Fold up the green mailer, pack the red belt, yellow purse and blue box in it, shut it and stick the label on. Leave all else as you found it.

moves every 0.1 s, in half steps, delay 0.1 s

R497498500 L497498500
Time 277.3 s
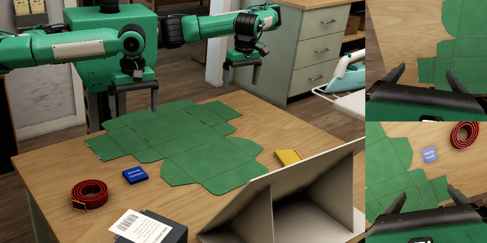C528 R468632498500600501409500458110e376589497 L554636565500600500409500458110e589595650

B496500506
B485498521
B472496539
B463495552
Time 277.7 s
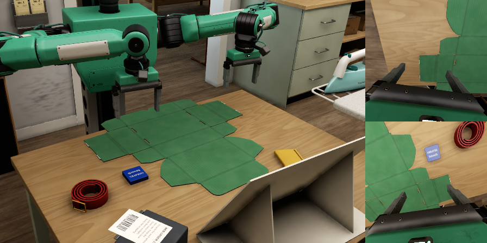C528 R472633501499600501411500454110e378589497 L555637573499600501411500455110e588595656

B461495555
B466495548
B476496534
R499504493
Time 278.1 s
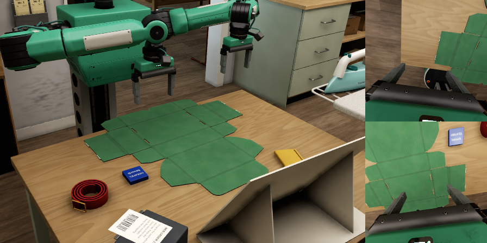C528 R481632522499600500418500443110e391589504 L554636604499600499418499443110e574595692

hold
hold
hold
hold
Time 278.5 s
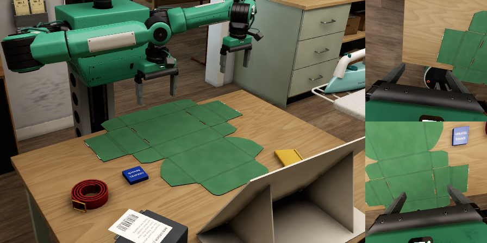C528 R483633524499600501419500441110e393590505 L554637607499600500419500441110e572595697

hold
hold
hold
hold
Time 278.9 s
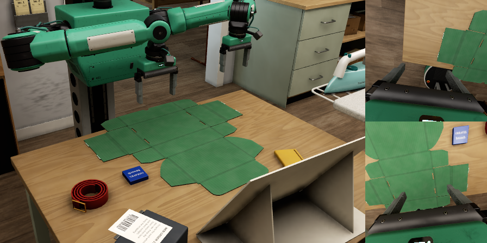C528 R483632525499600501419500441110e393589506 L554636608499600500419499441110e571595698

hold
R461508488 L484504474
R423516474500500497500 L472510447499500501500
R402522463502500496500 L464512430499500501500
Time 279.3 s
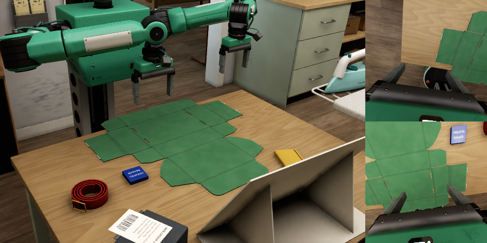C528 R481633524499600500420500441110e390590505 L553637607499600500419499441110e572595696

R403522465503500497500 L467514433499500501500
R409524468 L469520438497500503500
R412528471501500499500e404524503 L471526440e503492434
R416542472e408526507 L472536444e503496439
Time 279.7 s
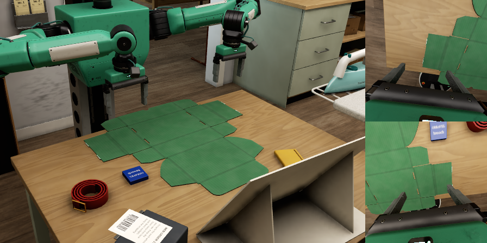C528 R461638517502600502420502441110e369596503 L546640592498600499419498441110e573592681

R426554474502500496500 L476546451499500501500e502504446
R445572480 L483558467497500503500
R468578489501502499500 L491562484
R486554497 L496542496
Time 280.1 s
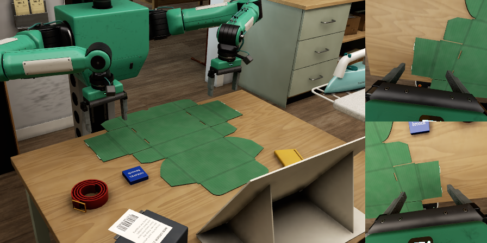C528 R445652511504600503420505441110e351603504 L541652581496600498419496441110e574593670

R496520501500500500500
L499498501
hold
L499498501499500501500
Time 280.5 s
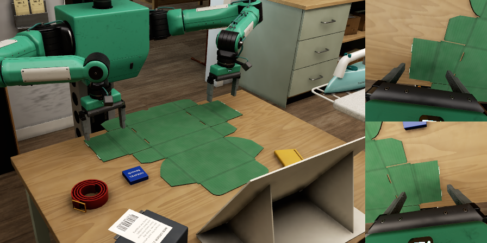C528 R444657511504600503419505441110e349606505 L541655581496600497419495441110e574595669

hold
R499496501 L500498503
hold
R499496501
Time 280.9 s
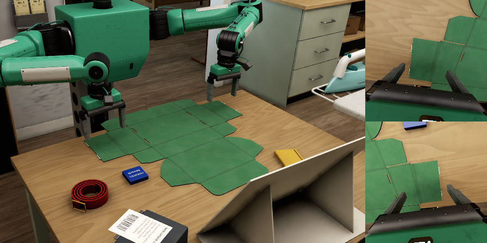C528 R444657511504600503419505441110e349606505 L541655581496600497419495441110e574596670

hold
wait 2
R503540506 L499536501
R504576507 L499572501
R504578504 L499576501e503526489
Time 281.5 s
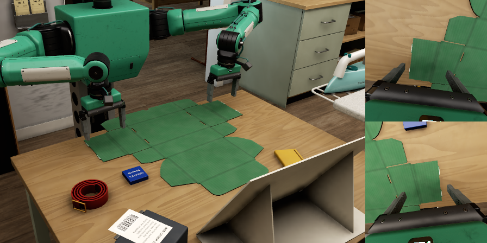C528 R444659511504600503419505441110e349607505 L541658581496600497419495441110e574597670

R501548501 L499550501
R499522501 L497522503
hold
hold
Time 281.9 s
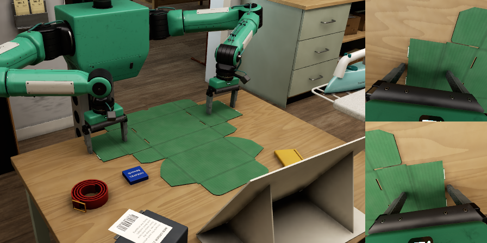C528 R445669511504600502420504441110e350611504 L541668581497600497419496441110e575600668

L499510501500500503500
R498510504
R503508509e500502500 L492506497
R508504514e504498499 L485504492e501498499
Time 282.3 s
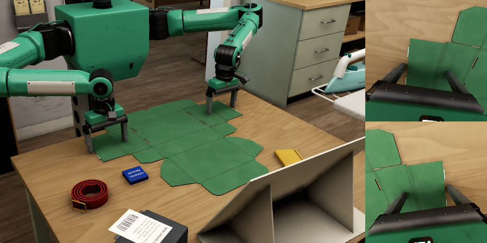C528 R445670511503600501420503441110e351611504 L541668581498600498419497441110e575600667

R512502516 L482502492e499504490
R511502514 L482500492
R508498512 L489496494496500504500
R508492512504502493500 L489490494494500505500
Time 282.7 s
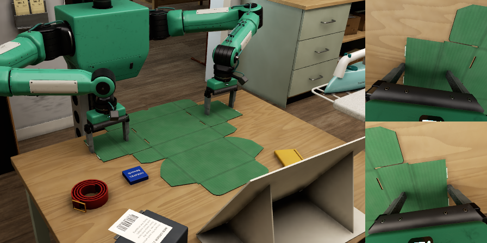C528 R446670513502600502420503441110e352610504 L540668580498600499419497441110e575599666

R511480512507500490500 L485480492493500510500
R514468515509500486500 L480468491490500512500
R516460517510500485500 L479460489490500512500
R521458519509500486500 L476458487490502512500
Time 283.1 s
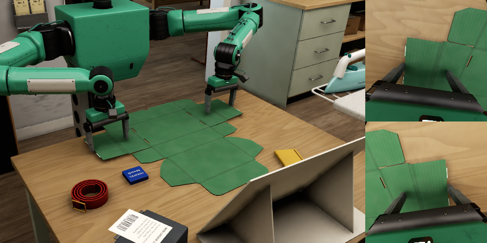C528 R446667513505600504419506442110e350610504 L540666580495600496420494441110e575599668

R526458522509498489500 L472458482491502511500
R528462523 L469462479
R533466526 L464466476
R536470529 L461470473
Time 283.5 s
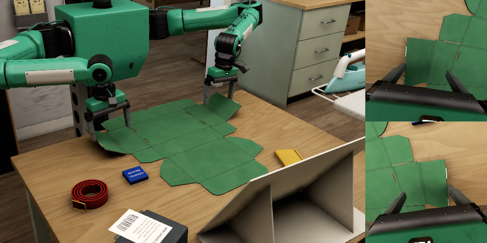C528 R448658515508599506419510442110e351607504 L537656578492600494420490441110e574596668

R539476532 L458476471
R536480529504500493500 L461480473e494488473
R507490507501500499500e508488500 L493490496499500501500
R476496487497500506500e484488504 L522496518503500494500
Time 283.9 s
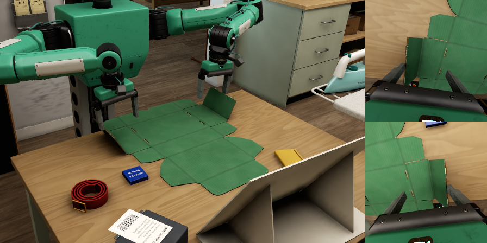C528 R454651519508599506420510442110e358604503 L532650574492600494420490441110e573592661

R474480484e482492504 L524480519
R490464501499502499460e497486503 L503462503
R505472526499516499460e510488499 L477472464501500499500
R510492546500530500460e520492498 L458494427
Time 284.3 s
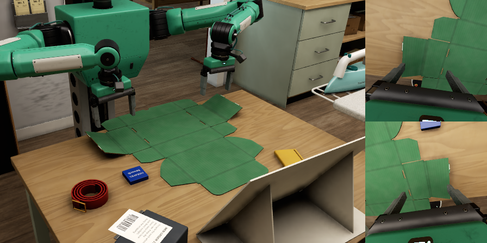C528 R451649517506600504419507442110e356601503 L534647576495600496420493441110e573590663

R513504554501538499460e526492498 L447504407502500496500
R513504557501538499471 L446506408502500496500
R512502560500538500500 L445512412502500496500
R511502558500538500500 L444524418502502496500
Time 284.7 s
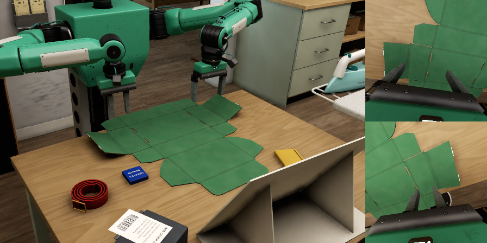C528 R454647527507600503407507464036e361599503 L524646558497600498419496441110e567587643

R513502557501540499500 L443544430e459512410
R513504557500540497500 L442564445500500497500
R511504558499538499500 L453580462500500497500
R511504558500538500500 L464588473500500497500
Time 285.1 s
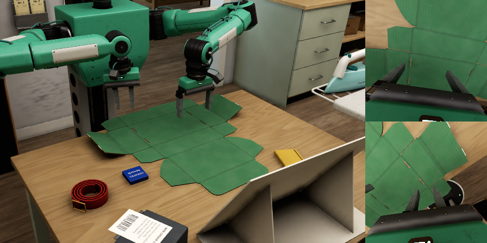C528 R456648538507600501401507488036e367597503 L514653544499600500419499441110e558589623

R511504555501540499500 L481574488
R510504557501540499500e542482504 L493554498
R510506557500538500500 L500528503
R514510556500538500500
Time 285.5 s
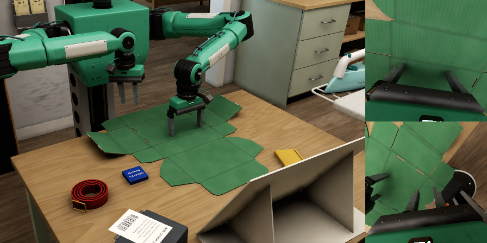C528 R459649549508600498402508516036e376594503 L508668539500600500419500441109e556596616

R515516551501540499500
R514520550501540499500
R516526546501538499500
R517532542501538499500
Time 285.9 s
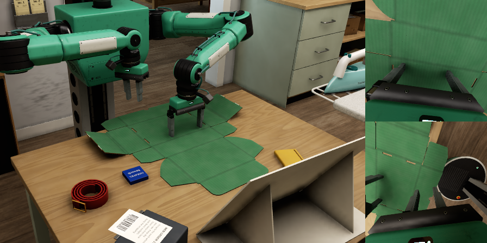C528 R461652562507600496412508546036e387591504 L508668539500600499419500441109e556597616

R517538539500540500500e556504510
R516544534500540500500e555508511
R512548527501538499500e544516508
R508550517501536499500
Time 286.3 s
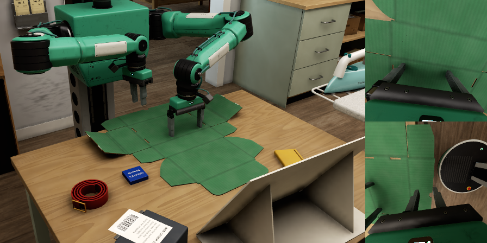C528 R465660570506600494428508569036e399592506 L508668539500600499419500441109e556597616

R503532509500524500500
hold
hold
hold
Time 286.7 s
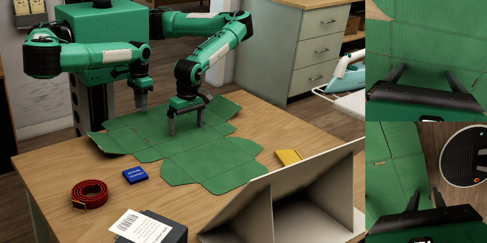C528 R466667573505600493442508581036e404595507 L508668539500600499419500441109e556597616

hold
hold
R501500499
hold
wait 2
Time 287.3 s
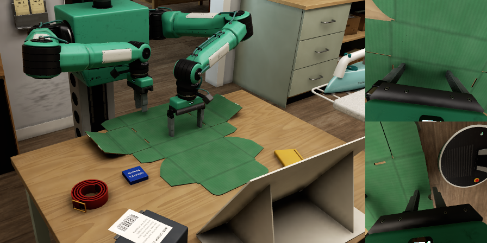C528 R466667573505600493441508581036e404595507 L508668539500600499419500441109e556597616

R500514497489500491500
R502526496478500482500
R504518493478500482500
R509502489482500487500
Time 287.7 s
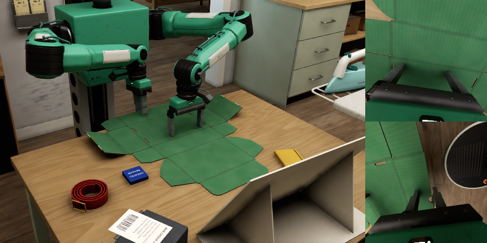C528 R466670572512598483442521579036e406595508 L508668539500600499419500441109e556597616

R509496486488500490500
R506490492490500493500
R506480492487502493500
R506474489485502490500
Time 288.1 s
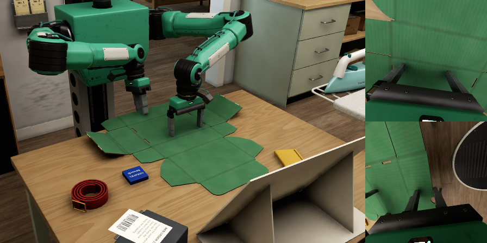C528 R467669571519595475444531577038e408593509 L508668539500600499419500441109e556597616

R502464479483500488500
R498456466483500488500e473460501
R498452455488500490500e455464496
R501452449489502491500e446468493
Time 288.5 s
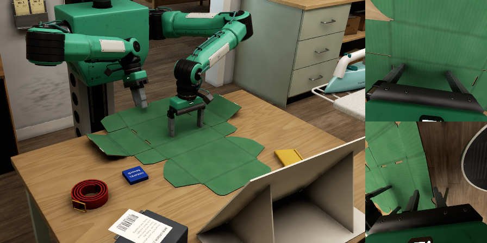C528 R467662567525590466447543573037e407587510 L508668538500600499420500440109e555597616

R503456442490502493500
R505462441490502495500
R509472437493500496500
R512482434
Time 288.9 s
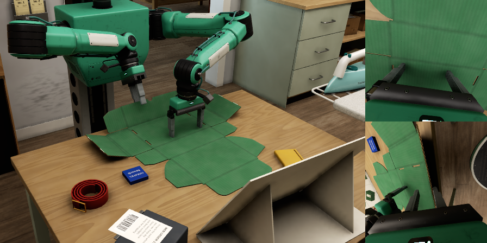C528 R467655557529587461449549571037e396582508 L508668538501600499420500440109e555597616

R512494431
R510506432496502498500
R509516437490502495500e471514492
R506522442487500493500e475514494
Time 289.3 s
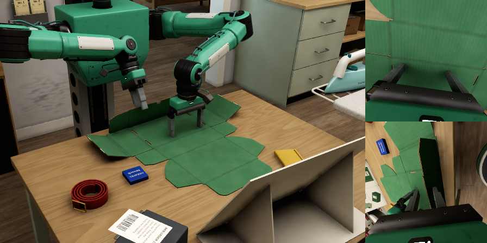C528 R470654542531586459450551570036e386584506 L508668538501600499420500440109e555597616

R508524456486500491500e489518494
R509524472487502493500
R508518485
R503508492497500500500
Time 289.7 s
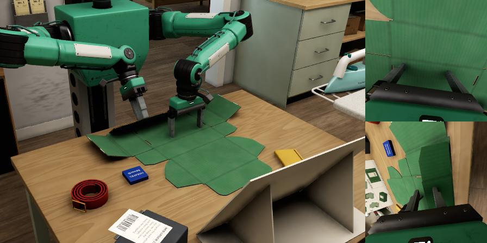C528 R471657535535581453453559566036e383587505 L508668538501600499420500440109e555597616

R490488495503494509500
R476466501508488517500
R467450506509484521500
R467444506509482521534
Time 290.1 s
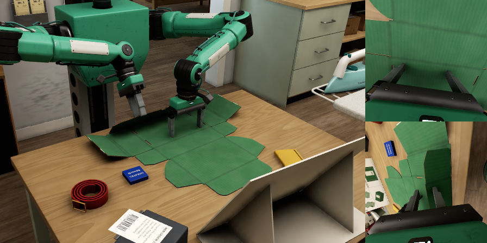C528 R468653535532585457445553564036e379585505 L508668538501600499420500440109e555597616

R471446486507476519500
R477452464504468516500 L500524508
R487462446504464513500 L500510508
R500474439504464513500 L501492504503502500460e499490501
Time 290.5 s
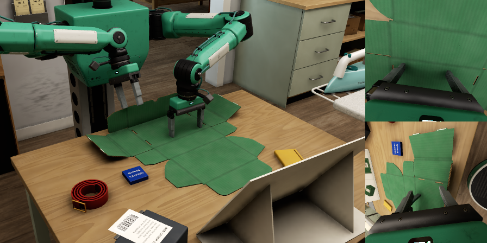C528 R463644532528589465430544556070e367581507 L508668538501600499420500440109e555597616

R516490438504464513500e480510499 L520470484503502500460
R530502441501464513500 L542450457500502500460
R537512443501462513500 L561460442499500499470
R538516442501462513500 L574486438
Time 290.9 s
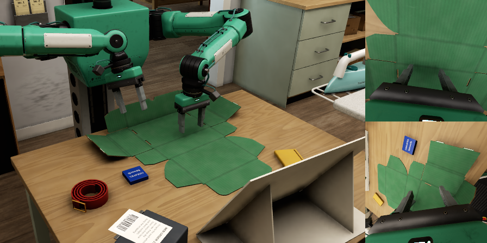C528 R467642518528593477412534533070e362583507 L514662533500600500419500441058e554594615

R538516442502464511500 L577498436500500500500e481518471
R538516445503464511500 L577500436e474518464
R537516446503464511500 L575500437e469522458
R536516444501462513500 L574504438e463526455
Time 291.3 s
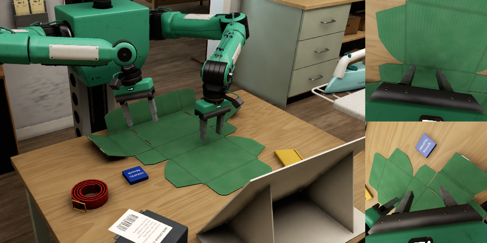C528 R475646505524596486404526509070e368587505 L530661519500600501419500441055e550597610

R534514443501462513500 L567518445
R536514444503464511500 L555536456
R536516444503464511500 L532546475
R535518447501464513500 L512544492
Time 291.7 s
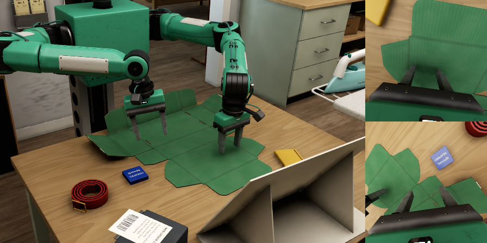C528 R481649494519598493403518486070e378591504 L542665508500600501419500441055e543603601

R535522450501464513500 L501526501
R538528450501464513500 L501524504
R542536452503464511500
R544542459503464511500
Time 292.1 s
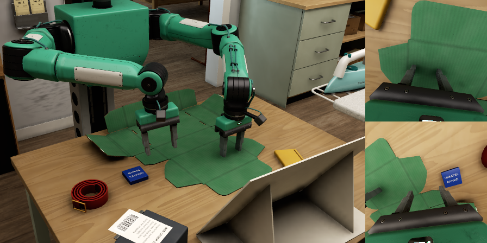C528 R489653483511599499408510461070e392595504 L543668507500600500419500441055e542605600

R539558466501470510500
R532568473500480508500
R516548485498490504500
R506518495
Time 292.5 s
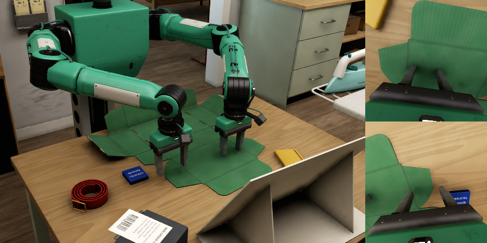C528 R497666475503600503418504442070e408603507 L543668507500600500419500441055e542605600

hold
L500524503
R501500501500500500500
hold
R507500499500496500500
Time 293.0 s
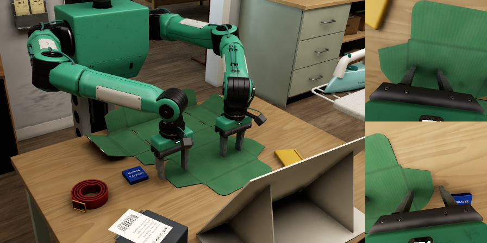C528 R497667474504600502419504442070e409605508 L543668507500600500419500441055e542606600

R520502492500492500500
R521508491500492500500
R511518495
R504520499
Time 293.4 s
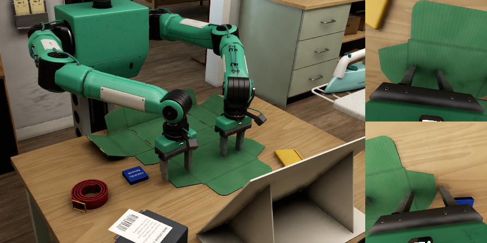C528 R500668473503600503421504438070e413606509 L543668507500600500419500441055e542606600

hold
R507504504
R514502512
R517502515
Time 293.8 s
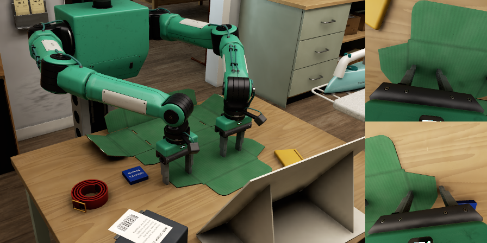C528 R501670473503600502422504438070e415607509 L543668507500600500419500441055e542606600

R514500512
R512498510
R512496510
R511492509503500497500
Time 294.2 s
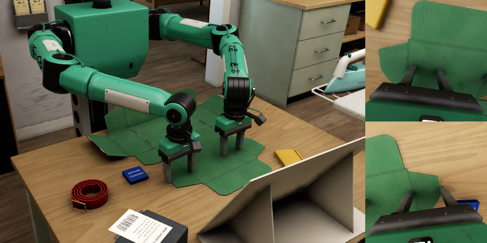C528 R502670474503600502421503438072e416607510 L543668507500600500419500441055e542606600

R507486507504500493500
R505482506509498489500
R507476507512498486500
R510468507515500483500
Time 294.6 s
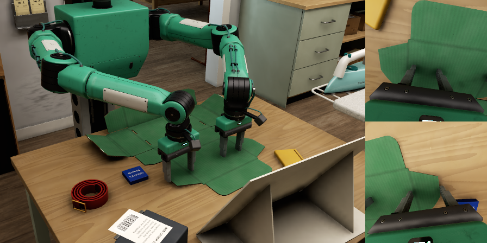C528 R502668474506600504422507438072e414606509 L543668507500600500419500441055e542606600

R512462510515500481500
R517458515516500479500e489494494
R524456519515500481500
R514470512513500482500
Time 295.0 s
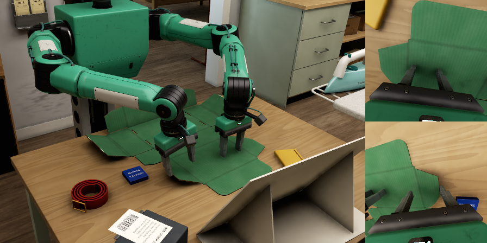C528 R503661475517598514423522440072e410606508 L543668507500600500419500441055e542606600

R490498493515498481500
R472528479515498483500
R475546479509500489500
R493542496
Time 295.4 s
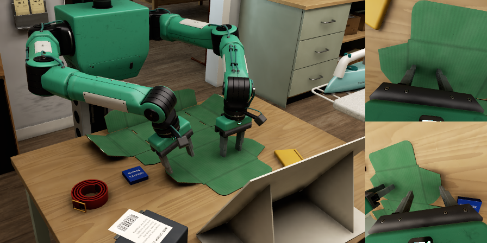C528 R502659474528593523427536442070e405608506 L543668507500600500419500441055e542606600

R514522512501500499500
R525496521
R525478521
R526466522
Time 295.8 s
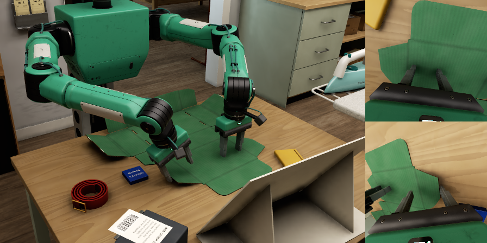C528 R503665474531592524428539443070e404612505 L543668507500600500419500441055e542606600

R528462523
R530464526499500501500
R535468528496500504500
R527484535494500514472
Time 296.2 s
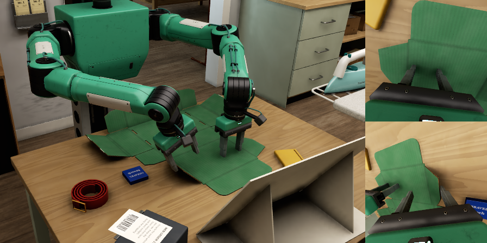C528 R507657478530593524427538443071e408608507 L543668507500600500419500441055e542606600

R506508541494500528500
R483526543493498537460
R466540537495498538471
R458546529500498538488
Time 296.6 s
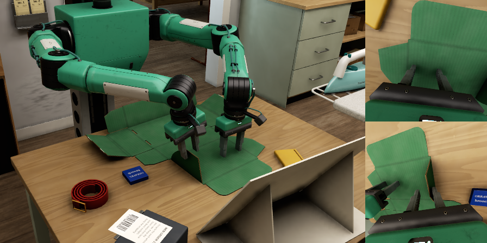C528 R509657486513597519423522440022e415604510 L543668507500600500419500441055e542606600

R460544521506496538500
R468542519515494536497
R483532514520496533500
R494520511518498525494 L500516503
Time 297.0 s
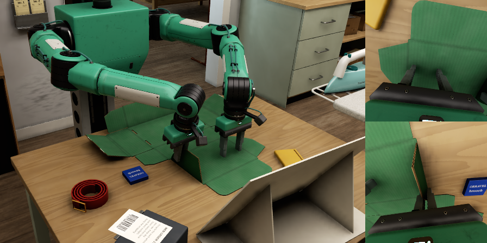C528 R501665490487597522421504439007e422606513 L543668507500600500419500441055e542606600

R498510507 L500500503
L490480515501500499486e507480510
L469456540
L456452564
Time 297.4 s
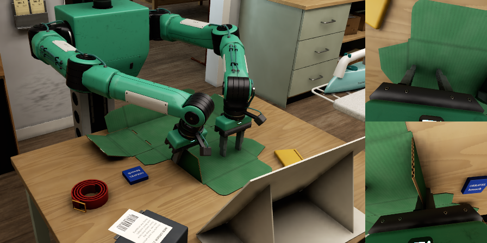C528 R500667490477593528422500438003e430609518 L542667508500600500419500441045e543604600

L447470578
L444488583e544476558
L441496586e538478555
L441496586e534482553
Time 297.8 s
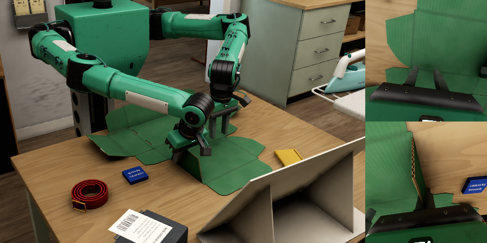C528 R500667490477593528422500438003e430609518 L532660523501600500419501441041e553596613

L441496586e528484548
L441496586
R497508506503500500500 L441496586501500501500
L440498585
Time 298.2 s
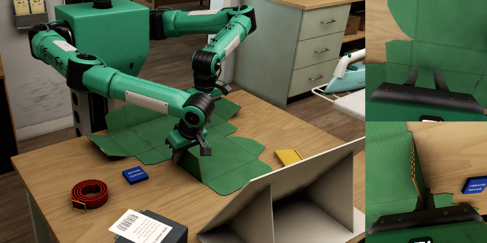C528 R500667490477593528422500438003e430609518 L520660541501600500419501441041e559592623

L440502585e516488534
L442516582
L447534575
L459548555
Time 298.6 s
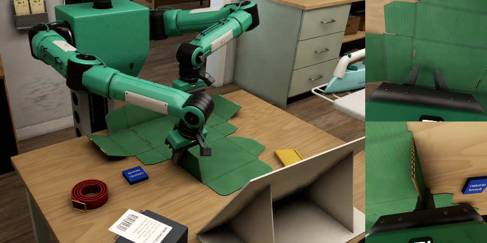C528 R500667491478593529422500438003e430609518 L508661558501600500419501441041e563590630

L479550528
L494538508
L499522501
L499522501501500501500
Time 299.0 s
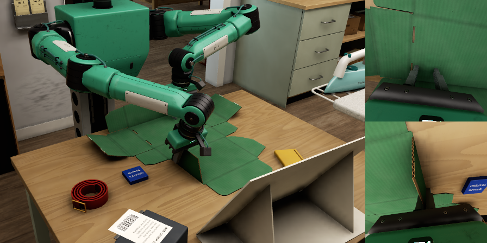C528 R500667491478593529422500438003e430609518 L503668565501600500419500441040e564593631

hold
hold
R497498508
R495486510500500500500
R493468513493500493500
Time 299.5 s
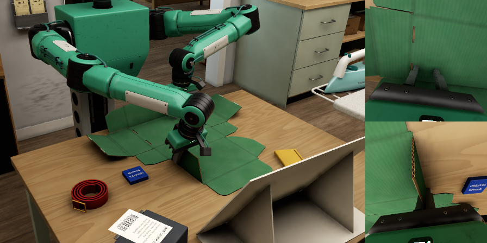C528 R500667491478593529422500438003e430609518 L503668565500600500419500441040e564594631

R491454517485500487500e446456469
R487448524482500484500e432450468
R485444528482500484500e433448475
R481444535482498484500e428452480
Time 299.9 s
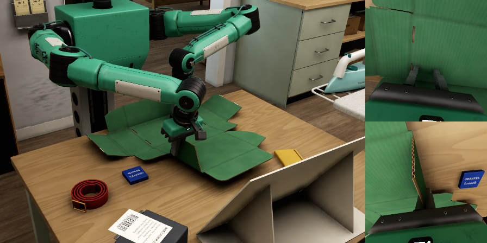C528 R499661492484597519421499439003e418601512 L503668565500600500419500442040e564594631

R476446542479498481500
R470450547478498480500
R466456554478498480500
R462468558479498481500
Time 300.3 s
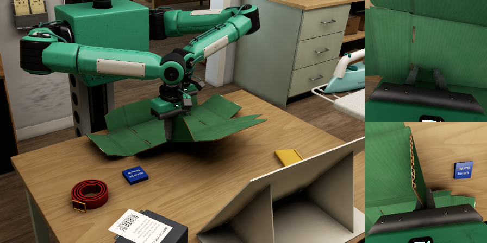C528 R494650498501600498421500439003e400591507 L503668565500600500418500442040e564594631

R460480563481498482500
R457494565481498485500
R457508565485498487500
R459526561489498491500
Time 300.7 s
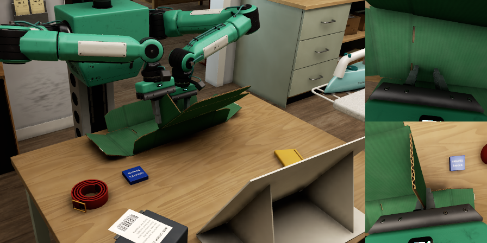C528 R487644507515597480421500439003e385584506 L503668565500600500418500442040e564594631

R463540557493498493500
R469552549495498494500e483510497
R476558536497498497500
R490552518
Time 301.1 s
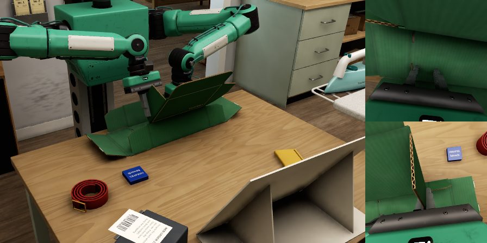C528 R478645518524592469421500439003e378583506 L503668565501600500418500442040e564594631

R500542506500498500500
R504530499
R509522495501498499500
R520502478507498504500
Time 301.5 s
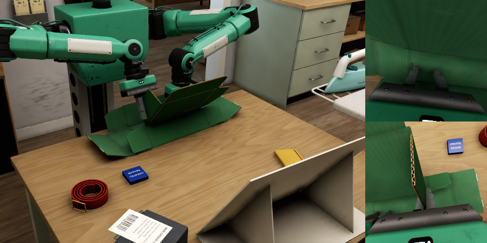C528 R475650523525591467421499439003e377584506 L503668565500600500419500442040e564594631

R534484460514500509500
R548476443518500513500
R556484434522500518500
R559502431526500519500
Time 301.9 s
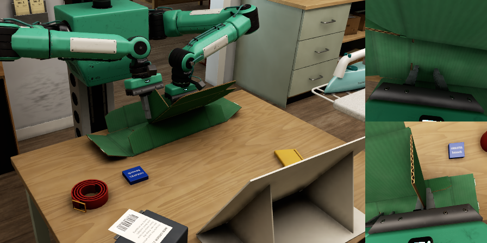C528 R478647518520595475421500438003e381583506 L503668565500600500419500441040e564594631

R551512438525500518528
R518494467511500506500
R479462495495500491500
R445430505492498477500e405474496
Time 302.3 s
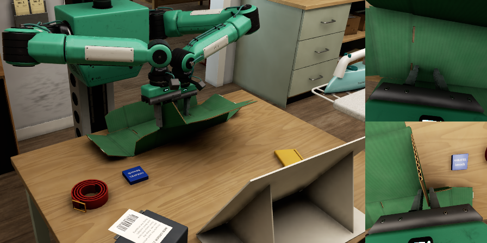C528 R489645505507599492422500438017e392586506 L503668565500600500419500441040e564594631

R431430499502496468469e376492494
R431464477516494468500
R439502456525494471500
R451532442528492474500
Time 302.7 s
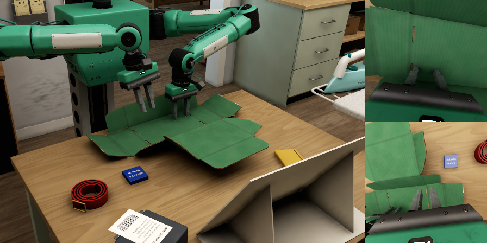C528 R476632504526596493425516436010e369585505 L503668565500600500419500441040e564594631

R461540441528492474500
R476550443530492474500
R490556443530492474500
R504560446528494474500
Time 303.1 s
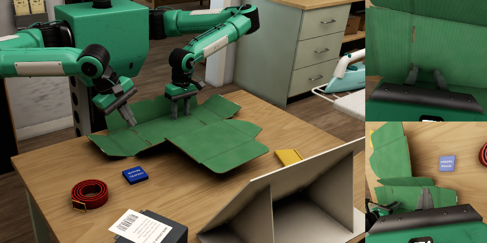C528 R467640492544588514434543439000e353600504 L503668565500600500419500441040e564594631

R508558454526494475500e504556496
R506538472517496484500
hold
hold
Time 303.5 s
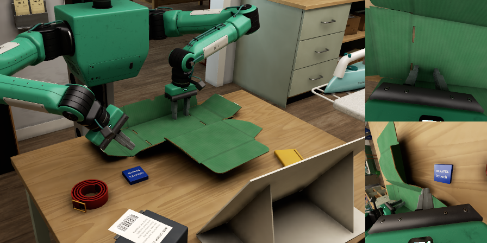C528 R468651482557576532445564446000e352612504 L503668565500600500419500441040e564594631

R501498501
R504506502501500501500
R508534506513500502500
R514562512524498502500
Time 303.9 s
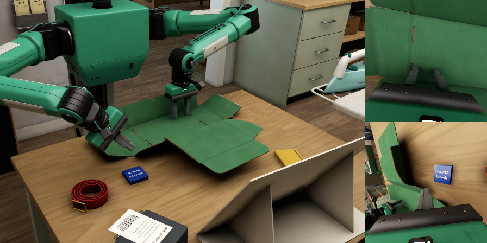C528 R468652482557575532445564446000e352612503 L503668565500600500419500441040e564594631

R519562518518498502500
R525542523
R529518528
R529504533500502500500
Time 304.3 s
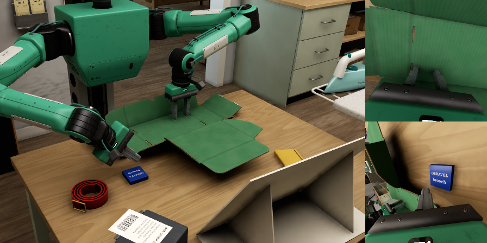C528 R472663485556572541445569453000e357618503 L503668565500600500419500441040e564594631

R511478544501508504500
R491454555503514509500e469466505
R491444561503518509500e469456505 Le500512494
R501452562503518509500
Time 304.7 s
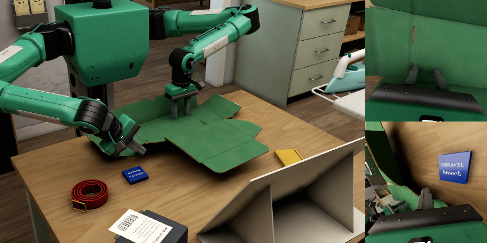C528 R474659494556573539441568457000e356615503 L503668565500600500419500441040e564594631

R517464561503518509500
R531470559503518509500
R545482554504518510500
R555494547504518510500
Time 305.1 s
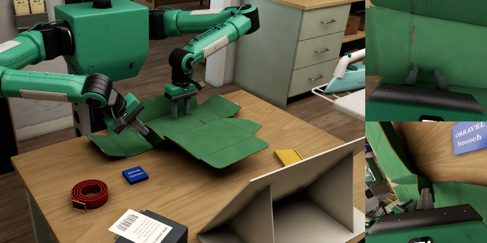C528 R477651507556576532431565467000e355608503 L503668565500600500419500441040e564594631

R560510534503516509500e562478493
R562518524503516509500e567480495
R558530509503518509500
R547528500504518510500
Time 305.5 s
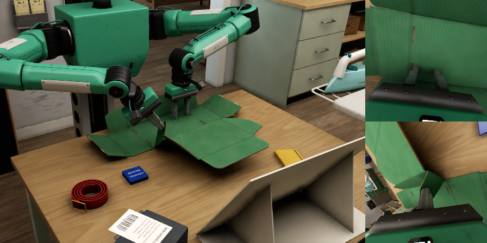C528 R489652514554580527423560477000e367603502 L503668565500600500419500441040e564594631

R504490507504520513500
R458450523505522517500
R423442529507524519500
R407462530508522520500e436458514
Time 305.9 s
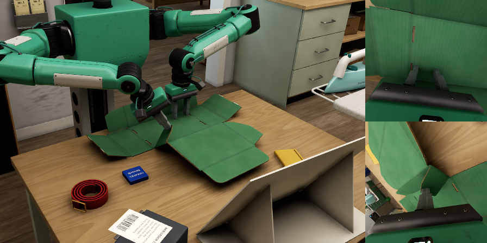C528 R491651516550584522415553491000e370597502 L503668565500600500419500441040e564594631

R400480528508522520500e429470515
R397486528508522520500e429476518
R396488530509522521500
R396488530509522521500
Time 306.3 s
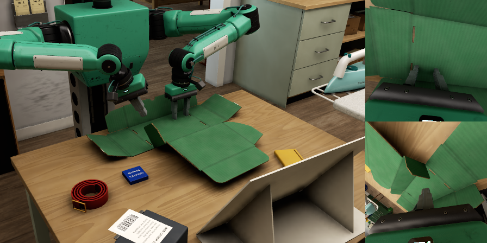C528 R473645522542589519410542506000e356590506 L503668565500600500419500441040e564594631

R399492535509522521500
R402494545506522521500
R413498563506522521500e451488521
R426504573509522521500e464486517
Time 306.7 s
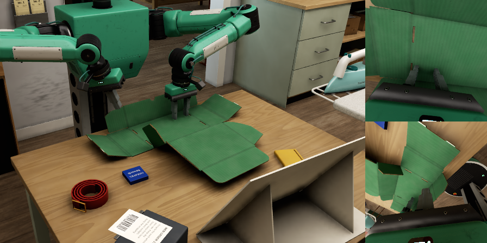C528 R450643530531593518407526526000e341589510 L503668565500600500419500441040e564594631

R440516570509522521500
R453532558508522520500
R478550529507518519500
R500562503505514514500
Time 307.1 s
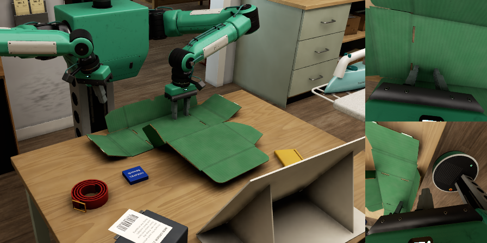C528 R437646544520596519410511542000e335587513 L503668565500600500419500441040e564594631

R513566488504506507500e530514485
R518556481503504503500
R529518461504508502500
R544482442507514502500
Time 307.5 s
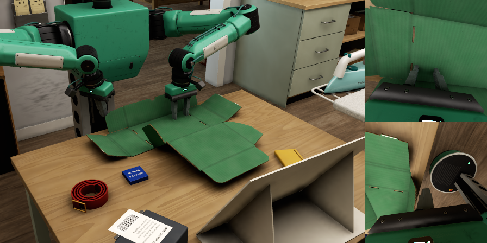C528 R437658543515597520412504548000e341590510 L503668565500600500419500441040e564594631

R557466446508518500500
R566468465508518500500e553480489
R572474489508518500500
R573480508508518500500
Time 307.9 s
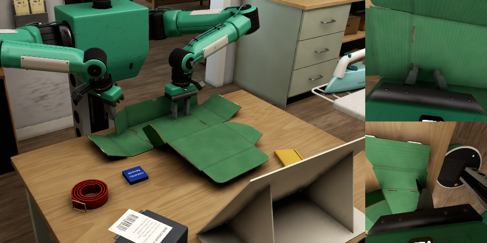C528 R447655533516596524418500557000e349588508 L503668565500600500419500441040e564594631

R569488526508520500500
R560496537508520500500
R547504549510518502500e552488497
R534510556510518502500
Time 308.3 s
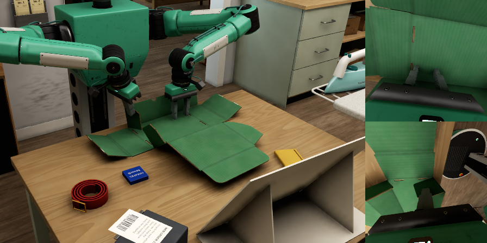C528 R461652535519594528426495567000e362586506 L503668565500600500419500441040e564594631

R518514560508518500500
R507512557507518502500
R505472526500510508500
R510430488490502515540
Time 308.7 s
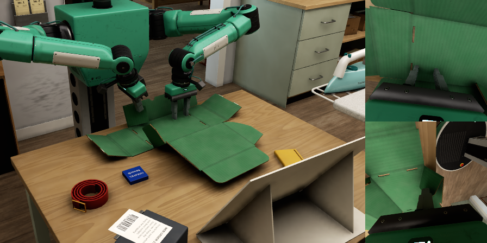C528 R467654548522593531437489577000e369584506 L503668565500600500419500441040e564594631

R514430448485498519540e533450518
R518458420485496522540e541466514
R520484402485496522540e548484507
R523498396485496522540e554494504
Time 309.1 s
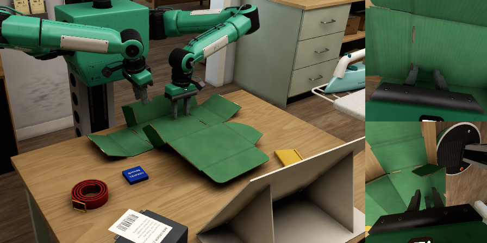C528 R470643539509597523439487578039e375575509 L503668565500600500419500441040e564594631

R521504395484496521540e558498506
R520504402485496519532e556500507
R512502437490498512500
hold
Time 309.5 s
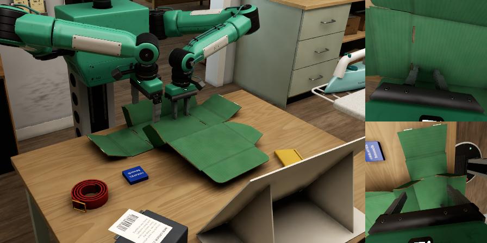C528 R475642518494599513439486578110e386574510 L503668565500600500419500441040e564594631

hold
hold
hold
hold
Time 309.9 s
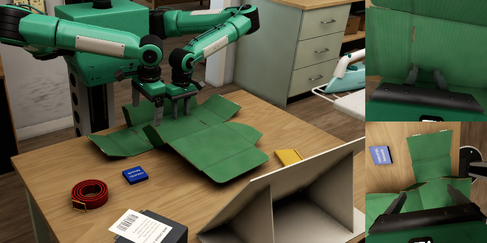C528 R475643515492599511439486578110e388574510 L503668565500600500419500441040e564594631

R500502500
hold
R500502500
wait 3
R507514493503500503500
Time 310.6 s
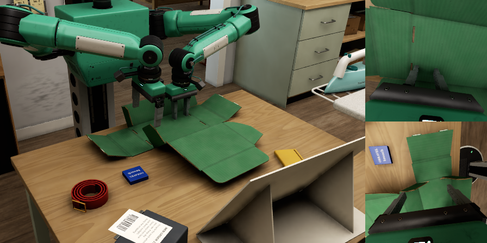C528 R475643515492599511439486578110e388574510 L503668565500600500419500441040e564594631

R513526488505500506500
R504526496505500506500
R491514514
R477504528
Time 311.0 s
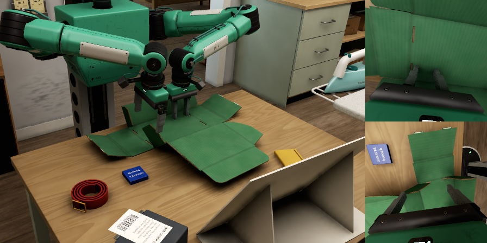C528 R477646513489599514439483577110e391577510 L503668565500600500419500441040e564594631

R471498539
R465502544
R465510544e475492499
R465518544
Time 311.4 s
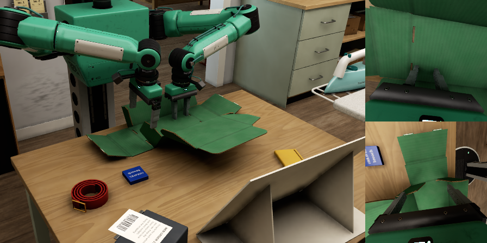C528 R471646520490599513439484578110e386575509 L503668565500600500419500441040e564594631

R468524542501500501500
R476524530496500496500
R487522515492500491491
R496516504496500496500
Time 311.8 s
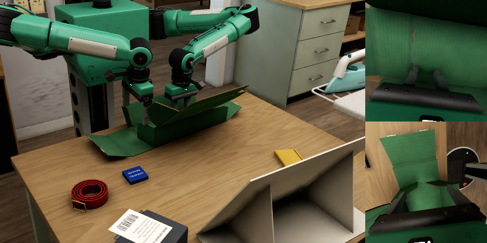C528 R465649528492599510439487578110e380573509 L503668565500600500419500441040e564594631

R501516499501500501483
R506518495
R507516493499500499486
R509518489494500497500
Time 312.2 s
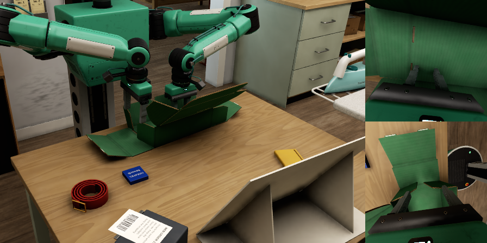C528 R465650528493599509439488578084e379574509 L503668565500600500419500441040e564594631

R507518490490500493488
R507518490488500490500
R507516493488500490500
R504520496492500494500
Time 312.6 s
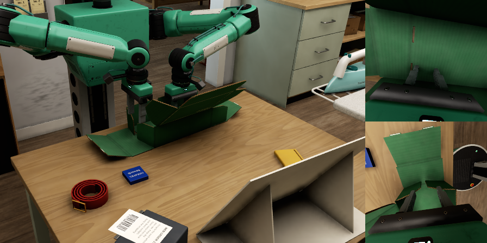C528 R466651526496600505438494579056e379573509 L503668565500600500419500441040e564594631

R501522499497500497506
hold
R500522500
hold
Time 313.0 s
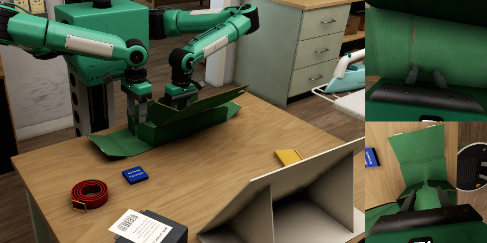C528 R467651525501600499438501579055e378573510 L503668565500600500419500441040e564594631

hold
hold
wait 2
R500526503504500504493
R498528504508500506500
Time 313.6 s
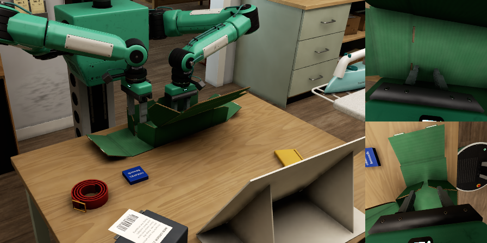C528 R467651525501600499438501579059e378573510 L503668565500600500419500441040e564594631

R500528503510500507500
R499526501510500507500
R500526500
hold
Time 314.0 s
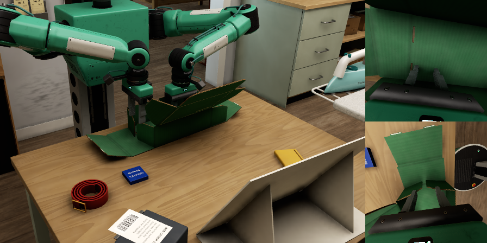C528 R467652526497600504439495579049e380574509 L503668565500600500419500441040e564594631

hold
L500494503
L501464501500500500460
L503424500497500503500e499462520
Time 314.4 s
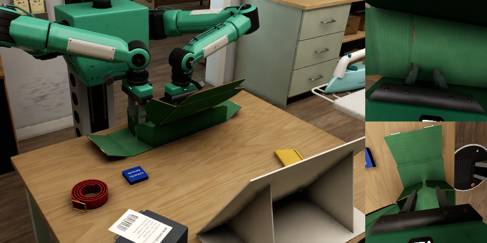C528 R467652526497600504439494579048e380574509 L503668565500600500419500441041e564594631

L504398504496498507500e502452534
Re509506497 L508396517496498507500e509458547
L512410533496498507500e514470558
L517444564494498508500e523486583
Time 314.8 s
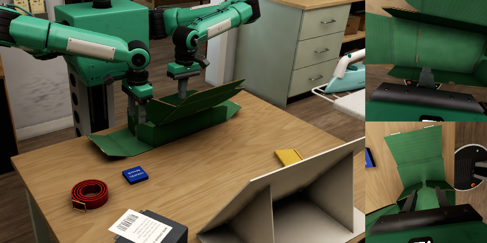C528 R467652526497600504439495579049e380574509 L504647568497600497420495440000e565585638

L520478591494498508500
L522494605496498507500
L521502601496498507500
L519526573496498507500
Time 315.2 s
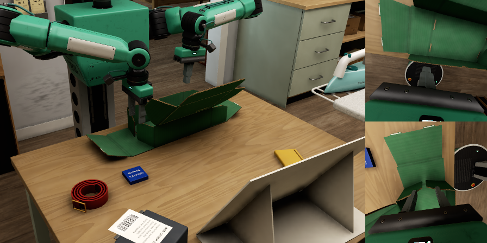C528 R467652526497600504439495579049e380574509 L508642587491599492421488439000e571585659

L519552537497500508500
L518564502498500507500
L520560481
L532538456497500503500e503520486
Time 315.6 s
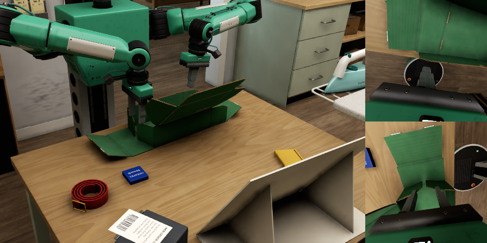C528 R467652526497600504439494579049e380574509 L512652593486598489422483439000e574594673

L541514436493500507500e500512483
L532502429493500510500e499506473
L515500428493500510500
L492500428491498508500
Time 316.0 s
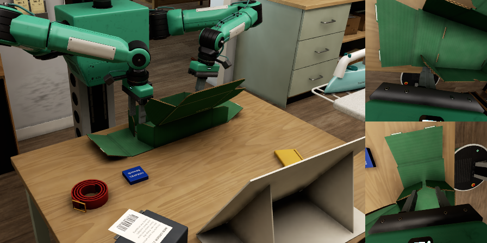C528 R467652526497600504439495579049e380574509 L519655580481597486423476440000e575597669

L475500433490498510500
L459500442490500510500
R499524501 L449498455491500511500
L439500470493500510500e494502462
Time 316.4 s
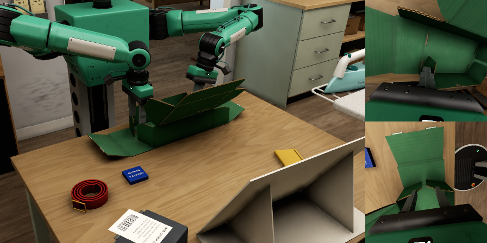C528 R467652526497600504439494579049e380574509 L513655567474594480426467442000e574599659

L434500485491500511500e495500474
L429500504491500511500
L436500517493500510500
L459498514494500505500
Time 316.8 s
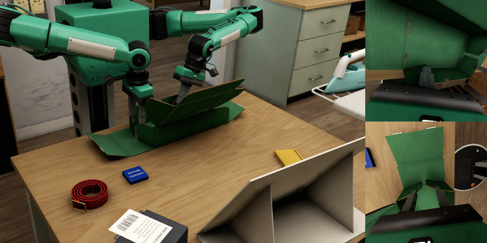C528 R467652526497600504439494579049e380574509 L499655566467591474428459444000e573599653

L490500501
L526500470496500504500
L557498438491500508500
L574496421488500508500e502524496
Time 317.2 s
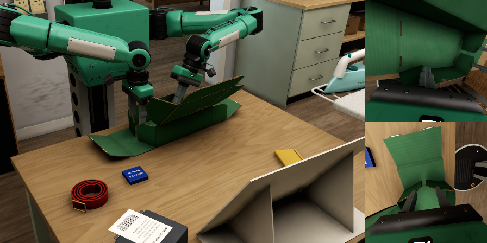C528 R467652526497600505439494579050e380574509 L500655562465589471430454445000e573601653

L577494427488502508500e503518500
L583492463487502507500
L590494503487500507500
L591494538487500507500
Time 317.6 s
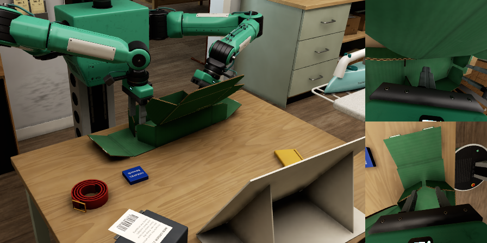C528 R467652525497600505439495579049e380574509 L517654551459584464432446451000e574605655

L588494555488500508500
L586494562488500508500
L585494555490500507500e499514586
L586496521490500507500e499510548
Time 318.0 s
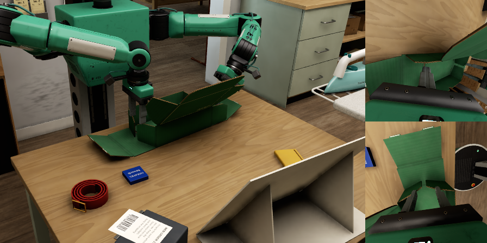C528 R467652526497600504439495579049e380574509 L536652563454578457436437456000e576612675

L584500484490500507500e500512506
L556510461491500505500
L520518454494500503500
L484514460
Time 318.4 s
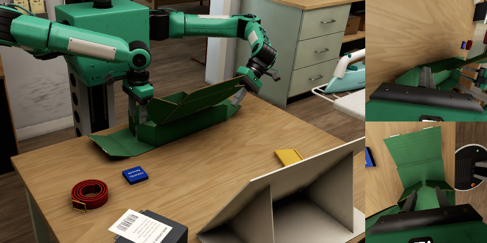C528 R467652526497600504439494579049e380574509 L550653560450572452439431461000e576614679

L463508472499500499500
L445504505495500494500
L431502535489500491500
L424500542486500488500
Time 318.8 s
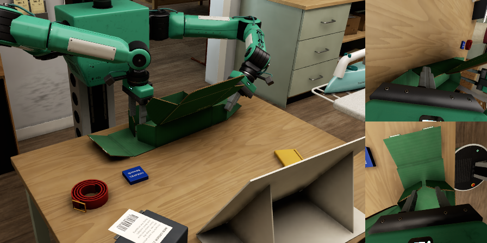C528 R467652526497600505439494579049e380574509 L542655557452572449437432463000e576615675

L420498526486500488500e499488525
L421498506486500488500
L424498489486500488500
L431500471489500488500
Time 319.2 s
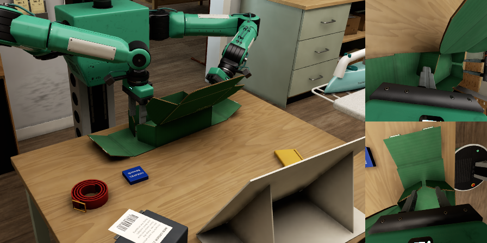C528 R467652526497600504439494579049e380574509 L528655562458570442432434469000e576613682

L443500457489500488500
L458500444486502488500
L474500437486502488500e499496438
L491500435486500488500
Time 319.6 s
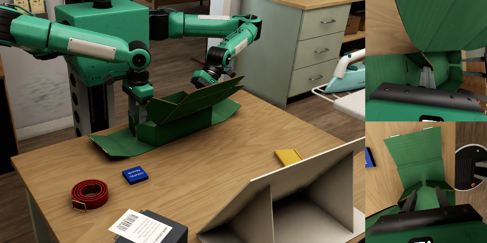C528 R467652526497600504439495579049e380574509 L516655554464568436426438475000e576613671

L502498438486498488500
L505500462
L502494490497500497500
L497464523506500500500
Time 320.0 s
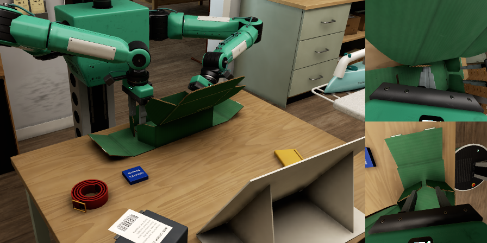C528 R467652525497600504439495579050e380574509 L516655542469565431422441479000e575613662

L499434548514498503500
L511432567517498506500
L532454574517498506500e501472568
L554480578517498506500
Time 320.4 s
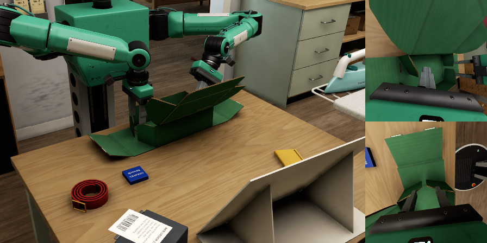C528 R467652525497600504439495579050e380574509 L516645550469569435423441474000e576608668

L567500577520498506500
L574510576520498506500
L574510573518498505500
L573510574517498506500
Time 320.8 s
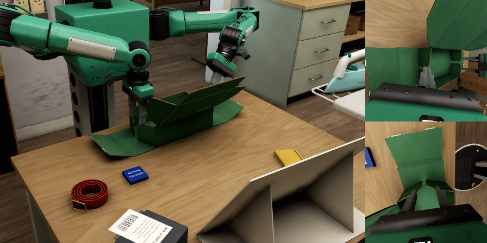C528 R467652526497600504439495579050e380574509 L529643567466576444426442466000e575607685

L573512574517498506500e487504565
L573520571520498506500
L569530567518500505500
L559552557518500505500
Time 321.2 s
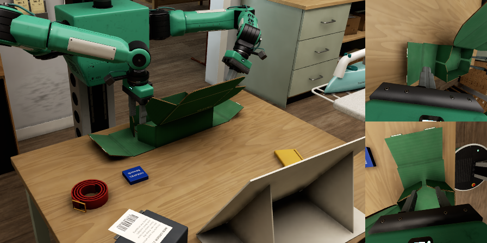C528 R467652526497600504439495579050e380574509 L545646582464580453429443458000e573609700

L550566544518498505500
L528548523
L510518507
hold
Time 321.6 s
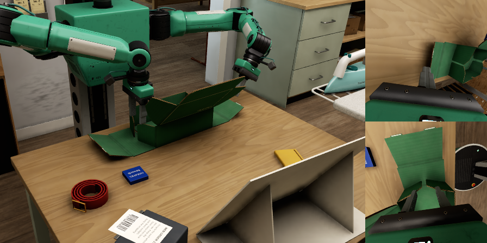C528 R467652526497600504439495579050e380574509 L555657592461584462432446451000e571612705

hold
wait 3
L497498497
hold
hold
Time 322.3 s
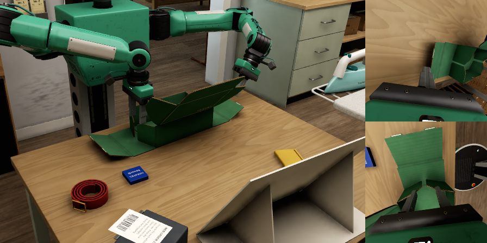C528 R467652526497600504439495579050e380574509 L555657592461584462431446451000e571612705

hold
R496524501501500501510 L491534484499502501500
L484562471498502504500
L475552468497502506500
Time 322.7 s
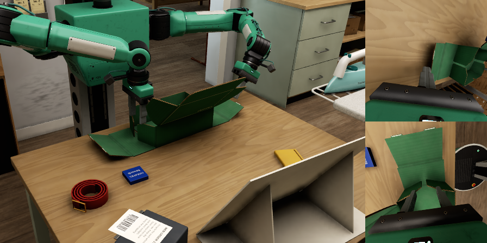C528 R467651526497600504439495579056e380573509 L554662590460583461432445452000e572612704

L471512472494500505528e506502480
L470464476493500507500e505490487
L470432476494500508540e502484487
L468420472493502507529
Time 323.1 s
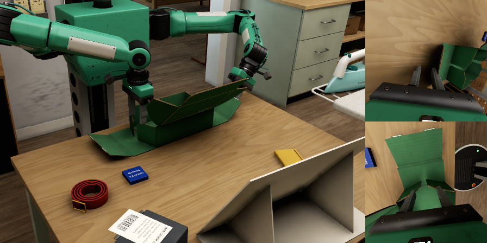C528 R467651525497600504439495579056e380573509 L549661584456580458434440455038e573613699

L464424468491502505518
L459434462490500504500
R501526504 L452448455490500504500
L441462443490502504500
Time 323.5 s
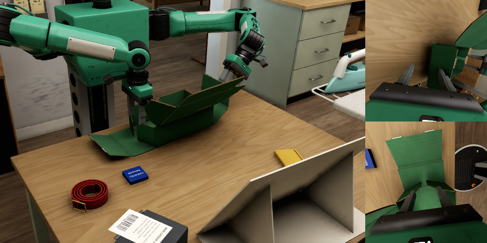C528 R467651525496600504439495579056e380573510 L542648579453576455436436458065e574611695

L431474433487502504500e509486439
L423488427487500501500
L421504431487500498500
L428536450490500495500
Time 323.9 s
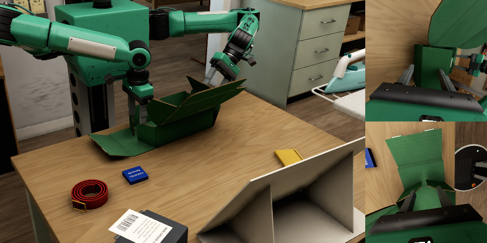C528 R467651525496600504439495579056e380573510 L526642564452571449436431465065e575608683

L443558471493500490500
L465548483501496480500
L485522487505494470500
L493508487508492465500e496456455
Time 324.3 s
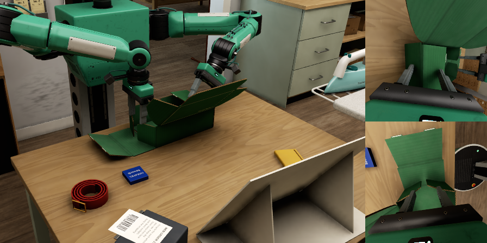C528 R467651525496600504439495579056e380573510 L517650558460574446430437465065e576608673

L498506486507492463500e492452450
L500506483507490463500
L502508482507488463500
L500510483510486463500
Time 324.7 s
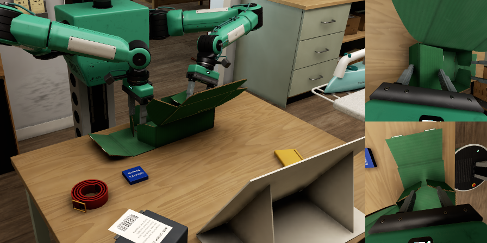C528 R467651525496600504439495579057e380573510 L517651556481584449420457458066e574599663

L500510486512486466500
L506514489514486468500
L510520493515486469486e475468436
L513526499513488476500
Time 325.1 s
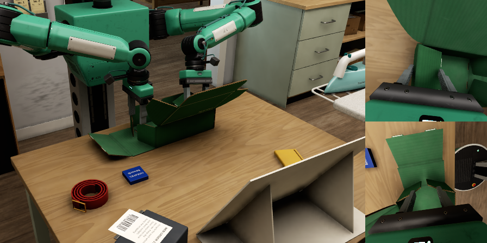C528 R467651525496600504439495579057e380573510 L517653554508590456417482447066e570591649

L508530500510490485478
L510534502507494490500
L503534500506496495490
L506526503501498499461
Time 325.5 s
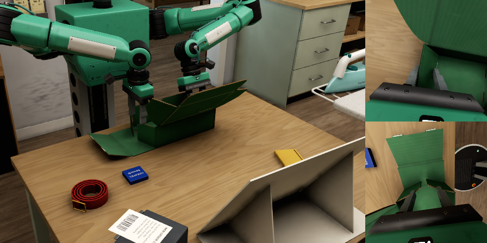C528 R467651525496600504439495579056e380573509 L521658556526590466420500439036e567587641

L506516503
L504510502501500501500
L503508500
hold
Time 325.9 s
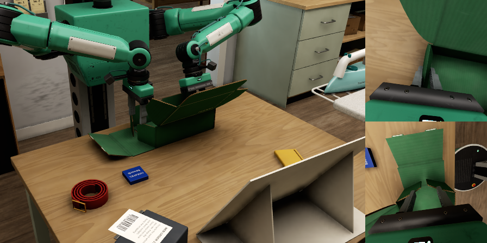C528 R467651525496600504439495579056e380573509 L523659557526591466420500439018e567588642

hold
hold
hold
hold
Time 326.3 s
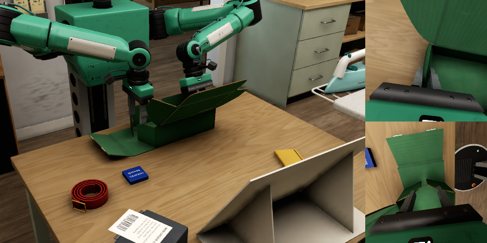C528 R467651525496600504439495579056e380573509 L523659557526591466420500439017e568588643

hold
hold
hold
L497512497
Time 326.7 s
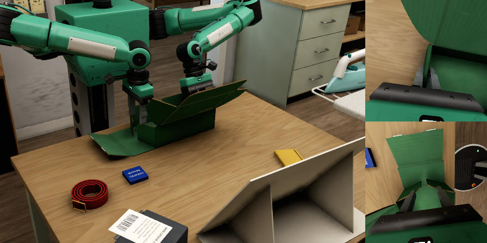C528 R467651525496600504439495579056e380573509 L523659557526591466420500439015e568588643

L497516497
L497522497
L496530496
L496530496
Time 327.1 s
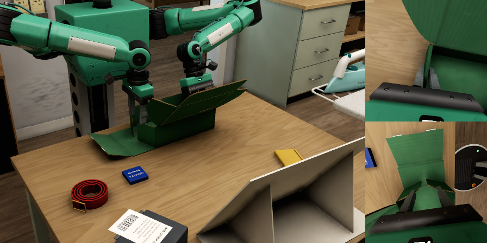C528 R467651525496600504439495579056e380573509 L523659557526590466420500439013e568589643

hold
hold
hold
hold
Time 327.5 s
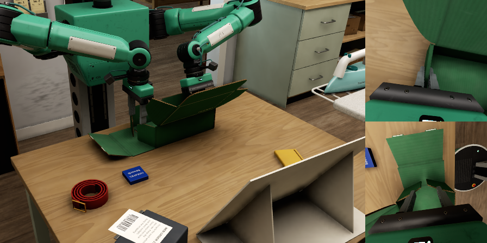C528 R467651525496600503439495579056e380573509 L524659557526590466420500440010e568589643

hold
hold
hold
L499532496504498493510
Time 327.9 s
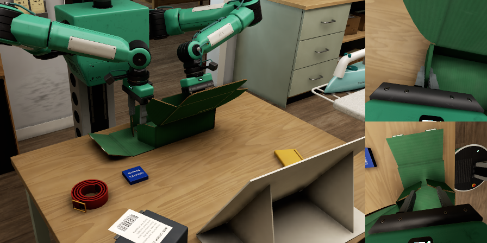C528 R467651525496600503439495579056e380574509 L524659557526590466420500440009e568589644

L503534497508498485518
L510528499512498472500e476486448
L516498502512498466500e472470450
L511492503508498476500e478478465
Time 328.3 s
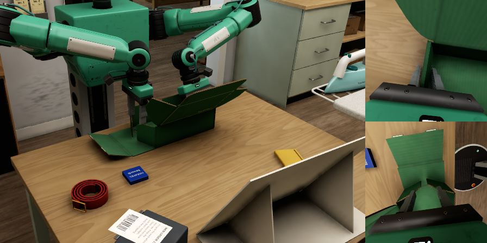C528 R467652525497600504439495579056e380574510 L524663557537588471421514441027e566589637

L507500502
L506508503500500497497
R500524503 L506514503
R500518503 L506520503
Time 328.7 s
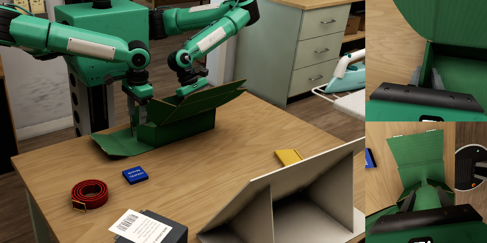C528 R467652525497600504439495579057e380573510 L525663557543586472422520441027e563586633

R500510503 L506530503501498499496
R501508504 L506538503501500499509
L504544502499500499490
L506542500497500497497
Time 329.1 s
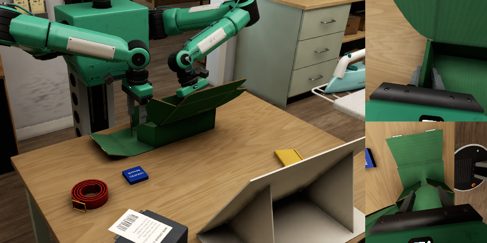C528 R467651526497600504439495579059e380573509 L525664557543586474422521440028e563587633

L507536502496500496497
L507526502496500496497
L506514500
L503508497491500505500e507504513
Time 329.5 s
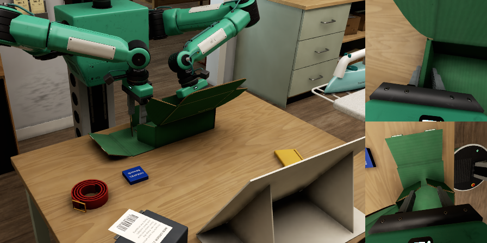C528 R467651526497600504439494579059e380574509 L525665557542587475422520440028e563588633

L497504497487500515490
L494510497487500524500
R500510500 L492518497487502524490
L493520498492500515490
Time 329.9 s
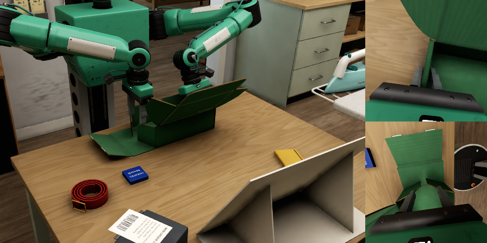C528 R467651526496600504439494579059e380574510 L524665557530590469421505439017e566589638

L496520498497500506493
L497520497
L497518497499502499496
L497518497
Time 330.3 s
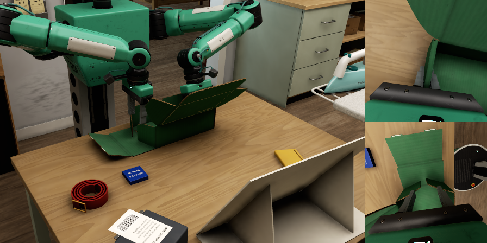C528 R467651526496600504439494579058e380574509 L524665557525591468421500439012e568591642

hold
L497516494499500496506
L503504492502502490500
L510492488503504483512
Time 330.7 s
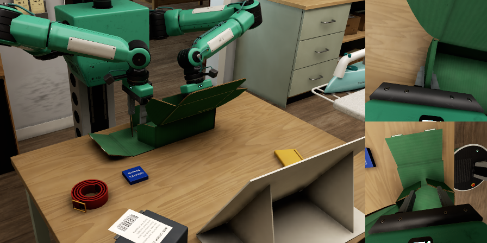C528 R467651526496600504439494579058e380574509 L524665557525591467420500439010e568591642

L514488489505502473500
L511490495506502472491
L504494502505500482500
L501500501500500492493
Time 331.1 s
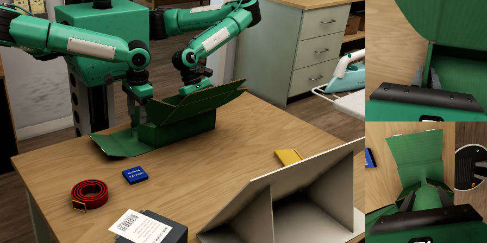C528 R467651525497600504439495579059e380574510 L526663555538588471420515442018e565588637

L501502501500498494500
L501502501500498494493
L501508501
L501516501e493500484
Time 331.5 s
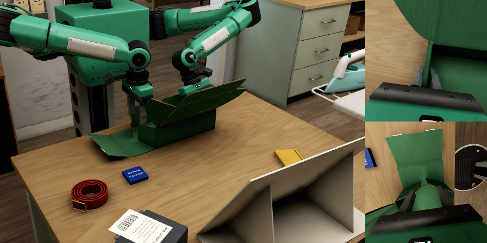C528 R467651525497600504439495579059e380573510 L526663555538588470420515442017e565588636

L501524501
L501530501502498493504
hold
L501530504
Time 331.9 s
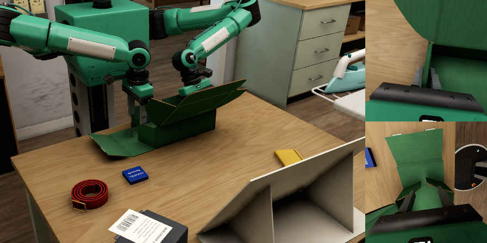C528 R467651525497600504439495579060e380573509 L526664555538587469420514442018e565588636

hold
hold
hold
hold
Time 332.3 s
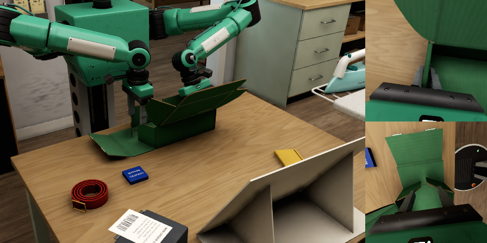C528 R467651525497600504439495579060e380574509 L526664555538587469420515442018e565588636

hold
L500538503
L500546503
L500546503
L503544503503498492510
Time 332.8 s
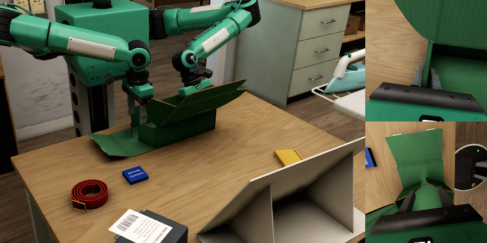C528 R467651525497600504439495579060e380574509 L526665555537588470420514442018e565588636

L504542504502498490506
hold
L506536503
hold
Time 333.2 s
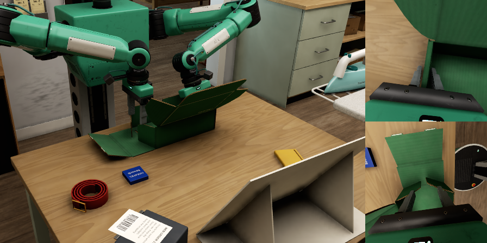C528 R467651525497600504439495579060e380574509 L526666556537589472420516443024e565589636

L506536500
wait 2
L501520499493500490500
L497502497489500488500
L497490494486500485500
L497482494486500485487e493484493
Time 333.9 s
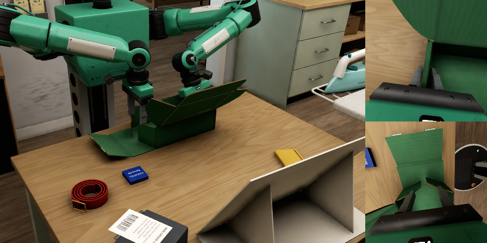C528 R467651525497600504439495579060e380574510 L526665556537589472419516443024e565588636

L497486497489500488500
hold
L500498500
hold
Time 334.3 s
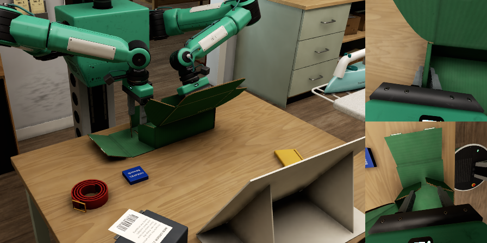C528 R467651525497600504439495579059e380574510 L525662555541585467420516443017e564586636

hold
L500500500497500494490
hold
hold
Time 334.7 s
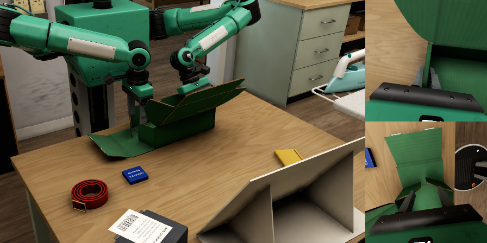C528 R467651525497600504439495579059e380573510 L525662555540585465419514443015e564586636

L501502501502498490504
hold
hold
hold
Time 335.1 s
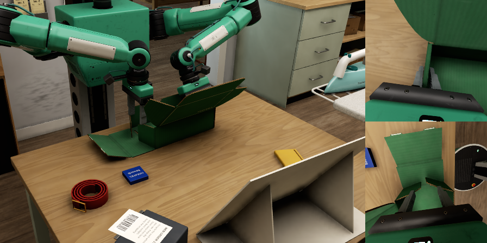C528 R467651525497600504439495579059e380573510 L525662555540585465419514443015e565586637

hold
L501504501
L500508500500498492510
L500510500
L500510500
L499510501
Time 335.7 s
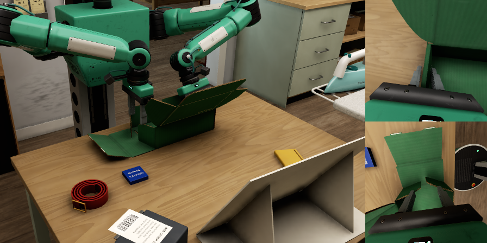C528 R467651526497600504439495579060e380573510 L525663555541584465419516443026e564587636

L500512503
L500512503500498497491
hold
hold
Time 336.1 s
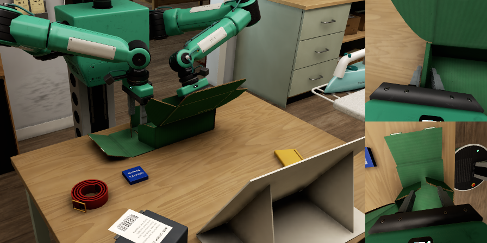C528 R467651526497600504439495579060e380573510 L525663555542584466420517442022e564587635

L499510501499500496493
hold
L497512500
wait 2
L497518500
L497524500
L497530500
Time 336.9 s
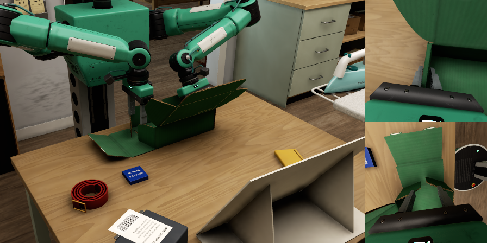C528 R467651526497600504439495579060e380574510 L526663555542584466420517442019e564587635

L497536500
hold
L497534500499502496500
hold
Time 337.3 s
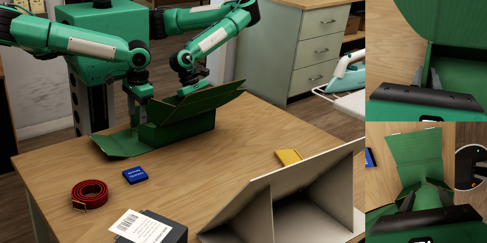C528 R467651526497600504439495579060e380574509 L525664555542585467420516442019e564588635

hold
L499542499
L499548499
L499548499
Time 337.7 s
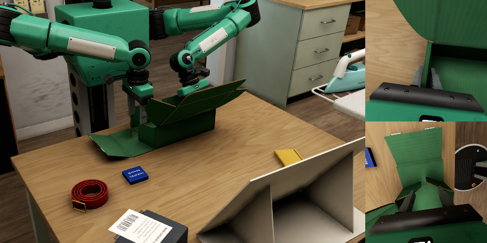C528 R467651526497600504439495579060e380574509 L525664555541585467420516442020e564588635

hold
L500546497
hold
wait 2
L503544500499500484510
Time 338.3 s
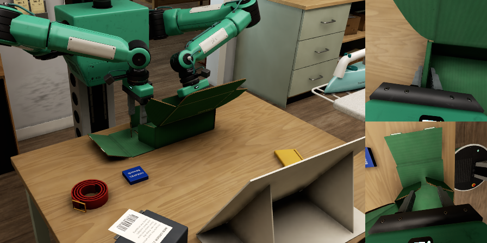C528 R467651526497600504439495579060e380574509 L525664555540586468420515442020e565588635

L507544502503500480507
hold
L506538500496500484500
L504538499
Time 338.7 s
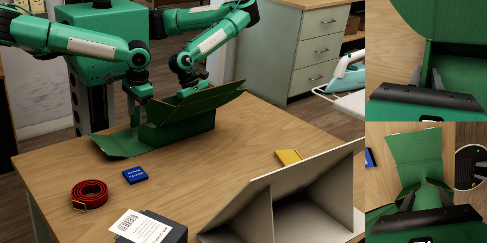C528 R467651526497600504439495579060e380574509 L525665556543586471420521444027e563588633

hold
hold
L504528499495496494500
L501516499496494501500e500508494
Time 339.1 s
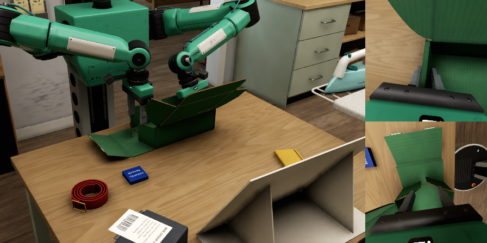C528 R467651526497600504439495579060e380574509 L525665556543586471419521445027e563588633

L503508494493494510500e507508510
L505504490488494517491
L502508493488496522500
L494512497489498524486
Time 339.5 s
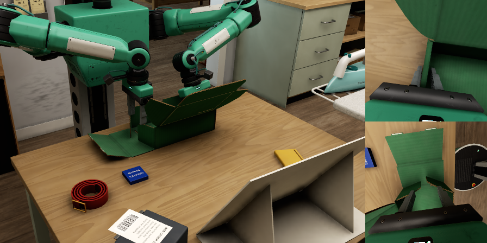C528 R467651525497600504439495579060e380574510 L525665555535589471419513442022e565589636

L496516498492500515500
hold
L500516500
hold
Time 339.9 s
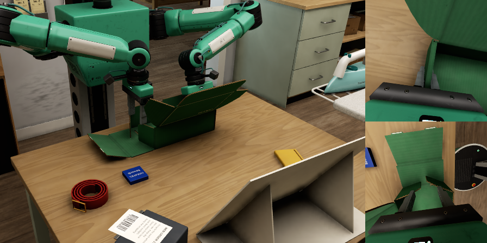C528 R467651526497600504439495579060e380573509 L524665555524591467419500442010e568592641

L500516500499500499497
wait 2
R504496493497504497500
R505484482492510494480
R477484464
R446498455497504497500e439504497
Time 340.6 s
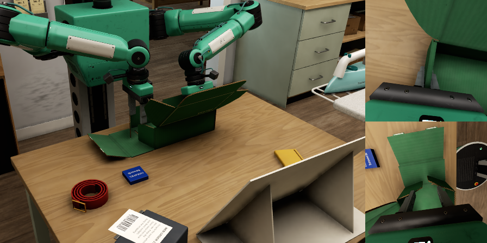C528 R468650524499600501441499581048e379573510 L524665555524591467419500442009e568592641

R453530465
R486556491500500500500
R529546522
R558518541499500501510
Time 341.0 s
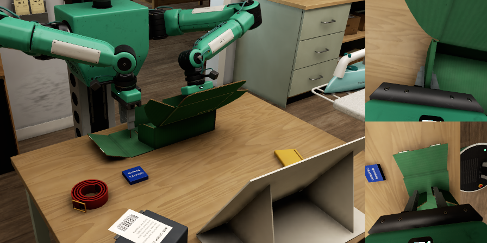C528 R460653517501600500443500582040e371575508 L524665554524591466419501442009e568592642

R571500552e582490508
R569498550500500500531e580490512
R561500544e569496512
R550500535501500499540e556500510
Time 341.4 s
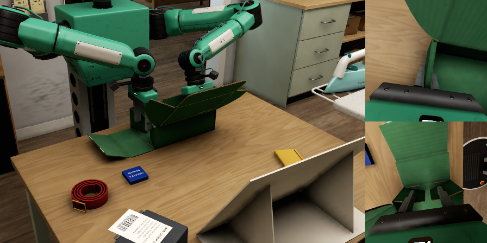C528 R472657526500600500443500582060e386574510 L524665554524591466419500442009e568592641

R532500522
R514498512
hold
R500496500499496499490
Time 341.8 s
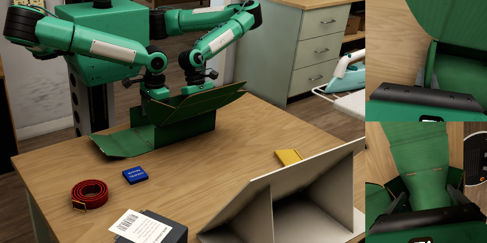C528 R481657532500600500443500582110e394574511 L524665554524591466419500442009e568592641

R497476497497484494490
R494452497497472489460
R492440494498468486460
R487444493496466487460
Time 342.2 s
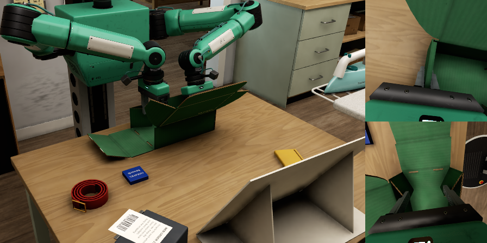C528 R480652531504600499435504576079e391573511 L524665554524591466419501442009e568592641

R475460482495464486460
R461480473495464486460 L500514500
R453496465496466487500e420522488
R452504463496466487500e420528491
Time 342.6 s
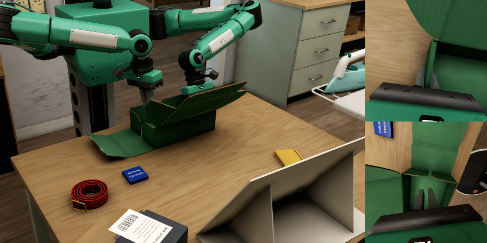C528 R475644528515599498418514556000e378573509 L524665554524591466419501442009e568592641

R452506463496466487500e418534492
R450506465496464487500e417540493
R453506465496464487500e421540498
R451506466496466487500e422542502
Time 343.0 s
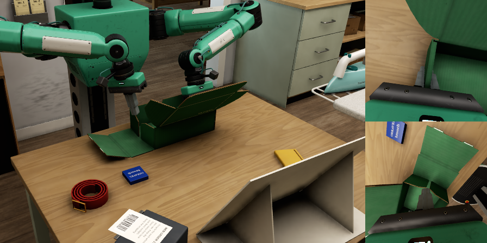C528 R465645520525597500409524534000e360580508 L524665554524591466419500442009e568592641

R453506465496466487500e425542505
R452504463495464486500e426540509
R451504466495464486500
R451506466496466487500
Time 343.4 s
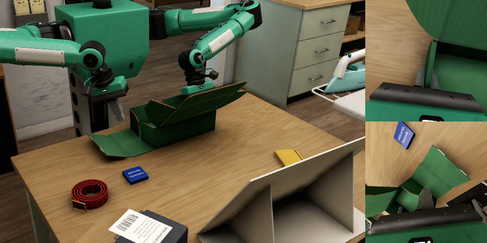C528 R457646514533594505406532512000e344588509 L524665554524591466419500442009e568592641

R453508465496466487500
R453506465496464487500
R451510466496464487500
R456518468495464486500
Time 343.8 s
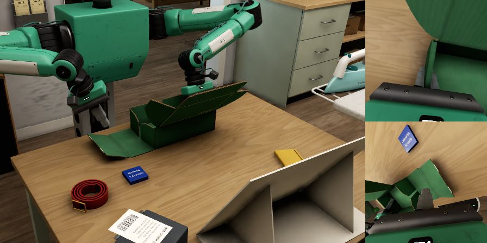C528 R445647505542590512411543484000e330597513 L524665554524591466419501442009e568592641

R460528472495464486500
R464536473496464487500
R468544478496466487500
R475544482495468489500
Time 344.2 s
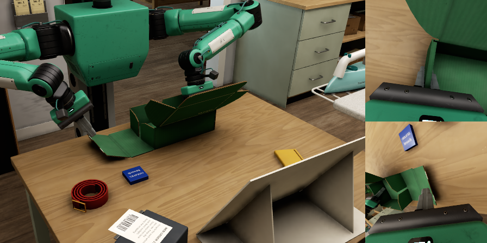C528 R436653499547586521423551461000e322604516 L524665554524591466419500442009e568592641

R486530491496478493500
R494510497
Re500496500
hold
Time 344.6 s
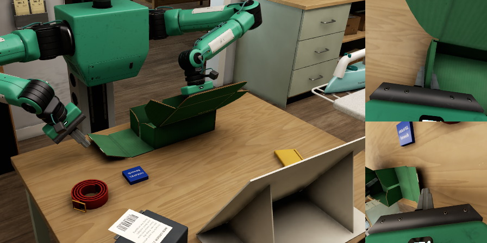C528 R433659496548584527434554448000e320607517 L524665554524591466419500442009e568592641

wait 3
R501498501
hold
R501498501
hold
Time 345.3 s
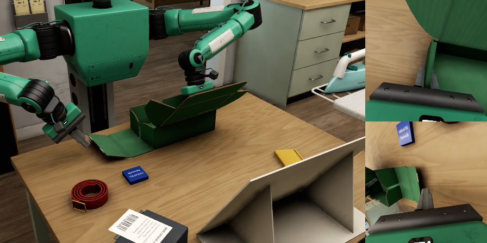C528 R433659497548584526433554449000e321607517 L524665554524591466419500442009e568592641

hold
R515532513501500499500
R528562523502500496500
R533552526504500493500
R533510524504500493528e516498491
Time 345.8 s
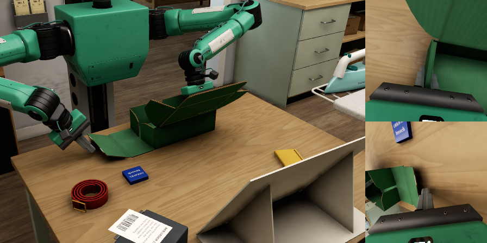C528 R436665499549583527434555449000e322608516 L524665554524591466419501442009e568592641

R530464524504500493500
R529432522506498492540
R533420524505498490531
R539422524502500490522
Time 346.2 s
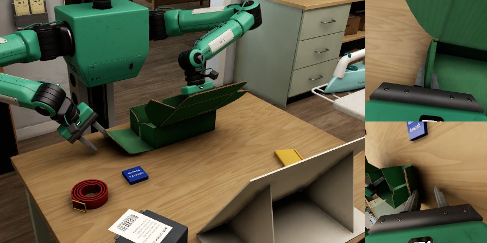C528 R443659504554578531438562451053e324607515 L524665554524591466419501442009e568592642

R549432528502500490500
R557448534502498487500e530482485
R572462542500498486500e544480480
R584472548499498487500
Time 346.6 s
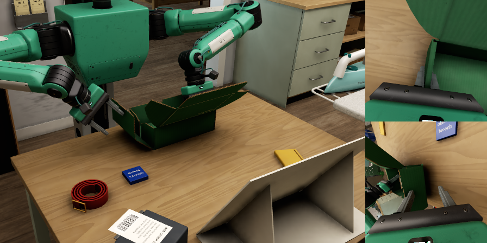C528 R453646510560574532444567451065e329604513 L524665554524591466419500442009e568592641

R592488554497500489500
R590506555496500490500
R568536551492500491500e559494480
R544556544487500495500
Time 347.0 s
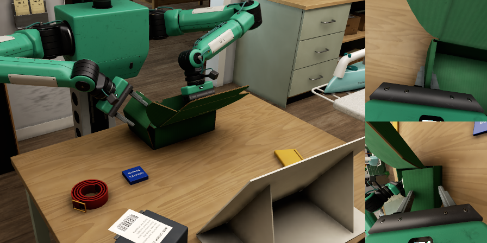C528 R472645521565570530449570449066e342601507 L524665554525591467419501442009e568592641

R525546529480504505500
R515522510473506515500
R511506500468508519500
R510504496468510519500
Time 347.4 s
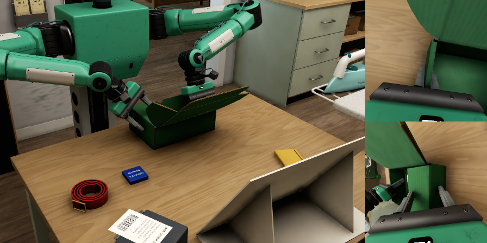C528 R477652526562577517444558441066e351596505 L524665554525591467419501442009e568592641

R510506493467512520500e556438504
R510506493467514520500
R510508493468514522500
R509510495470516523500
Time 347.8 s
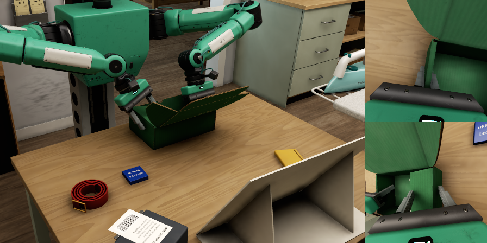C528 R479654525551586494432535435066e362584506 L524665554525591467419501442009e568592641

R503514492472516526500
R499518490477516525487
R493524490481512521500
R492528491487510515471e548486510
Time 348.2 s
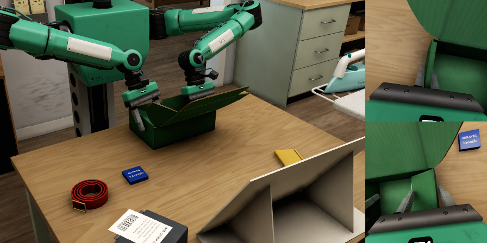C528 R479657523533590472421510439057e377576508 L524665554525591467419501442009e568592641

R490528493491508511500
R494530497497504508461
R492528494
R494528497
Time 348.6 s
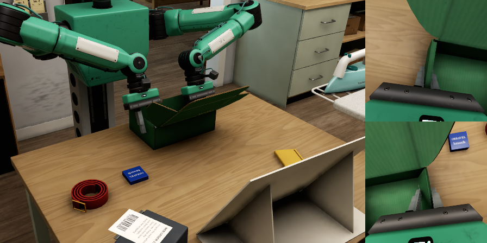C528 R477660520524590465418500443027e384573510 L524665554525591467419501442009e568592641

R494528497
R500522500
R503518503
R503518503
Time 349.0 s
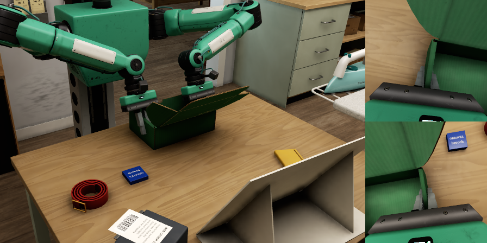C528 R475661519524590465418500443009e382574509 L524666554525591467419501442009e568592641

R503518503501500501500
hold
hold
hold
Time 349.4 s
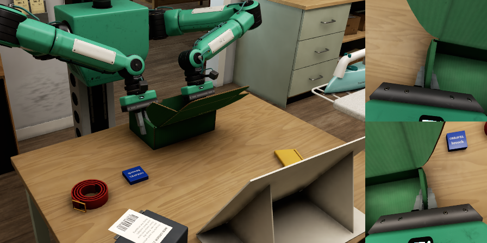C528 R475661519524590465418500443009e382574509 L524666554525591467419501442009e568592641

hold
hold
R501518501490500504510
R499518499480500508504
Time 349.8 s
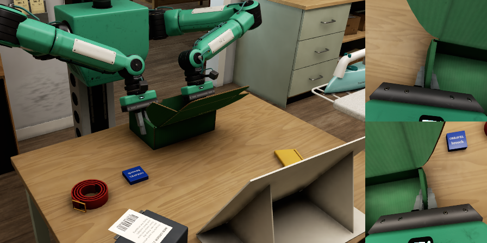C528 R475661519524590464418499443009e382574509 L524666554525591467419501442009e568592641

R496516498473500509500
R494502500473498509500
R496504501481500507500
R499508501
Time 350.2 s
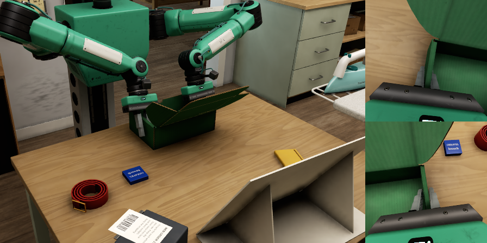C528 R474663518520585451419486443017e389572511 L524666554524591467419501442009e568592641

R499516501497500503500
R497524503
R497534503498502504508
R497542503498502504510
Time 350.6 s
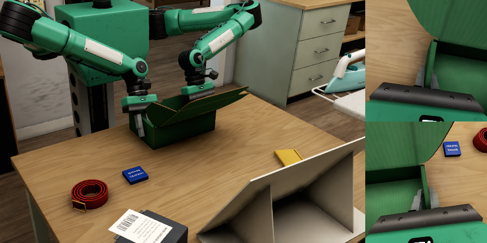C528 R474664518520583449419485443018e391572512 L524666554524591466418500442009e568592641

R497548500494500508508
R496548498488500511500
R497548497487502510500
R499550496
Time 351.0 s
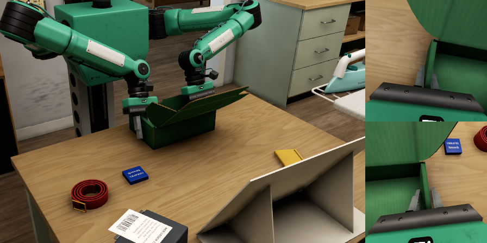C528 R474666519516585450421480442027e393572512 L524666554524591466418500442009e568592641

R499550496
R503502497500500500500 L501502499500500500500
hold
L501502499
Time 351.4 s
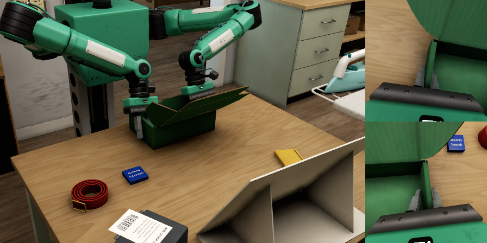C528 R474666520514588455423481440027e392572512 L524666554524591467418500442010e568592641

hold
hold
R497498503489504491485
R497492506485506484500
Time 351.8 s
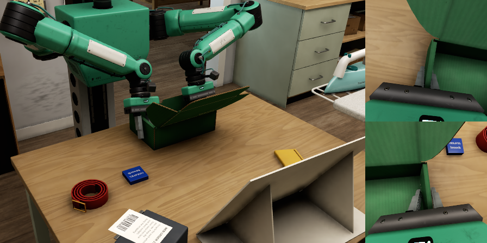C528 R474665518515586452422480441026e392572512 L524666554524591467418500442009e568592641

hold
hold
R500506503493500498495
R500512503
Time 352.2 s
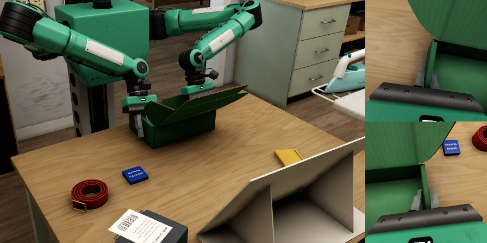C528 R474664519519584448419484444018e391572512 L524665554524591466418500443009e568592642

R500516503
R500520503
R500520503
hold
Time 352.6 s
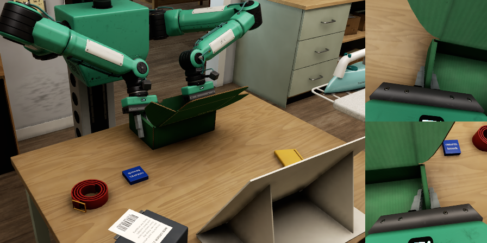C528 R474664518519584449419484444018e391572511 L524666554523591467418500443009e568592641

hold
hold
R496526501493500498500
R493534498494500497500
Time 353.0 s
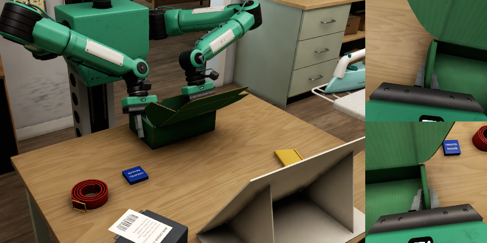C528 R474664518519584448419484444018e391572511 L524666554523591467418500443009e568592641

R489542497496498496500
R487546495497498494500
R489544494495498494500
hold
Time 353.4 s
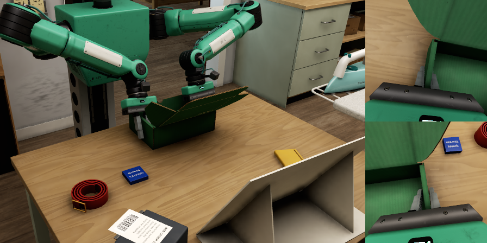C528 R474666519520585451418487444018e390573511 L524666554523591467418500443009e568592641

hold
R490542493484496504510
R490542493478498512506
R492542494480498508500
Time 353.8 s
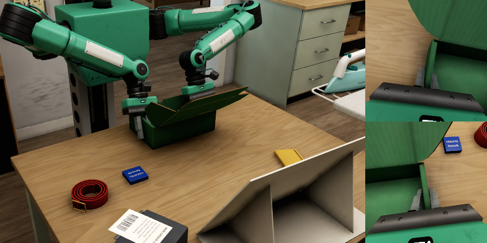C528 R473666519517585450419483444027e391573511 L524666554523591467418500443009e568592641

R496540496483498500500
R495540494
hold
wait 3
R493520496486502497508 L501496499499498499523
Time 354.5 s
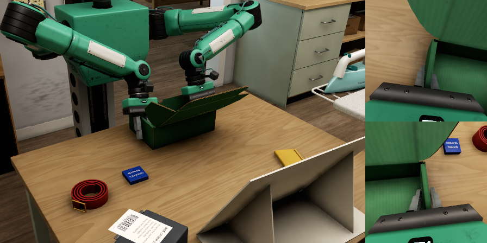C528 R473666518515584448420479443024e393573512 L524666554524591467418500443009e568592641

R493496498e515490508 L501484501
R488466519 L493454513
R483434543 L481426526
R480414560 L475412535e495454524
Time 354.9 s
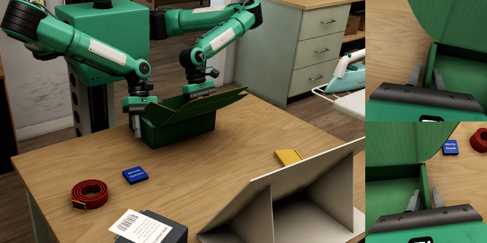C528 R472664519514583446420478444032e393570513 L524662555524591467418501442032e568590643

R479414556497502497540 L481412529500500500540e495454527
R467426520508508500540 L507414504497508500540e498466532
R450436479518516499540 L536414480493516498536
R436450447521518499538 L555420462493518498500
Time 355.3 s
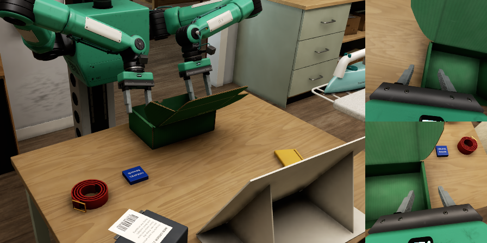C528 R467646529514583445419478446072e387560518 L522644560524591465417500444072e567581649

R431462433521516499500e386516490 L561430456496516498500
R433474423518514499500e393524491 L569438451496514498500
R437484416516514499500e407534492 L572442448493514498500
R446496411514514500500e428540491 L575448446493514498500
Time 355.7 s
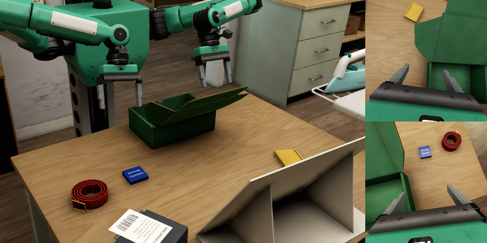C528 R456638518509589456413486453110e363562516 L533630552520589460412499453089e568580654

R455504405517514500500e445540491 L578456440494512500500
R466510403517514500500e466536491 L577466436496512498500
R475516400514514500500e485534487 L580474433496512498500
R486520401514512500500e505530485 L578486432494510497500
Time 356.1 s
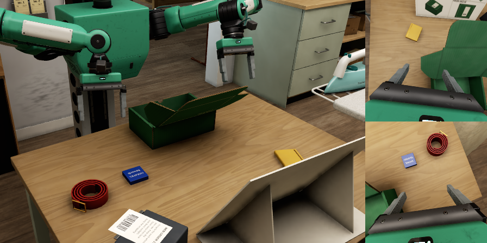C528 R445638499506594466409491460110e350570514 L549619540516588455407497462089e568581652

R493522399514512500500e517528484 L577498430494508497500
R499522400514512500500e530524482 L576516429494508497500
R500522401514512500500 L573528429494508497500
R501522402516514499500 L566544433496506496500
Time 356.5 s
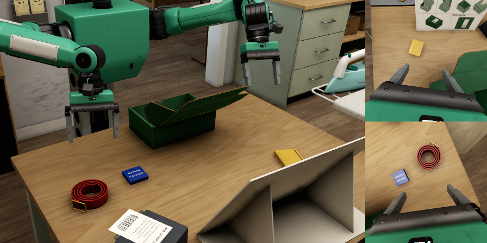C528 R443643474503598478405496469110e352576511 L567618523513586451405497470089e566584642

R503526404516514499500 L560556438496504496500
R501536411518516499500 L553566442496504496500e482544440
R501542428521516499500 L550576448496504496500e480546441
R500528459514512500500 L544582453496504496500e480556444
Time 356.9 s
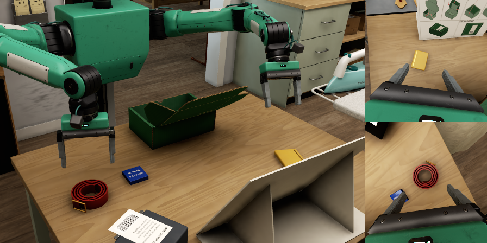C528 R443648456501599489403499477110e362583507 L579627510512585448403498474089e563593629

L538590459494506497500e480560447
R500496503 L529594467494508497500
L521590475494508497500
L510562488
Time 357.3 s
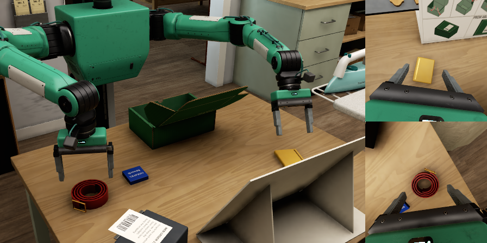C528 R443653448501600498401500484110e368586505 L589645500511583445402499478089e559603620

L503524497499502499500
L500498503
hold
hold
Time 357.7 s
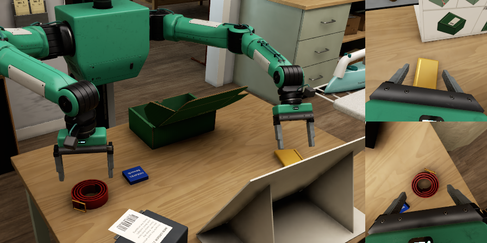C528 R443653448501600497401500484110e367586505 L591655497511582444402500481089e558609618

hold
hold
R499498501 L498498504
hold
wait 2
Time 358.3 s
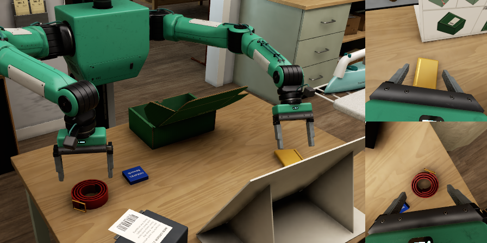C528 R443653448501600497401500484110e367586505 L591655497511582444402500481089e559609618

R497534506
R496566507
R496576504
R499560501e510526493
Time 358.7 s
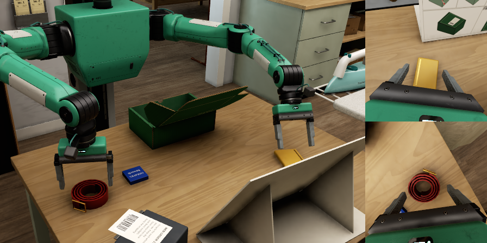C528 R442662449501600497401500484110e367589504 L591655497511582444402500481089e559609618

R499532501e510514496 L498498504
R500508503e510504499
hold
R501496501500500500494
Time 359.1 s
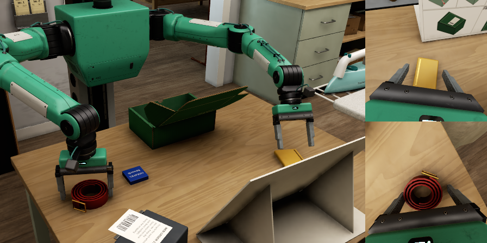C528 R442668448501600497401500484110e367592503 L591655497511582444402500481089e559609618

hold
R500498503500500500494
hold
R499498501499500499494
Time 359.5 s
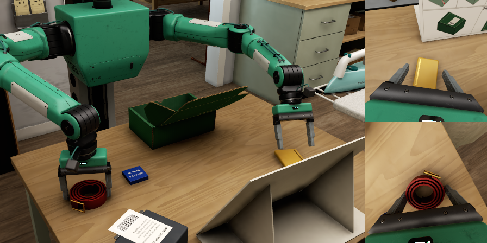C528 R442668448501600497401500484099e368592503 L591655497511582444402500481089e559609618

R499498501
R499498501500500500494
hold
R500494503
R498472504
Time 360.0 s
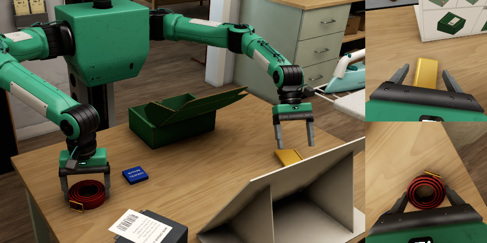C528 R442668448501600497401501484093e367592503 L591655498511582444402500481089e559609618

R500444508500496500500
R499426528500484500500
R499422551499472501500
R499424572499468501500
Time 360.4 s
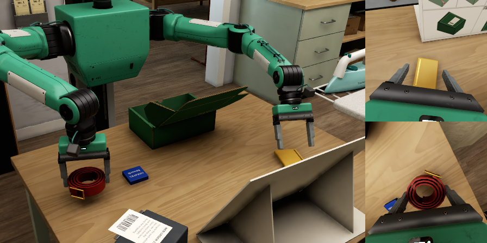C528 R442657452501600497403501477093e365588505 L591655497511582444402500481089e559609618

R505426586499470501500e471460516
R509432594499472501500e477462516
R513438598500474500500e481466515
R518442601500476500500
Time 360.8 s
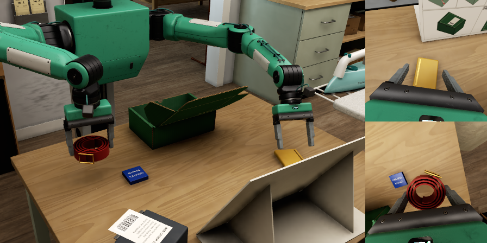C528 R443643469501600495410499456093e357580508 L591655498511582444402500481089e559609618

R523446600500476500500
R531450603500476500500
R537456603500476500500e522470509
R547462602500474500500e535468508
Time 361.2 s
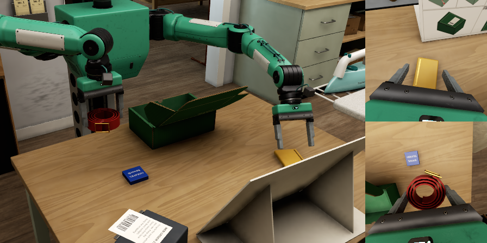C528 R448633487502600495418499443093e355574511 L591655498511582444402500481089e559609618

R552472599500474500500e547472506
R561482597500474500500e559476505
R567490594500474500500e569480503
R571498590500476500500e581484504
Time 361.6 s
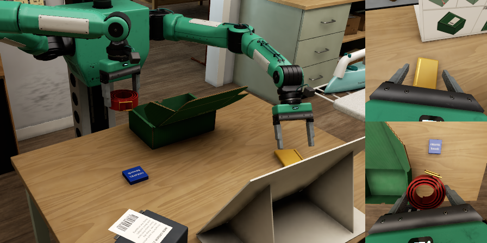C528 R459628508503600495430499428093e364568513 L591655498511582444402500481089e559609618

R574506584501476501500e589488504
R578514580501476501500e596496506
R581522577501476501500e599502508
R581530574500474500500e602508511
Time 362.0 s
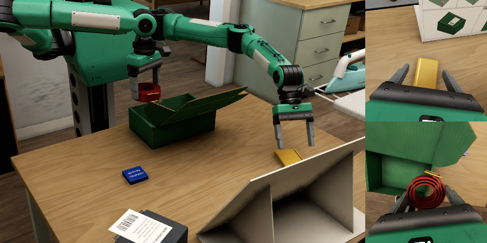C528 R477630528502600496446498416093e381564514 L591655498511582444402500481089e559609618

R583534570500474500500e604514514
R580540567500474503500e603520519
R577546564500472503500e601528520
R565554557500468500500e586536515
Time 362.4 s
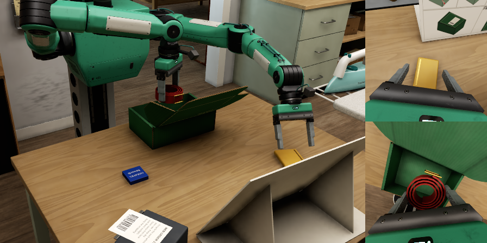C528 R494638542501600497463497407093e403566517 L591656498511582444402500481089e559609618

R550556544500468500500e568540510
R525536523500478500500e538528505
R507512507
R497498500
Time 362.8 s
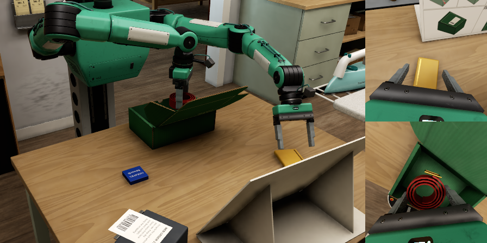C528 R503647550501600497481497402093e417573520 L591656498511582444402500481089e559609618

hold
hold
hold
R496496498
hold
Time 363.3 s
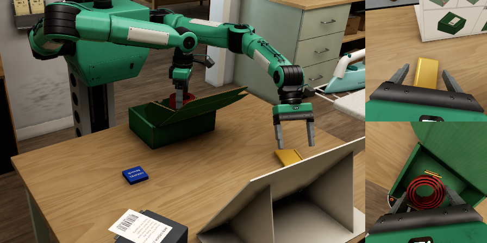C528 R503647550501600497481497402093e417573520 L591655498511582444402500481089e559609618

hold
hold
R499498496 L493510501500500500497
R499504490500502500500 L490522501
R499534490 L489528503
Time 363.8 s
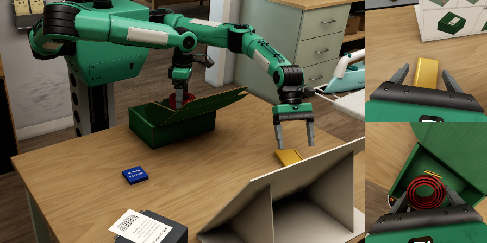C528 R503647549501600497481497402093e417573520 L591656498511582444402500481086e559609618

R500566494 L491526503
R499584499 L493520501
R499582499e517540492 L496514501
R499564499 L496512501
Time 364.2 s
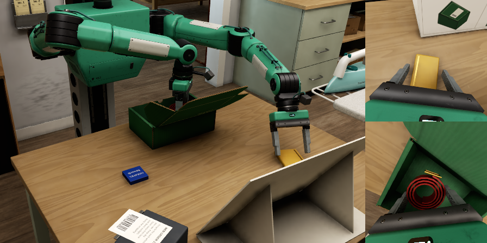C528 R503659547500600497480497402093e419579518 L589662498511582444402500481086e559612619

R499540499 L497512503
R497518500 L497514503
L497512500
L500508500
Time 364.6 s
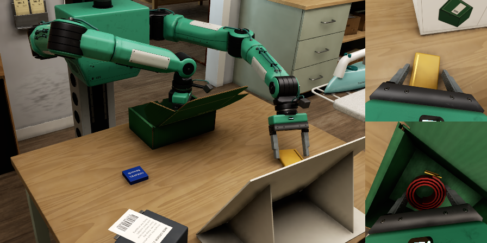C528 R504668547501600498480498402094e420583517 L589665498511582444402500481086e559613619

hold
L499498501
R496510501499500501513 L497498500499500499494
hold
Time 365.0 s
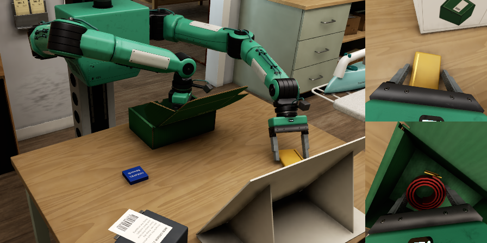C528 R504668547501600498480498402094e420583517 L589666498511582444402500481086e559614618

L497498503500500500494
hold
L499496501500500500494
hold
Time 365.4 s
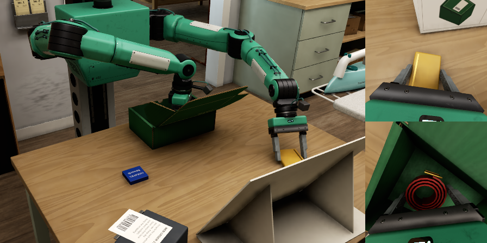C528 R503669547501600498480498402106e420584517 L589667498511582443402500481075e559614619

R499494501 L497492500
R499456501 L497470503500500500494
R497410503 L497442506
R496384504e481446512 L497414520499498499504e508454514
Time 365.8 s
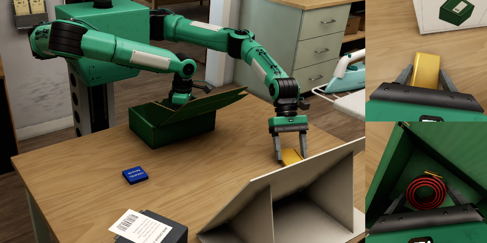C528 R503666547501600498480498402107e420582517 L589665497511582443402500481071e559614619

R490388501499502499494e477446513 L493402537
R465414486499510499500e456458500 L491398552
R436440470500518500494e430470484 L487402559501500499504
R416464452500520500500e412482473 L480406560
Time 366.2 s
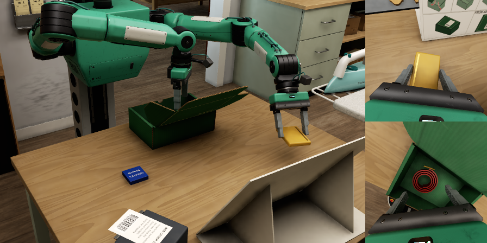C528 R501645547501600497477497403101e413571519 L589646504512581443402501480070e563603627

R408476444501518499494e405492472 L470410561500498497500
R410484439500516500500e403500473 L463416565
R414488435499514499494e407504478 L454422568500500497500
R420490430499512499500e409508482 L443430568
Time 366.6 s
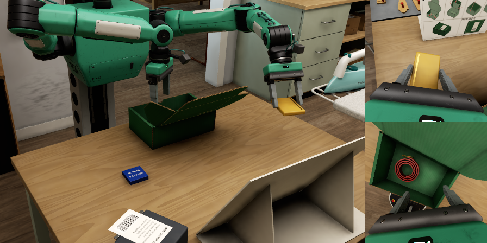C528 R483639536502600497464498407089e393568514 L583628517514581443402503479070e568592641

R423490427500512500497e416512486 L432442567500498500500
R427492423500514500500e421516489 L419458563500496500500
R432494419499514499500e427518492 L411472557
R436496415497514500500e434520494 L401488549501498501500
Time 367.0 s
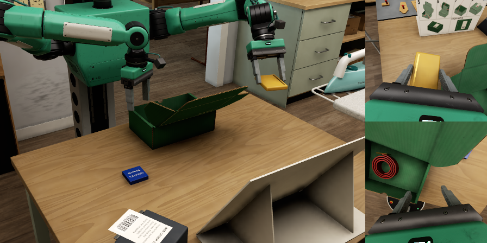C528 R467637520502600496455498411080e374570511 L570616531516580443403504478070e570585654

R443498411499516501500e446520496 L397502542501496501500
R455500405500516500500e460520496 L394518537501496501500
R463502403500516500500e473520495 L394526531500496503500
R476508402500518500500e493520493 L394536528
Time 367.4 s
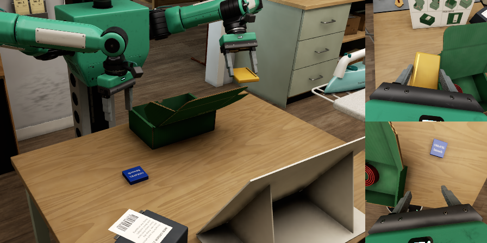C528 R455637501503600496446498416080e361574510 L549616540518581444403504475070e569581658

R492512401500520500500e516518491 L397540525501496504500
R514522404500522500500e541516488 L400546523
R536532416500522500500e566520485 L403550517500496503500
R558544439500524500500 L405556516500496503500
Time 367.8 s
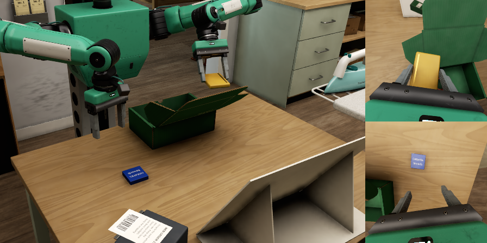C528 R453640480502600497434499425080e363578508 L528624546518581444404502472070e568580654

R570556464500528500500 L408562516500496503500
R568568488500530500500 L418572515501494501500
R556568504499530499500 L430572511501494501500
R532544508499520499500 L456546509
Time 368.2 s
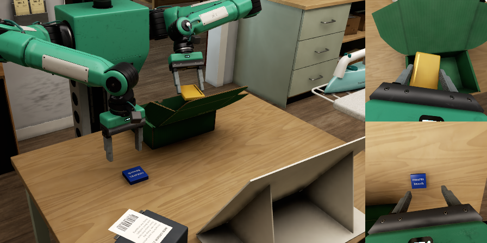C528 R466652471501600498421499439080e379584506 L509638548519581445405501468070e565581641

R513514505 L483516505
R501498504499502499500 L498498504499500501500
hold
hold
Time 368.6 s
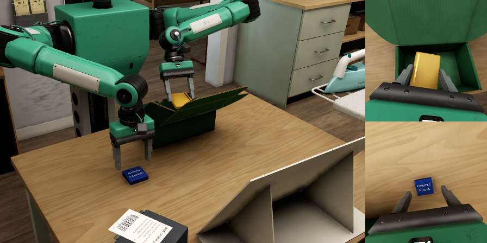C528 R470658471501600497416499446080e383586505 L503644549519582446406501467070e564583636

hold
L499498501
R501498504
hold
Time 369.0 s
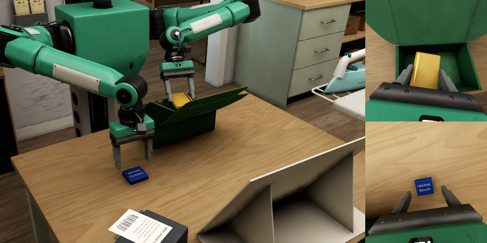C528 R470658471501600497416499446080e383586505 L504644549519582446406500467070e564583636

hold
hold
R498518507500500500494 L499538501e500516489
R495538510500502500500 L497574500e503536480
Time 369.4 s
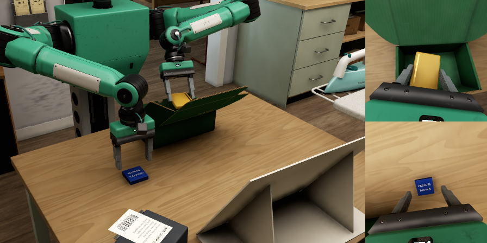C528 R470658472501600497416499446080e383586505 L504644549519582445406500467070e564583636

R496542507 L500578500e503544480
R498530504500502500496 L499554501
R498522504500500500500 L498524504
R498520504 L498506504
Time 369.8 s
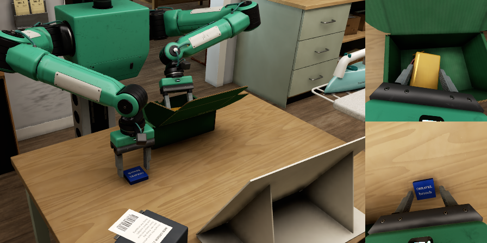C528 R470666473501600497415499447070e383589504 L503659549519582446406500467070e564590633

R499512501
R500504500e508502500
Re507498502
R500496503500500500494 L499500501500502500513
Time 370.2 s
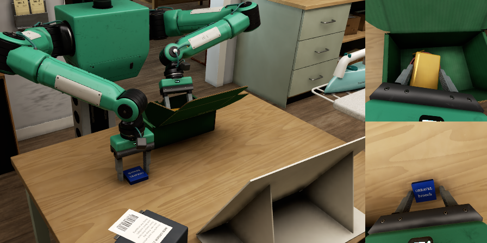C528 R470669473501600497415499447070e383590504 L504659549519582445406500467070e564591633

hold
hold
R499498501500500500494
hold
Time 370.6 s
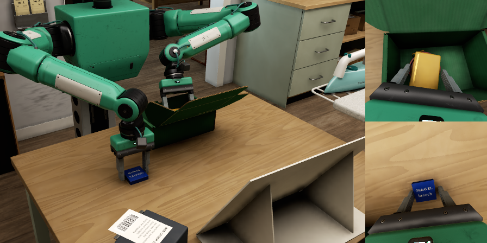C528 R470668473501600497415499447058e384590504 L503659549519582445405500468083e564591633

R499498501500500500494
hold
R501498501500500500494
R500494503 L500492503
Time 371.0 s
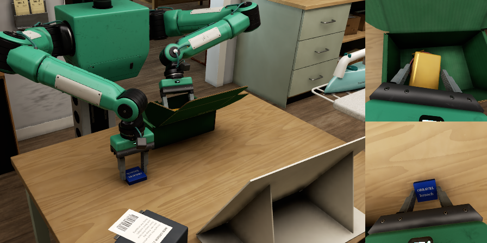C528 R470668473501600497415499447055e384590504 L503659549519582445405500468083e564591633

R500470503 L501466501
R497450503 L500436500
R498458504 L499422501e494458514
L499424501501498501494e491456514
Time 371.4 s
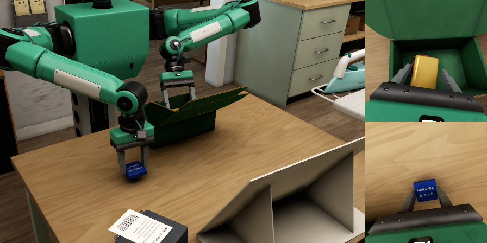C528 R470662473501600497415499447055e383588505 L503650549519582445405500468083e564588634

R501496501 L499448501507490510500
R500498500 L498474504514480517494
L498488504516476523500
L499490501518476525494
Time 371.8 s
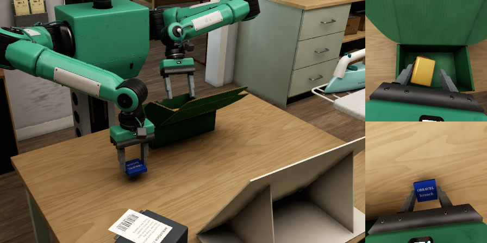C528 R470661473501600498415499447055e383587505 L503642549517585451408496461071e563581636

L497490500518476525500
R494492503500502500500 L497488500518474525494
R473464501500512500500 L499488499516474523500
R450432503503524500500 L501490499516476523496
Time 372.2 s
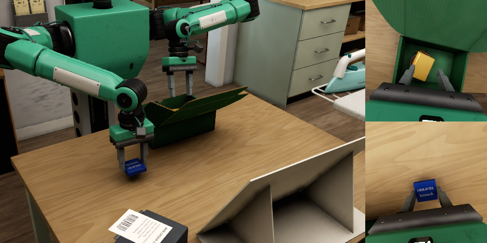C528 R469661473501600498414499448055e383587505 L503639549507594466420485442059e562582634

R437416518504526502500e445458511 L504490499516476523500e499506493
R437418538506522503500e440456515 L506488497516474523500
R450424561504518502500e447460517 L509488497516474523500
R465432577504516502500e457468516 L511490497518476525500
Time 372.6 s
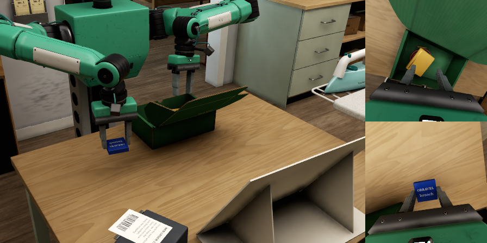C528 R456644478500600500407500464055e370579507 L504637548496598479435481426055e562583633

R485438589504514502500e474466516 L516488499518476525500
R501446598503514500500 L517486498516474523500
R517458602501512501500 L520486498516474523500
R531470603500512500500 L524488499516474523500
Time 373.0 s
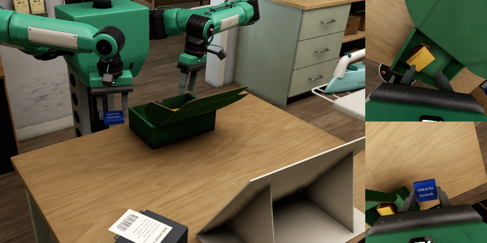C528 R454632496500600502403500474055e363571511 L507635547481598489453481414055e563586633

R544482599499510499500e542468513 L527486499516476523500
R554494598499510499500e555468514 L530486499516476523500
R561510591499510499500e569476512 L531484501516476523500
R568524584497510497500e580484509 L535484502516476523500
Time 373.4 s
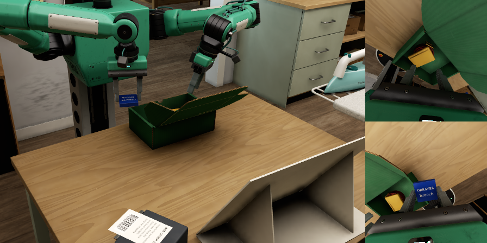C528 R462629514500600501402500481055e369564514 L512632546468595495470485406055e564589634

R571538573496510498500 L537484501516476523500
R572548564496510498500 L540484501518476522500
R565564549499510499500 L544484503518474522500
R554570534499510499500e575520504 L547484503516474523500
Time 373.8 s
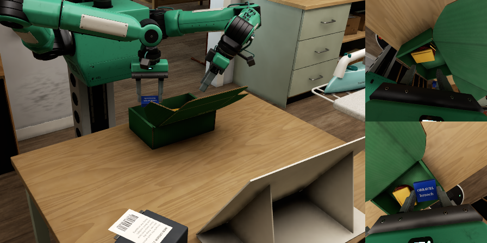C528 R479639531500600498401500489055e387562516 L521629547451587501491496400055e566592636

R531548518 L548484501516476523500
R511516506499502499500 L549484503518476525500
L549482503519476523500
L552484503519474523500e501508501
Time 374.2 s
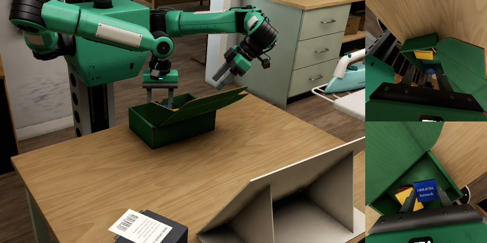C528 R485647534500600497400500493055e397564517 L531626547438578501507507400055e568596638

L552486503516476523500e501508501
L552488503516476523500e503520500
L551492501516476523500e502520496
L550494500516476523500e500518492
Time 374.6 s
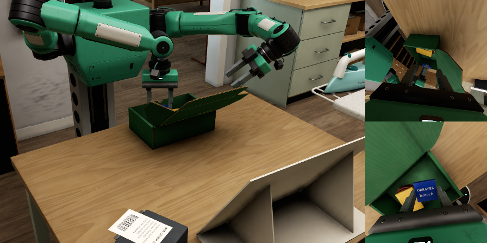C528 R485647534501600497400500493055e397564517 L544623547424565497524524406055e568598639

L548496499518476525500
L543498496518476525500e499536487
L538504494518476525500e499550487
L533508494518476525500e499558487
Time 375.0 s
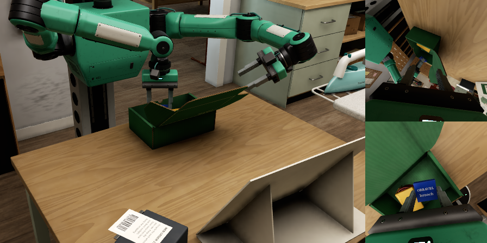C528 R485647534501600497400500493055e397564517 L553623547415553492533539414055e569603639

L526514492515476524500e500556492
L520518489515476524500e497554494
L513520488516476523500e497556497
L506526486516476523500e497560500
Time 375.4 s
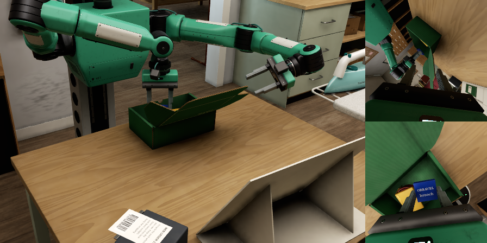C528 R485647534501600497400500493055e397564517 L560626544409537480539557427055e569614638

L502532487516476523500e497562511
L499532490516476523500e500556514
L496518496509484516500e500538508
L496504498503494506500
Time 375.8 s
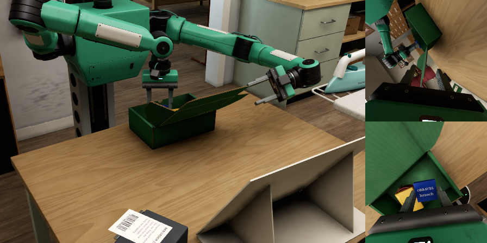C528 R485647534500600497400500493055e397564517 L561632542408526470539570440055e569627641

hold
hold
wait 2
R496498501
L496496501
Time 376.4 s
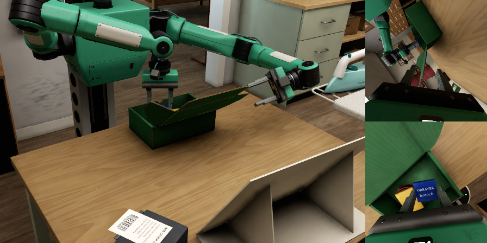C528 R485647534500600497400500493055e397564517 L561633541408524468539572442055e569628642

R496498498
hold
hold
hold
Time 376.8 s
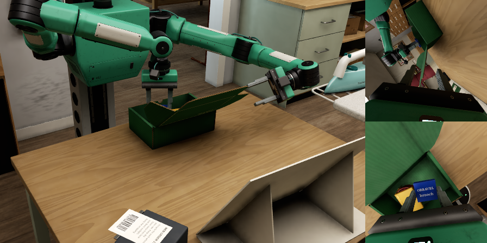C528 R485647534501600497400500493055e397564517 L561633542408524468539572442055e570628642

R499498501500516497500
R499498501500530497500
R497498500501536499500
R499500499501536499500
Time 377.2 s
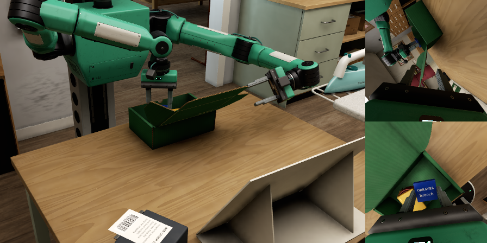C528 R485647534501600497400501507055e397564517 L561633542408524468539572442055e570628642

R499500499500536500500e508490509
R499498499499536499500
R497496500500536497500
R497498500501536499500
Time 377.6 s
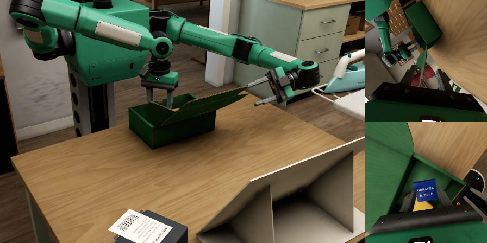C528 R485647533501600497406502533055e398561519 L561633542408524468539572442055e570629642

R499498499501534499500
R499498499499534499500
R497498500499536499500e507488510
R497498500501536499500
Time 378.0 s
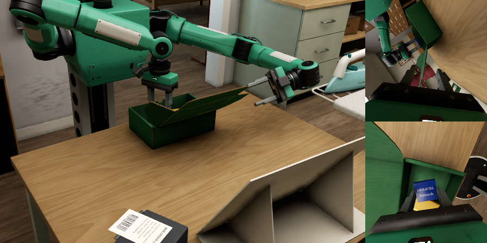C528 R485647533501600497415502553055e398560520 L561633541408524468539572442055e570628642

R499498499501536499500
R499500499500536497500
R497500500499536499500
R497504500500532500500e510490510
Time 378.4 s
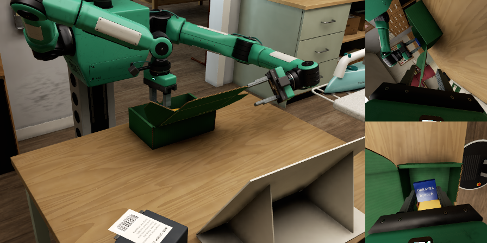C528 R485647533501600497435503576055e398557522 L561633541408524468539572442055e570629642

R499532499500520500500
R499566499
R499586499
R500582497
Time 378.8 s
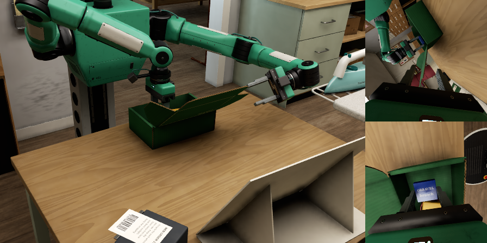C528 R485654533500600497445503583055e402558522 L561633542408524468539572442055e570629642

R499564499e519542479
R497544500e508544476
R497520500e500532483
R497510500501500499512
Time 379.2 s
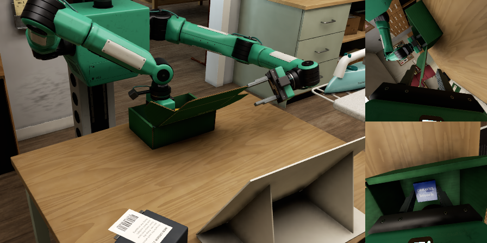C528 R485668532500600497445503583055e405566518 L561633542408524468539572442055e570628642

hold
hold
hold
R497492500
R499454501
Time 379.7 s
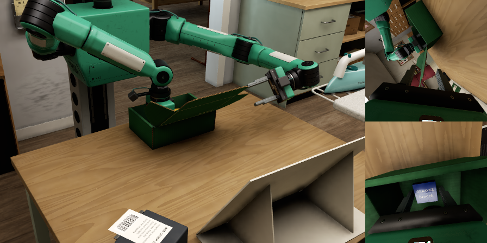C528 R485669532501600498445502583067e405568517 L561633542408524468539572442055e570629642

R497410503
R496386504e470450518
R494388505501502499494
R493408504513506493500
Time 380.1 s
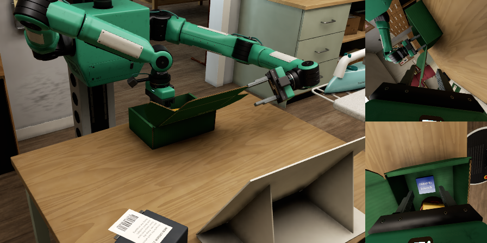C528 R485657532501600498445502583067e400562519 L561633541408524468539572442055e570628642

R490434501524510488500
R482442492533512485494
R474440487534512484500
R464440479534512484500
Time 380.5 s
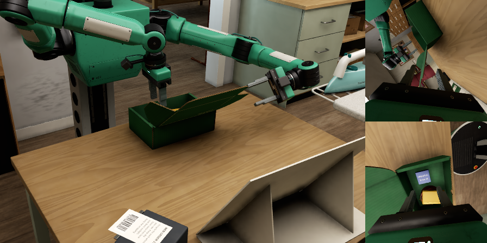C528 R483638532508599512450494586055e388561517 L561633541408524468539572442055e569628642

R457440469533512483500
R453446459533512483500e418540481
R452452452534512484500e424542484
R453462445534512484500e435548484
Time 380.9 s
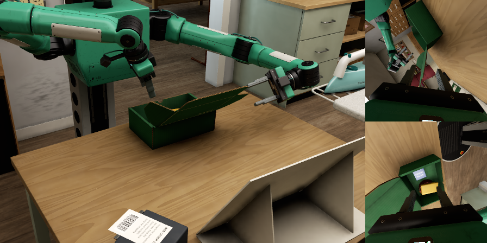C528 R475626526523591534456479587055e370568512 L561633542408524468539572442055e570628642

R458470438534512484500
R464482432534512484500
R471494428533512485500
R481504427533512485500
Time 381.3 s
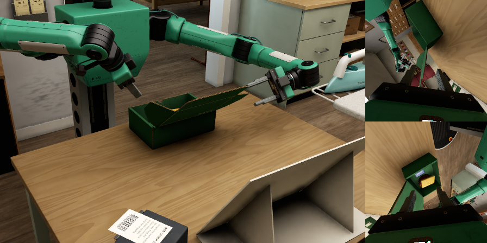C528 R467619513537577553460462583055e356579509 L560633541408524468539572442055e569628642

R491512429533512485500
R503520431533514483500
R515528434533514483500e527552482
R527530441533512485500
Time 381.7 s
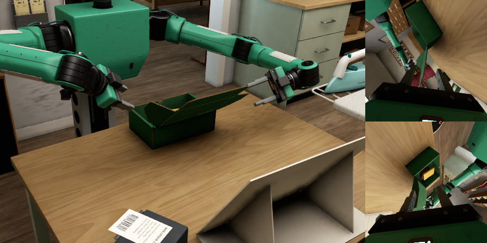C528 R464622497550557565462447576055e354591506 L560633541408524468539572442055e570628642

R535528450533512485500
R542520466532512484500
R542512477530512485500
R529504490520508489500
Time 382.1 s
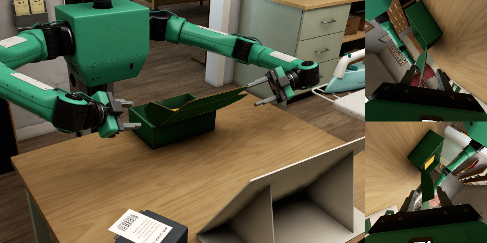C528 R471628486561534571462434565055e362602502 L561633541408524468539572442055e570629642

hold
hold
hold
hold
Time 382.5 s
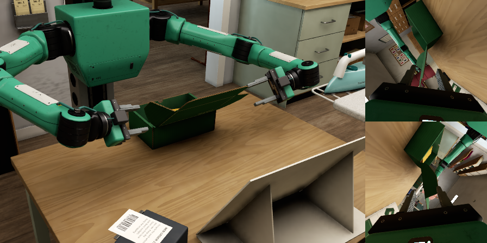C528 R475629484565525572460430560055e365606502 L560633541408524468539572442055e570629642

hold
R500498503
hold
hold
R500498503
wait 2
R512498513500500500495 L464496482500500500480
R523500522 L430496464499500499467
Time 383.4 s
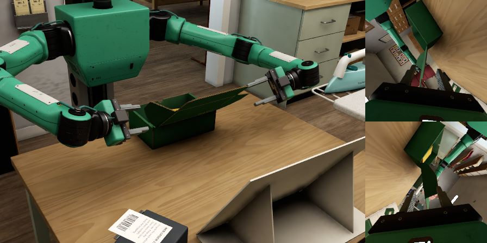C528 R475629485565525572461430560055e365606502 L560633541408524468539572442055e570629642

R519500518 L425498461
L448498472
L472496485
L490496495
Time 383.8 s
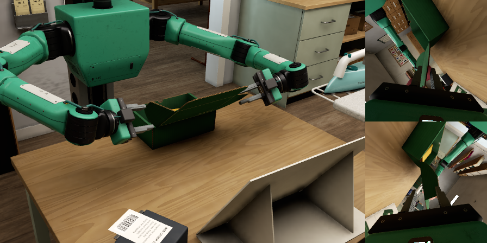C528 R479629487565525572461430560050e367606502 L548633534409524468539571442022e568630639

L499498501
L500498503500500500494
hold
hold
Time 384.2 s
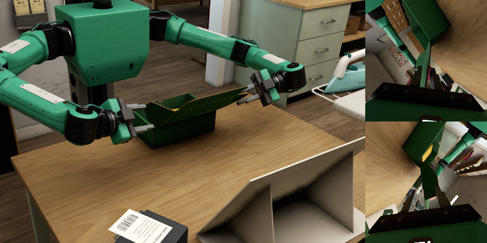C528 R479629487565525572461430560050e367606502 L547632533409524468539571442017e568631639

hold
L499498501500500500484
hold
R503498506500500500505
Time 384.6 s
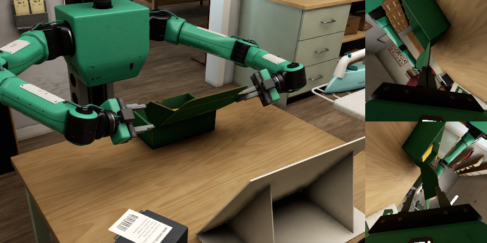C528 R479629487565525572461430560050e367606502 L547632533409524468539571442003e568631639

R526498522e520494501
R550496538500500500507
R558494544
R553498541
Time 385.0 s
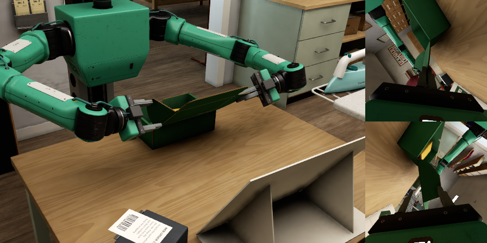C528 R486628492565525572460430560060e370605501 L547633533409524467540572443002e568631639

R543498534 L497498503
R537500528500502500480
R533500524
R532502519499500501472
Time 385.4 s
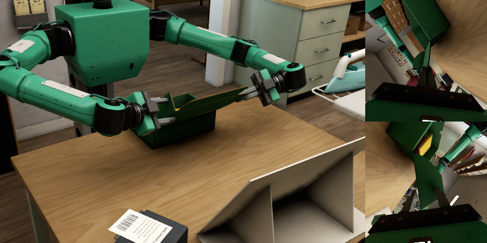C528 R495628498565525572461430560041e375605501 L547633533409524467540572443002e568631639

R531504515
R527506511499500499490e530500502
R517506506499500499490
R507502502500500500493
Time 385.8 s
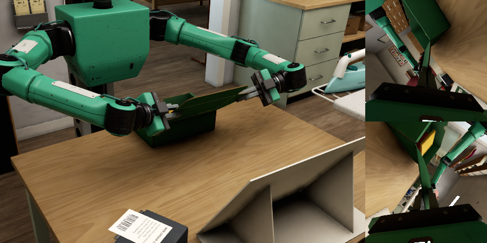C528 R500630500565525572461430560012e380605501 L547632534408524468539571442002e568630639

R501500499500500500494
hold
hold
hold
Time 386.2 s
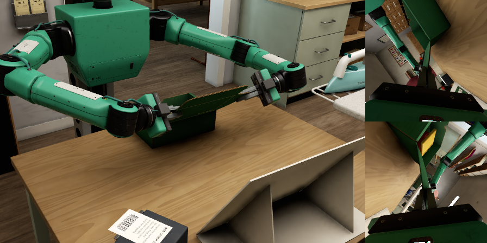C528 R501631500565525572460430560008e382605502 L547632534409524468539571442002e568630639

L496498501500500500528
hold
hold
hold
R496492507493502496500 L497492508496500498500
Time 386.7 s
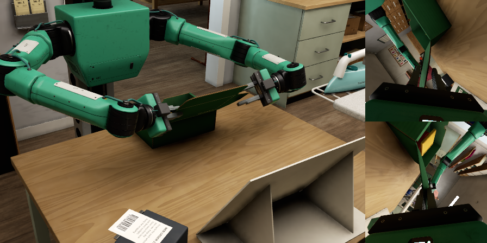C528 R501631500564525572460430560008e382605502 L547632533409524468539571442030e568630639

R490484515479502487500 L491480522489500494500
R484476524471502481500 L488470534483500488500e516486534
R481474529467500479500 L485464536482500487500
R481476529467500479500 L482464536479500487500
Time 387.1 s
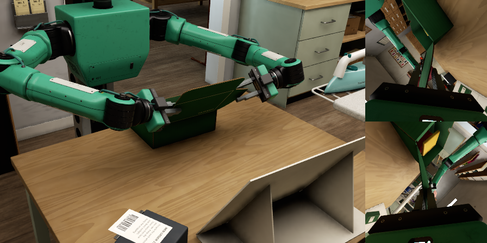C528 R499628503567528569455441568008e377603501 L545629537410526466542566438030e570629644

R479480528467500479500 L473470536474502484500
R478484529468500478500 L465472539469502479500
R478486529468500478500 L461474540467500479500
R478488532467500479500e463492505 L456480538467500479500
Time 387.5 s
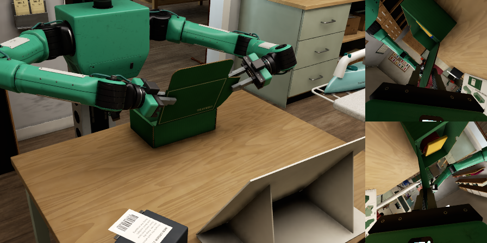C528 R495624509572533562448467579008e366601502 L540623544413531461549548427031e573628655

R479492531467502479500e462492506 L455486537467502479500
R479496531467504479500e457496507 L451492535467502479500
R479500531468504481500 L448498532467502479500
R481502532467504479500 L451502524469502479469
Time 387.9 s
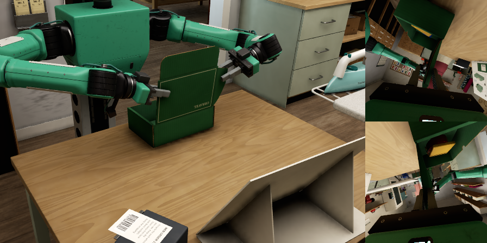C528 R491622515576534555444491582009e357600503 L533621551418534454554523419031e574629667

R484504532468504478500 L460504507469502479500
R484506529468504478500 L462510500468502481500
R488508531468506478494 L450512506468504481500
R490512537465506478494 L447516514468504481500e498512521
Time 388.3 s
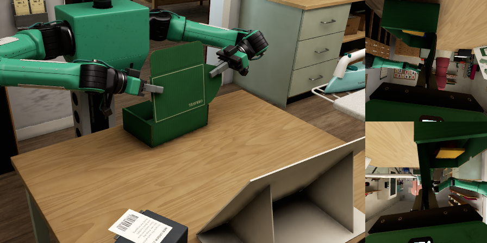C528 R485623521581534548444522580012e348603505 L525622555424535445556492418004e574631674

R493514542465506478494 L450522520468504481500
R497518541465506478500 L456530520469504482500
R500522538465504478500 L461538517472504482500
R503526535467504476500e489510503 L464544515472504482500
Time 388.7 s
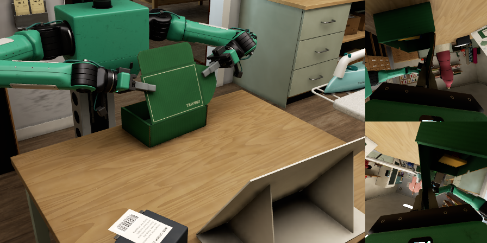C528 R480625527587531539450548572012e340606508 L519624560430532436553462424004e574633683

R505528534468504475500e493514501 L466548513472504482500
R503528535468502475500 L467550512474506481500
R502528534471502475500 L469554510476506481500
R506522527479502481500 L470556506476506481500
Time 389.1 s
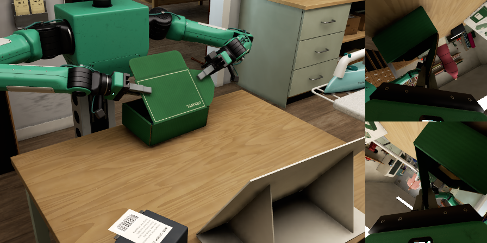C528 R477630532591527532458570558011e334609510 L516630564435526429546439435005e571636693

R512510519492500488500 L472558505476504481500
L480540511484508477500
R515494513506498495494 L491506522498512472500
R512494510509500495493 L502474531508514465500
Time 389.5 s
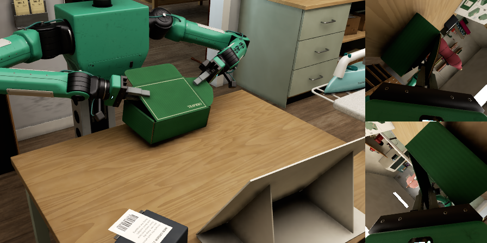C528 R476634534593525527465582546013e333610510 L514637568439520423533418453006e569641699

R510496505509502495494 L507456537510516463500
R504494499506504495494 L506446538508516462500
R500496492504506496494 L505436534507514461500
R495498486504506499495 L503430530504514460500
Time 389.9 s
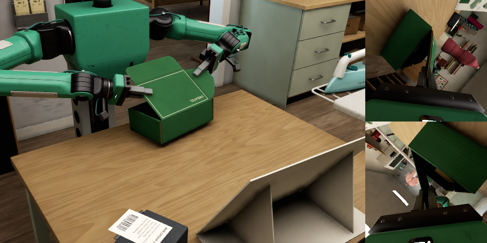C528 R478634537593522531465581547011e335612509 L514630574441538429508415449004e571632699

R492502483503506500495 L505428528504514460500
L499428523501516460500
L485430514501516460500
R491506484 L472444499501516460500
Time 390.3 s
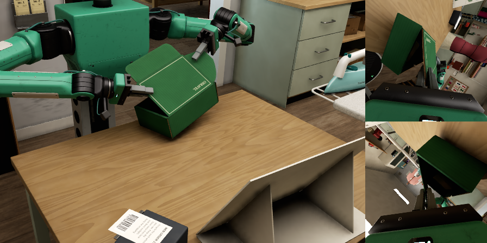C528 R479633538593520531467582547007e336614509 L513617578449555434481418447009e574625692

L457464483501514460500
L446482472501516460500
L437494463501516460500
L431500453500516462500e488456374
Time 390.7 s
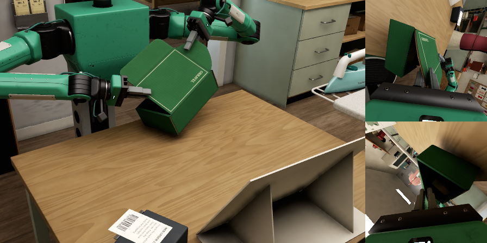C528 R477633534594519528470582548009e332616510 L506609576461569439455428447012e576617673

L424508445497516462500e480454371
R516498529501494507495 L422512441497518462500e470450372
R518496530501494507494 L422512441497518462500e460448373
R518496530501492507487 L436512450495514469500
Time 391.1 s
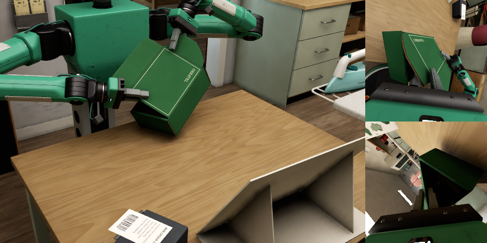C528 R475634532595518525471582549013e331617511 L496608570475579444436443449021e573604650

R522496535 L450516462
L466522469493512498500
L475522474
hold
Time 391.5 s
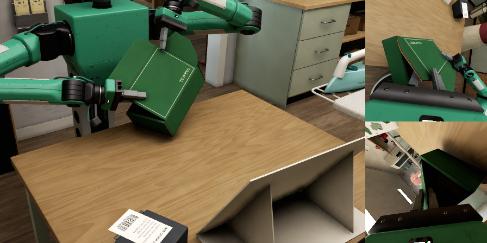C528 R474635531595517527471582549013e329620512 L490606566490584446425458449030e568596640

hold
hold
R512498524497500503500 L489514488496508504500
R498504513494500500500 L507510502496504504500
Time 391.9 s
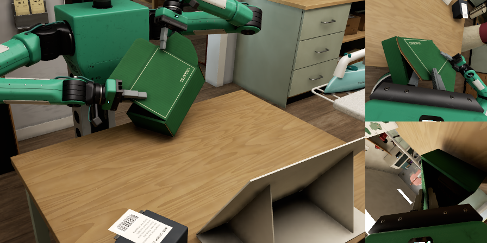C528 R474635531595517527471582549013e329620512 L490606566490583446425458449030e568596640

R498506510 L523514503493508510500
R505500509 L537516504490512512500
R510496510 L547520503488516514500
R511494512497492506500 L548522501487518515500
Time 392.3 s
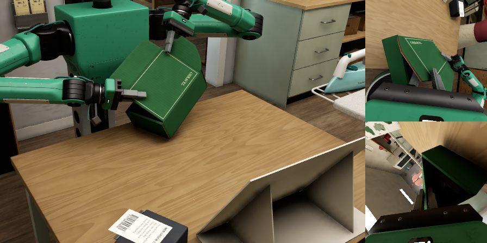C528 R474635532596516524474583549010e329619512 L495610567479579442427448455028e572604648

R511494514498492507500 L548526499485518517500
R511496514 L550532497484518515500
R512498516503492506500 L548536493483518516500
R512500516503492506500 L544538491483518516500
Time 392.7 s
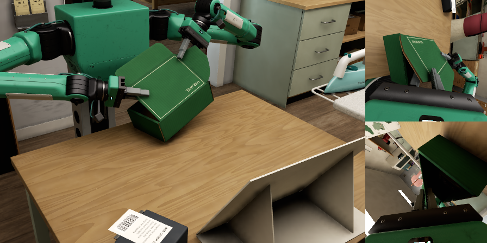C528 R476633533595518524472583548009e331614511 L505616567460569439432433470025e575619664

R511500514503492506500 L540540490485518517500
R510498513 L534542490487518515500
R511500512 L530538488487514512500
R510502510506496503500 L523536489487512510500
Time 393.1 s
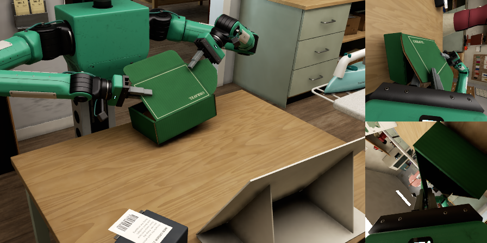C528 R478634535594521526469583547009e334612509 L513624565443555439440422485023e574631676

R508502509 L516530491490510507500
R505500509 L509524492491508505500
L504516493
R503498509 L502510496496502498500
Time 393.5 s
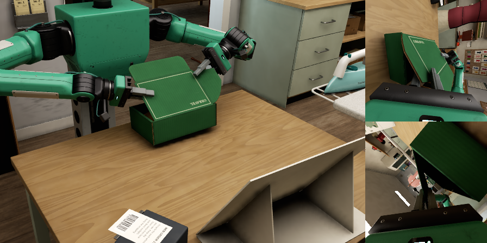C528 R479635535594521527468582547009e336611509 L516630563435547440446416493023e573638679

L500504497497502497500
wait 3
L497500497497500497522
hold
hold
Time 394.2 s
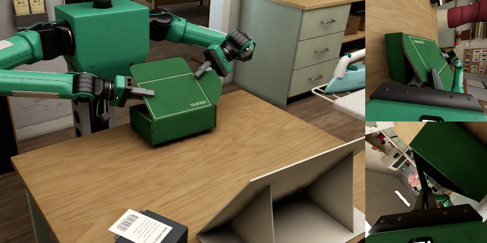C528 R479635536594521527468582547009e336611509 L517630563434546441446416494023e572639679

hold
hold
hold
L497500500
hold
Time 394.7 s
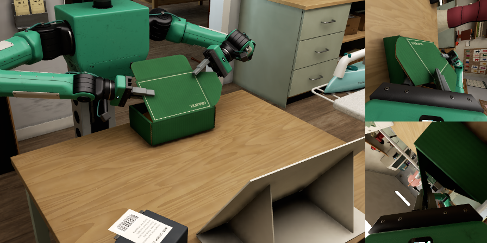C528 R480634536594521528467581548008e337612508 L517631563434546440446416495045e572639679

R500498503 L515488516
L541468541
R501492499507500504500 L549460558504498496500e503464550
R503482494515500510500e509482497 L532468560510498488500e504456545
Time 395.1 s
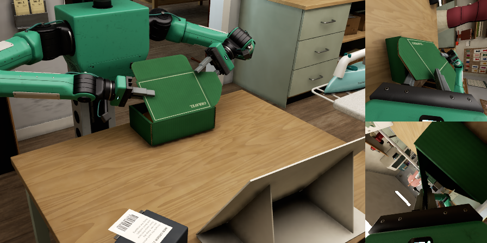C528 R480635536594521528467581549008e337612508 L520628566435546440445416495045e573638683

R505476487522502515500e510474496 L507488548516498482460
R506476480526502516500e513474496 L489506532519496479460
R508478479526502516500e516478496 L474520511518496481463
R508478479525502515500 L465530492518496481500
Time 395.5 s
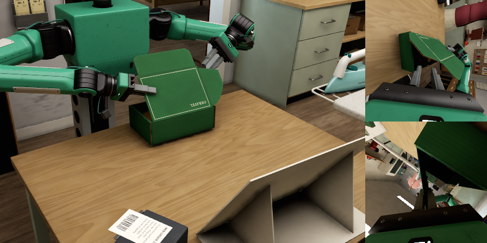C528 R481631534592525531460571559008e339608508 L524624576440557443438423487026e573630690

R509478478525504515500 L461532479518496481500
R509480475525504515500 L460532475518496481500
R511484476526502516500 L461530471518496481500
R513484476528502518500 L461528468518496481500
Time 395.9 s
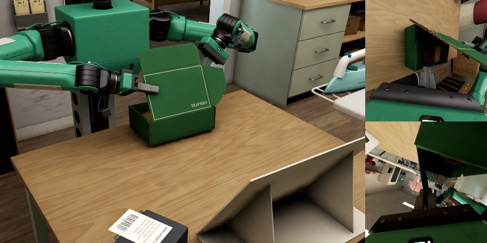C528 R483627529588530536453550573008e342604507 L517632573453573451427436475000e575629678

R515484475529502516500 L460524466518496481500
R513486474529502516500 L459520465518496481500
R513488474529500516500 L460516463518494481500
R515490472531500518500 L461514462518494481500e482470405
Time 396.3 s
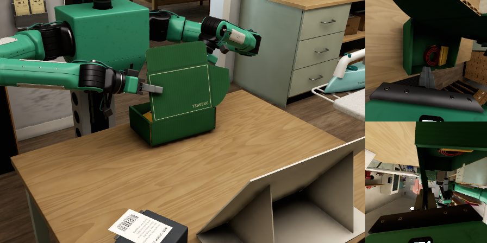C528 R486624523584533543448526581008e347602506 L509637565465585460420451465000e574626659

R518494472531502518500 L460514461518496481500
R516496474531502518500 L461512462518496481500
R516500474532502516500 L461514462518496481500
R516498474532502516500 L463512461518496481500
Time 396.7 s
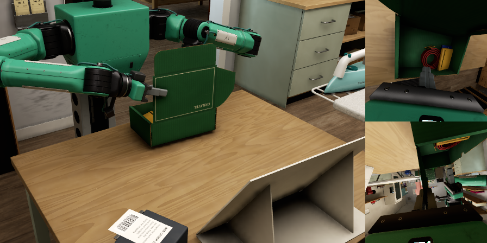C528 R490624517579534550446500584008e354601504 L501641556479593471416467456000e569620638

R516500474531500518500 L460512461518496481500
R516502474531500518500 L460512461516496479500
R513504479524502513500 L470510471513496485500
R506500492514502506500 L485504487
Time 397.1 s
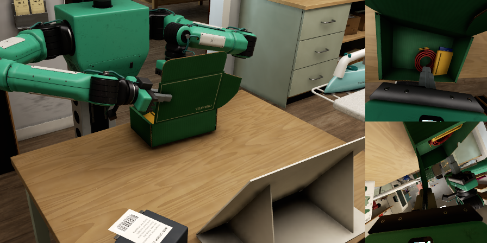C528 R493624511576532557447478582008e362602502 L494643549491598481414483451000e560615619

hold
hold
R501496504500500500500
hold
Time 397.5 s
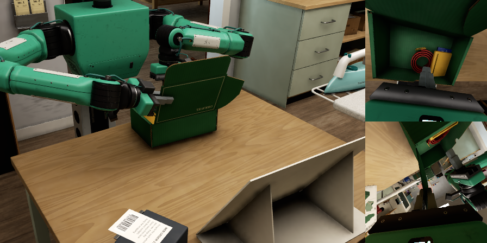C528 R494624509575530559449468580008e363603502 L491644546497599486414490449000e557613616

hold
R501498501 L503498503
hold
hold
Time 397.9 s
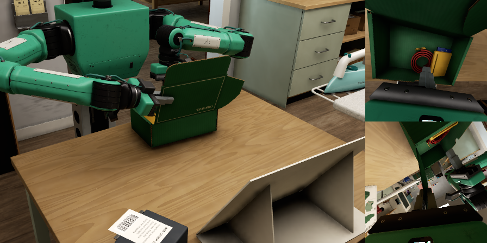C528 R494625509575530559449468580008e364603502 L491644546496599486414490449000e557614616

L500500503
hold
R500498503 L500504503
R501502501 L500536506
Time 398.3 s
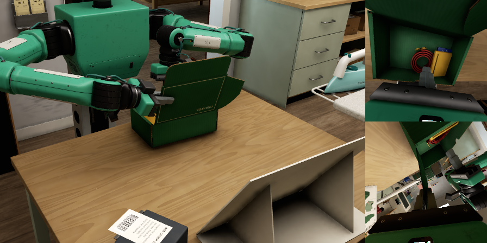C528 R494625509575530559449468580008e364603502 L491645546496599486414490449000e557614616

R503506500e513498499 L501570510
R504508499 L501582510e507542513
R504508499 L500570506
L500548503
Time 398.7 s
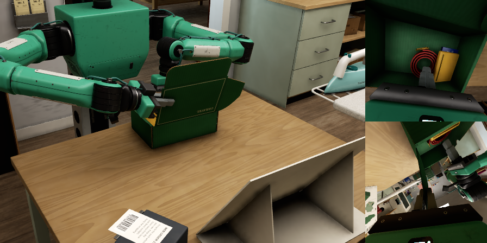C528 R495626509575530559449468580008e364602502 L491657547496599486414489449000e558620618

L500532503
R499498501 L508516503
L517504503
L528498501
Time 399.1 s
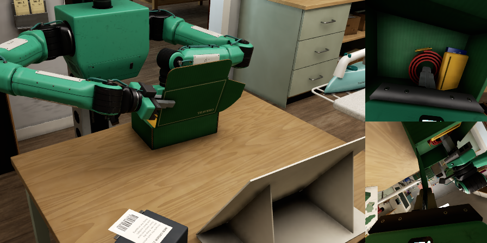C528 R495627508575530559449468580008e365603502 L491664547496599486414490449000e559624619

L534498501
L538498503
L541498503
L541498503
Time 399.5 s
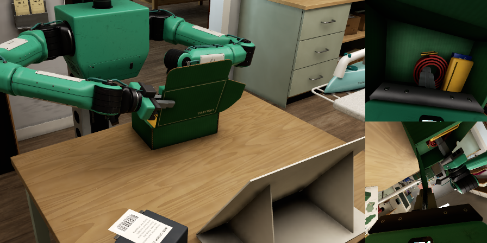C528 R495627508575530559449468580008e365603502 L498664547496599486414489449000e561624623

L541500503
L541498503
L538498503
L521498502
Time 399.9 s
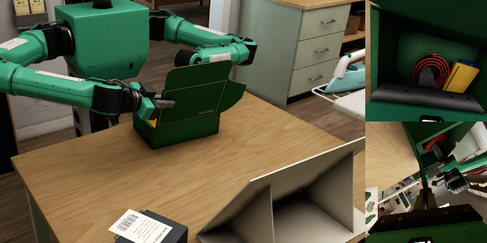C528 R495627508575530559449468580008e365603502 L507664547496599486414489449000e564624628

L504490502
L492460500
L483428500499500499500e495462483
L465420492e487454468
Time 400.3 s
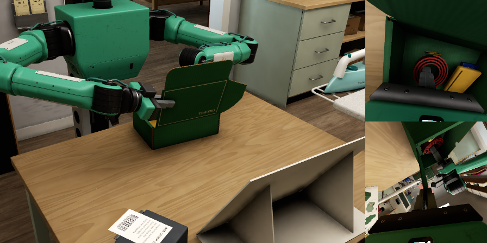C528 R495627508575530559449468580008e365603502 L509663547496599486414489449000e564623629

L447430484
L430446478
L429462477
L451478486
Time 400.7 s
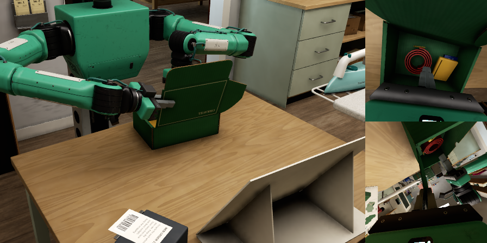C528 R495627508575530559449468580008e365603502 L499647544497599485414490449000e560614620

hold
L500498503
hold
L499498501500500500540
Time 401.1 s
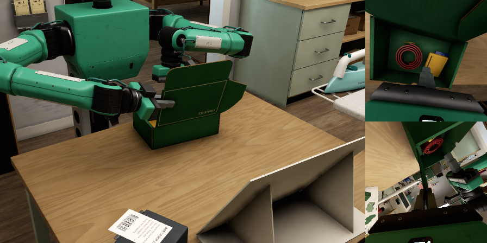C528 R495627508575530559449468580008e365603502 L493644542497599485414490449000e556613615

L484500501497502500540
L470500498494504500540
L462502497494506500540
L462502497493506501537
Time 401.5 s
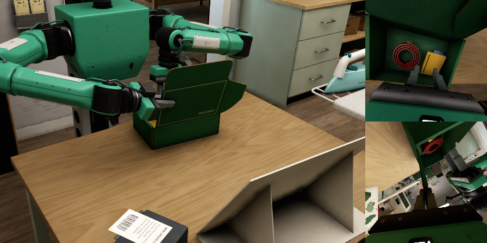C528 R495627508575530559449468580008e365603502 L491645541497599484414489450036e555613613

L462502497493506501500
L465506498493504501500
L475532499
L484560501497502500500e499528499
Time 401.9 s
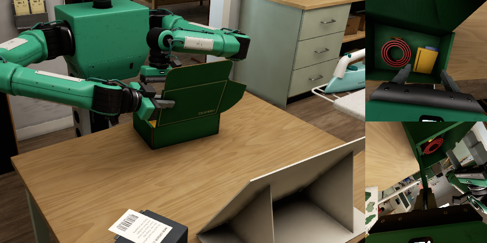C528 R495627508575530559449468580008e365603502 L483645540496598480412487455080e552614610

L490568501e496536498
L492564500e496536498
L494548500e497524500
L497540503e497522500
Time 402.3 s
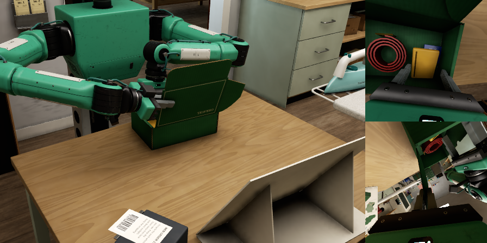C528 R495627508574531559449468580008e365603502 L480658540495597478412486456080e552620610

L500528503
L500522503
hold
hold
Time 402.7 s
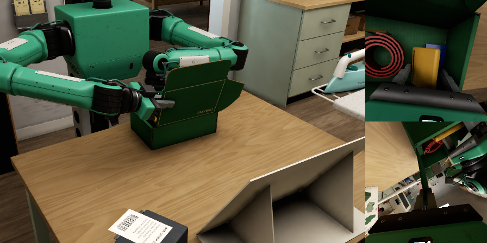C528 R495627508575530559449468580008e365603502 L479665540496597478411486456080e552624610

hold
L500498500500500500494
hold
L500498503
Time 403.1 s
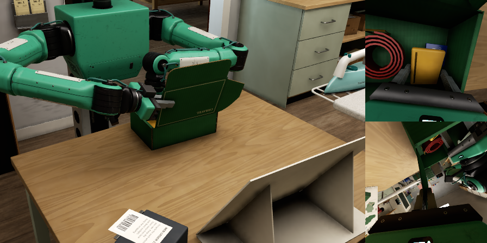C528 R495627508575530559449468580008e365603502 L479666540496597478411486456080e552624610

L500498503500500500494
hold
hold
L503490503500500500494
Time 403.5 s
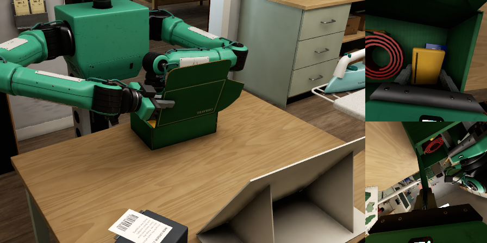C528 R495627508575530559449468580008e365603502 L479666540495598478411486456073e552624610

L504476502
L518458502506500500500
L539440507514498500504
L562444516521498499500
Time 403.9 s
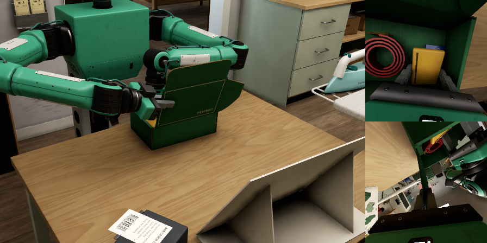C528 R495627508575530559449468580008e365603502 L481661540495598480411487455072e552622610

L576470525525500501500
L580494529525500501500
L581504531525500501500
L563502526520500501500
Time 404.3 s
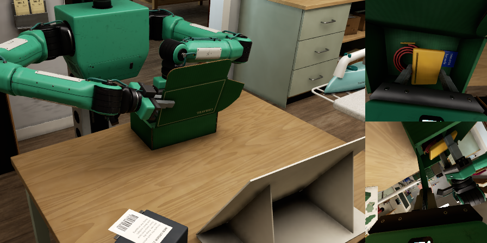C528 R495627508575530559449468580008e365603502 L493654543495600494412493454071e556618615

L532500514
hold
hold
hold
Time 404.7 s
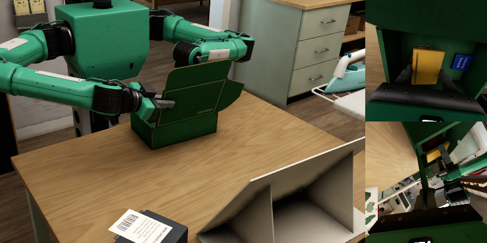C528 R495627508575530559449468580008e365603502 L503655547494600506412498453071e558618618

hold
L500514506497494500500e505504509
L500526508494490500500
L501526507496492501500
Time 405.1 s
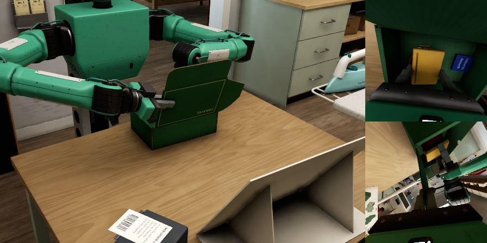C528 R495627508575530559449468580008e365603502 L503657547495600504413497451071e559618618

L500518503
hold
L499502501500500500515
hold
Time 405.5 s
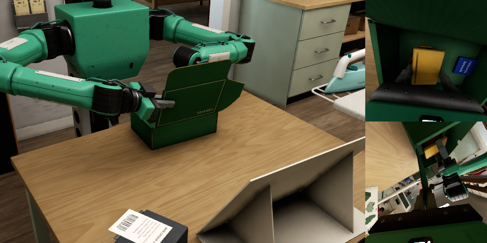C528 R495627508575530559449468580008e365603502 L503660547494600503414496449073e560620620

L500500503
hold
L500494503
L500470503
L497446500
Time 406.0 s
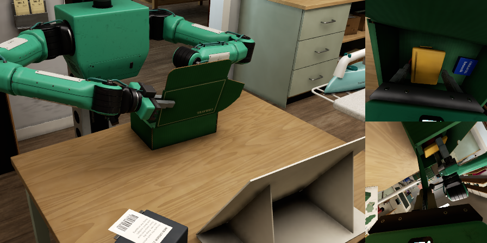C528 R495627508575530559449468580008e365603502 L503660547494600503414496449086e560620620

L488446490
L471460478500500500494
L454484469496500501500
L442498462490500504494
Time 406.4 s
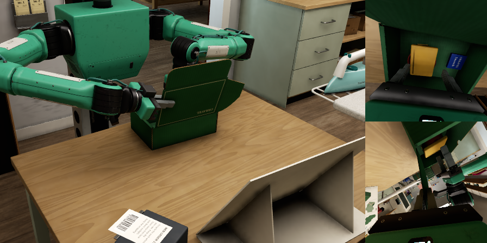C528 R495627508575530559449468580008e365603502 L502651546494600503414496449086e557615616

L439512456487500507500e469510461
L443516455487500507494e470514465
L450522459487500507500e474518472
L456526465487500507494
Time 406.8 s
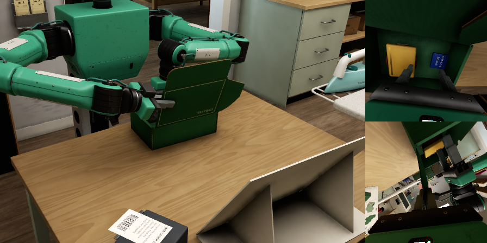C528 R495627508575530559449468580008e365603502 L490652537491600497414490449069e551617608

L467530474490500504500
L478530482494500503494
L485530490
L489534497499500501494
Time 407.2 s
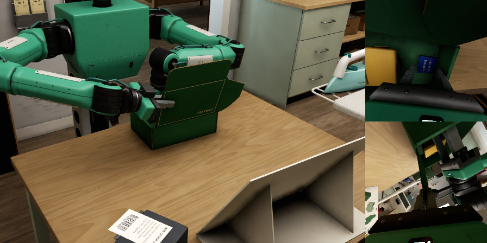C528 R495627508575530559449468580008e365602502 L481658529487599489415483450055e547621605

L490536498
L496528501500500500494
L497518503
L501512504500500500494
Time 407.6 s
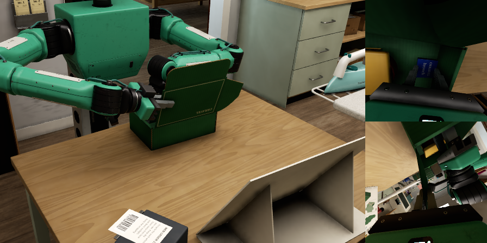C528 R495627508574530560449468580008e365602502 L480664528486598488415482450042e546624604

R503498503501500501500 L508512509
L518510513499500501494
L525510518
L528510518500500500494
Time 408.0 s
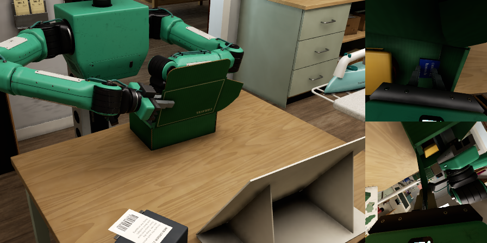C528 R495627508574530560449468580008e365602502 L481664529487599489415483450030e547624605

L526510516
L524508516500500500494
L515502513
L508486509499500501494
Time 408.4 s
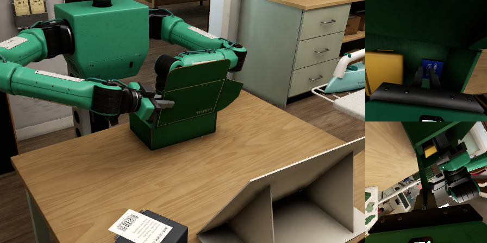C528 R495627508574530560449468580008e365602502 L486664532487598488415483450017e551625609

L507446510493500504500e517480515
L511404514486500508497e525462523
L525392529484502509500e536464541
L537406539484502509497e542474556
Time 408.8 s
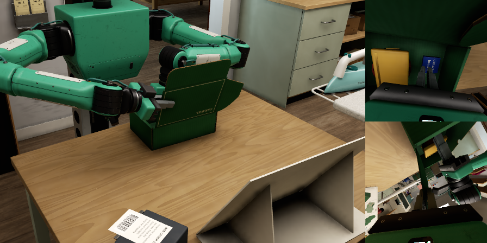C528 R495627508574530560449468580008e365603502 L488655534484597483416478451006e554621613

R501498504 L529444531
L512478513497500503500
hold
hold
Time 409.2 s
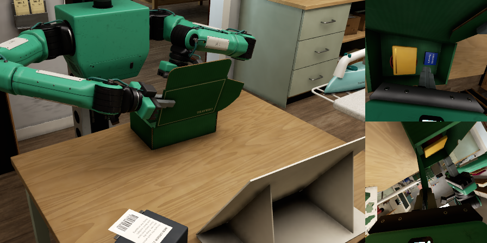C528 R495627508574530560449468580008e365603502 L493642539480595476416471454000e560617620

L479526487507498496500
L461554471513498493500
L450570462516498491500
L457568466514496489500
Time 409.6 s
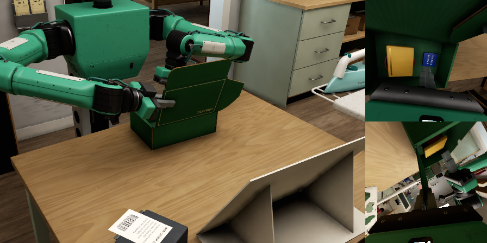C528 R495627508574530560449468580008e365603502 L489647536482597481416475452000e556618615

L469564479
L485560492503500497500
L496546501
L499528501
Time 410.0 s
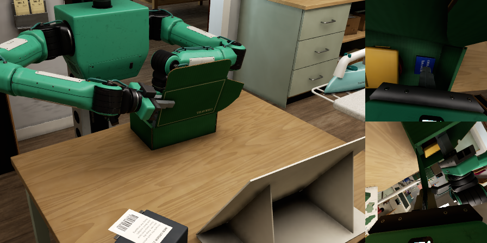C528 R495627508574530560449468580008e365603502 L483662531487598488416483449000e549623607

L500512503
L501508504
L511508509
L522508515e516498517
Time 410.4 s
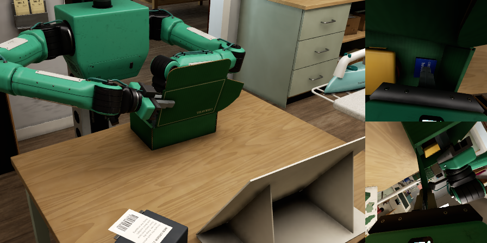C528 R495627508574530560449468580008e365603502 L483664530487598488416483449000e549625607

L529508519e519498520
L526506519e518506522
L517506515e510508513
L507504507
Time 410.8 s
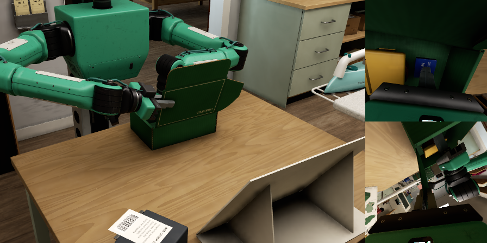C528 R495627508574530560449468580008e365603502 L487664533487598488416483449000e552624610

L501492504
L503472503499500501500
L504432504494500508500
L510402507491500514500
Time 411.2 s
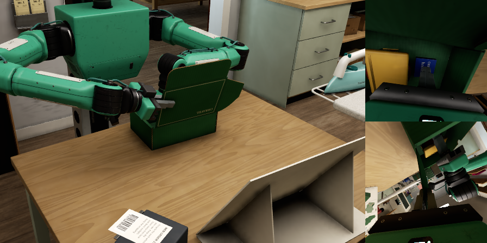C528 R495627508574530560449468580008e365603502 L488662534487598488416482449000e553623611

L526394516490500518500
L547408524490500518500
L570430533488502519500e545492568
R500498503497500500500 L584448539487502518500
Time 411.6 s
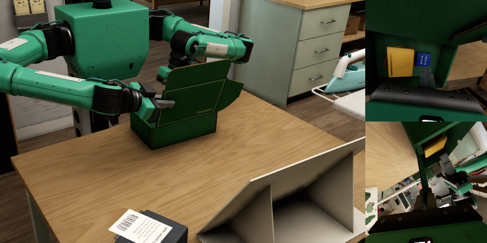C528 R495627508574530560449468580008e365603502 L492645536477596482418471450000e559619618

R494494511489500494500 L592456545488500517500
R491492520481500488500 L594460544490500518500
R487492524475500485500 L591460544490502518500
R487494524476500484500 L592460539488502517500
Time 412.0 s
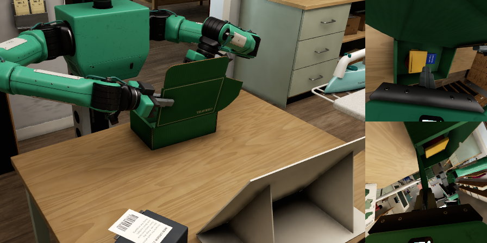C528 R494627509575531558448474581008e362603502 L510634544465590474422456454000e568620637

R485496522476500484500 L595458534488500517500
R487496521478498485500 L595454525490500518500
R491496514486498491500 L597450516490500518500e509496536
R496498507 L595450504488500517500
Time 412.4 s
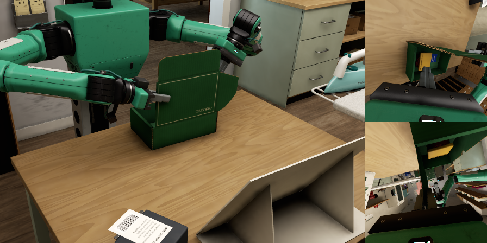C528 R491626514579533551447497584008e356603503 L532624552452581466430441460000e573623651

L590452487490500515500
L580460468491500514500
L543484440494500508500
L498512422
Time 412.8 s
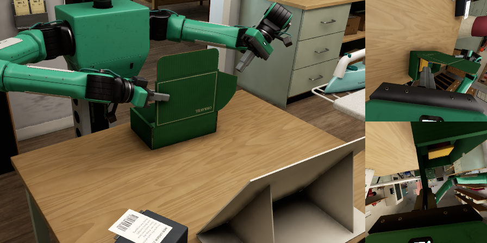C528 R491626515580533551446500584008e356603503 L549615551443573461436431464000e573621651

R497496503499500499500 L457534434
L439538459e490514471
L455526485e495514489
Le497506494
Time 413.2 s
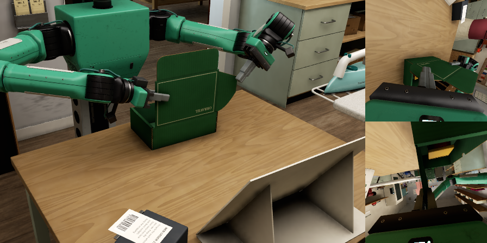C528 R491626515580533551446500584008e355603503 L548618537441570460438429466000e570622641

L496500501
hold
hold
R499498501
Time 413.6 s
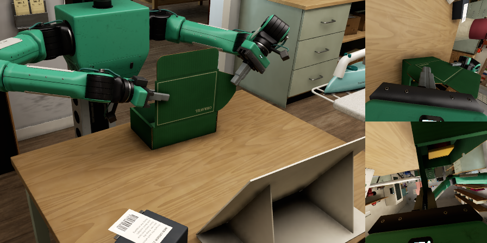C528 R491626515580533551446500584008e355603503 L544621536442571460438429466000e570623641

hold
R496498501 L499498501
hold
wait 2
R498498504499500499500 L483498541
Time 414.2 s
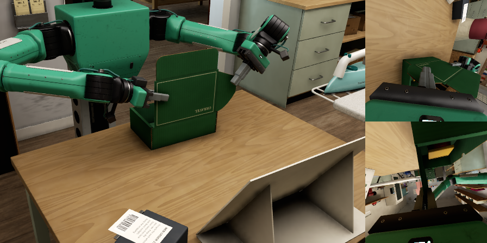C528 R491626515580533551446500584008e355603503 L544621536442571460438429466000e570623641

R498498504497500497500 L470498576
R496496507494500497500 L455498581496502498500
R496496507493500496500 L444500561493502496500
R494498505490502493500 L432502536492502494500
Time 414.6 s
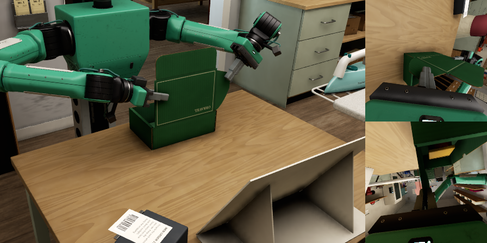C528 R490626516579533551445503583008e355604503 L539621547442571459438429466000e572626651

R496500507489506491500 L427506522490502493500e504506521
R493500513483506488500 L434510515485500487500
R488500517478506485500 L447512517479500484500
R487502521474506484500 L464518520475500482500
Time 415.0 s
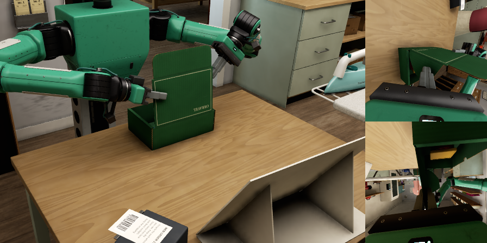C528 R489626518581532549444514582008e352605504 L525622552447571453433431472000e574627658

R487504524471506481500e471500508 L474522525472502479500
R487508526468504478500 L481526526470500476500
R485510528465504478500 L482528528471500478500
R487514526465502478500 L482532525481500485500
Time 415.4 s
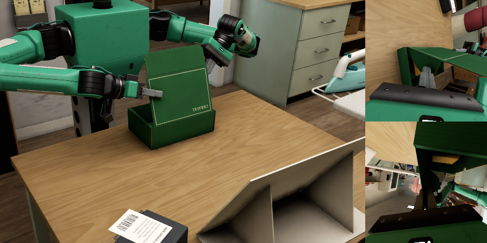C528 R486628523586531542449538577008e346606506 L520627557458567439423438484000e574630667

R487516526468502478500 L485534522493500493500
R487518524468502478500 L487536518502498496500
R488518522467502479500 L490538515
R489520524465500478500 L491538514503498497500
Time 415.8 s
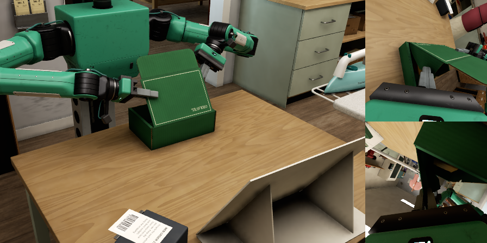C528 R483631527590527535456560567008e340610507 L517633561463565433419443489000e574633675

R489520521468500478500 L497532517503498497500
R494514514481500485500 L512492533506496495500
L528444548507494490500
R500500506499500499500 L521410549507494490500e508440514
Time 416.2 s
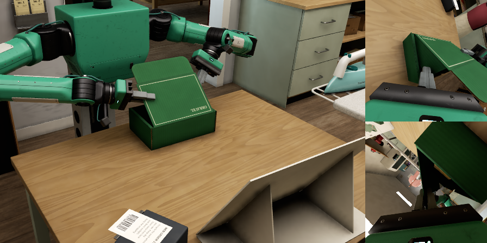C528 R480635531593521529467579551008e337616508 L517639566467568434417445485000e574633680

R498498504 L505402540507494490500
L488398528509494489500
L474402516509492489500
L449426493509492489500
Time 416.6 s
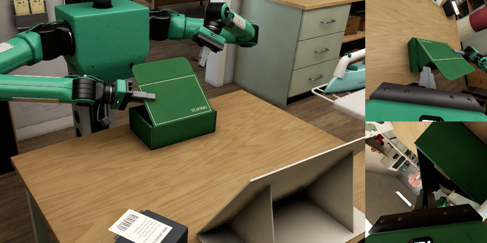C528 R481635531594521528467580550008e337615508 L519619574475573437414453479000e576621679

L426456471507494490500
R499498501 L412482454507494490500
L407492448507494490500
L407498448507494490500
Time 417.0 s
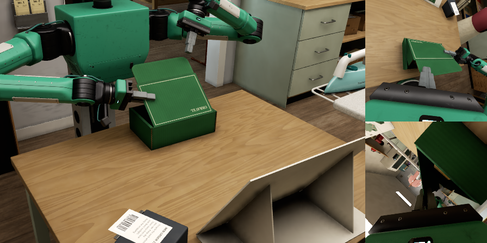C528 R481635531593521528467580550008e337615508 L505609570484578440413461471000e574611656

L415498451507494490500
L444498470504496493500e468466428
L479498489
hold
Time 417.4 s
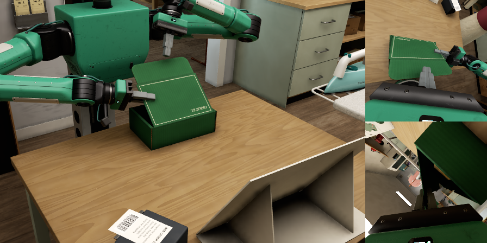C528 R480635531593521529467580550008e337615508 L489609559492582444411469466000e566601633

hold
hold
hold
L501500504
hold
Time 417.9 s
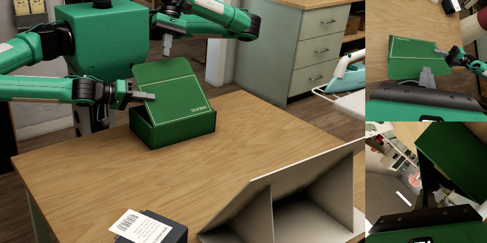C528 R480635531593521529467580550008e337616508 L489609559492582444411468466000e566601633

hold
hold
R498500504497500497500 L462514486504496496500
R498502504496500496500 L431532474506494492500
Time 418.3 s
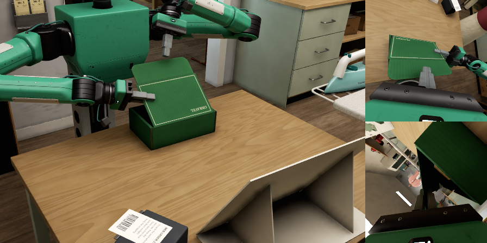C528 R480635531593521529467580550008e337616508 L489609559492582444412468466000e566601633

R497502503496500496500 L435548487504496493500
L466556513
L488562525
L494564520
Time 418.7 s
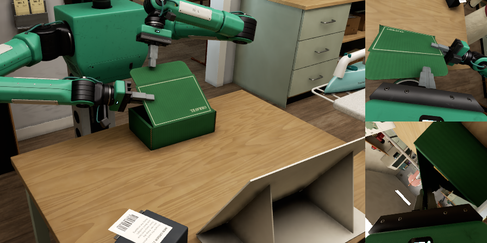C528 R480636531594520528468582548008e336617509 L478618557497584446411473462000e560601622

L498564504
L506560492
L512554483
L516546476e505528509
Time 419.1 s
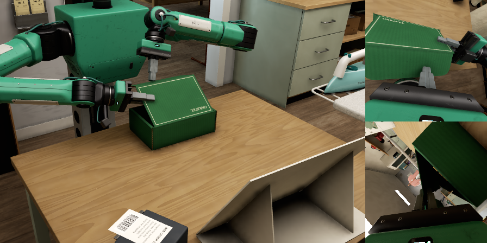C528 R480637531594520529468582547008e336617509 L478632557497584446411473463000e561609622

L522538468
R500494503500502497500 L524532467
R497504508489500491500 L513530482
R492514515478498485500 L501528501
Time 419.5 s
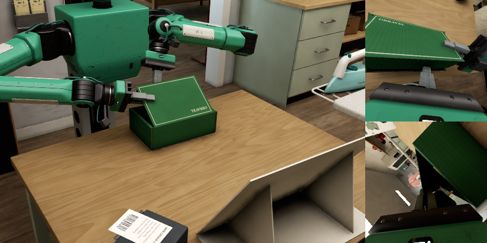C528 R480637531594520527469583547008e336616509 L482639551497584446411473463000e562614624

R491522520474498481500 L493530513
R492524518474498481500 L492528515
R494520514479498487500 L495522513
R497512511486498491500 L497508511
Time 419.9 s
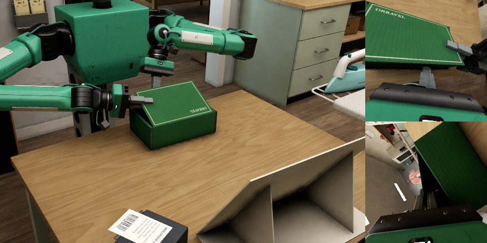C528 R479641533596513524480593530008e334624510 L480645554497584446411473463000e562618624

R498506510 L494474517
L491440522
L502426514
R500500503499500499500 L524436494
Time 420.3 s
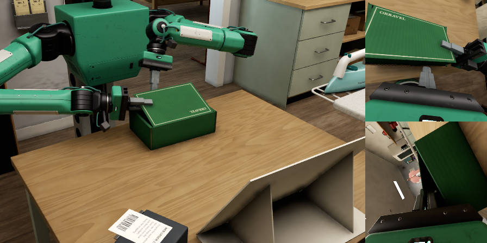C528 R479642534596512524482595526008e333629511 L479638557497584446411473463000e562615624

L542468466
L548498452e511508517
R500498503 L534510466e505508511
hold
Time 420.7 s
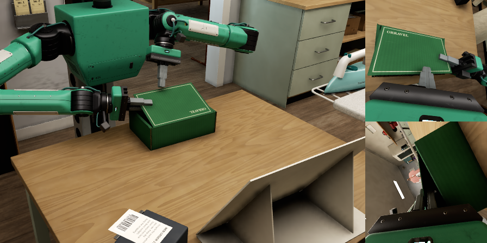C528 R478642534596512524482595526008e333629511 L487633550497584446412473462000e564612626

hold
hold
R500498503499500499512 L509508497
R496498501 L516518496
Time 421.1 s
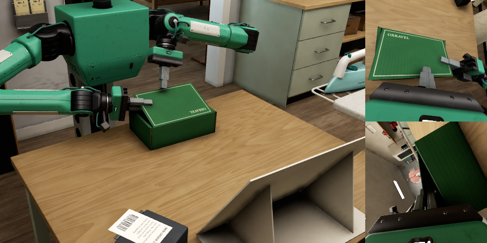C528 R478642534596512524482595526008e333629511 L488634549497584446411473463000e564612627

R474498487 L514516498
R447496470
R430496461
R426496460
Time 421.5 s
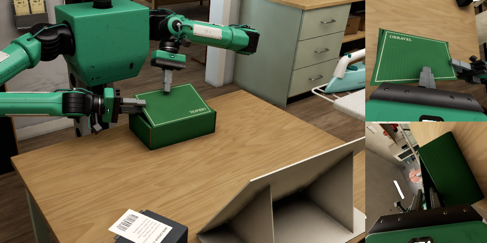C528 R473642531596512524482595526020e327633515 L491636548497584446411472463000e565614629

R422498455e434500546
R424498454 L500502503
R449496469 L497510506
R480498491 L494522508
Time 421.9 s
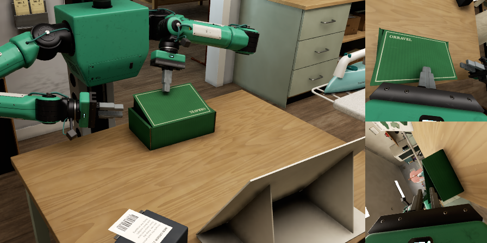C528 R455642520596512524482595526020e312634525 L490636548497584446411473462000e565614629

L495532510
R503498503 L495538510
L497542508
L497538508
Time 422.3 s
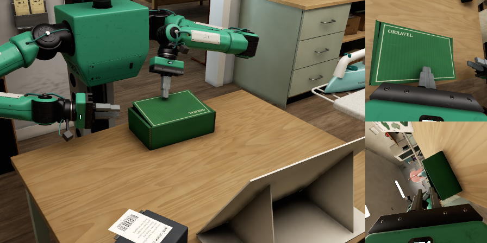C528 R454642520596511524482595526020e311633527 L489644550497584446411473463000e565618629

L498524507
L498506504
L500474503
L500448503
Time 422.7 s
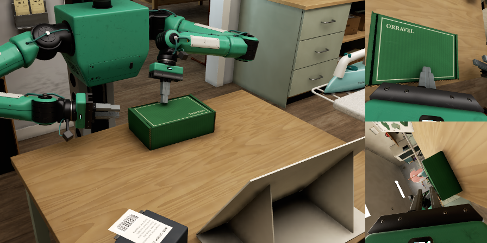C528 R454642520596511524482595526020e311633527 L489648550497584446411473462000e565621630

L500456503
hold
L501496501
hold
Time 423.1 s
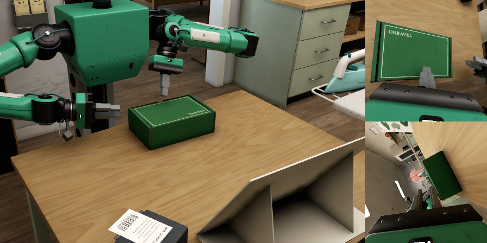C528 R454642520596511524482595526020e311633527 L489641550497584446411473463000e565618629

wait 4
R501498504
hold
hold
hold
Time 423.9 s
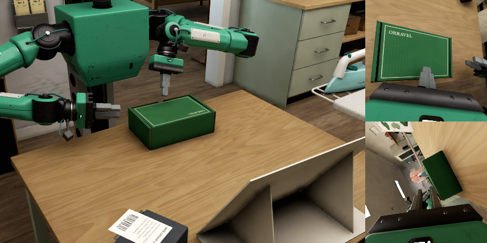C528 R454642520596511524482595526020e311633527 L489641550497584446411473462000e565617629

R502482470497512511510
R503464436492522521500e508456485
R504464405491526522500
R505482391492522518500
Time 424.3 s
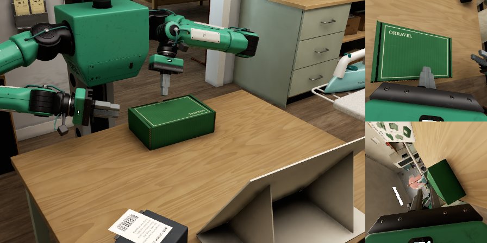C528 R455638511597521514476594524020e311628525 L489641550497584446411473462000e565617629

R503494381494520517500
R503498381494518517500
R503500381494518514500
R505504386495516513500
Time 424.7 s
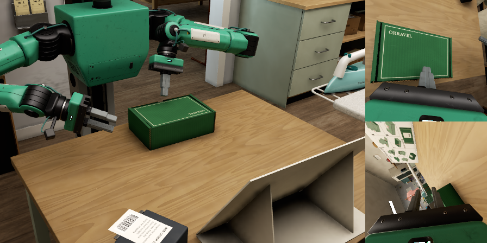C528 R456637486594533500468592524030e316626521 L489641550497584446411473462000e565617629

R505508388495516513500
R505506386494516514500e549498470
R506508384494516514500e558498468
R508508383494514514500e563498468
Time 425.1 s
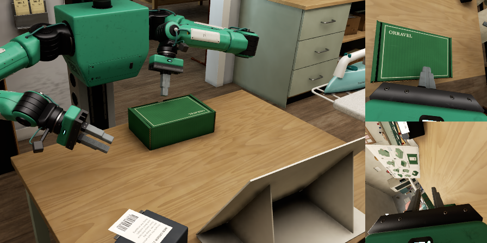C528 R457638461590541488462589525030e325626515 L489641550497584446411473462000e565617629

R509512384494516514500e569500468
R509514384494518514500e574498468
R512516387492518515500e579492470
R515520387491520517500
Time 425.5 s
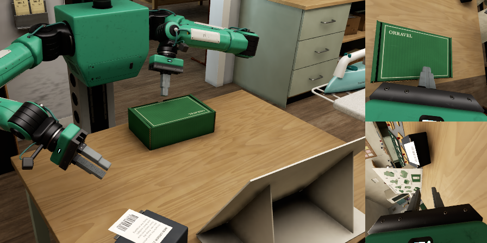C528 R458641439585549478457586526030e339626508 L489641550497584446411473462000e565617629

R524526397491522520500
R529532412491524520500
R523520448494518514500
R509506483
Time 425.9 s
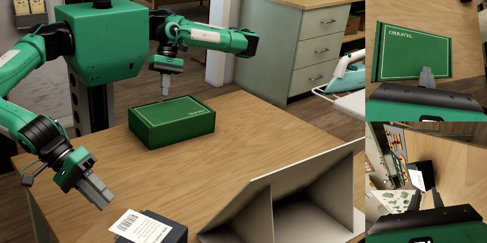C528 R463648415572558462449581529030e357623503 L489641550497584446411473462000e565617629

hold
hold
L501500501
hold
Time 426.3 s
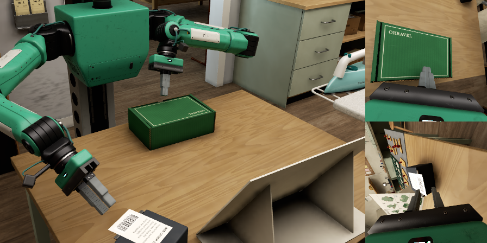C528 R463648414570559460449581529030e359622503 L489641550497584446411473463000e565617629

R503498506
hold
R501498504
L500498503
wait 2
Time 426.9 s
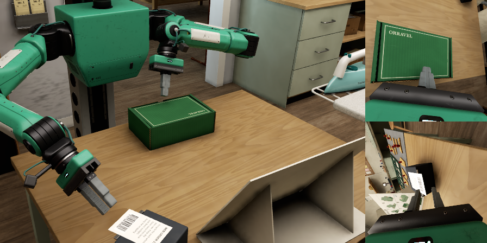C528 R464648414570559460449581529030e359623502 L489641550497584446411473462000e565618629

R522506488 L528474512e516482529
R543514473499498501500e572504495 L557456520
R555514473e586502495 L586468527
R543500479497500500490 L595494531
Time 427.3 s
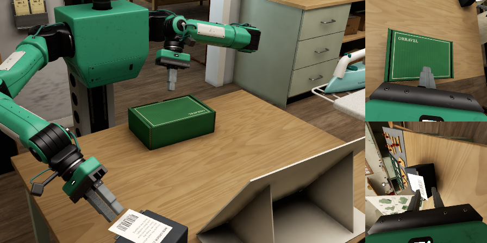C528 R468651411571559461448581529030e366624502 L494636552497584446411473462000e568614635

R520494492 L595514534
R503476500500500500474 L595518531
R494478503 L597522532
L591522529
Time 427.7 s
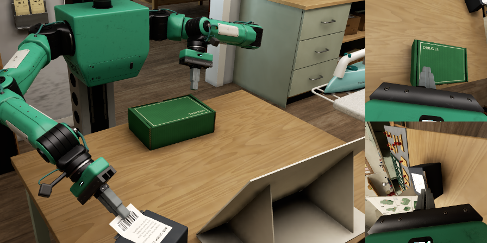C528 R473648408571559461448581528000e374622501 L517638559496584446411472463000e574617655

L556514519
R499496501 L518504508
R496478504
R491456505
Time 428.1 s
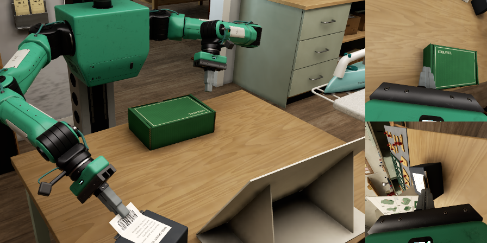C528 R473648408570559461448581528000e374622501 L527641562496584446411472463000e576620668

R488436508
R490424510
R487410512
R485404517500502500500
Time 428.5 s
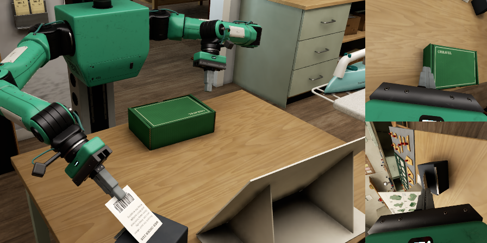C528 R471634410571559461448581528000e372617501 L527641562497584446411472463000e576620667

R493424542500510500500
R506458574499518499500
R514482594499518499500
R517488602500514500500
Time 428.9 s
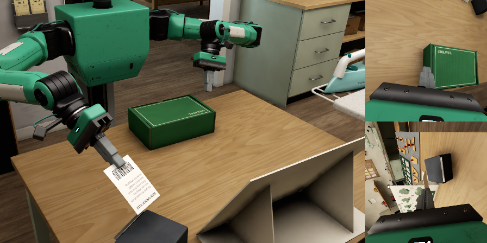C528 R471622418568559456450581531000e364610502 L527641562497584446411472463000e576620667

R520490605500510500500
R520490605501510499500
R518492607501510499500
R518492607500510500500
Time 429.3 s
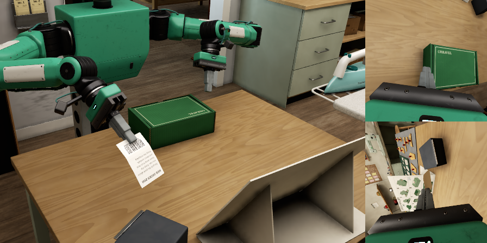C528 R474620439564559450453581536000e356607503 L527641562497584446411472463000e576620667

R518492607500508500500e499486501
R520492605500508500500
R518492604501508499500
R518494604503508500500
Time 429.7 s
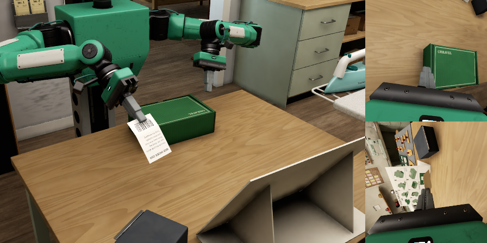C528 R478619461560558445456581538000e354604503 L527641562497584446411472463000e576620667

R517494602501508501500
R518494604500508500500
R518494604500508500500
R518494604500508500500e552478497
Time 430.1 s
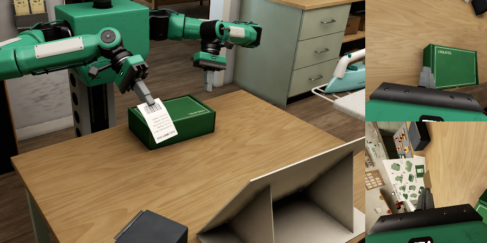C528 R483618486556559442459581542000e360602503 L527641562497584446411472463000e576620667

R518494604500508500500e559474499
R518496604500508500500
R517496602500508500500
R517498602500510500500
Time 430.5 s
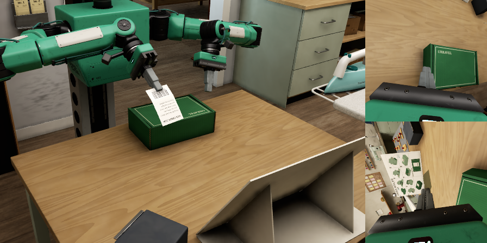C528 R487617507553558438462581544000e372597502 L527641562497584446411472463000e576620667

R517498605500510500500
R517500605500512500500
R515506601501516499500e601458528
R513512590501520499500e594432541
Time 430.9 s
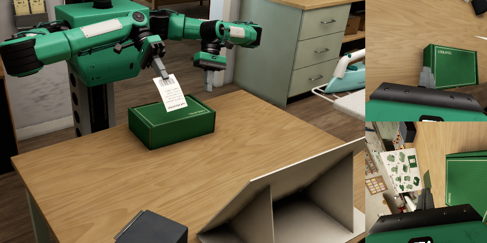C528 R490617529547558434466581547000e391593505 L527641562497584446411472463000e576620667

R505508555500514500500e557444531
hold
hold
R496500498
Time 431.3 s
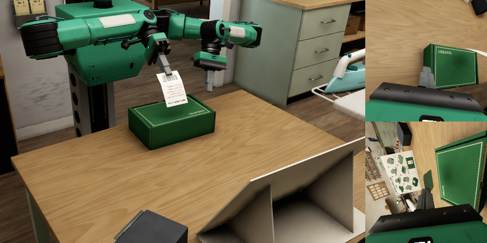C528 R492619538542558430470581550000e404582510 L527641562497584446411472463000e576619667

hold
hold
R497498500
R496498498
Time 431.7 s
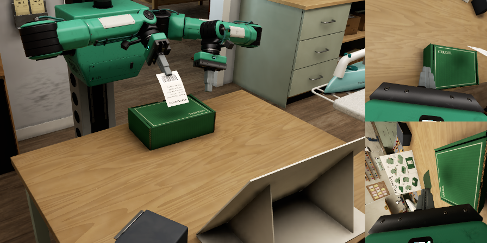C528 R492619538542558431469581550000e404583510 L527641562497584446411472463000e576619667

hold
hold
hold
R493532504e497490503
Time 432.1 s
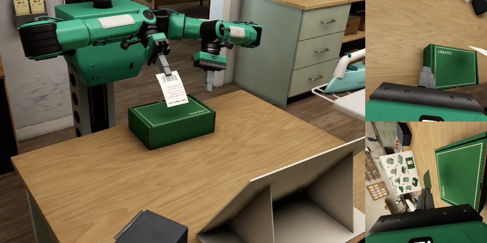C528 R492619538542558431469581550000e404583510 L527641562497584446411472463000e576619667

R488566508e500496500
R484572515501500501500
R481562524
R481552529
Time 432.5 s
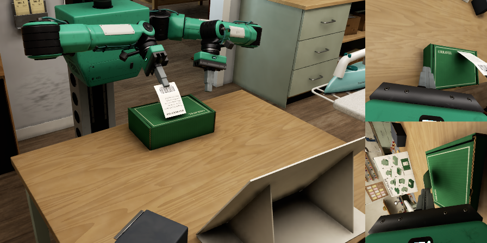C528 R490629540542559431469581550000e405583511 L527641562497584446411472463000e576620667

R482546528e521506505 L496496498501500501500
R485538522e518488510 L483480488510500510500
R488534517e515494508 L467462474516500520500
R490532510e511506503 L455460449519500526500
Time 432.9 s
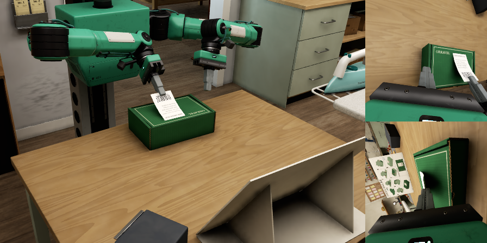C528 R486640545542559431469581550000e409584512 L525638561492586450413470461000e575619665

R493528504501500499500 L450466429520500527500
R497516503 L451472419521500525500
L454474417521502525500
L454480417521502525500
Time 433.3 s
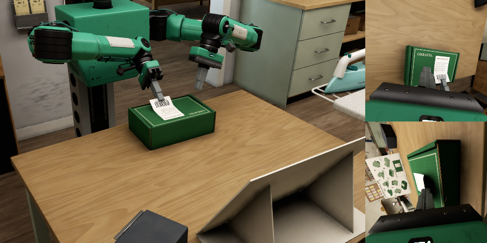C528 R486646546542559431469581551000e411586512 L515632546475590463420460456000e571616644

L451486422519502526500
L437500442519502526500e457502417
L426518462521502525500
L423542485521502525500
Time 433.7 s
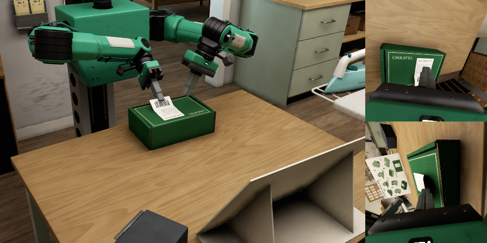C528 R486646546542559431469581551000e412586512 L504631531457588478427452451000e563615624

L432556501518502525500
L460542507511502517500
hold
L497500503
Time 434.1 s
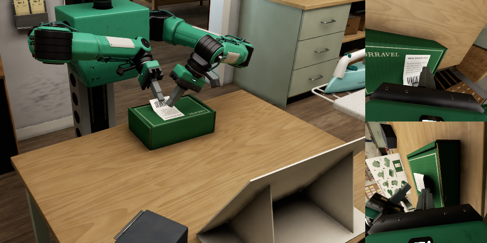C528 R486646546542559431469581551000e411586512 L493639530445583488434448446000e558623618

L499498501
hold
hold
L497498500
hold
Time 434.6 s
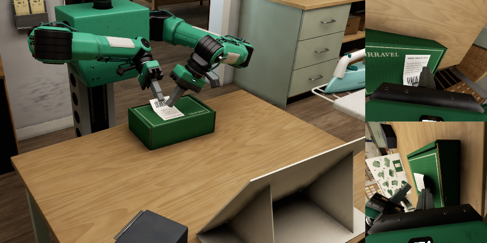C528 R486645546542559431469581551000e411586512 L493639530445583488433448447000e558624618

hold
hold
L499518501
L499538501
L499546501
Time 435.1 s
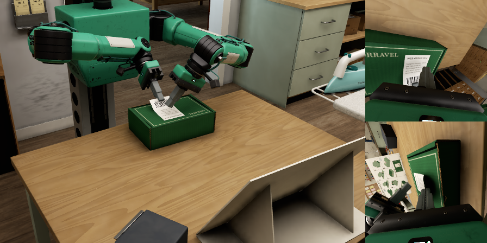C528 R486645546542559431469581551000e411586512 L493641530445583488433448447000e558624618

R499498501500500500510 L499538501
R499496501 L499522501
R496490507e499488501
R479476533e511446523
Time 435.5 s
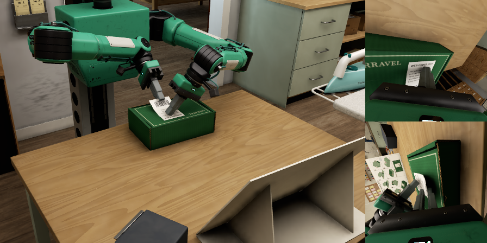C528 R485645547542559431469581550010e411586512 L493647530445582487434447447000e558628619

R464460556500500500540e513406540
R475442523500500500540e481414529
R495430469500502500529e439446502
R501430428e411474482
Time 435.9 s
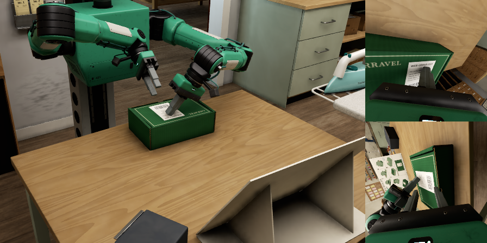C528 R481639554542559431469581550042e412571518 L493647530445582487434447447000e558628619

R494436415501502501500e403486476
R478442413500502500500e399496477
R466448414500502500500e392502479
R454454417e384508483
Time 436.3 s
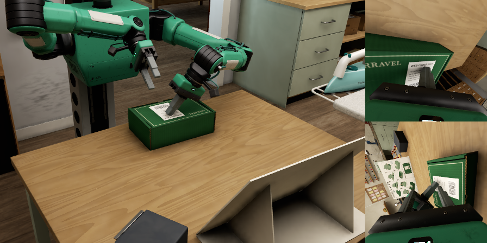C528 R480624537540560431470580551060e392567514 L493647530445582487434447447000e558628619

R447460418500498500500e380516487 L499508501
R442470418499498499500e380528489 L496488504
R443480422499498499500e390532494 L491470511
R463490452 L478474535
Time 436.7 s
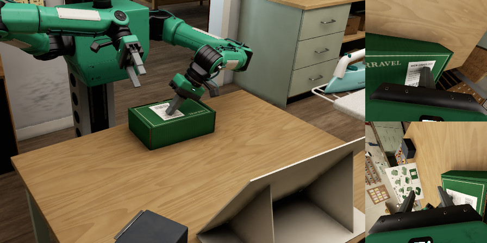C528 R469616519541560431469580551060e367570511 L493647530445582487434447447000e558628619

R486494485 L467496556
L479522545
L492532518
L499524501
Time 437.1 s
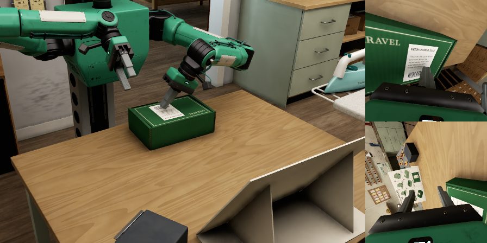C528 R464615513542559431469581551060e358573511 L488646538445583487433448447000e560628622

L499506501
L496488504e501488499
L491470511
L478474535
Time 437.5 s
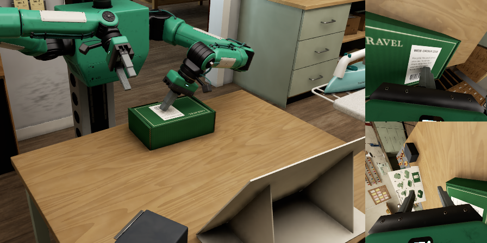C528 R464615512542559431469581551060e358573511 L488647538445583487434448447000e560629623

L469496554
L476520542
L491532517
L499524501
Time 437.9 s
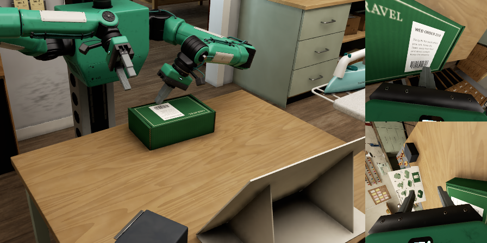C528 R464615513542559431469581551060e358573511 L483646546445583487433448447000e562629626

L500510500
hold
hold
hold
hold
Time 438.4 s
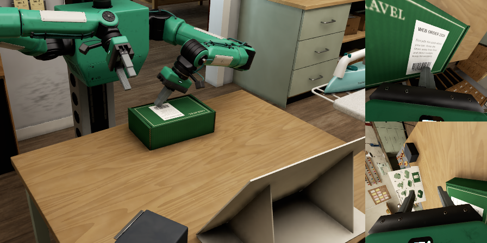C528 R464615513542559431469581551060e358573511 L483648546445582487434447447000e562630626

hold
R500498500
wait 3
L500484500
L501458501501500499540
L511432512500500500540
L525422523500500500540
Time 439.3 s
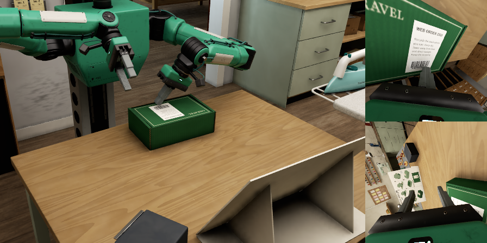C528 R465615512542559431469580551060e358573511 L483644546445583488433448446004e562628625

L541430538500500500535e520460530
L554446548e527474549
R501500501 L562456554e528486559
L563464556e525490559
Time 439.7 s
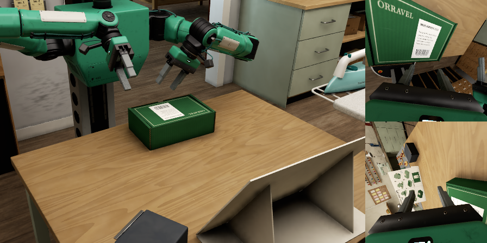C528 R464615512542559431469581551060e358573511 L491630553445583488433448446060e566621632

L565466557e525488564
L561470553
L539480535
hold
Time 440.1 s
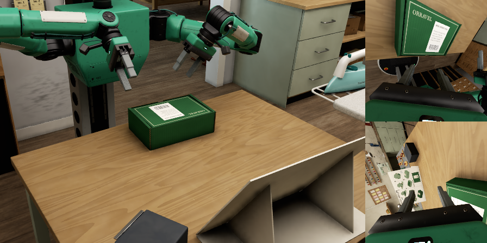C528 R465615512542559431469581551060e358573511 L504623564445583487434448447060e572619645

hold
hold
hold
hold
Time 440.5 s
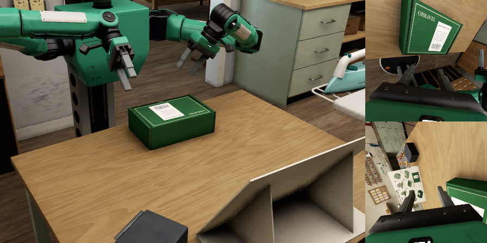C528 R465615512542559431469581551060e358573511 L506623566445583488433448447060e572619647

hold
L499498501
hold
hold
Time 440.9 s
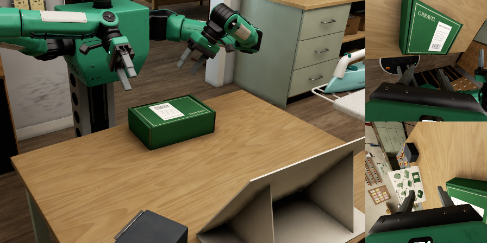C528 R465615512542559431469581551060e358573511 L506623566445583488433448447060e572618647

hold
hold
hold
hold
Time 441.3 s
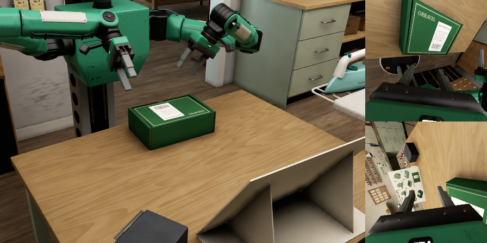C528 R465615512542559431469581551060e358573511 L506623566445583488433448447060e572618647

done
